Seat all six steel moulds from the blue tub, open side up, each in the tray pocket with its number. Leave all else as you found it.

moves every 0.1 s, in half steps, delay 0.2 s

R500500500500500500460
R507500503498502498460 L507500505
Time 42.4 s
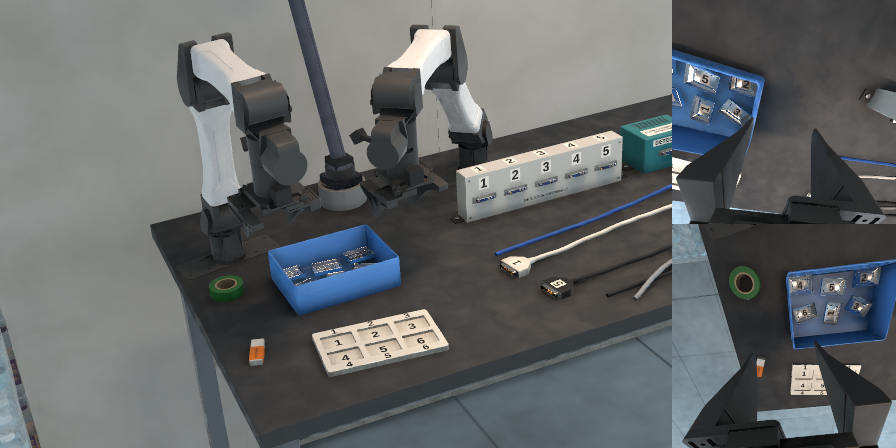C527 R453701641500600502584499554075 L506715680500600501585499552075

R516500507498504498460 L518500511
R531502513496506499460 L530500521
R548502520496510499500 L543496527
R566504527493516497500 L552494531
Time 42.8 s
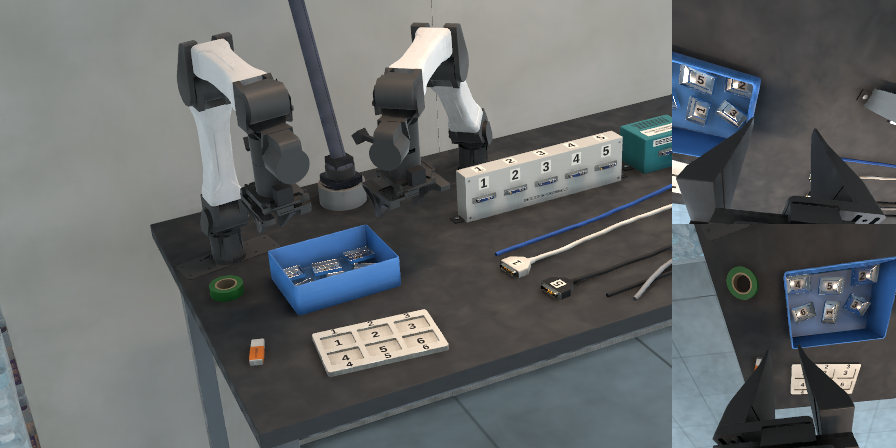C527 R456701642500600501585499552014 L508715682501600502585498552075

R577508531491524496500 L559494536
R577528531487526494500 L564496539
R566552527487528496500 L567500543
R544566520489524496500 L567500543
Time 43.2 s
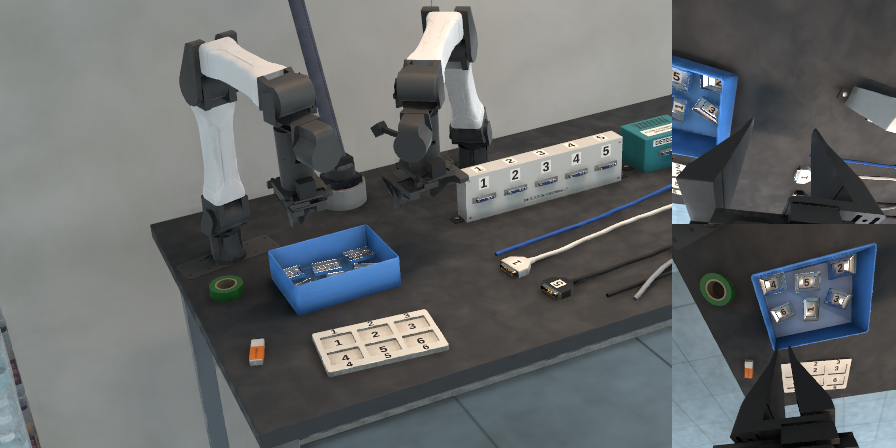C527 R470703647503600495592499540013 L519715688500600502585499553075

R526566511489520498500 L565500543
R513556506491514497500 L562498542
R506542501494508499500 L556500539
R502528502496504499500 L546500532
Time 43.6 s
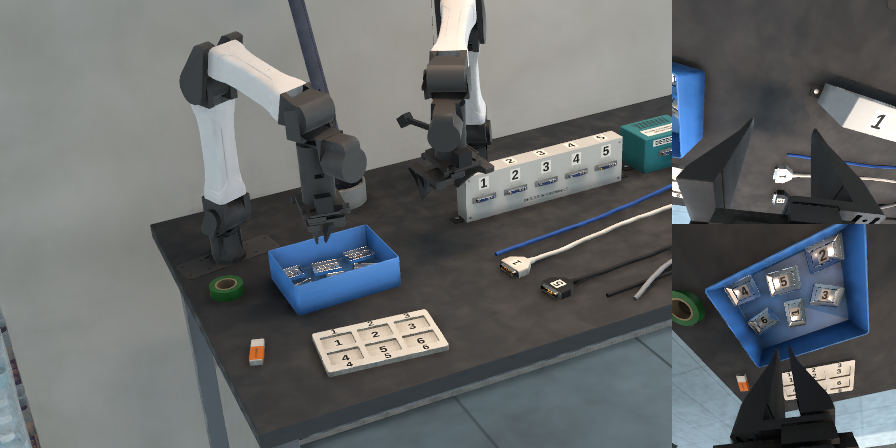C527 R476715650503599488596500527013 L531715696500600502585499553075

R500516502 L539498523
R498510502498502500500 L527498515
hold
hold
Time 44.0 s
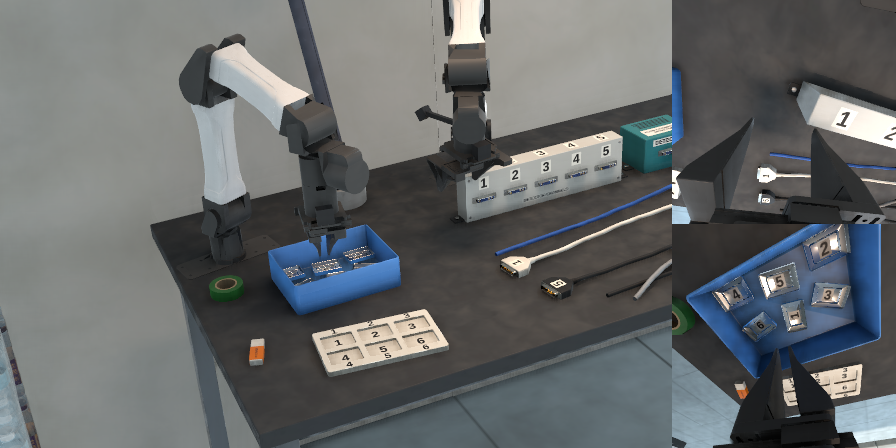C527 R477719650503599487597500525013 L538715701500600502585499552075

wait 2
R501514508495498497500
R503528516493496495500
R504544520493494497500
R505554517493494497500
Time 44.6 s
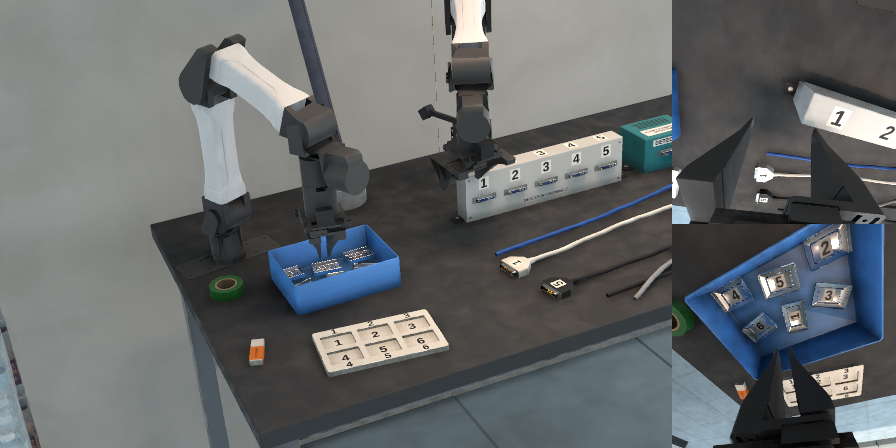C527 R477720651504599486597500525013 L539715701500600502585499552075

R502554512493496497500
R499546508
R500532502
R500524500
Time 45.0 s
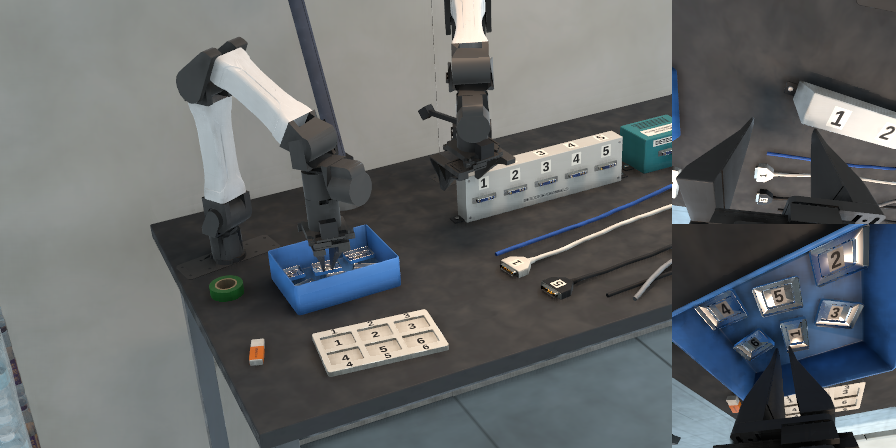C527 R477731654506598482596499529013 L539715701500600502585499552075

R500518500
R498514502
hold
R498504502
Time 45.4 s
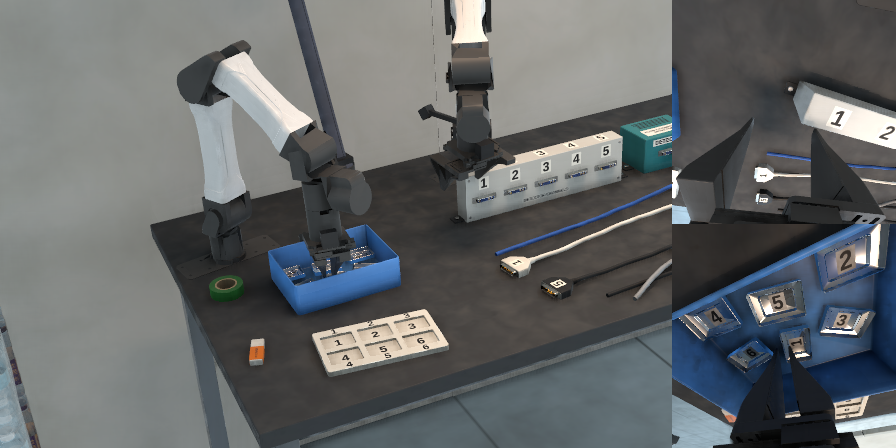C527 R478734654507598481596498529013 L539715701500600502585499552075

hold
hold
R498504500498500500487
hold
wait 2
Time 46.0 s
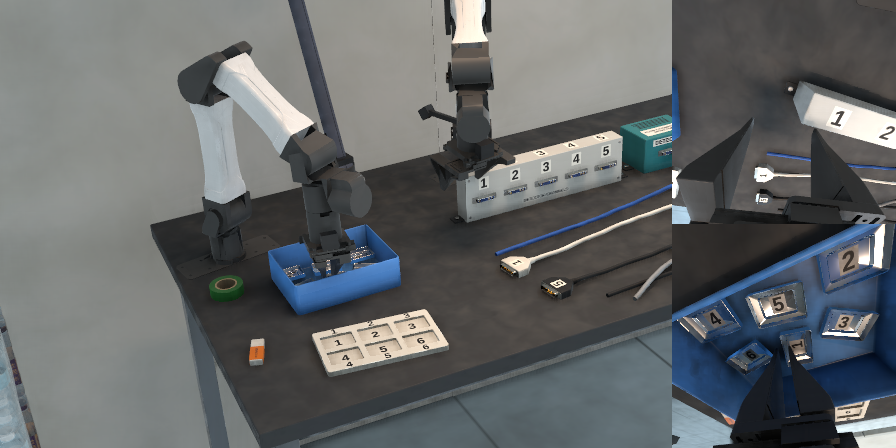C527 R478735654507598481596499529009 L539715701500600502585499552075

hold
hold
R498488500
R500472498500498500500
R503448491500492502500
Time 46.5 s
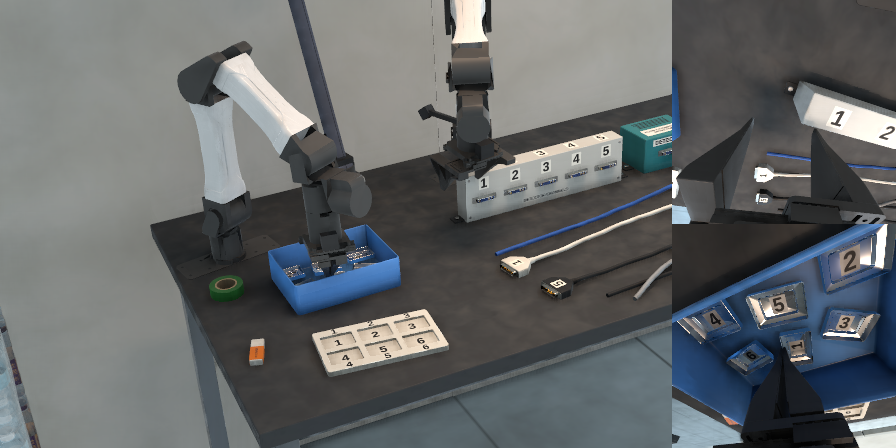C527 R477735654507598481596499528000 L539715701500600502585499552075

R506430479498482500500
R507428458496464501500
R505436438498448502500
R507452426499436504500
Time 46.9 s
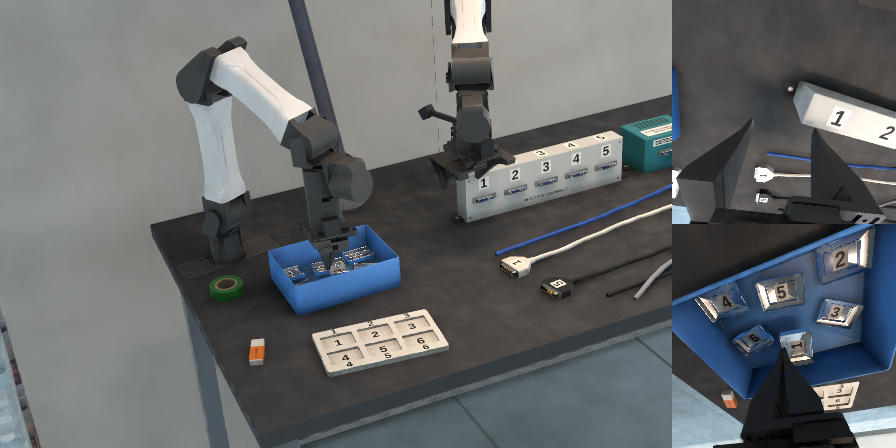C527 R478724651508598481592500540000 L539715701500600502585499552075

R510468419499430504500
R510480419499426504500
R509488417499426504500
R511496415499426506500
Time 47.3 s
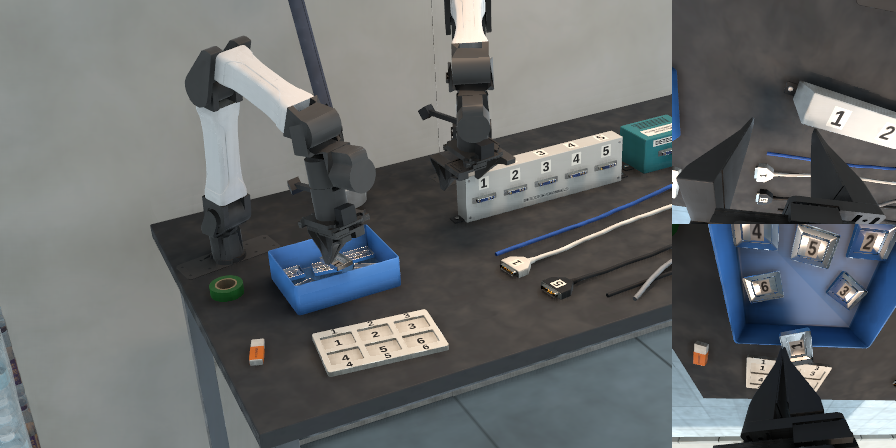C527 R479718638512598484570503572000 L539715701500600502585499552075

R511502415499426506500
R511506417499426506500
R510512419499426504500
R510522419499428504500
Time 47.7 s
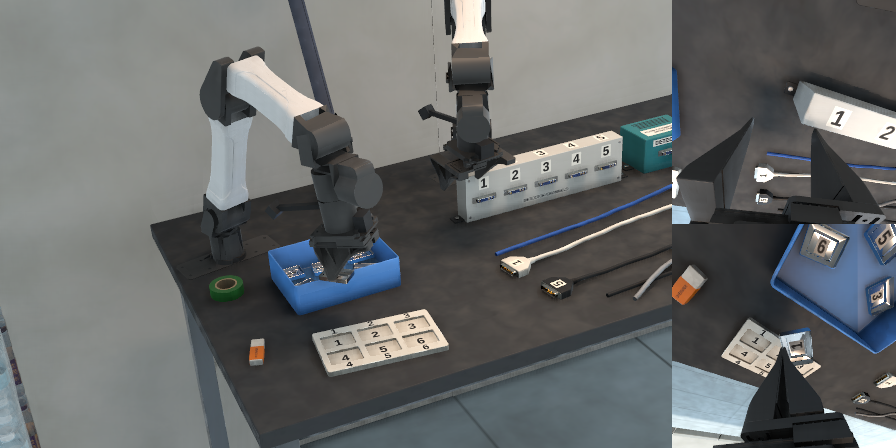C527 R481717622515598490527506596000 L539715701500600502585499552075

R509532423499432504500
R509544437501444504500
R506552454501458504500
R504550475503476504500
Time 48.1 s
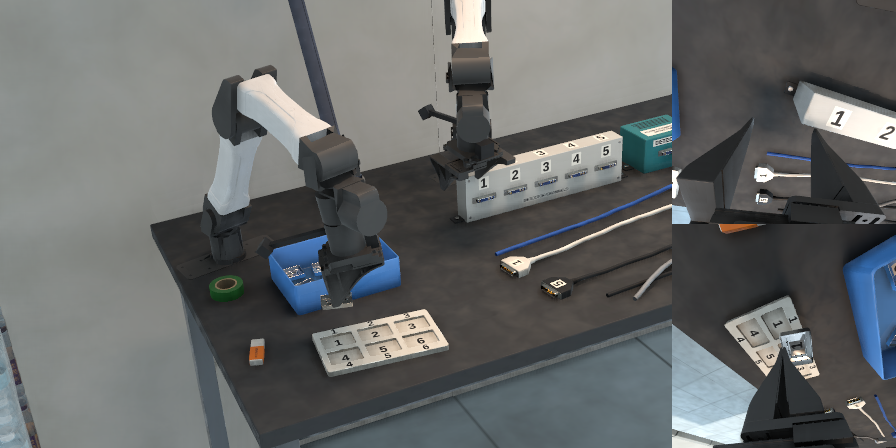C527 R483721607516599495481508598000 L539715701500600502585499552075

R502538487
R501524496500498500500
R500518500
R496514501
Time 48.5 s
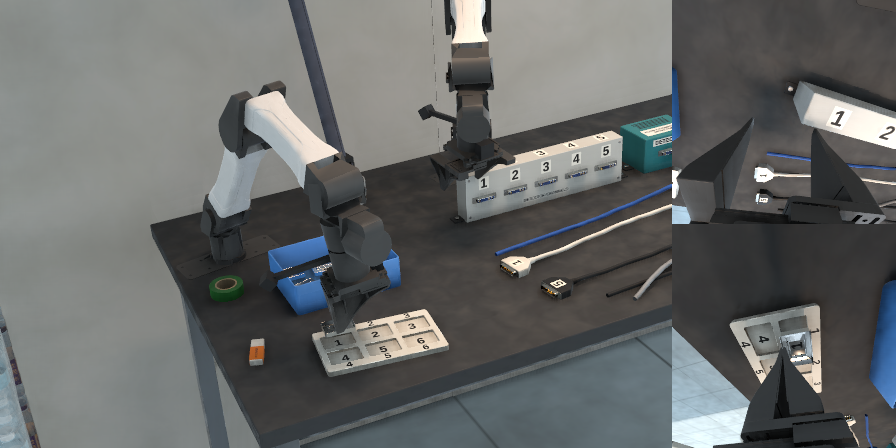C527 R484730602515599498467507594000 L539715701500600502585499552075

hold
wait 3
R496512501
R492518501
R492520501500498502500
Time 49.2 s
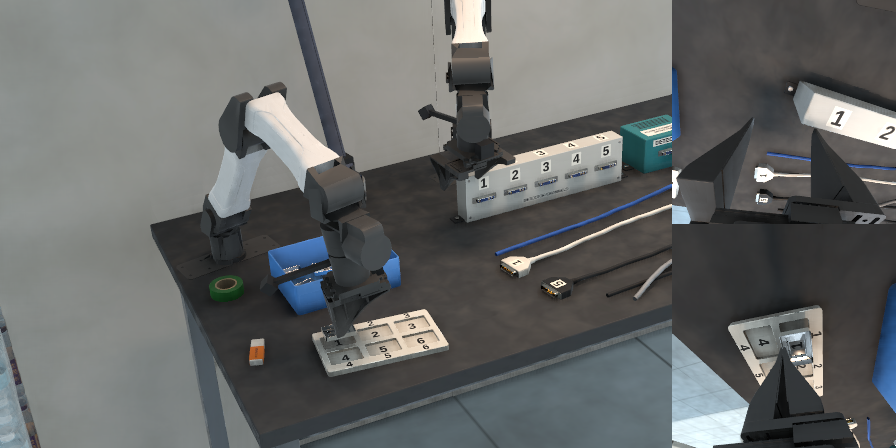C527 R484731602515599498467507594000 L539715701500600502585499552075

R496516501
R500514498
R497514496
R496514499
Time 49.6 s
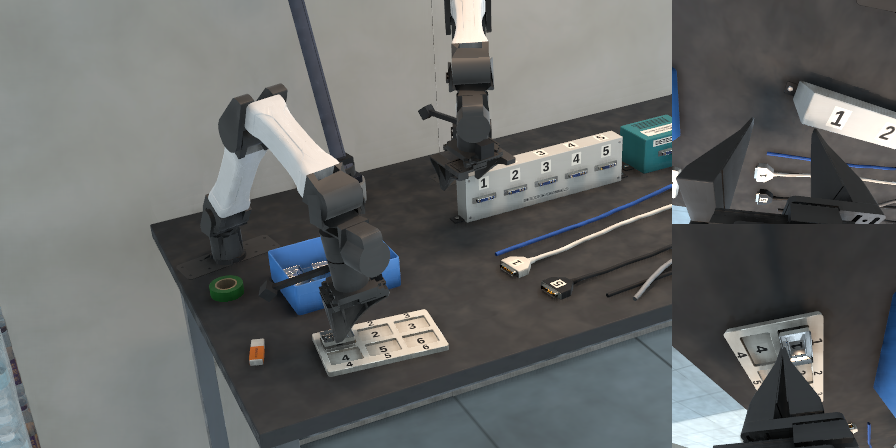C527 R483734602514599498466507594000 L539715701500600502585499552075

R498512500
hold
R496510501
hold
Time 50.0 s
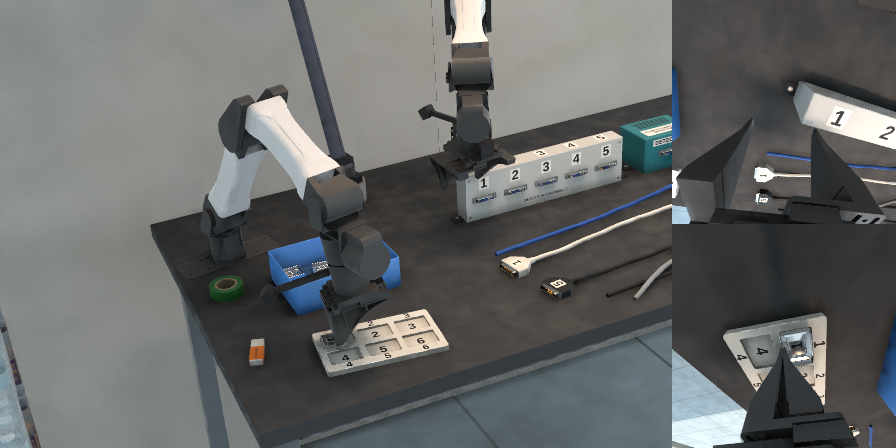C527 R483735602515599498466507594000 L539715701500600502585499552075

hold
R498508500
R498504500502500502513
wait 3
R500504498500500500500
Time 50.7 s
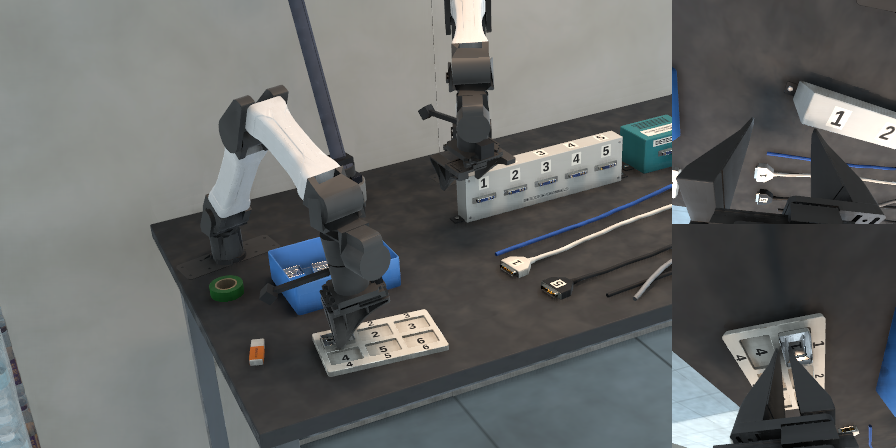C527 R483735602514599498466507594013 L539715701500600502585499552075

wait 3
R498490498
R498474500500502500500
R500456510500510500500
R500442522500520500500
R502440546498532500500
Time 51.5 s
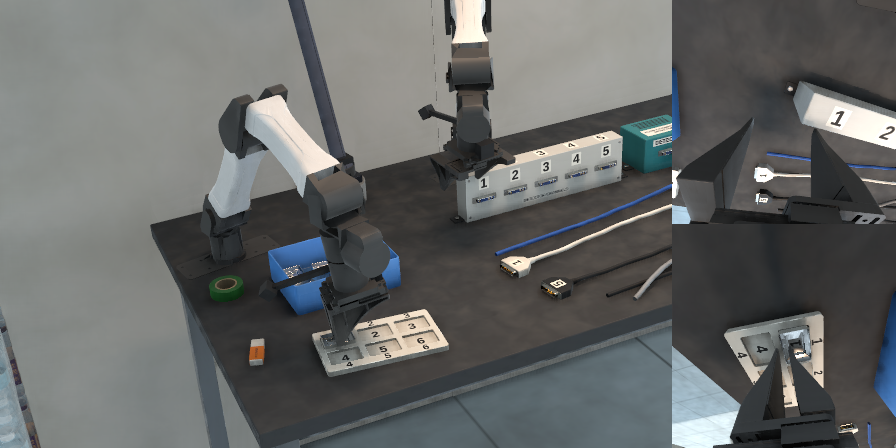C527 R483732603514599499468506595013 L539715701500600502585499552075

R507446570498540498500
R505460586498548498500
R502476591500552500500
R499488594502554502500
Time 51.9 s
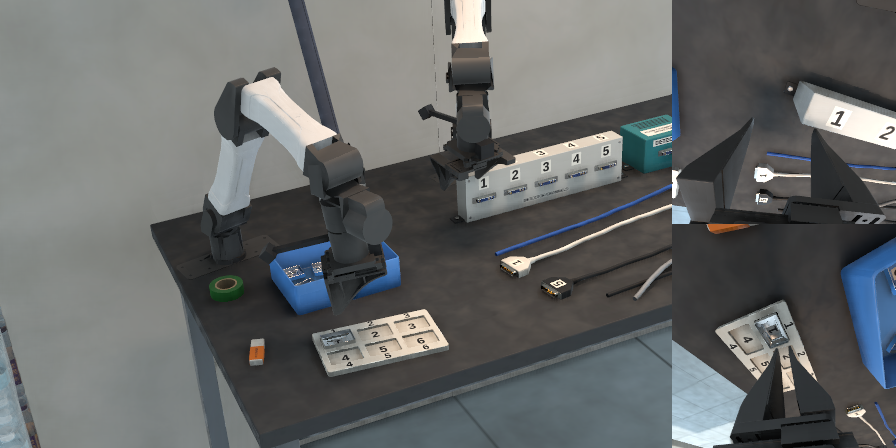C527 R484722615513599495492506600013 L539715701500600502585499552075

R500496591502554502500
R500498591502554502500
R503500593502556502500
R503500593502556500500
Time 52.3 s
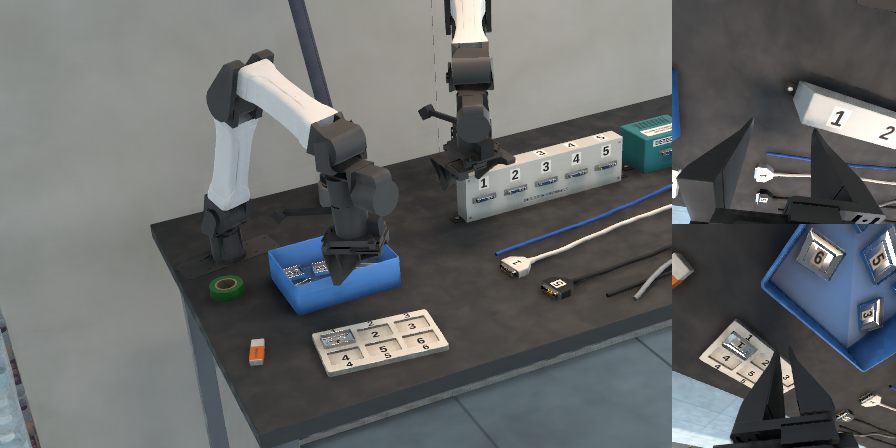C527 R484721633510599493528504596013 L539715701500600502585499552075

R502500591502554500500
R502500591504554499500
R503502593504554499500
R501504595504552501500
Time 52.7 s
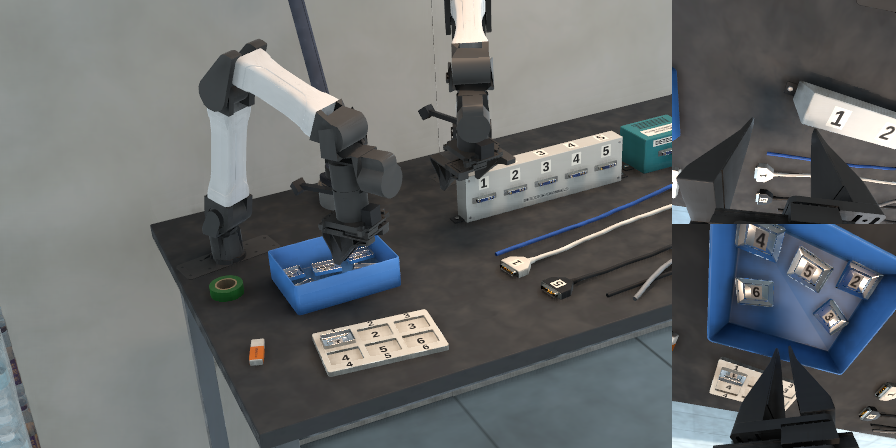C527 R485721651507600493561502579013 L539715701500600502585499552075

R501506597504548499500
R501510587504540499500
R499514571504532499500
R499516549502522500500
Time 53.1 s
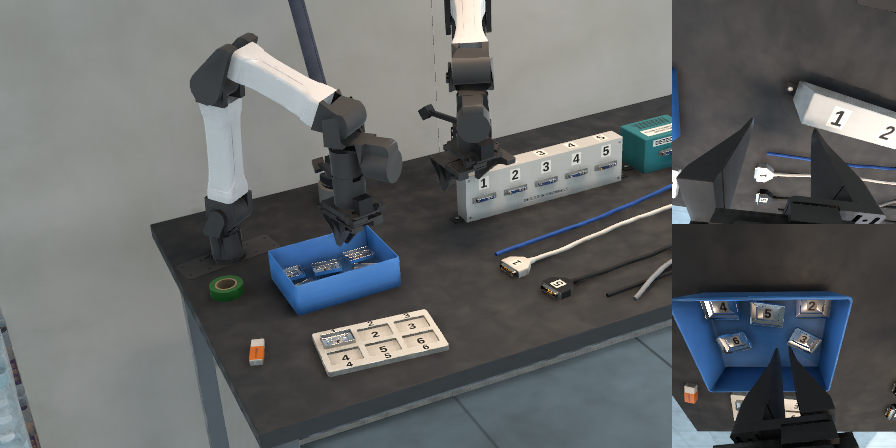C527 R486722669505600495582499557013 L539715701500600502585499552075

R499516531502514500500
R499514518
R500510510500504500500
R499506504
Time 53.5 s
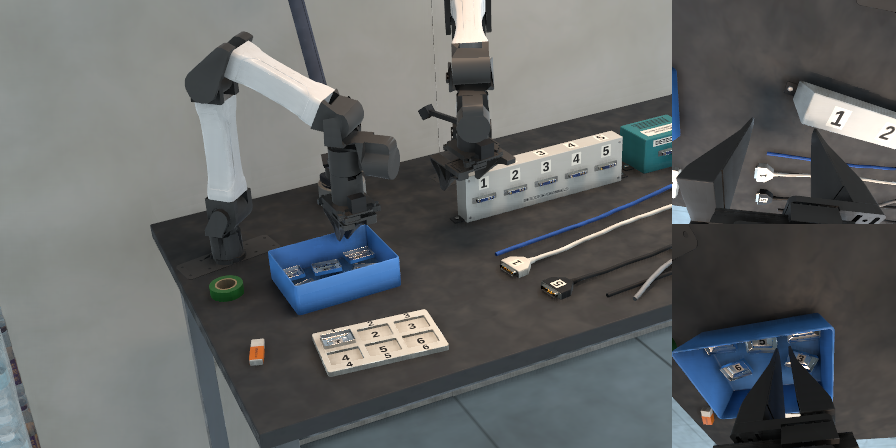C527 R485725676504600496588498547013 L539715701500600502585499552075

R500502502
R500502502
hold
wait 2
R503514504500502498500
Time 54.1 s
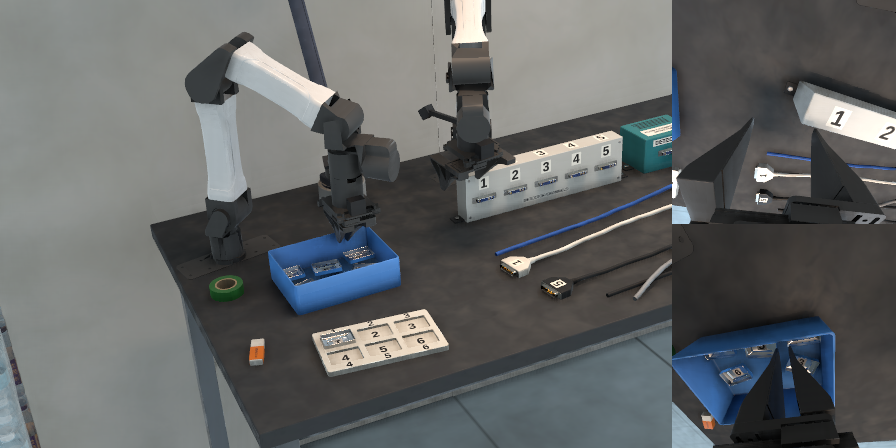C527 R485726676504600496589498546013 L539715701500600502585499552075

R505528503500504498500
R505540503500506498500
R505540503
R500536502
R500528502
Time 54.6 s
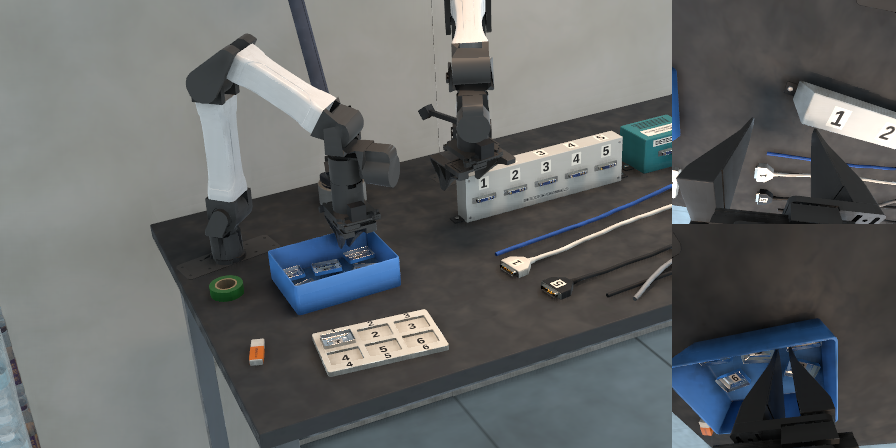C527 R486731676505600496590497544013 L539715701500600502585499552075

R498520502
R498512500
R498508502
hold
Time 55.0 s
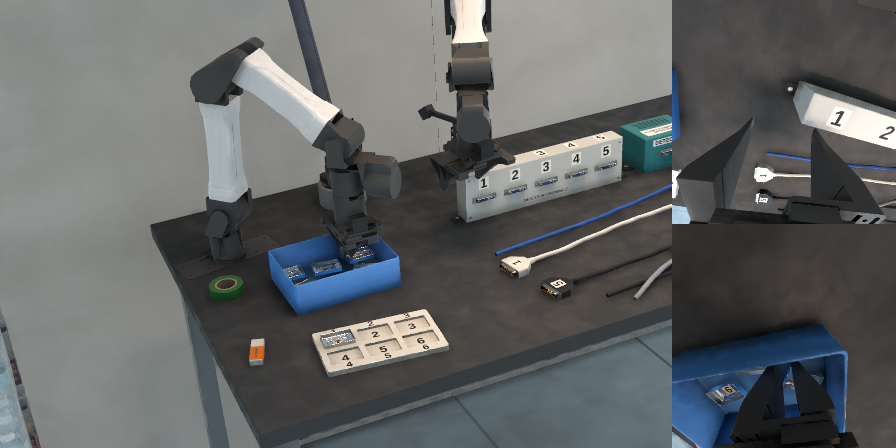C527 R486736676505600496590497543013 L539715701500600502585499552075

hold
hold
R498502500500500502487
hold
hold
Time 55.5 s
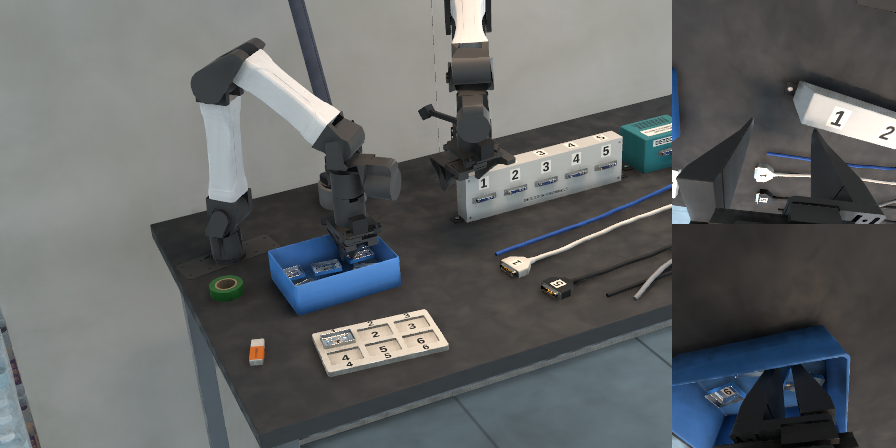C527 R486736676505600495590497544012 L539715701500600502585499552075

R500502502
hold
hold
R497490494
R493474485
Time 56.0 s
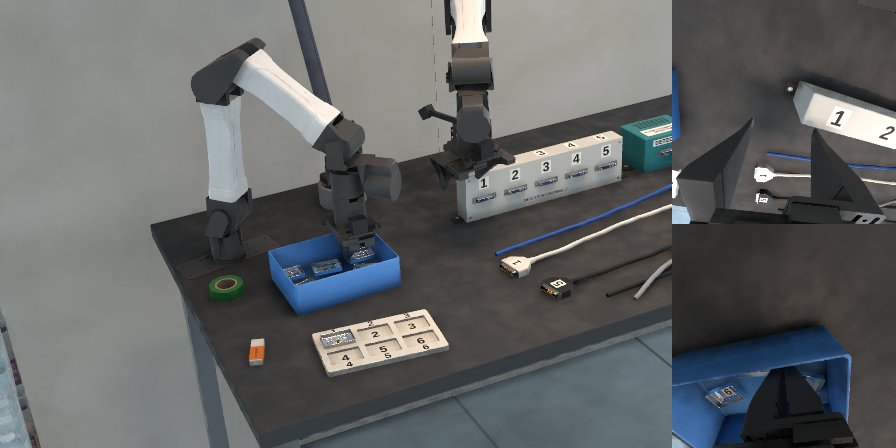C527 R486736677505600496590497544000 L539715701500600502585499552075

R493452475
R496434458
R502432433498502498500
R504440408498504498500
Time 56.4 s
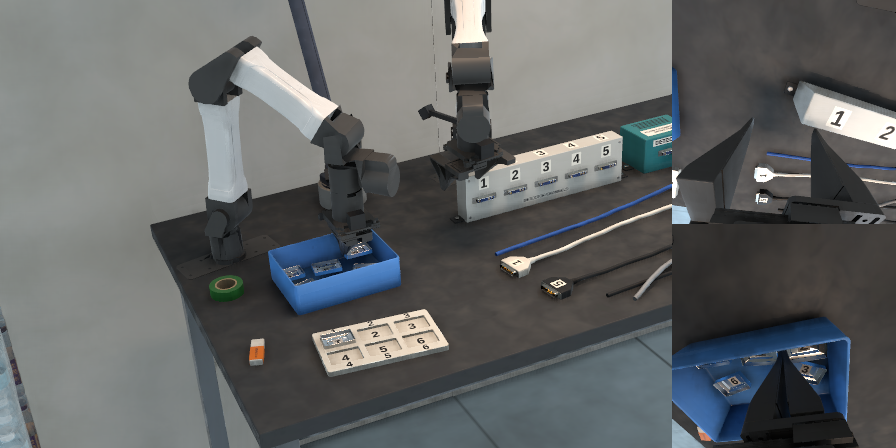C527 R485729672504600496590498544000 L539715701500600502585499552075

R507456393498506500500
R510472384500506502500
R513486382500506502500
R511494378500508502500
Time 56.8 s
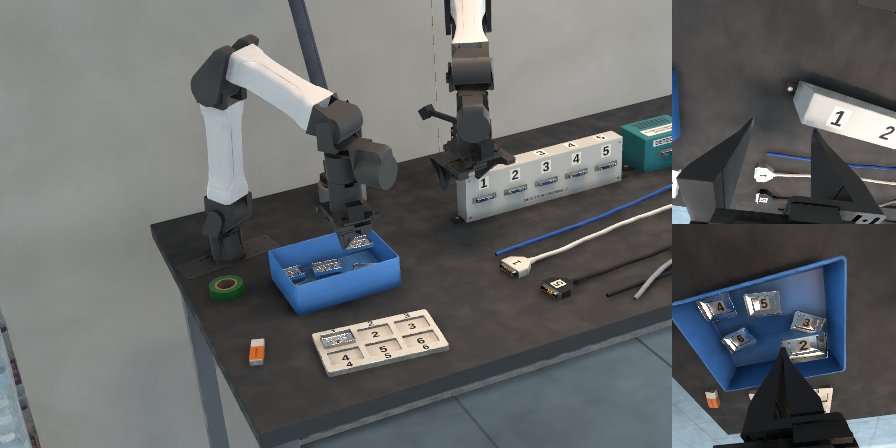C527 R486720653504600494591499541000 L539715701500600502585499552075

R511500380500508502500
R511506380502508502500
R511518380502508502500
R508530389502508502500
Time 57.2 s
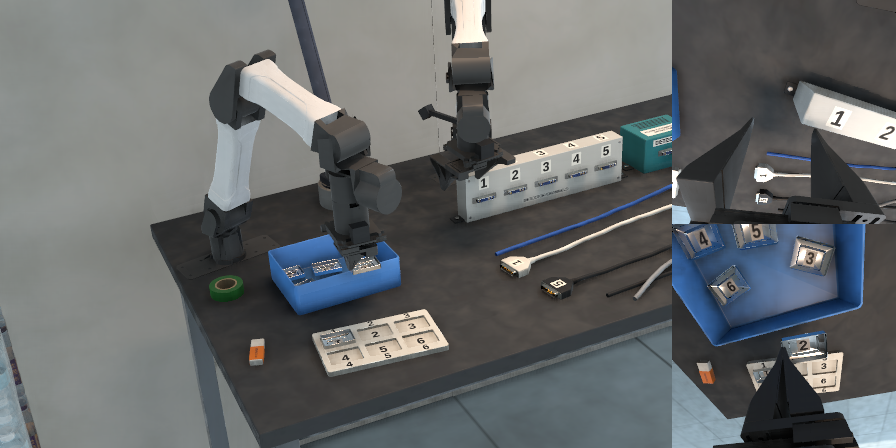C527 R489720630503600493593499537000 L539715701500600502585499552075

R506544411503506504500
R503552438
R499548470502502502500
R498540486
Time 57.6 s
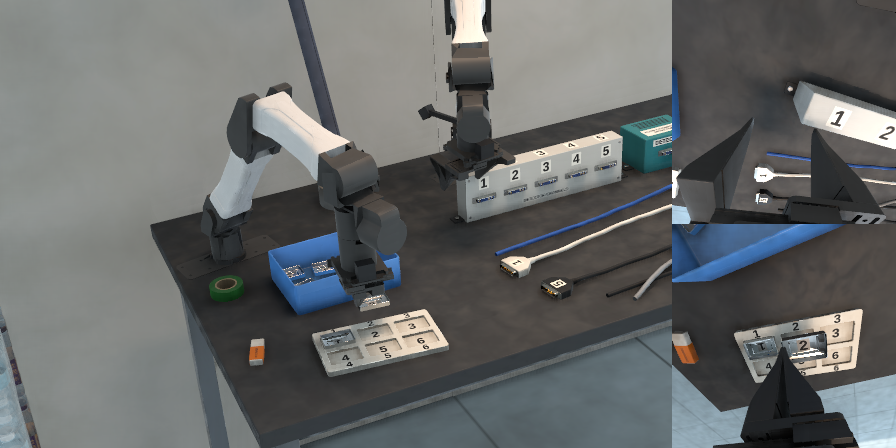C527 R490727612502600493594500534000 L539715701500600502585499552075

R499526494
R498520498
hold
hold
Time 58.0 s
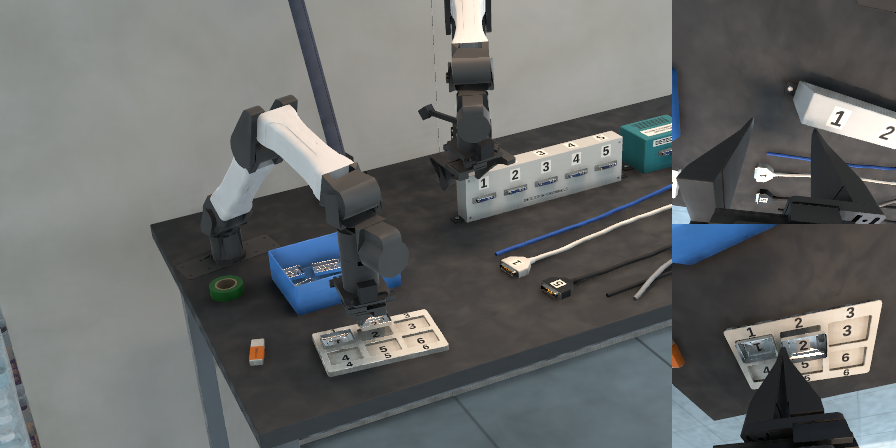C527 R491732610502600493594500533000 L539715701500600502585499552075

R498508502
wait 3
R498514500502500502500
R498518500
R498520500502500502500
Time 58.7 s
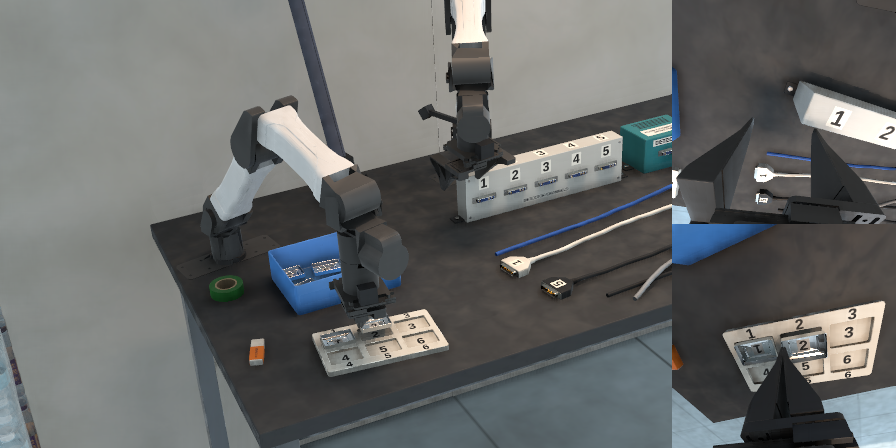C527 R491732610502600493594500533000 L539715701500600502585499552075

R498518500
R500518500
R500516500
R496514499
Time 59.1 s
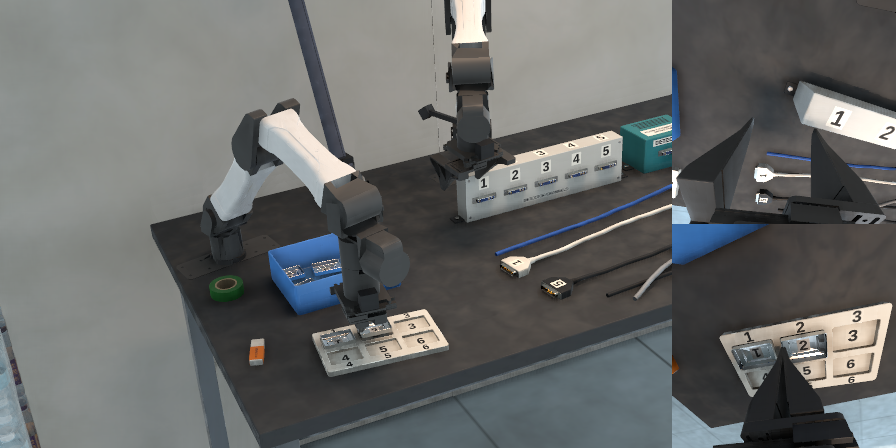C527 R491735610502600494594501533000 L539715701500600502585499552075

hold
R496512503
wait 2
R498508502
R498506502502500502510
R496504499
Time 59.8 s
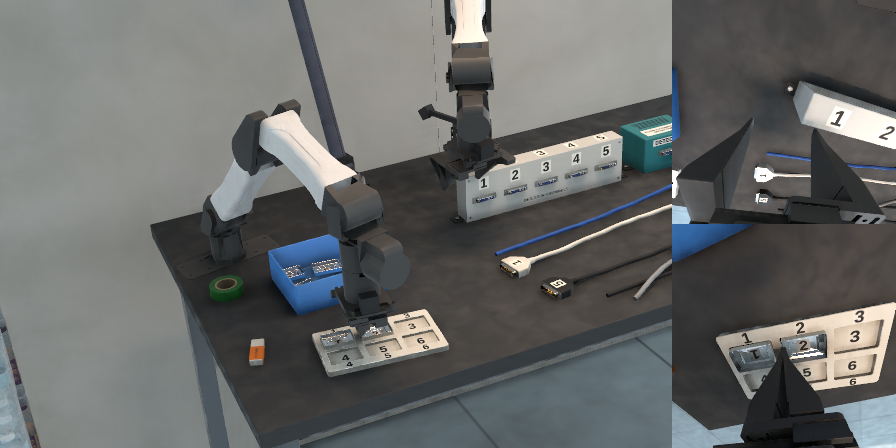C527 R491736610502600493594500533000 L539715701500600502585499552075

hold
hold
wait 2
R498492500
R498476502500498502500
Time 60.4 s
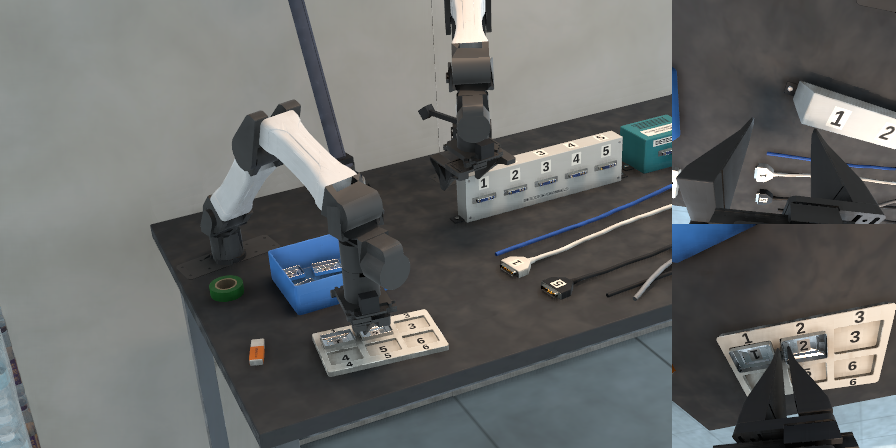C527 R491736610502600494594500533010 L539715701500600502585499552075

R502458510498486500500
R502442520496476499503
R504438544491460497500
R506440568487450496500
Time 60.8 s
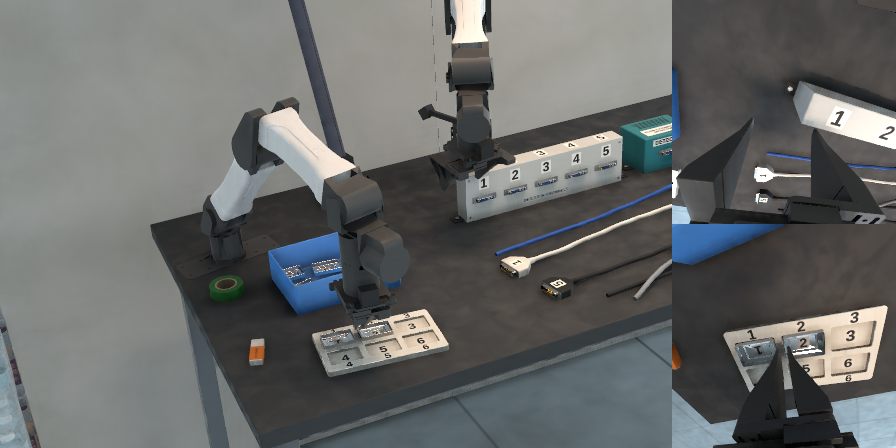C527 R490730612501600494592501540013 L539715701500600502585499552075

R503456585489442496500
R500474587489438496500
R500490587491438494500
R502496589491438494500
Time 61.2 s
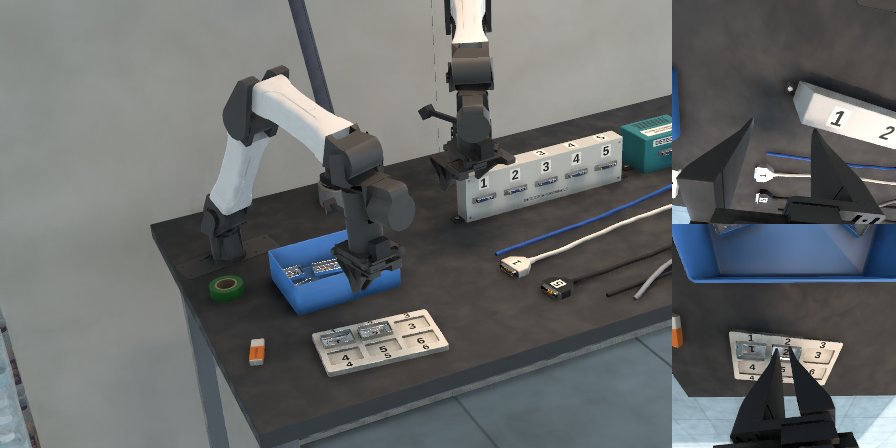C527 R492721626508599488571503570013 L539715701500600502585499552075

R502498591492436491500
R503502593492436491500
R501508595494440491500
R501516593496444491500
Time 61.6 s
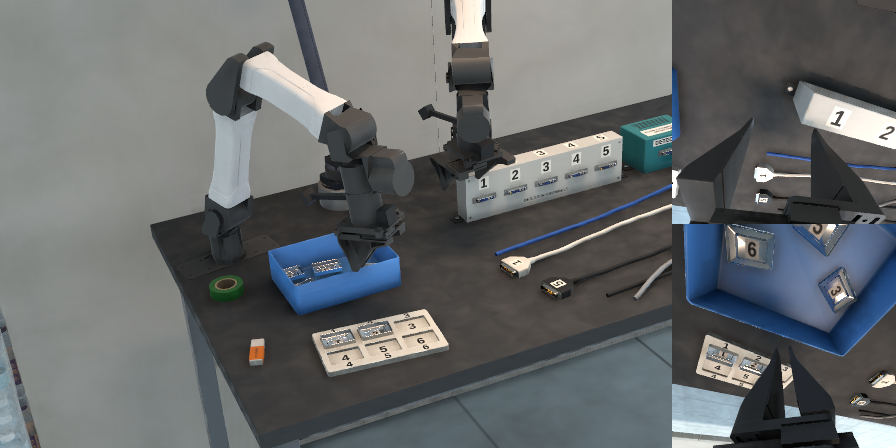C527 R493721644517598488537504593013 L539715701500600502585499552075

R499530575497454492500
R499540553497464494500
R499542529499480496500
R500534512
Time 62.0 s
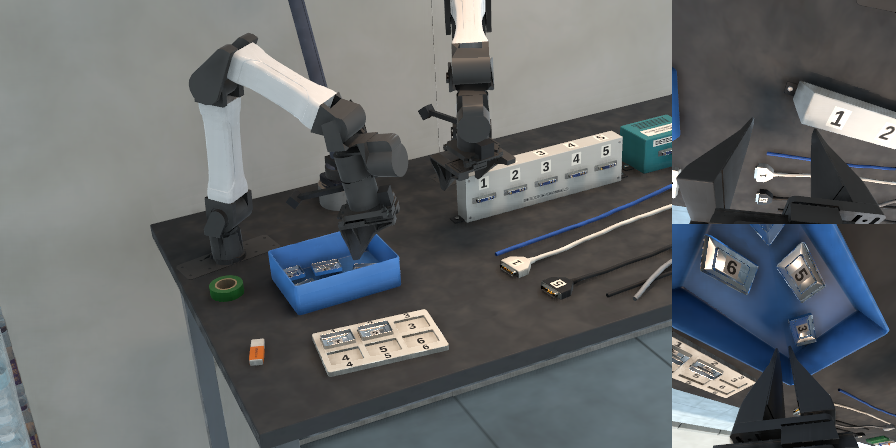C527 R493726658525597493508506600013 L539715701500600502585499552075

R501522504
R502514502500498498500
R500512502
R498510502
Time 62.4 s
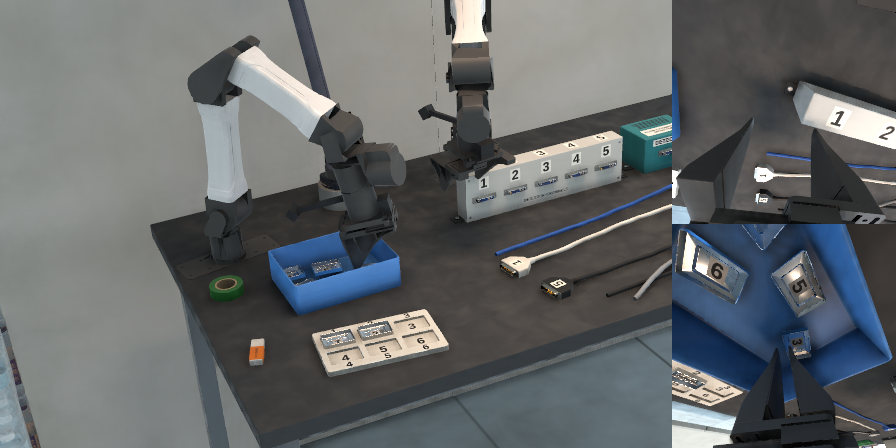C527 R493731659527596493505506600013 L539715701500600502585499552075

hold
hold
hold
R498510502502496502500
R496516503502494502500
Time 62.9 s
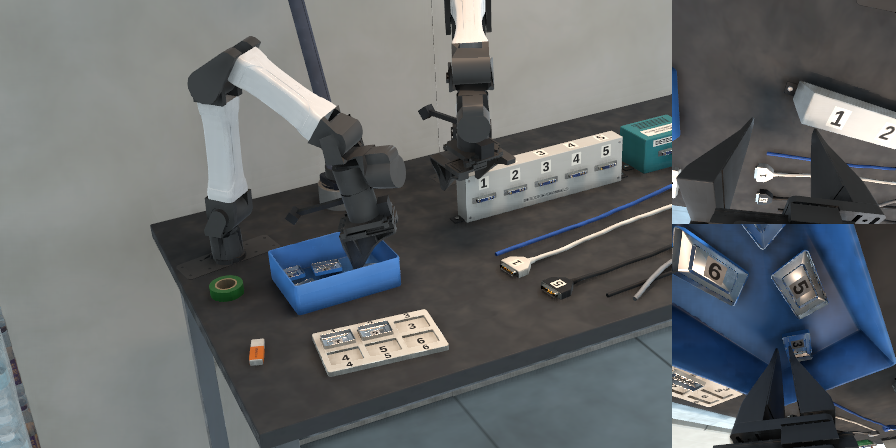C527 R493731659527596493505506600013 L539715701500600502585499552075

R497520505500494502500
R499518504500496500500
R498514500
hold
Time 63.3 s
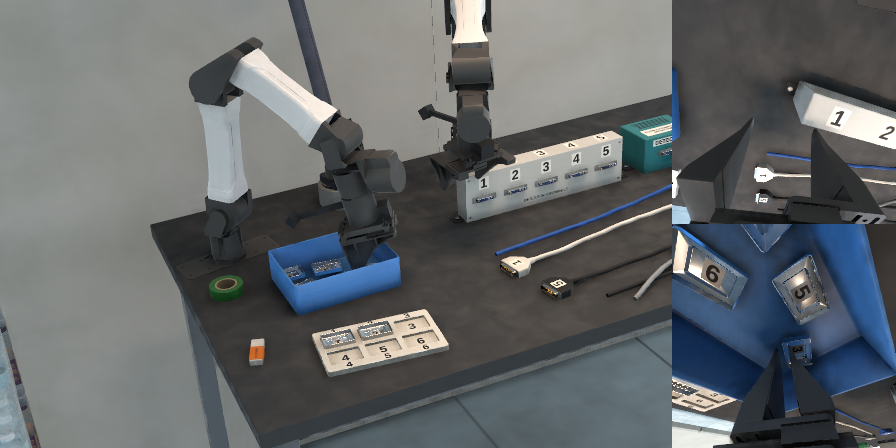C527 R492734660527596494502506600013 L539715701500600502585499553075

R500506502
hold
hold
hold
R498504502500498500487
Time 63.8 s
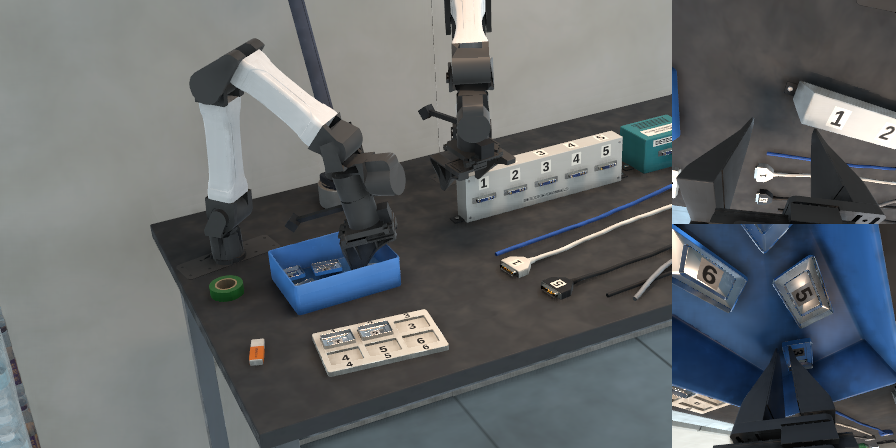C527 R492735660527596494502506600013 L539715701500600502585499552075

hold
hold
hold
hold
hold
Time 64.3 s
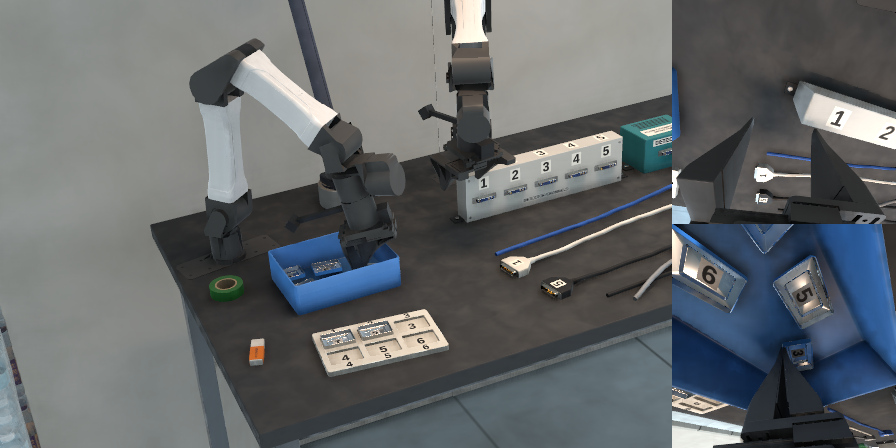C527 R492735660527596494501506600000 L539715701500600502585499552075

R496490499
R491476496
R489452494
R493434485500498500500
R504426465498494498500
R516436442498490498500
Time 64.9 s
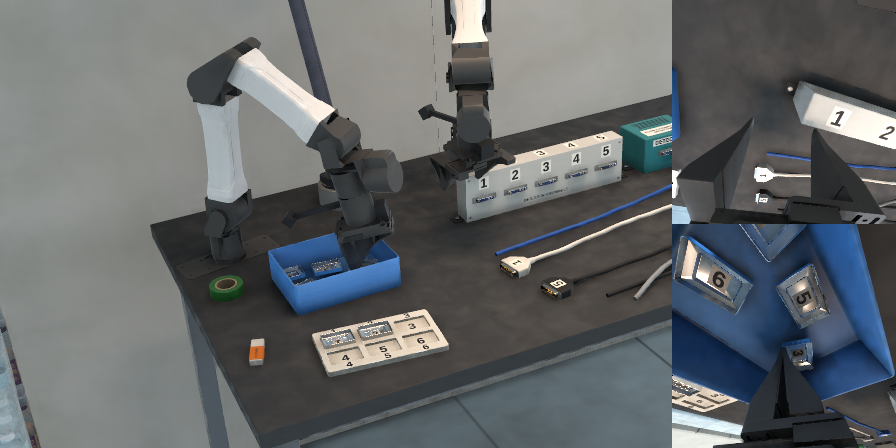C527 R490730659526597494501505600000 L539715701500600502585499553075

R529456422498486500500
R540476407498482502500
R545492402500480502500
R547498402500480502500
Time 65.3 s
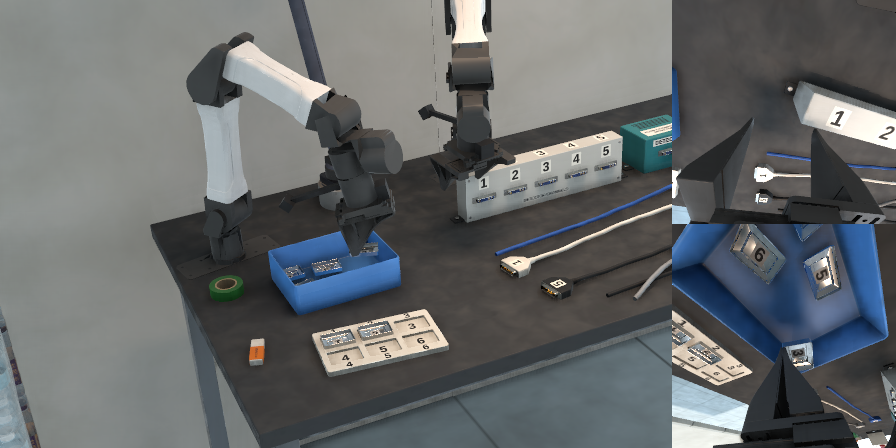C527 R494719647526596494493507600000 L539715701500600502585499552075

R549504400500480502500
R548508404501480504500
R544520407501480504500
R541534413501482504500
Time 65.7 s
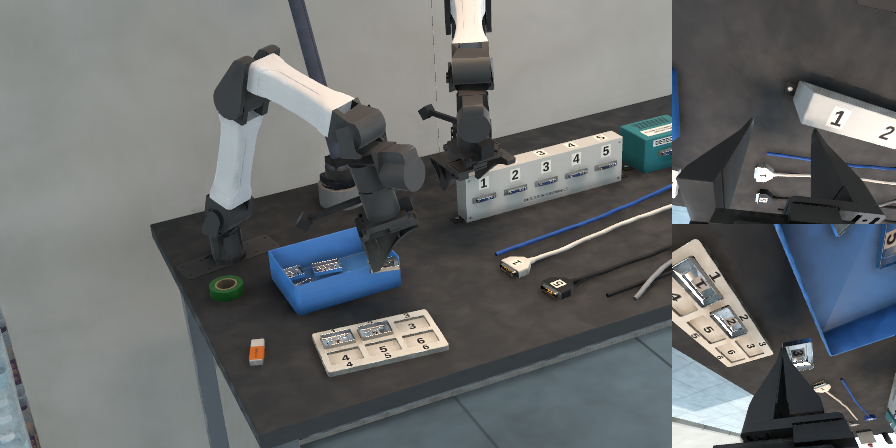C527 R503719628526596497480508598000 L539715701500600502585499553075

R530548432500486502500
R522554453502490502500
R508548478
R504536491
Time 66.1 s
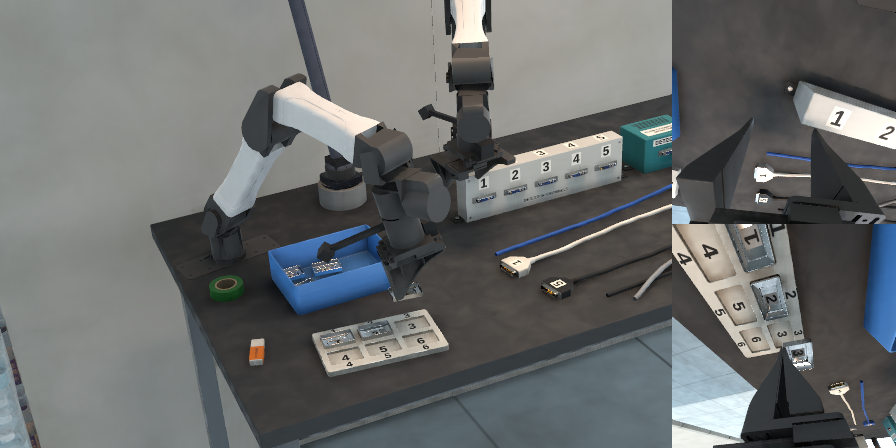C527 R511725613525597499469509595000 L539715702500600502585499552075

R503524495500500500500
R500518498
hold
hold
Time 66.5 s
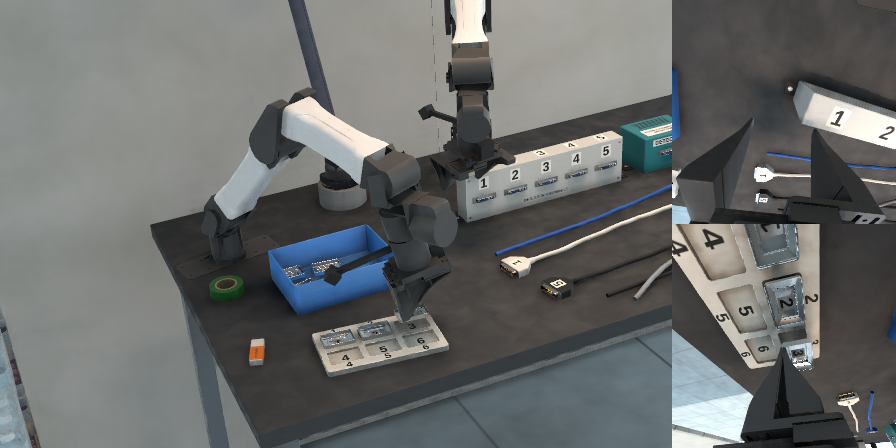C527 R512731611525597500467508594000 L539715701500600502585499553075

R498508500
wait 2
R497512496500498502500
R495518495
R495520495
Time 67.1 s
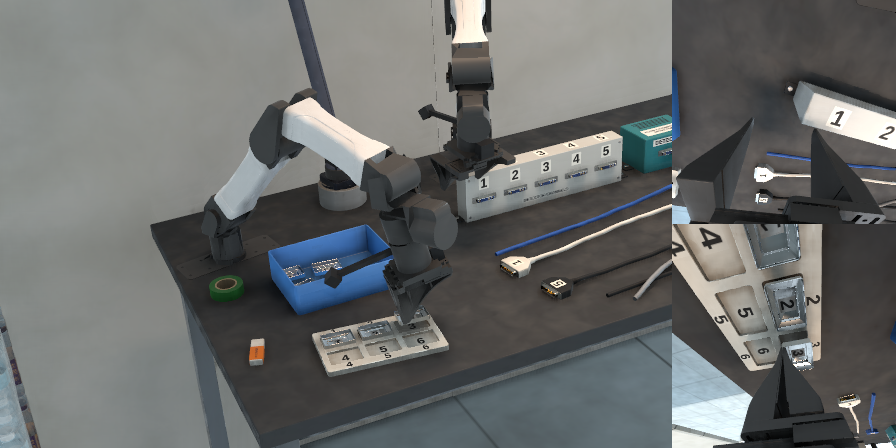C527 R512732611525597500468508594000 L539715701500600502585499552075

R497518496502500502500
R500518498
R500516498
R499512496
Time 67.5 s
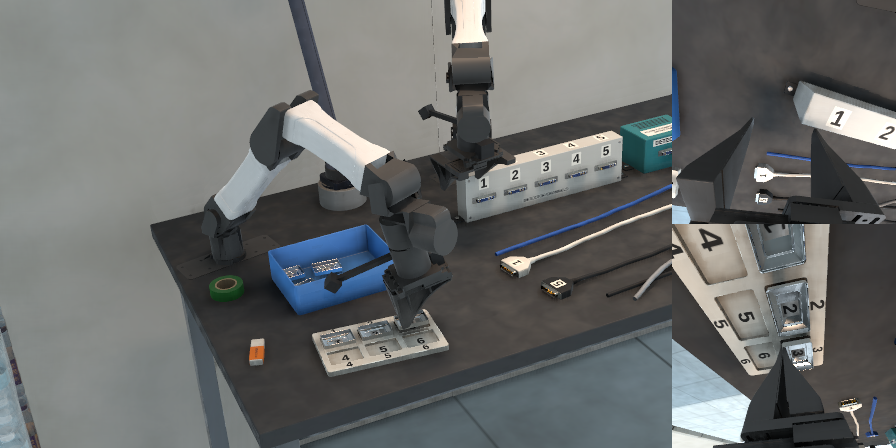C527 R511734610524597501467507594000 L539715702500600502585499552075

R500514498
hold
hold
R500510498
R500504500500500500513
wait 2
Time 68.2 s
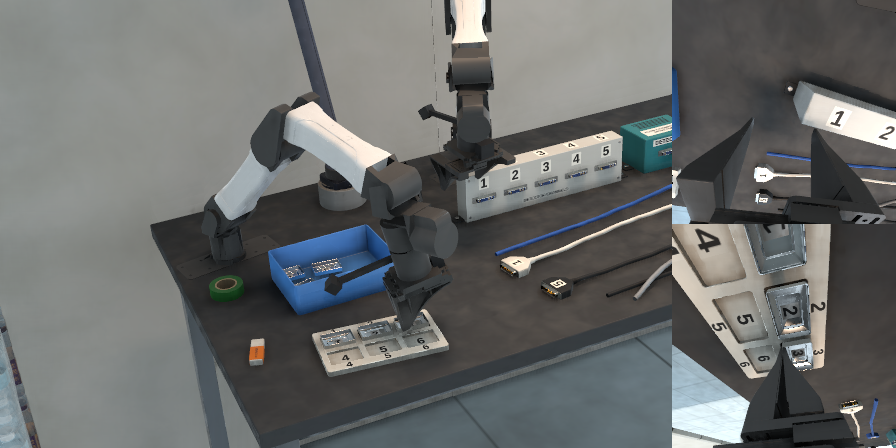C527 R512735611524597501467507594011 L539715702500600502585499552075

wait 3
R501506496
R501508496498500500487
hold
hold
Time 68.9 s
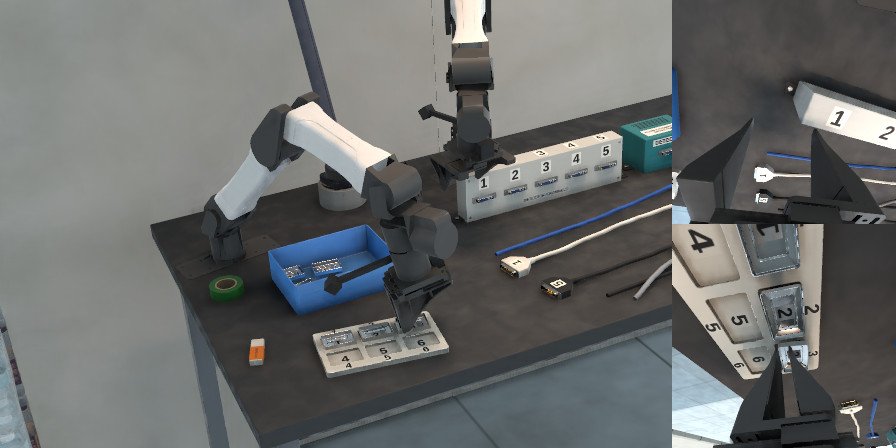C527 R512735611524597501467508594001 L539715702500600502585499552075

hold
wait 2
R500498498
R502490498496500501500
R503490495494500499500
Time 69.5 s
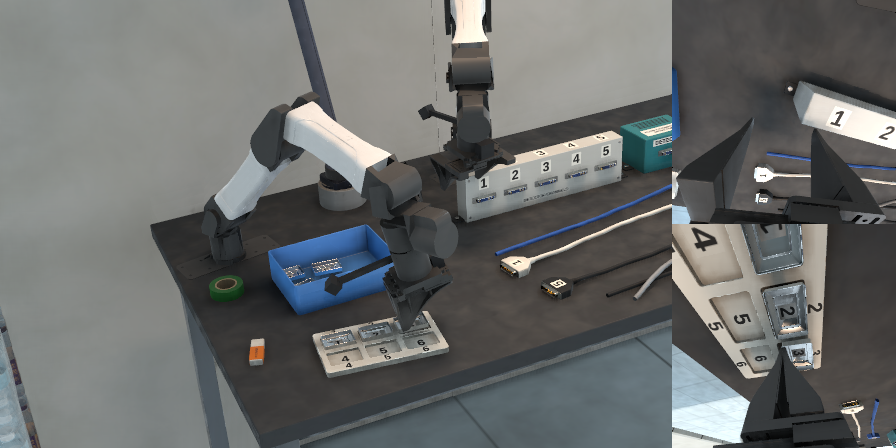C527 R512735610524597500467508594000 L539715702500600502585499552075

R505494493492500499500
R505498495
R506504497
R504508497
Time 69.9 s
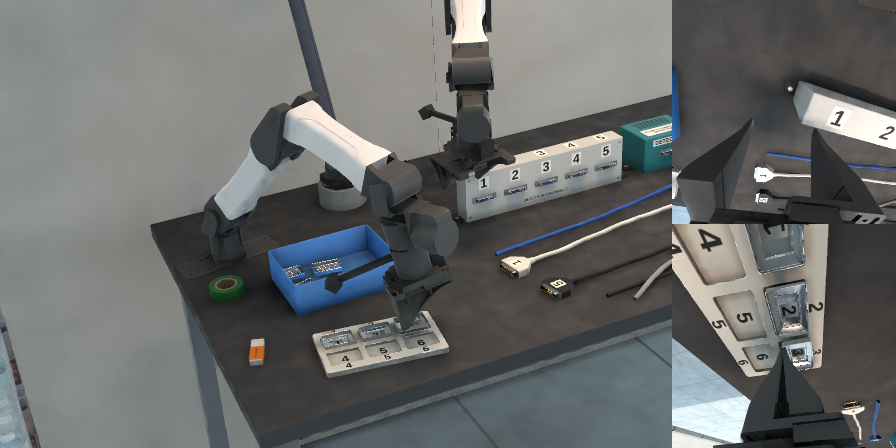C527 R512734610523597498467510594000 L539715702500600502585499553075

R504510497
R504512497
R504512497
R504512497
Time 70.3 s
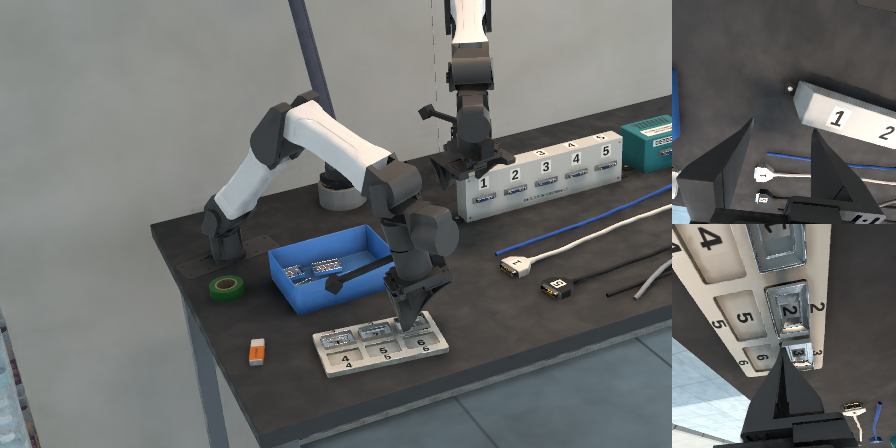C527 R512735610523597498467510594000 L539715702500600502585499553075

hold
hold
R504500497496502499500
R503490495
R503494495496502499500
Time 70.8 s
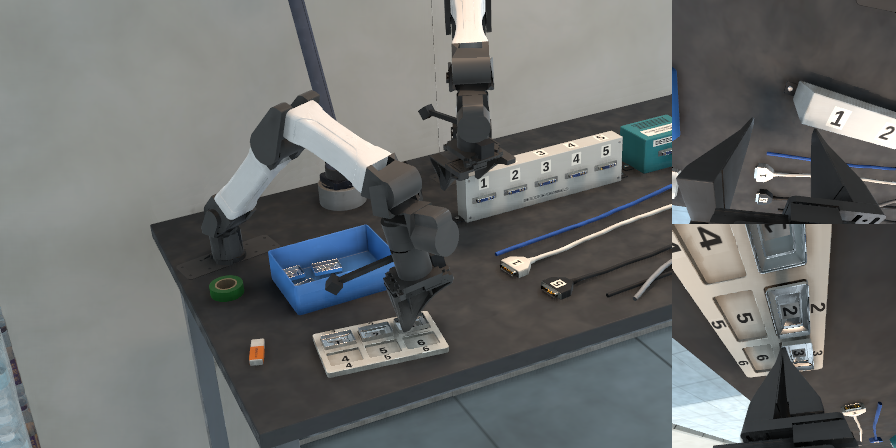C527 R512734610524597497467511594000 L539715702500600502585499552075

R505498495494502499500
R505502495
R505506495
R502508498
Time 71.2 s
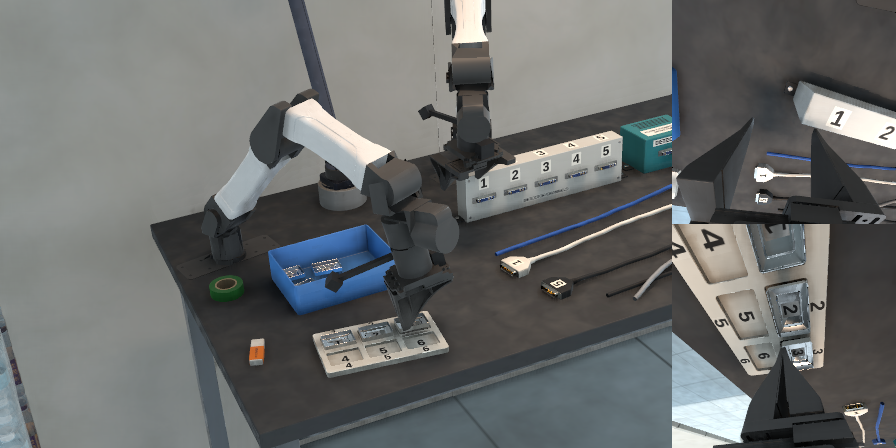C527 R512734610523597495468513594000 L539715702500600502585499552075

R502510498
R504514499
R502514500
hold
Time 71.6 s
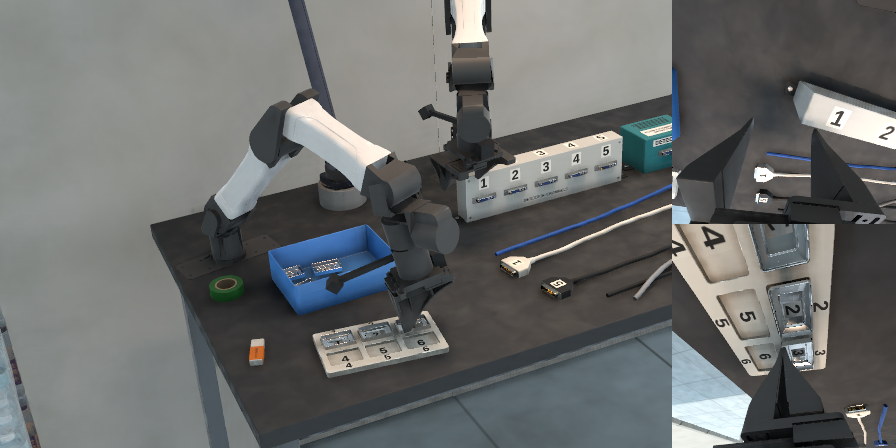C527 R512734609524597494468513594000 L539715702500600502585499553075

hold
hold
R502510500
R500506500500500500513
R500506498
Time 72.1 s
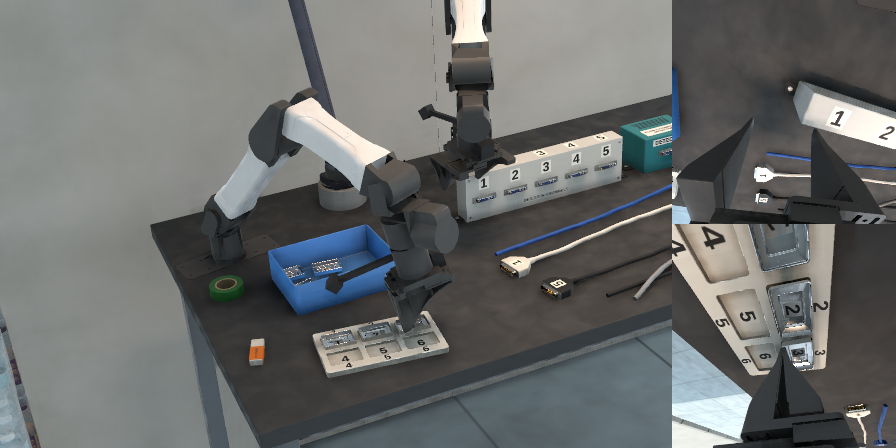C527 R512734609524597494468514594000 L539715702500600502585499552075

R502506502
hold
hold
hold
R500490500
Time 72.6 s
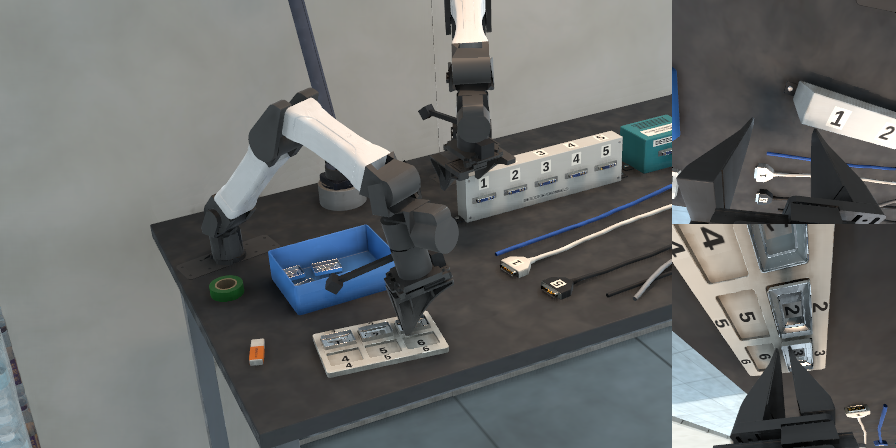C527 R512734609524597494468514594013 L539715702500600502585499553075

R499474504
R491454516500498502500
R476440527499496504500
R454438547497494507500
R435448567497492507500
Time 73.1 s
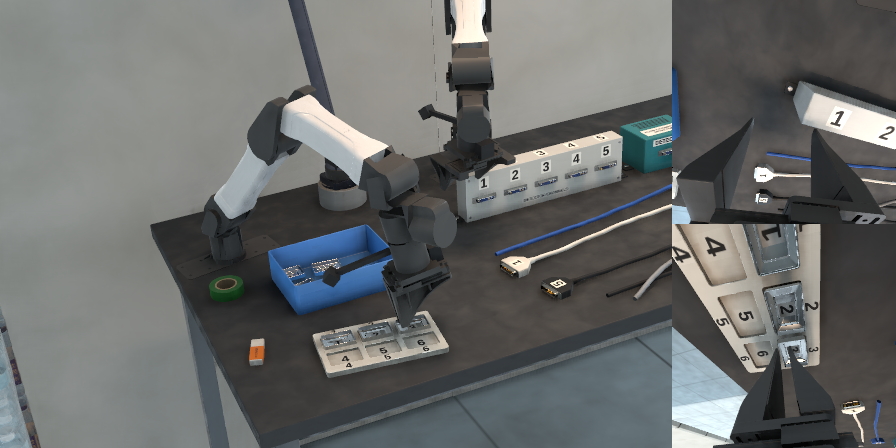C527 R510729612522597495467512594013 L539715702500600502585499552075

R420468577499492508500
R417484578500494510500
R415496580500496510500
R415500580498494511500
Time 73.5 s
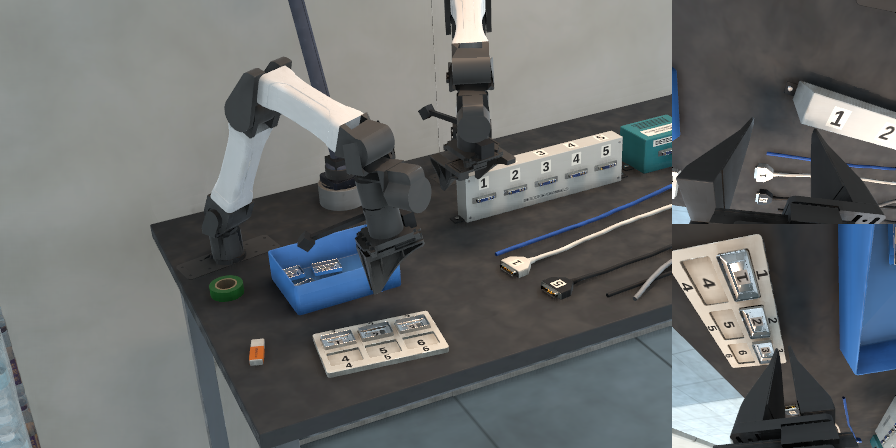C527 R496721626517598496463511592013 L539715702500600502585499552075

R415500580497494509500
R417498580497494509500
R417500580497496509500
R417502580497496509500
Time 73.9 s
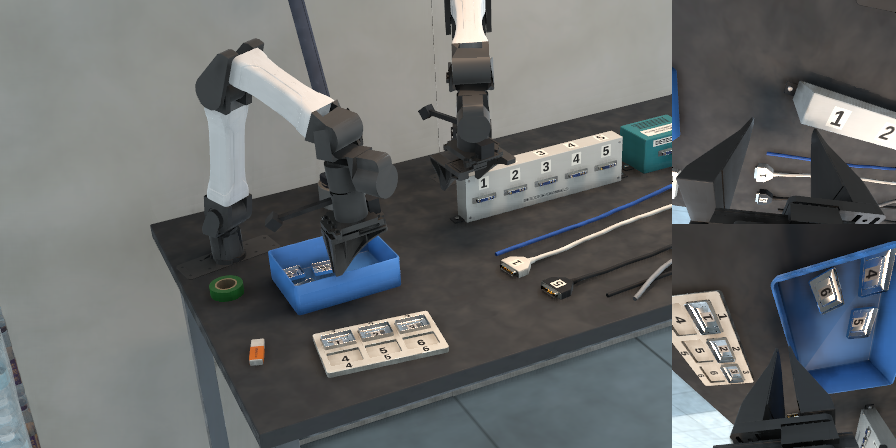C527 R480721641511599496459508591013 L539715702500600502585499553075

R424502573499496508500
R437502558499496506500
R455502541499498504500
R468502528498498502500
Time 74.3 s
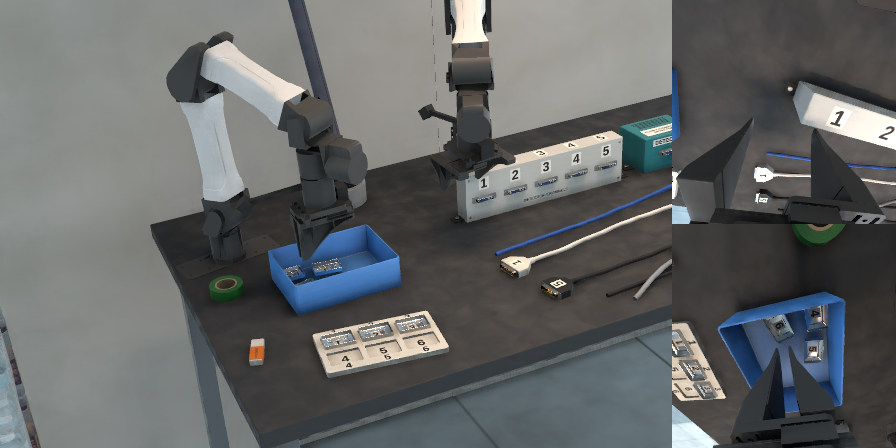C527 R467721655506600496456507590013 L539715702500600502585499553075

R479500520498498502500
R488500512
R493500505
R494500503
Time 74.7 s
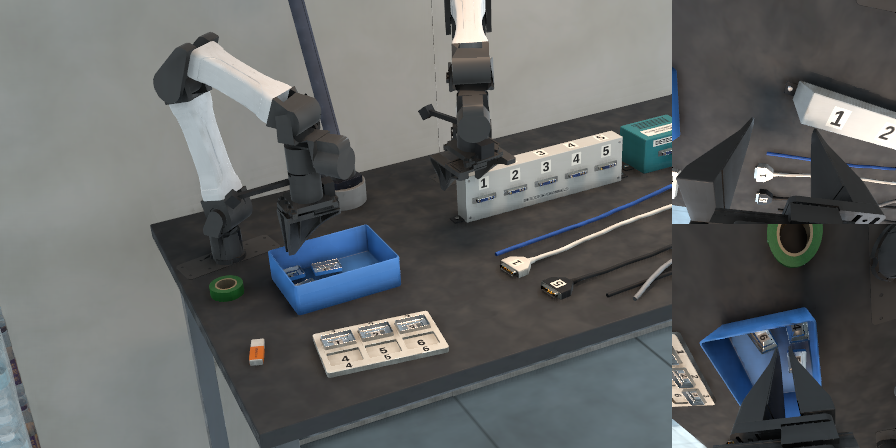C527 R462721660505600495455506589013 L539715702500600502585499553075

hold
hold
hold
R494514501
R494528503
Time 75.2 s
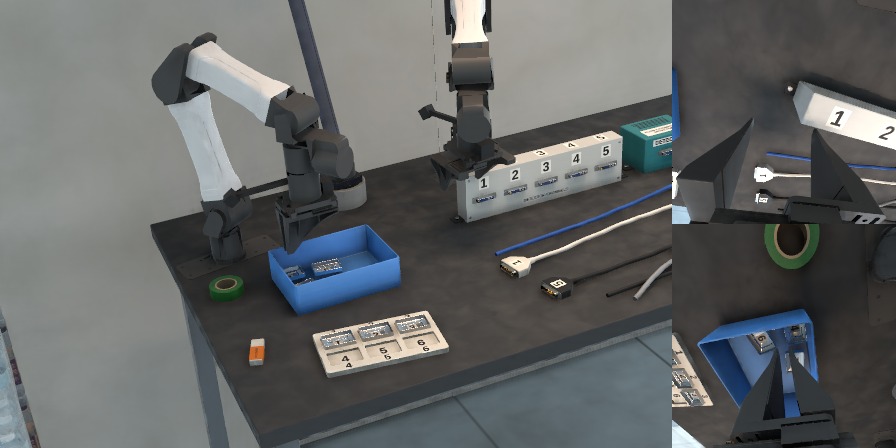C527 R462721660505600495455506589013 L539715702500600502585499552075

R495542505498498502500
R496548503
R496550501
R496544501500500502500
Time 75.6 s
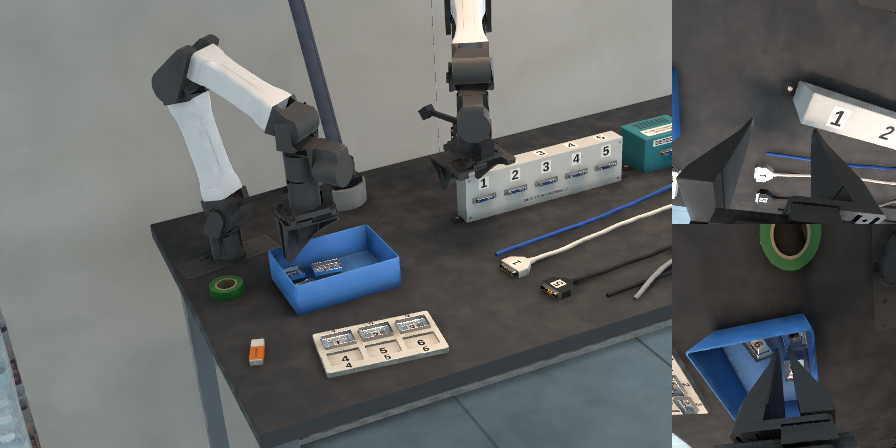C527 R461728661504600495455507589013 L539715702500600502585499552075

R498532500
R498524500
R498516500
R498512498
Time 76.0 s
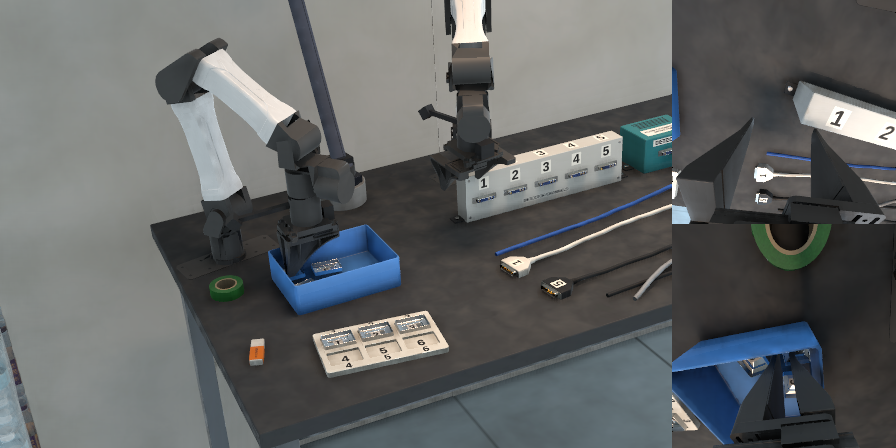C527 R461734661504600495455506589013 L539715702500600502585499552075

hold
hold
hold
R498500500
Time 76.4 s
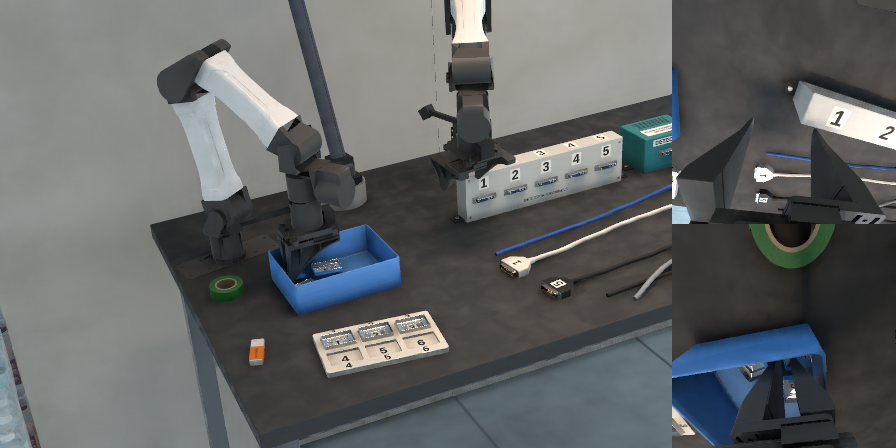C527 R461735661504600495455506589013 L539715702500600502585499552075

R498498500498500500487
hold
R498498498500500500500
hold
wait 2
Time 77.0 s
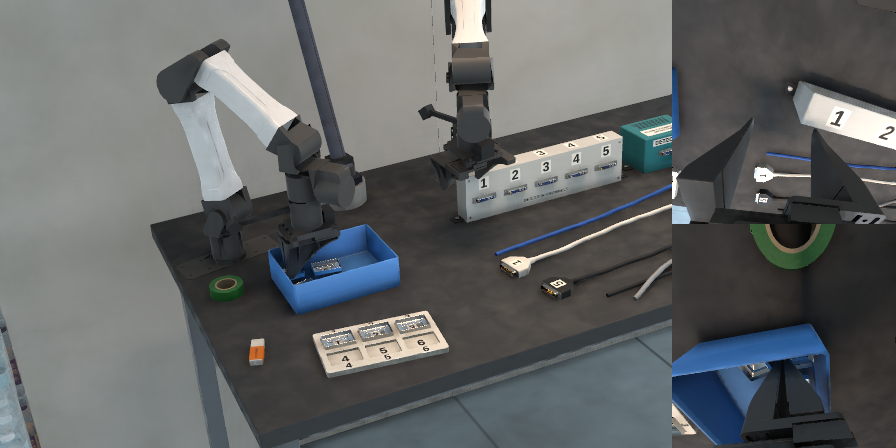C527 R461735660504600495455506589000 L539715702500600502585499553075

R506488497
R511474492
R516452485
R520438476
R526436453500502500500
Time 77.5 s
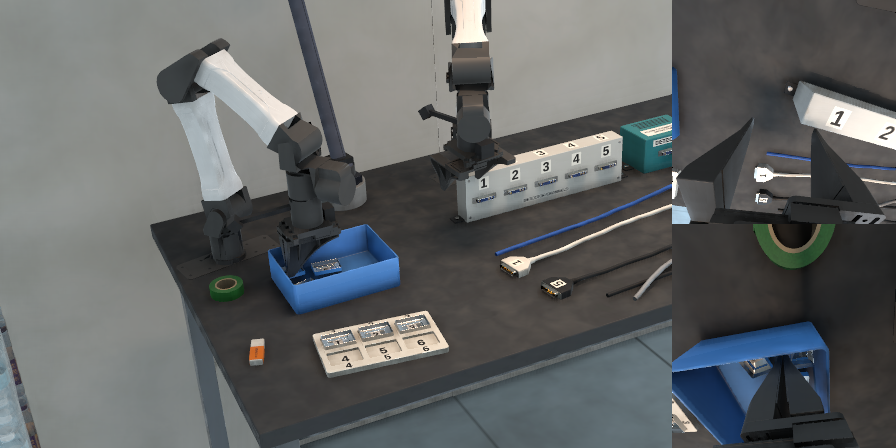C527 R462733660504600495455506589000 L539715702500600502585499552075

R531446425500504502500
R534460405500506502500
R536474396500506502500
R535486390500506500500
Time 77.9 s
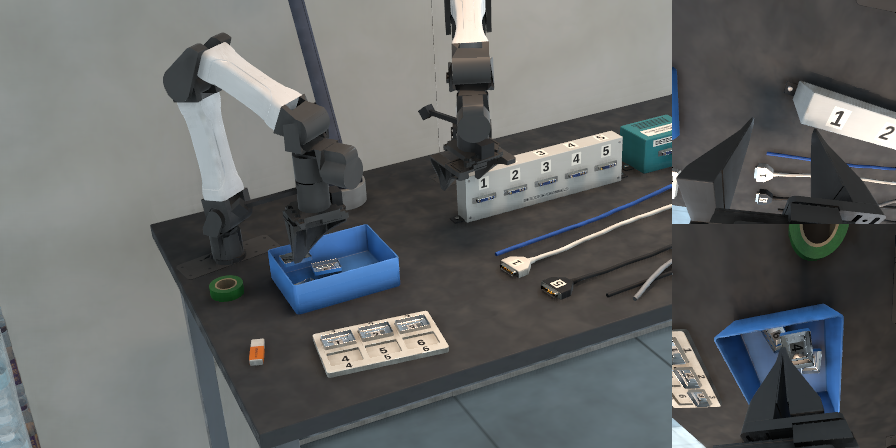C527 R467721649503600494456507589000 L539715702500600502585499552075

R535494390500508500500
R537498388500508502500
R539500387500508502500
R537504388502508502500
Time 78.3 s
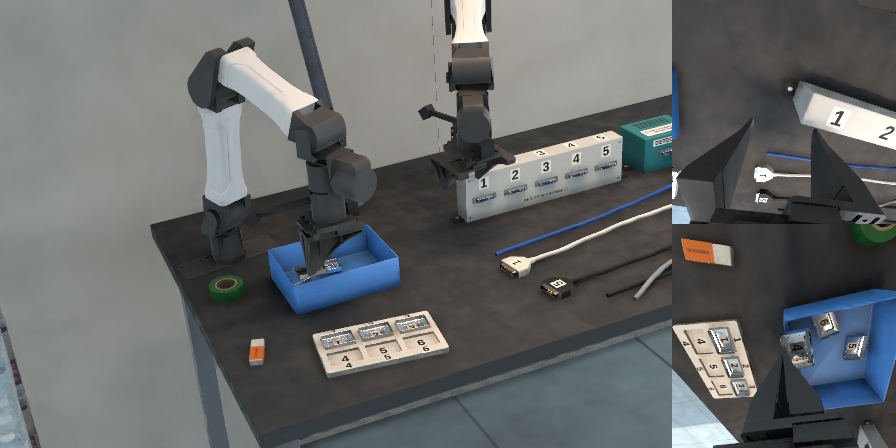C527 R474719628503600493460507591000 L539715702500600502585499553075

R535510388502508502500
R531520393502508502500
R529532399502506502500
R522546419
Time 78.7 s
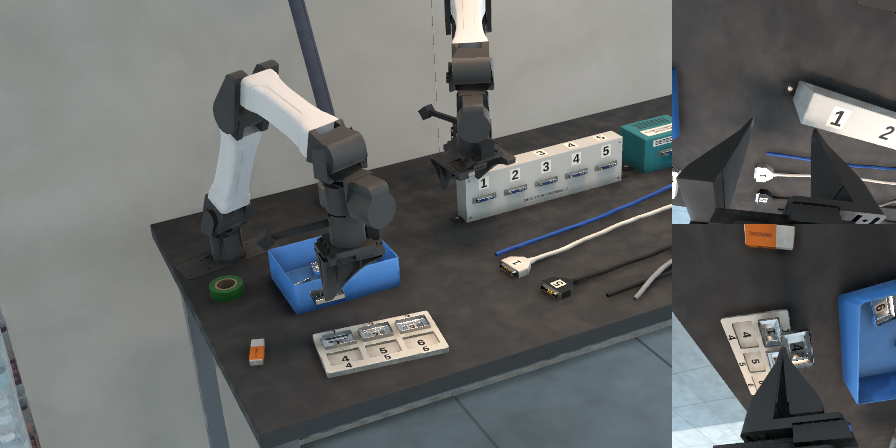C527 R482719606503600493464508593000 L539715702500600502585499553075

R514554445503504504500
R505552473
R502540489502502502500
R501522494
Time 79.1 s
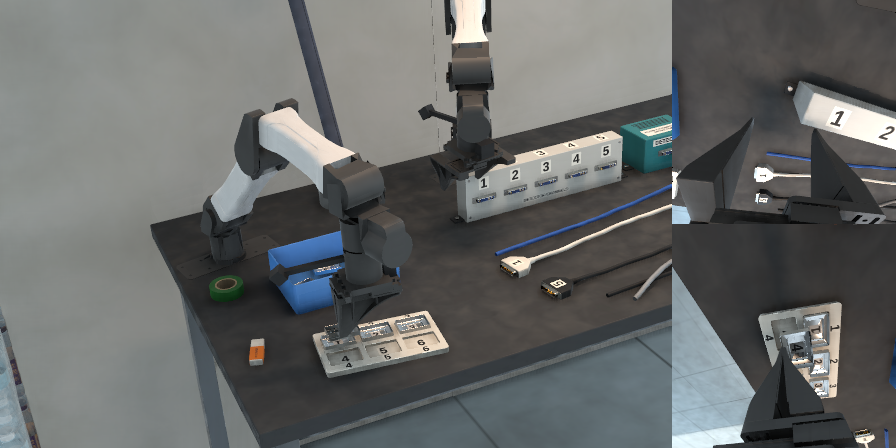C527 R486728592502600493466507594000 L539715702500600502585499553075

R497514496
hold
R496510501
hold
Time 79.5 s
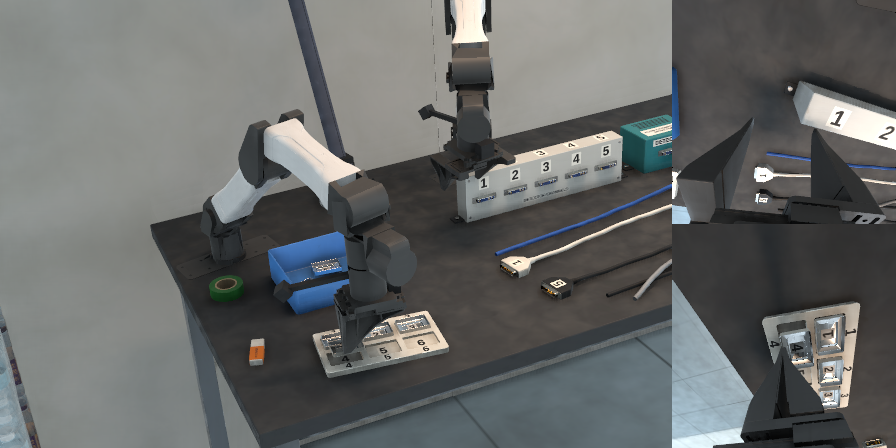C527 R486732591502600493467507594000 L539715702500600502585499552075

hold
hold
R493508497502504502500
R491512494502506502500
R493512493
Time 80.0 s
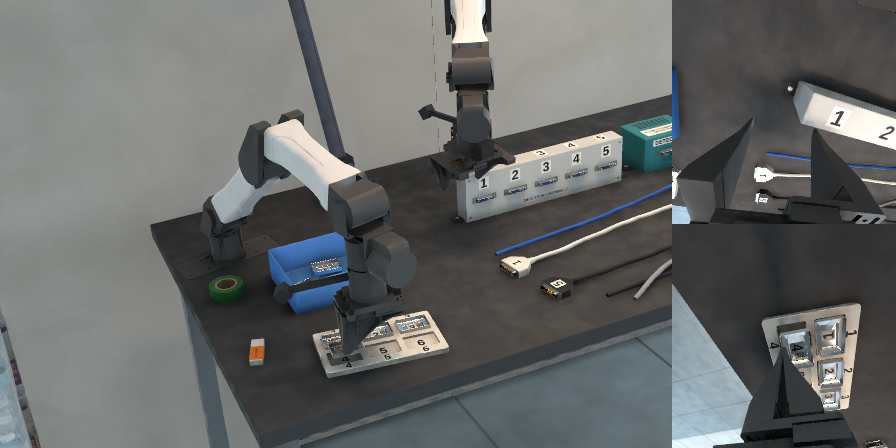C527 R486732591502600493467507594000 L539715702500600502585499553075

R495512495
R498512498
R498514500
R496516501
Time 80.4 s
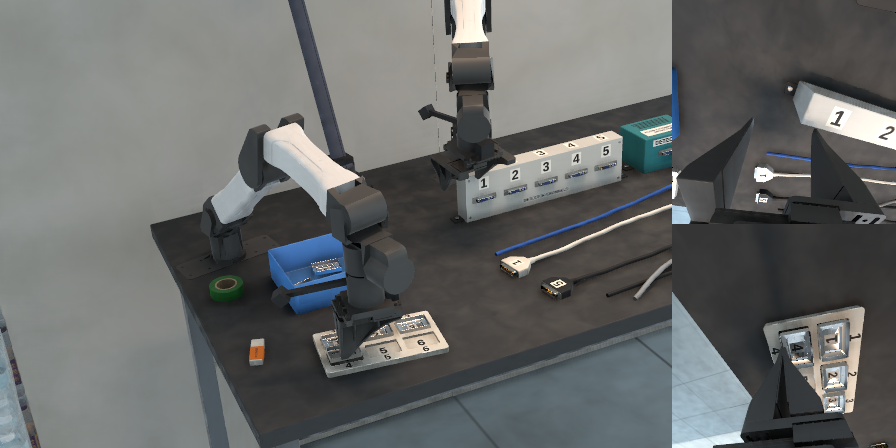C527 R485734590502600494469507595000 L539715702500600502585499552075

R496514499
R498512500
R498514500
hold
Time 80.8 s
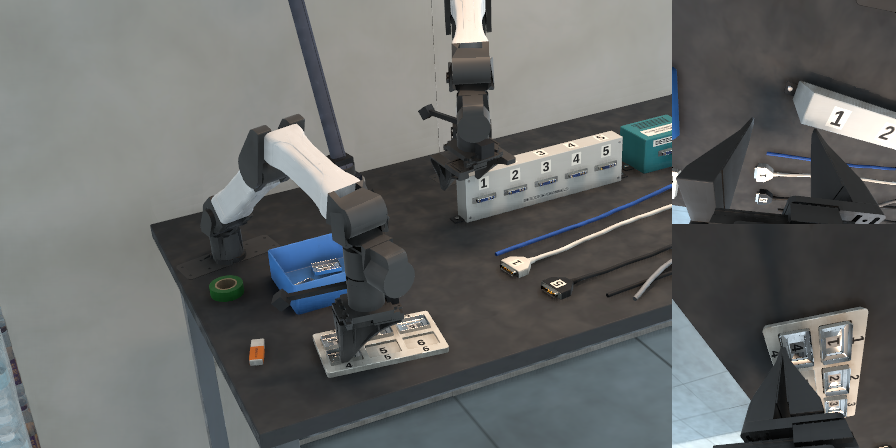C527 R485735590501600494469506595000 L539715702500600502585499553075

hold
R498510500
R498506500500502500512
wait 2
R500504498500500500500
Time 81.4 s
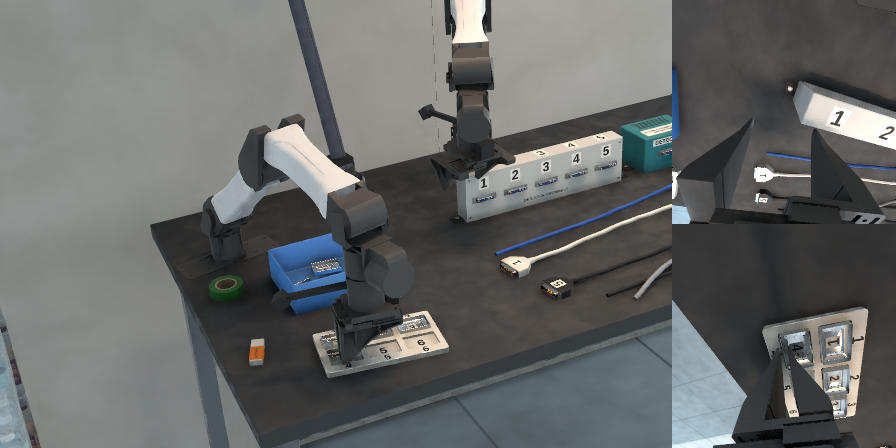C527 R485735590501600494469506595012 L539715702500600502585499553075

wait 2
R500490498
R500476502
R498458511501500496500
R497442527501500492500
R498436557500498488500
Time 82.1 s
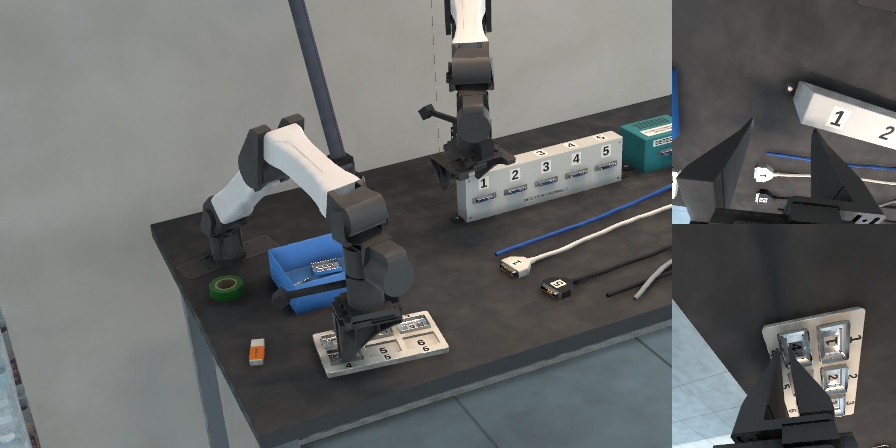C527 R485733591501600494469506595012 L539715702500600502585499552075

R491442585502498487500
R489460606503498485500
R490478614503498485500
R488492616503498485500
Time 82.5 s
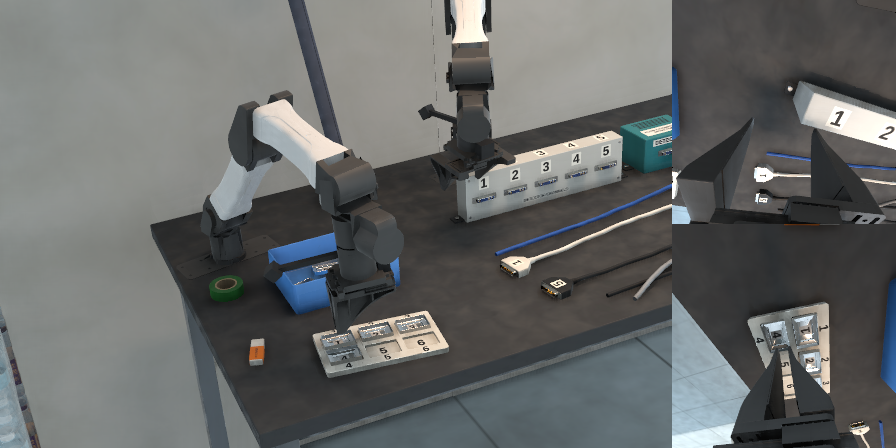C527 R484722603508600496468506595012 L539715702500600502585499552075

R486498616504498487500
R484500615504498487500
R486502614503498485500
R488502616503498485500
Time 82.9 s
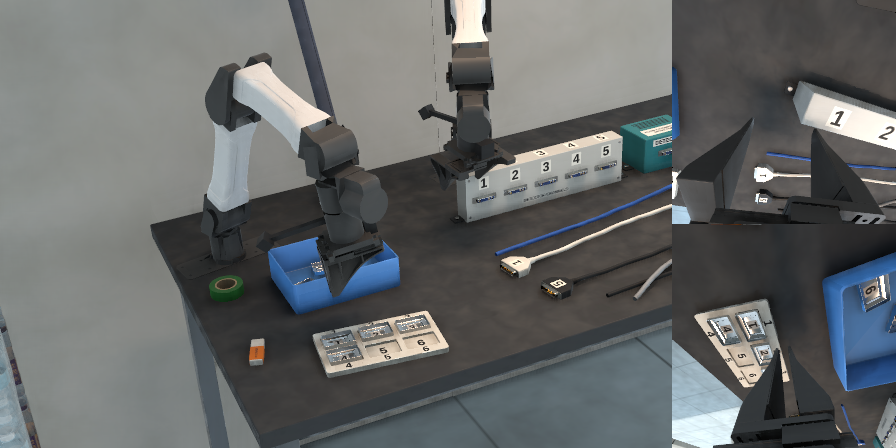C527 R482720624517599498468507594012 L539715702500600502585499552075

R488502616505500485500
R488510614505500485500
R487520610505498485500
R488534592504498487500
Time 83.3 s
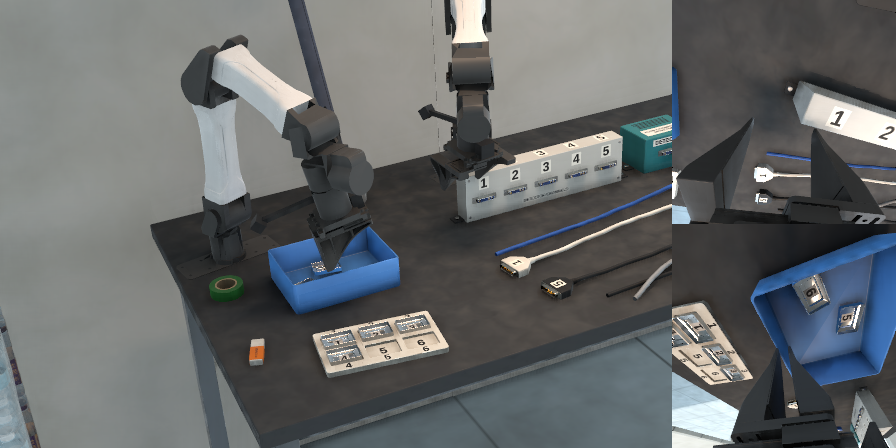C527 R480721646526596501468507594012 L539715702500600502585499552075

R492542569502498489500
R495540540503498493500
R500534520
R499524508501500496500
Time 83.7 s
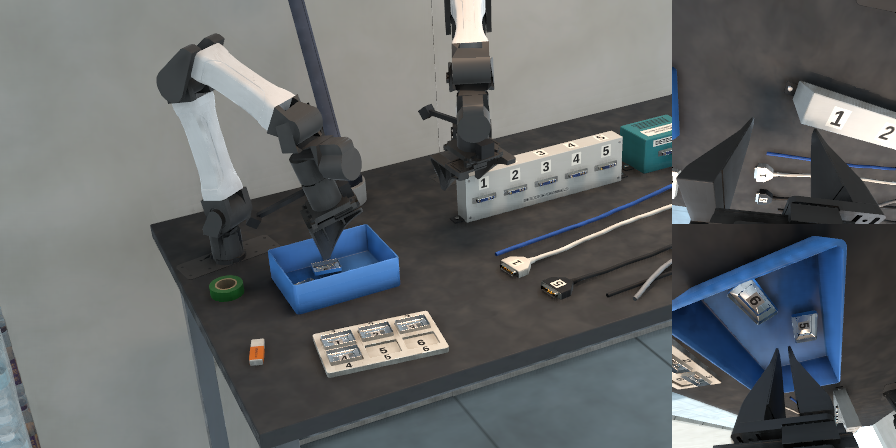C527 R478727662533594503468508594012 L539715702500600502585499552075

R501516504
hold
R501504504
hold
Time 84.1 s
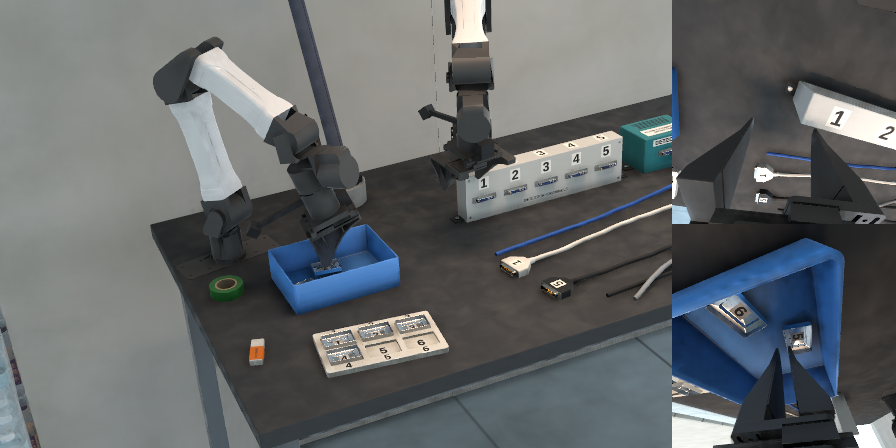C527 R478731663535594504468508594012 L539715702500600502585499553075

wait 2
R501504506502502500500
R500508510
R500510510500504500500
R499512508
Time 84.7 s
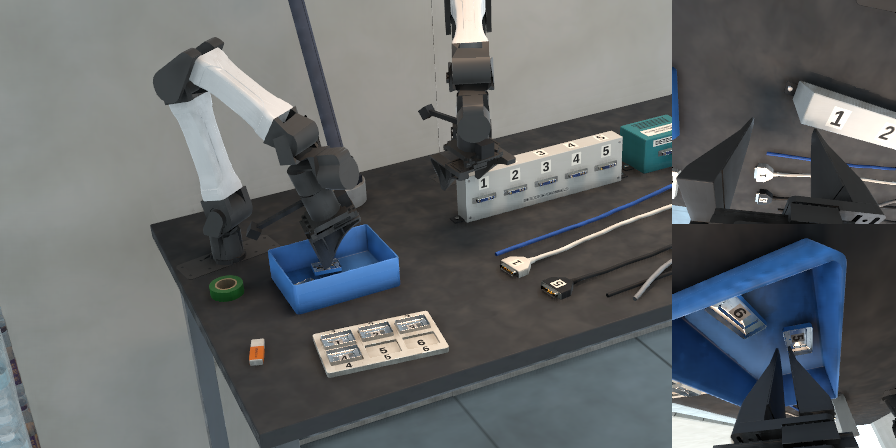C527 R478731664535594504469508595012 L539715702500600502585499553075

R501512506
R500512502
R500510500
R500508500
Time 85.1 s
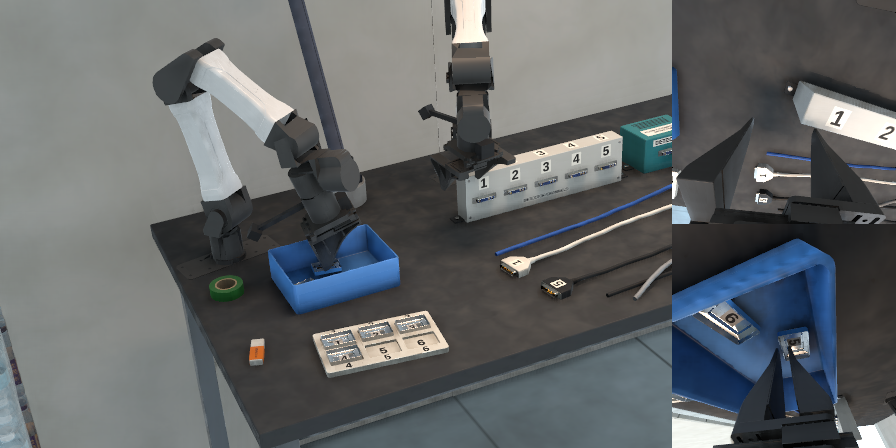C527 R478733665535594503470508595012 L539715702500600502585499552075

hold
R498506500
hold
hold
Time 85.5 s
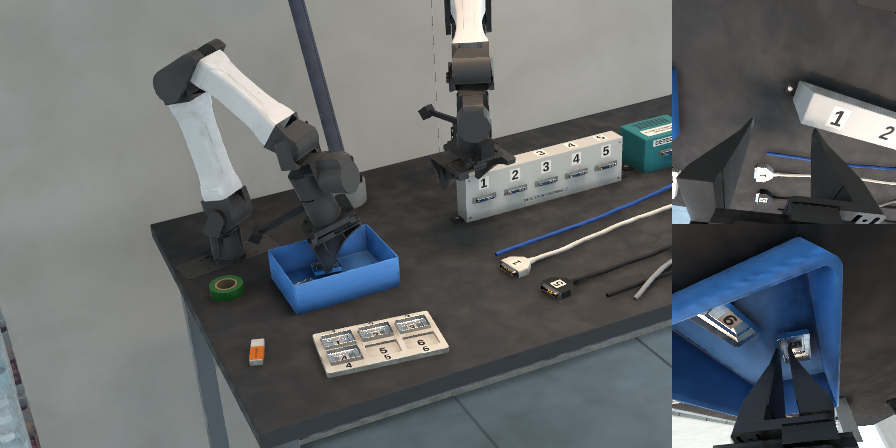C527 R478734665536593503470508595012 L539715702500600502585499553075

R498502500500500502488
hold
hold
hold
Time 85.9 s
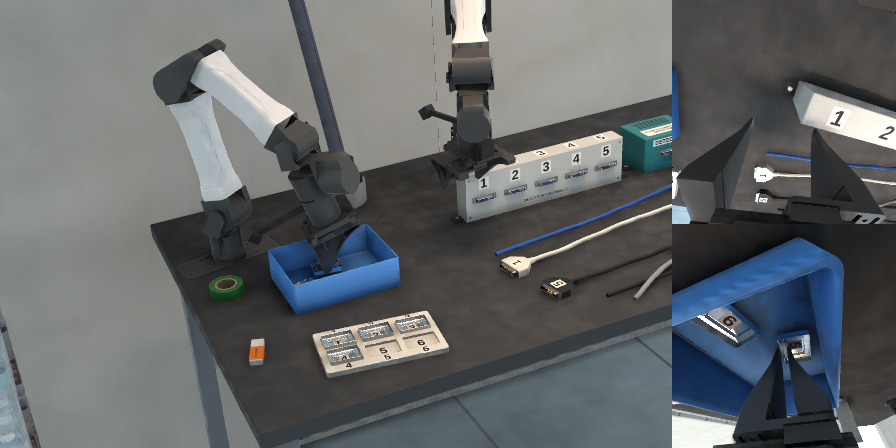C527 R478735665536593503470508595000 L539715702500600502585499553075

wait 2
R500490498
R503474491
R509454480
R516442465
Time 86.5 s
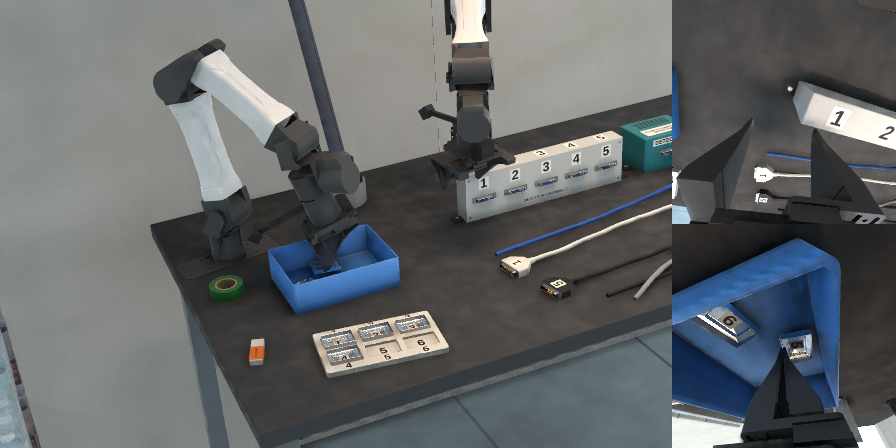C527 R478733665535594504470508595000 L539715702500600502585499553075

R524440439
R530446417500498500500
R535460402
R536472396500500502500
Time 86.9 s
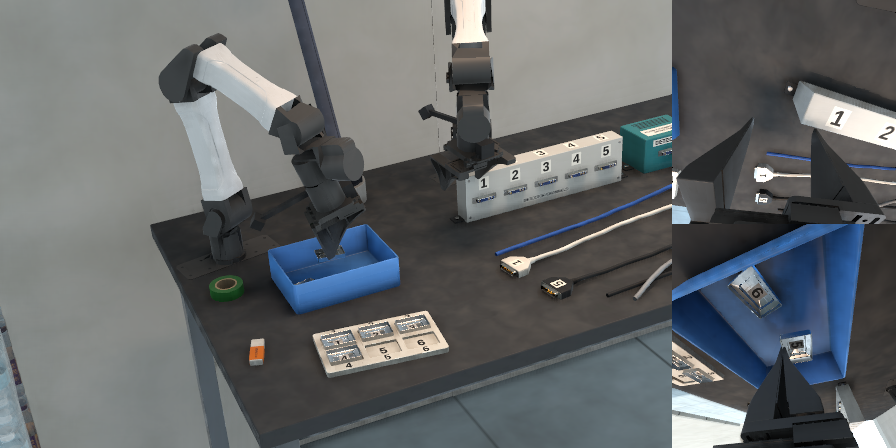C527 R482722654535594503469508595000 L539715702500600502585499552075

R535484392
R535490390500500502500
R535496390500500502500
R535500390
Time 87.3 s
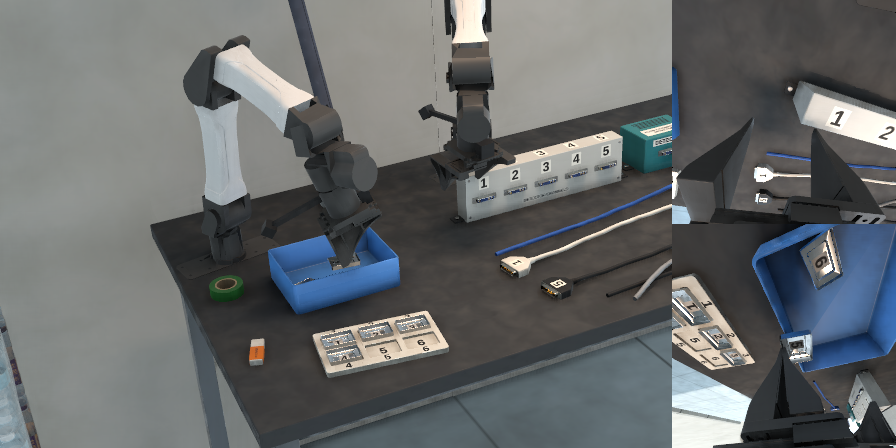C527 R489718634535594503469509595000 L539715702500600502585499553075

R535506392500500502500
R533512392
R534522394
R531532401
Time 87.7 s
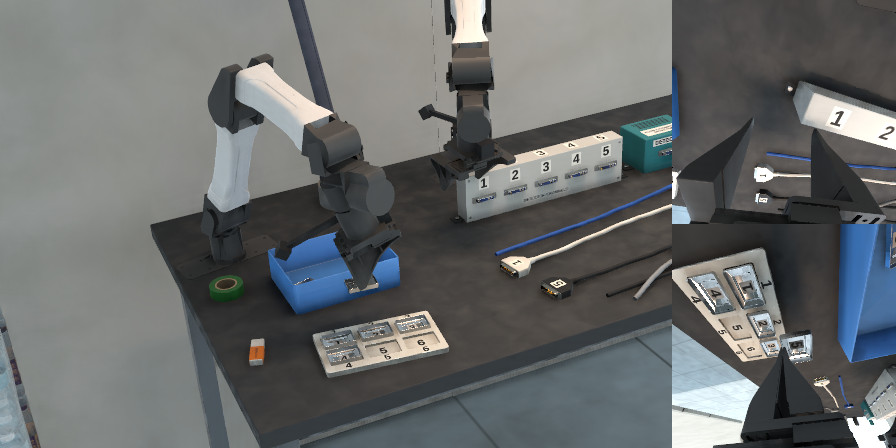C527 R495718615534594502468509594000 L539715702500600502585499553075

R524544420
R516552444503500504500
R505548473
R500538490
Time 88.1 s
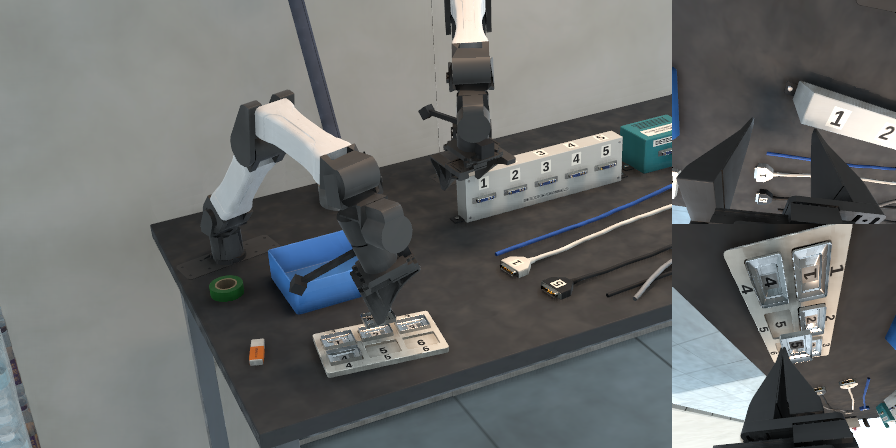C527 R502726596534594501468510594000 L539715702500600502585499553075

R498526498
R498518498
R496514501
hold
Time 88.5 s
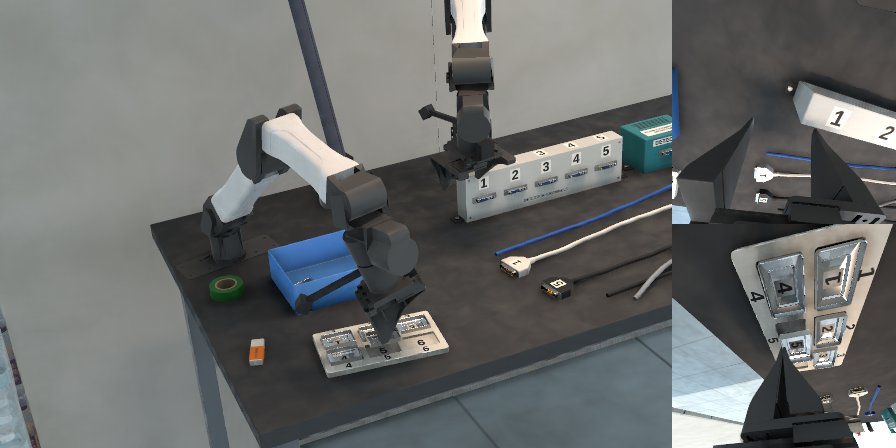C527 R502731595533594502468509594000 L539715702500600502585499552075

R496508499
hold
hold
hold
R497508496500502500500
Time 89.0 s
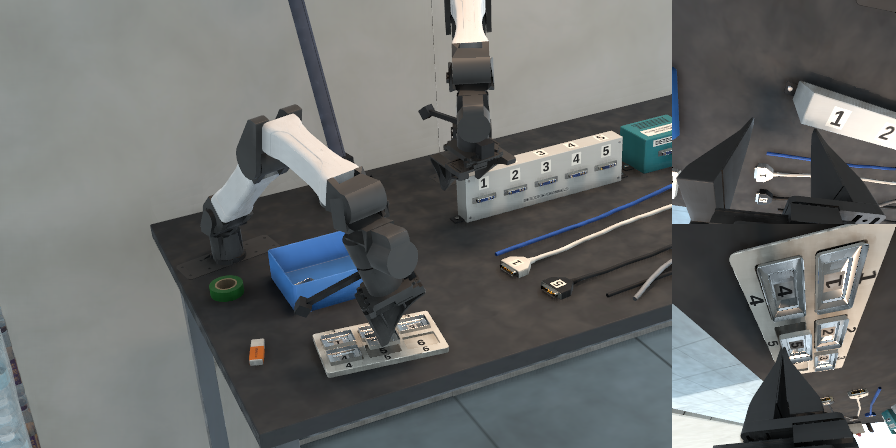C527 R502731595533594502468509594000 L539715702500600502585499553075

R495510493
R495514493
R497514494
R500516498
R498518500
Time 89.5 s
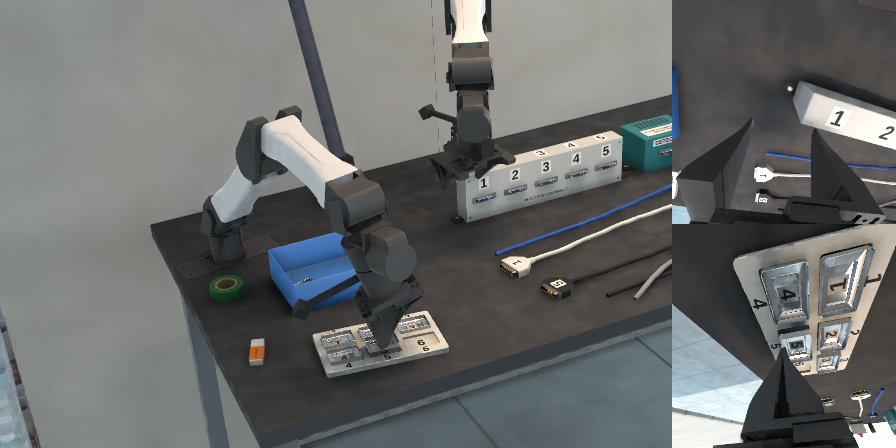C527 R501733594533594502469509595000 L539715702500600502585499553075

R496518499
R498518500
hold
R498514500
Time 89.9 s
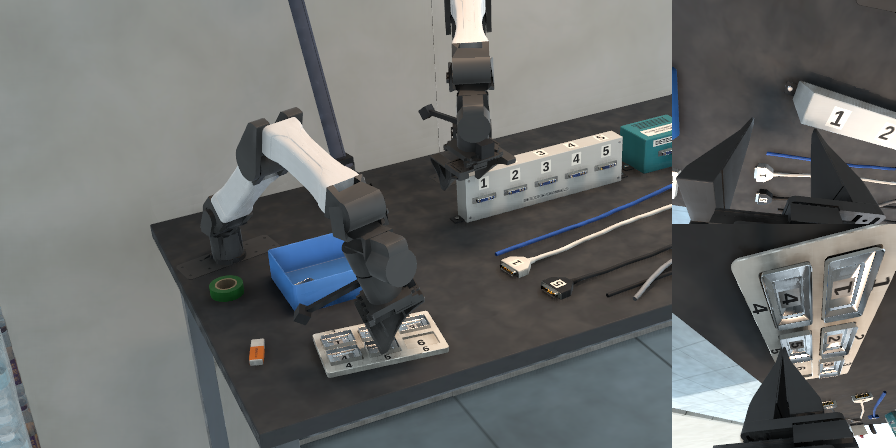C527 R501735594533594502469509595000 L539715702500600502585499553075

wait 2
R496510501
R498508500502500502513
R498508500
hold
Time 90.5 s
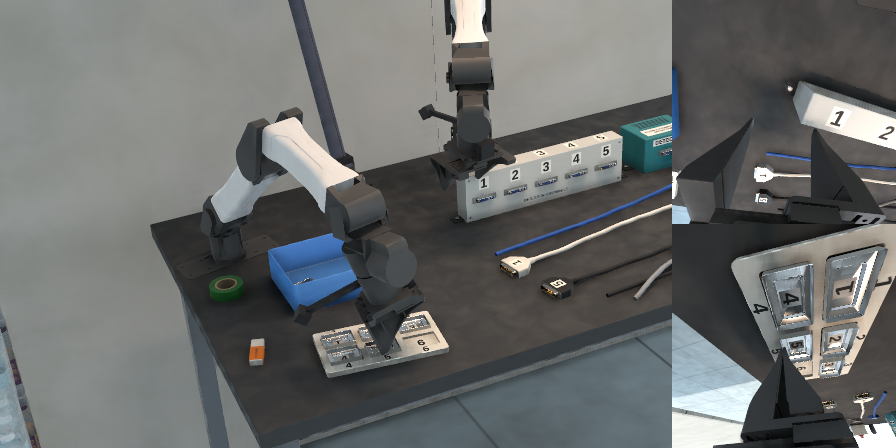C527 R502734594533594502469509595005 L539715702500600502585499553075

R498506498500502500500
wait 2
R498492500
R498476502
R493452507500510500500
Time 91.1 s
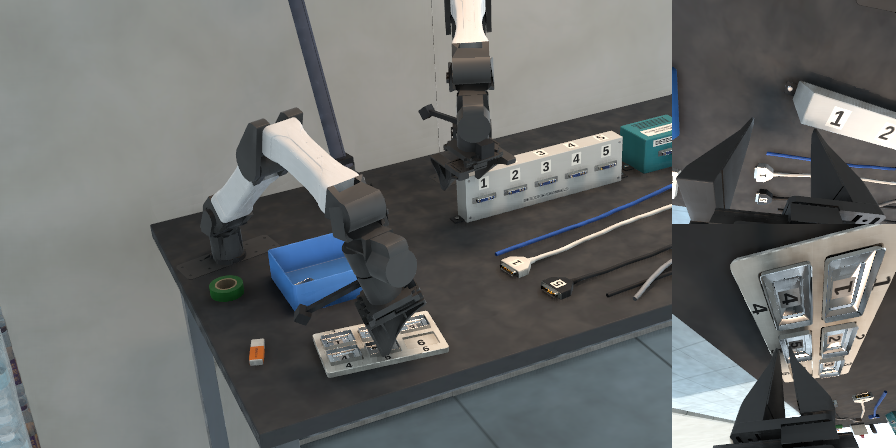C527 R502734594533594502469509595013 L539715702500600502585499552075

R487436519499520496500
R475430543499532494500
R463438568501538492500
R456454585501544492500
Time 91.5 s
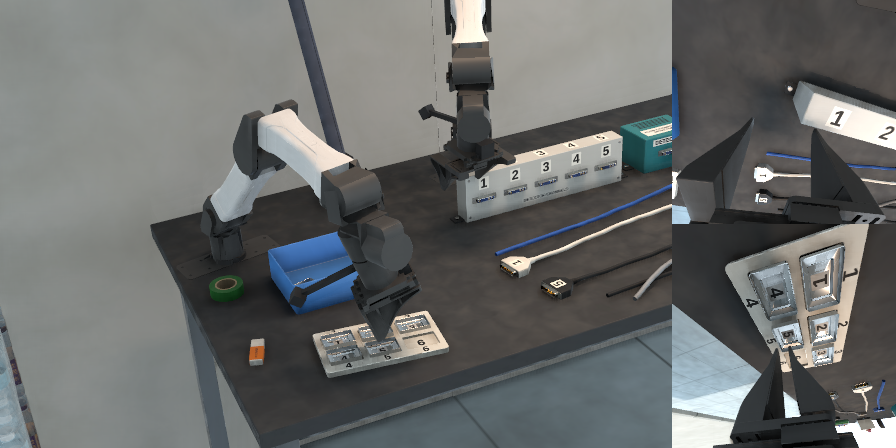C527 R499725598534594499480508598013 L539715702500600502585499553075

R454474594501548492500
R452490596501552492500
R450498596501554492500
R452500594501554492500
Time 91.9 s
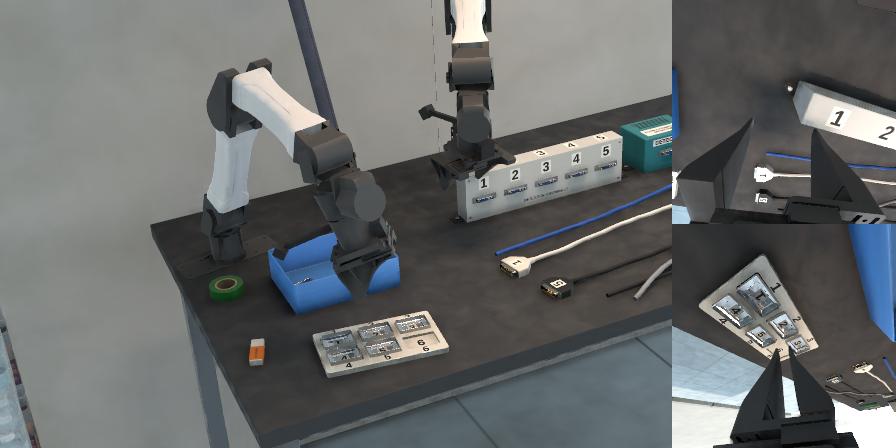C527 R491718615538592488512508599013 L539715702500600502585499552075

R452500594499554492500
R454502594499552492500
R454504594499550492500
R454516594499548492500
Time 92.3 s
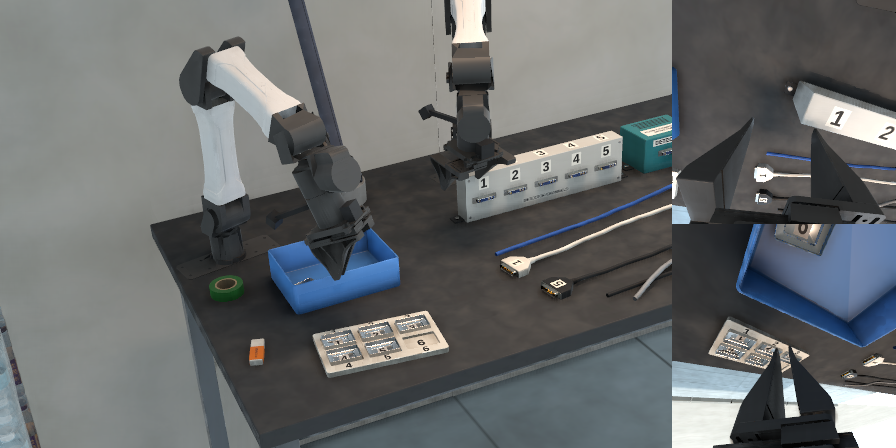C527 R483718631536590477542507590013 L539715702500600502585499553075

R454526592499546492500
R461542574499538494500
R471548552499530494500
R485546527497520496500
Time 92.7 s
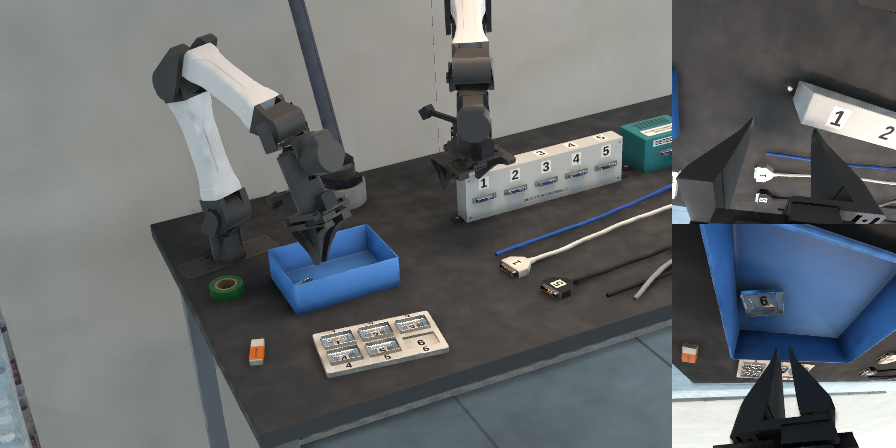C527 R474722651530589465570504571013 L539715702500600502585499553075

R494536513497512496500
R501524504
R500516500
R500510500
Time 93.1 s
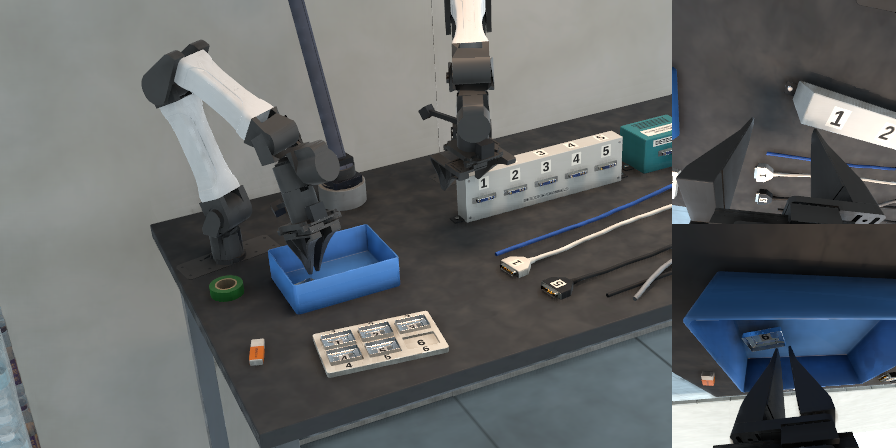C527 R472729655528588462577503564013 L539715702500600502585499552075

hold
hold
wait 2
R497510505500498502500
R495516507500496502500
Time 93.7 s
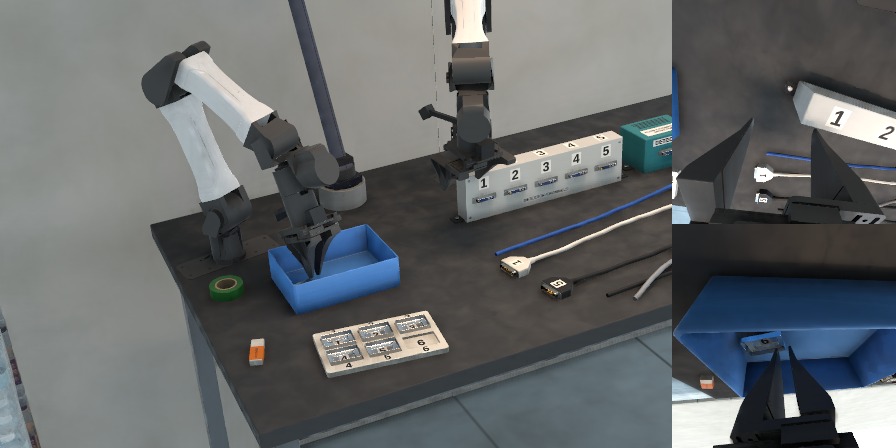C527 R472730655529588462577503564013 L539715702500600502585499553075

R495516505
R496514503
R500510502
R500508500
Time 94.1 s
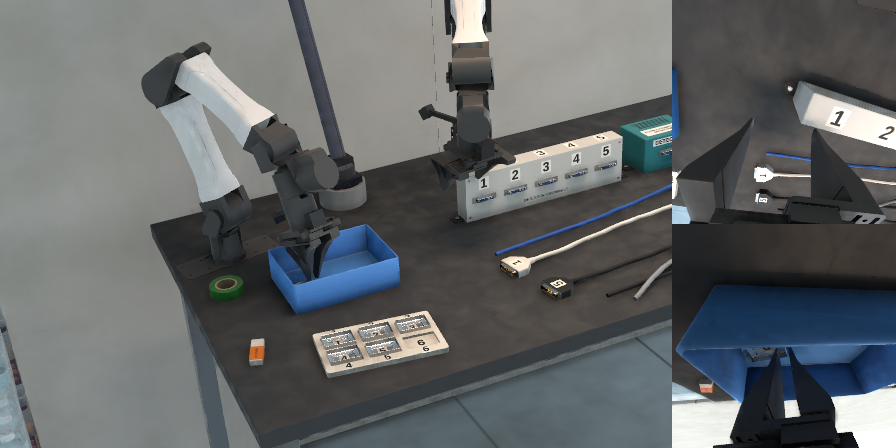C527 R471733656529588462576503565013 L539715702500600502585499553075

R500506500
R500504502
hold
hold
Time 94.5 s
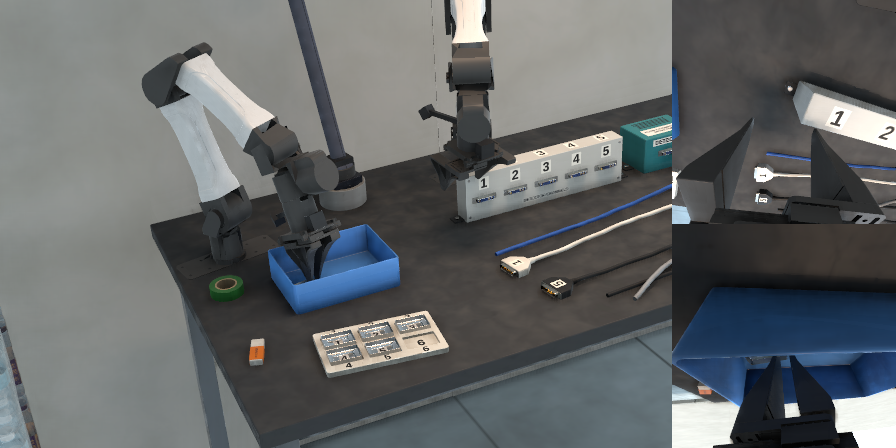C527 R471734655529588462576503565013 L539715702500600502585499553075

R498502502500500500487
hold
R500502500
R500502500
hold
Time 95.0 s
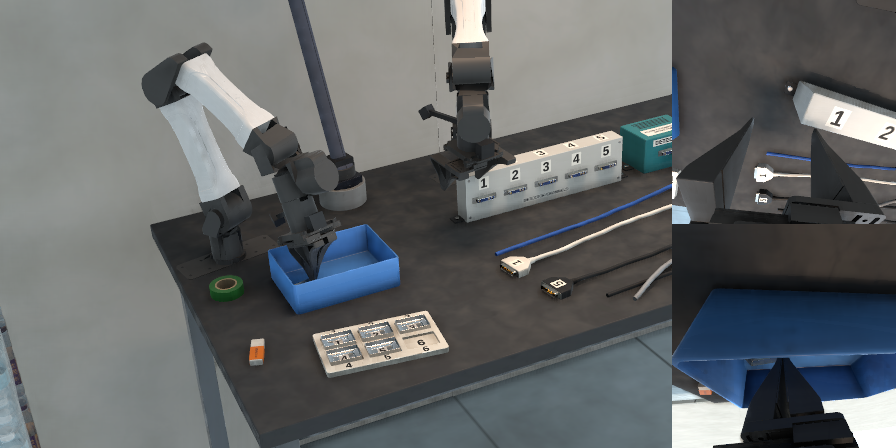C527 R471734655529588462576503565000 L539715702500600502585499553075

hold
R502490502
R507474503
R518452497
R530434488500504498500
R549428469500508498500
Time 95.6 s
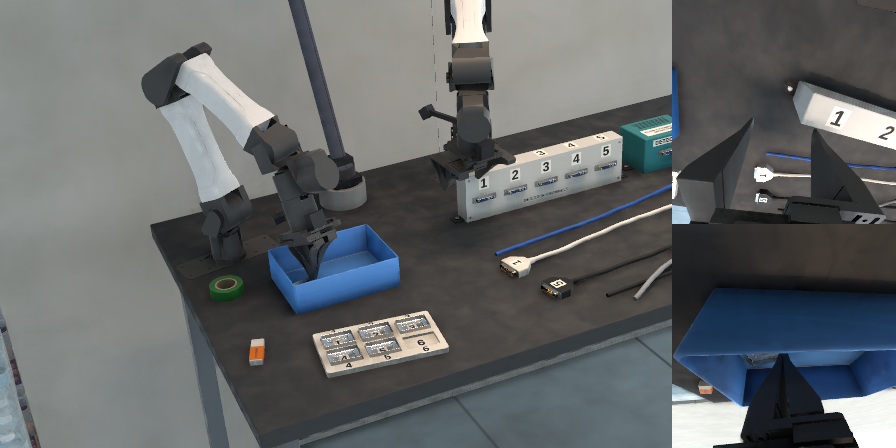C527 R472731656528588463576503565000 L539715702500600502585499553075

R564434450500512500500
R574452436500516500500
R579470429500518500500
R579484421500520500500
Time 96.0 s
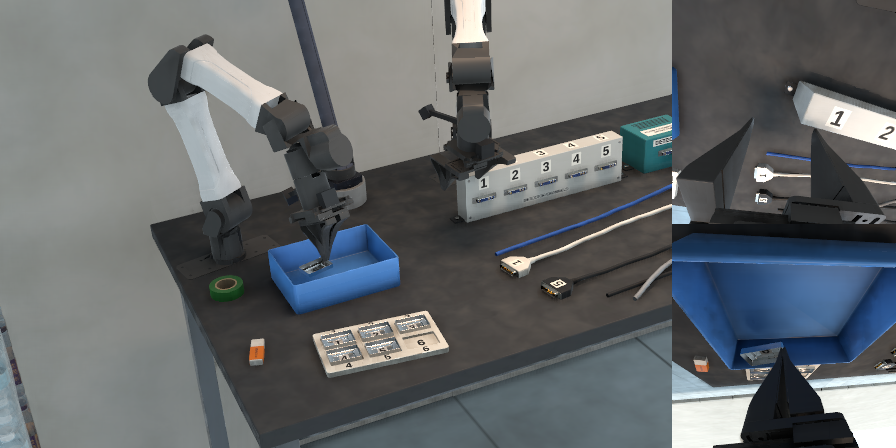C527 R481719649527588461579502561000 L539715702500600502585499552075

R580492414500520500500
R578496413500522500500
R576500413502522502500
R576506415502522502500
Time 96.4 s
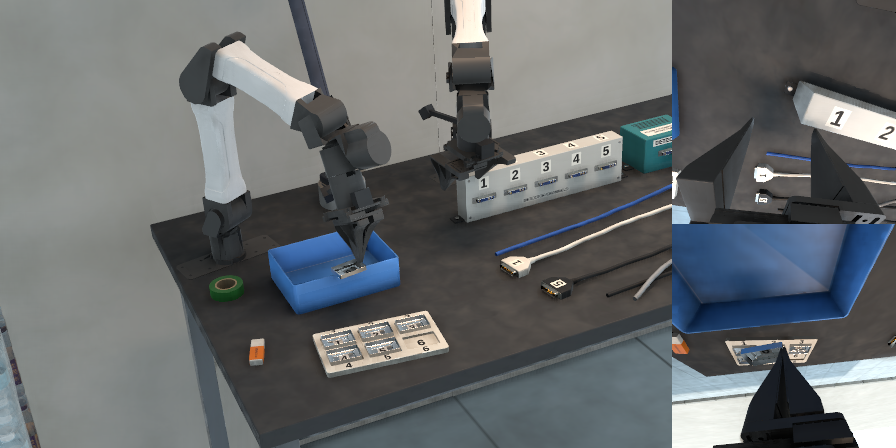C527 R495716636524588458585502552000 L539715702500600502585499553075

R575514417500520502500
R573528420500518502500
R569542422502518502500
R552556438502514502500
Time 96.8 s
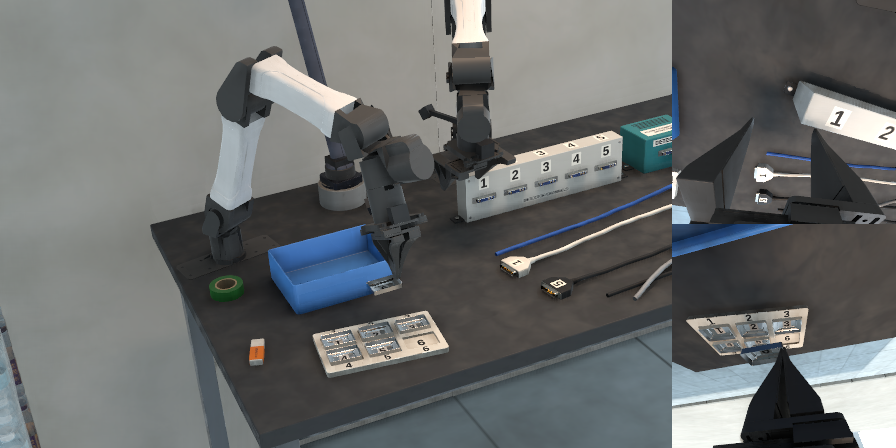C527 R512716618518587455592501540000 L539715702500600502585499553075

R531562458502512502500
R515554479
R506540489
R503526493498504500500
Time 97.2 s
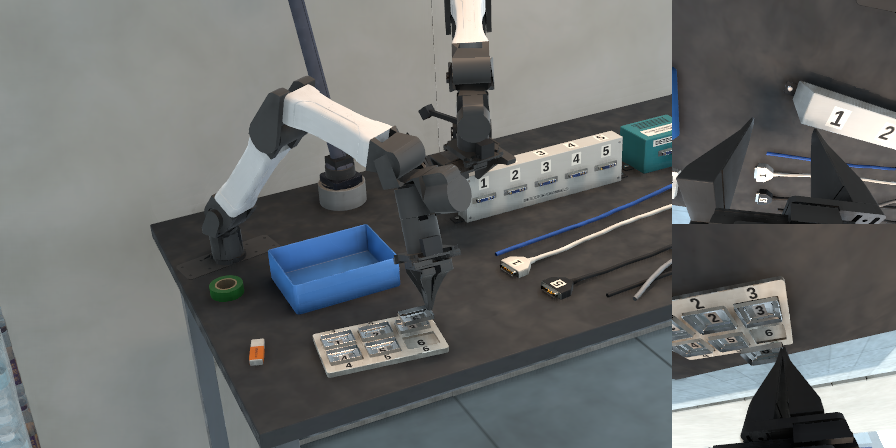C527 R521726607515588455595501532000 L539715702500600502585499553075

R499518496
R495514495
R498512500
hold
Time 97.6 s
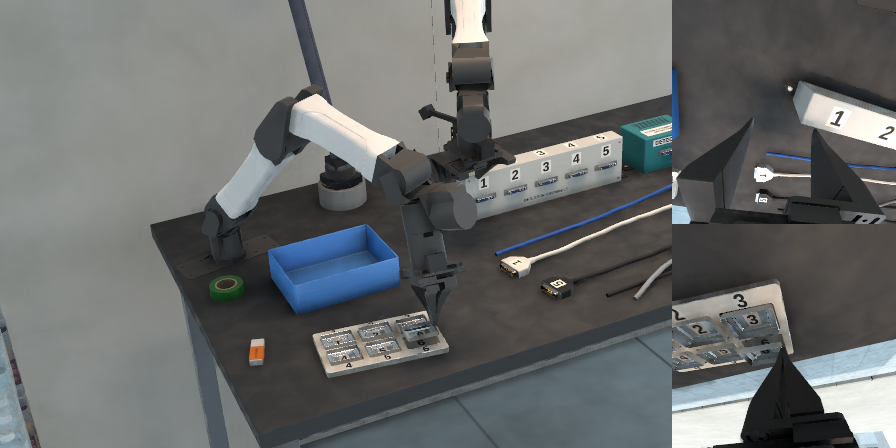C527 R522730606514588454595500530000 L539715702500600502585499552075

hold
hold
R500512498500502502500
R500518498501504504500
R499518494
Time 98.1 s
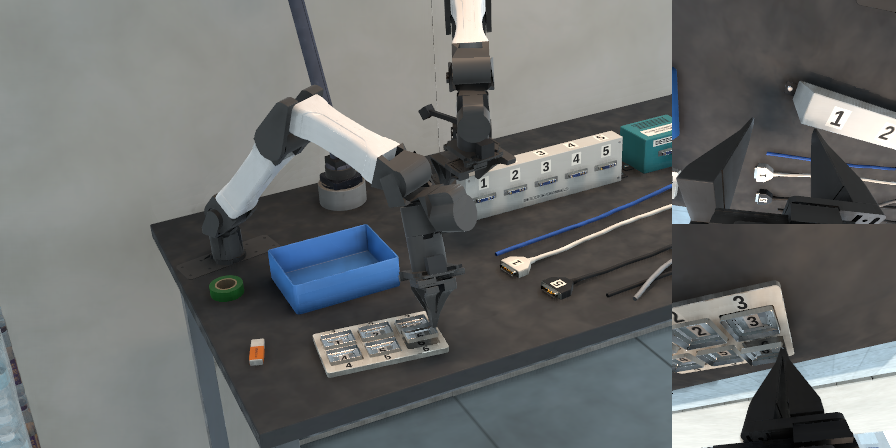C527 R522731607514588454595501531000 L539715702500600502585499553075

R499514494
R502510498500502500500
R502514502
R500514502
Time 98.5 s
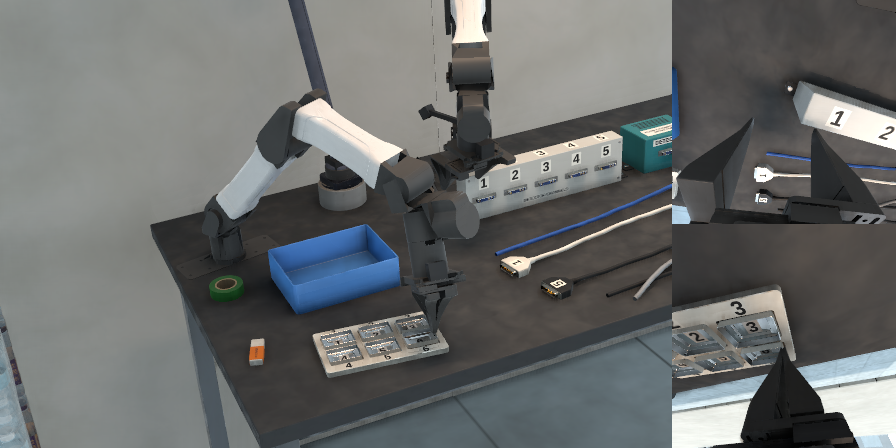C527 R522733606512588454596502529000 L539715702500600502585499553075

R498514498
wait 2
R496510501
R498506502500500502513
hold
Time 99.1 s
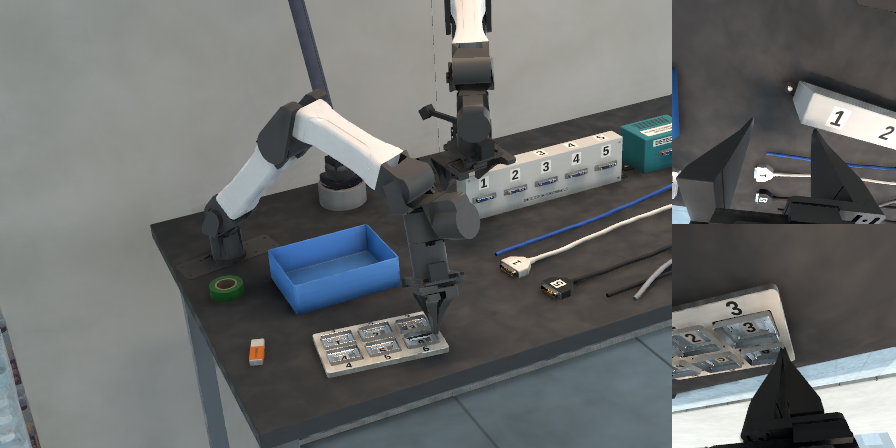C527 R523733606513588454596501529000 L539715702500600502585499553075

hold
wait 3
R498494502
R496480503
R496456501
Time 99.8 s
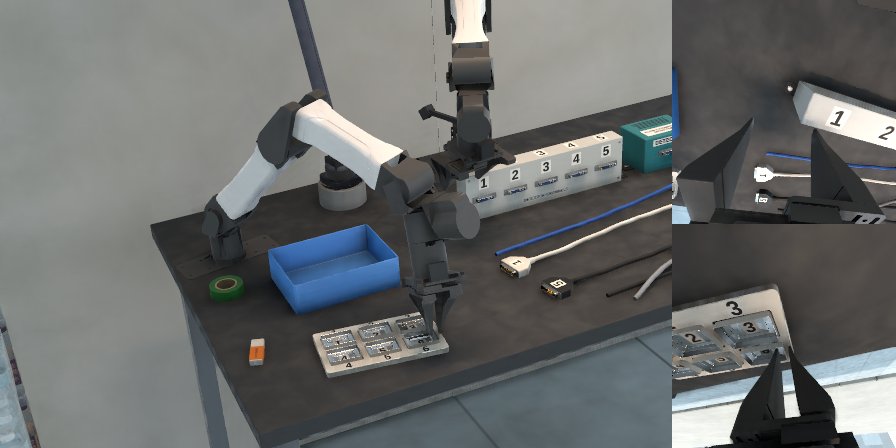C527 R523733606513588454596501529013 L539715702500600502585499553075

R494434503
R482414511
R460408524498500498540
R435426536498500498540
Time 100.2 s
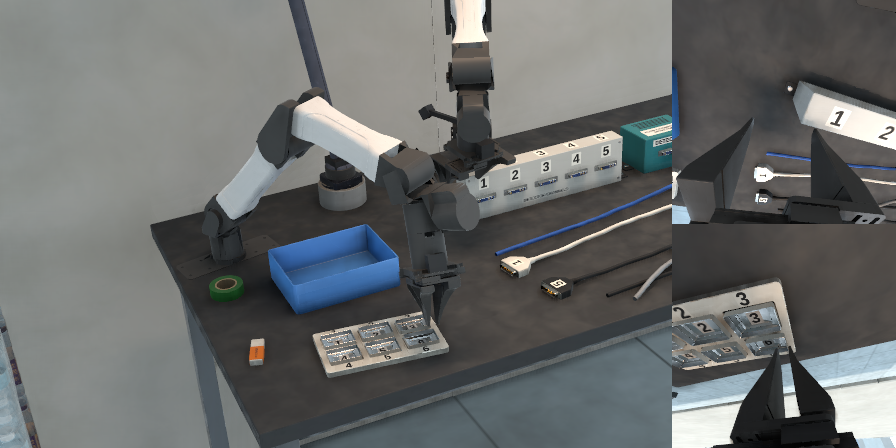C527 R521726606511589455596502529013 L539715702500600502585499552075

R418454543498500498540
R414482544500500500533
R426496538
R446502528
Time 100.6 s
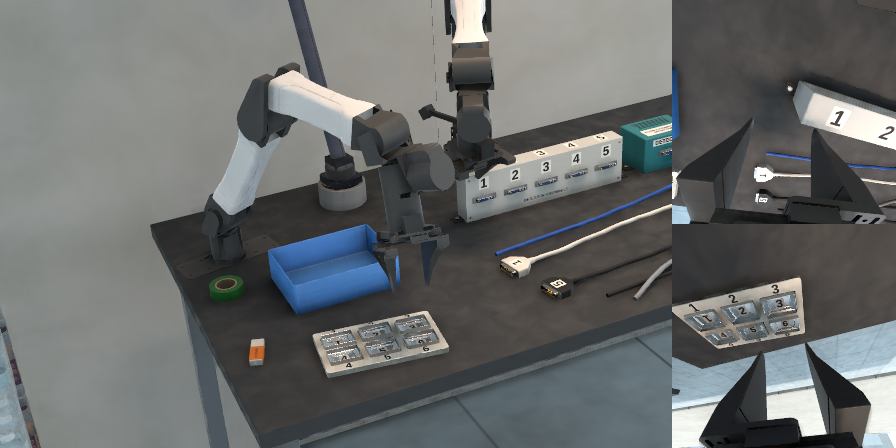C527 R509713614512588454596502529071 L539715702500600502585499553075

R465502521
R480498514
R487494508
R492494503
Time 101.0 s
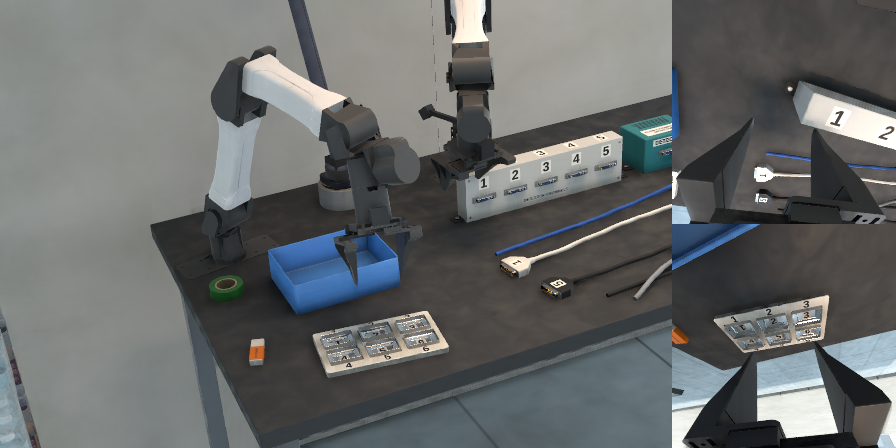C527 R500714619512588454596502529075 L539715702500600502585499552075

R496496501
hold
hold
hold
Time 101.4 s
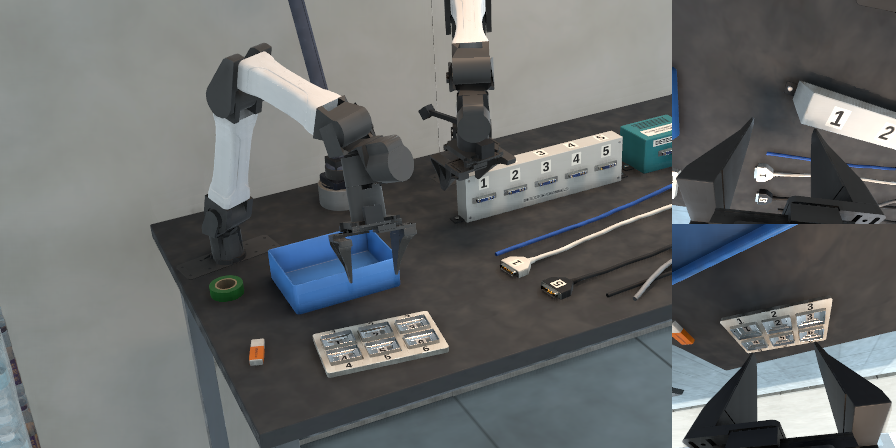C527 R498714620512588454596502529075 L539715702500600502585499553075

hold
hold
hold
hold
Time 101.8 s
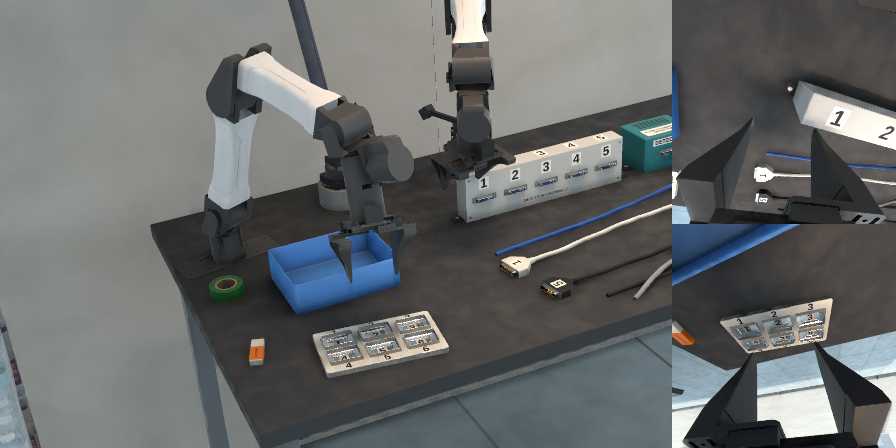C527 R498714620512588454596502529075 L539715702500600502585499553075

hold
hold
hold
hold
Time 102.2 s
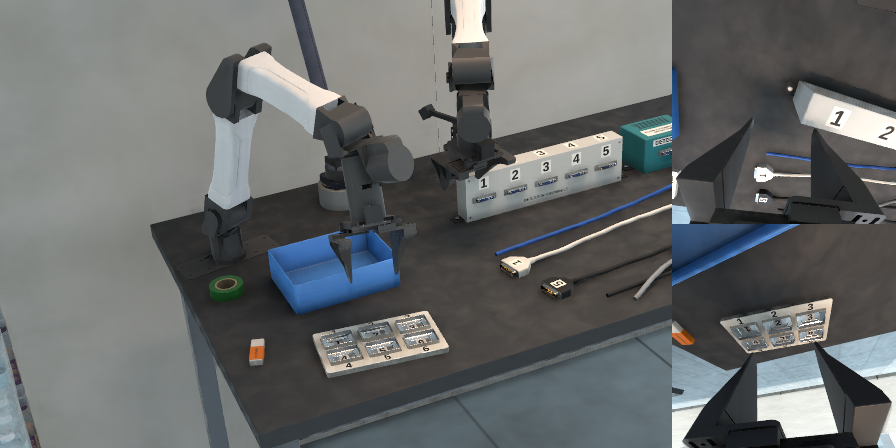C527 R498714620512588454596502529075 L539715702500600502585499553075

done
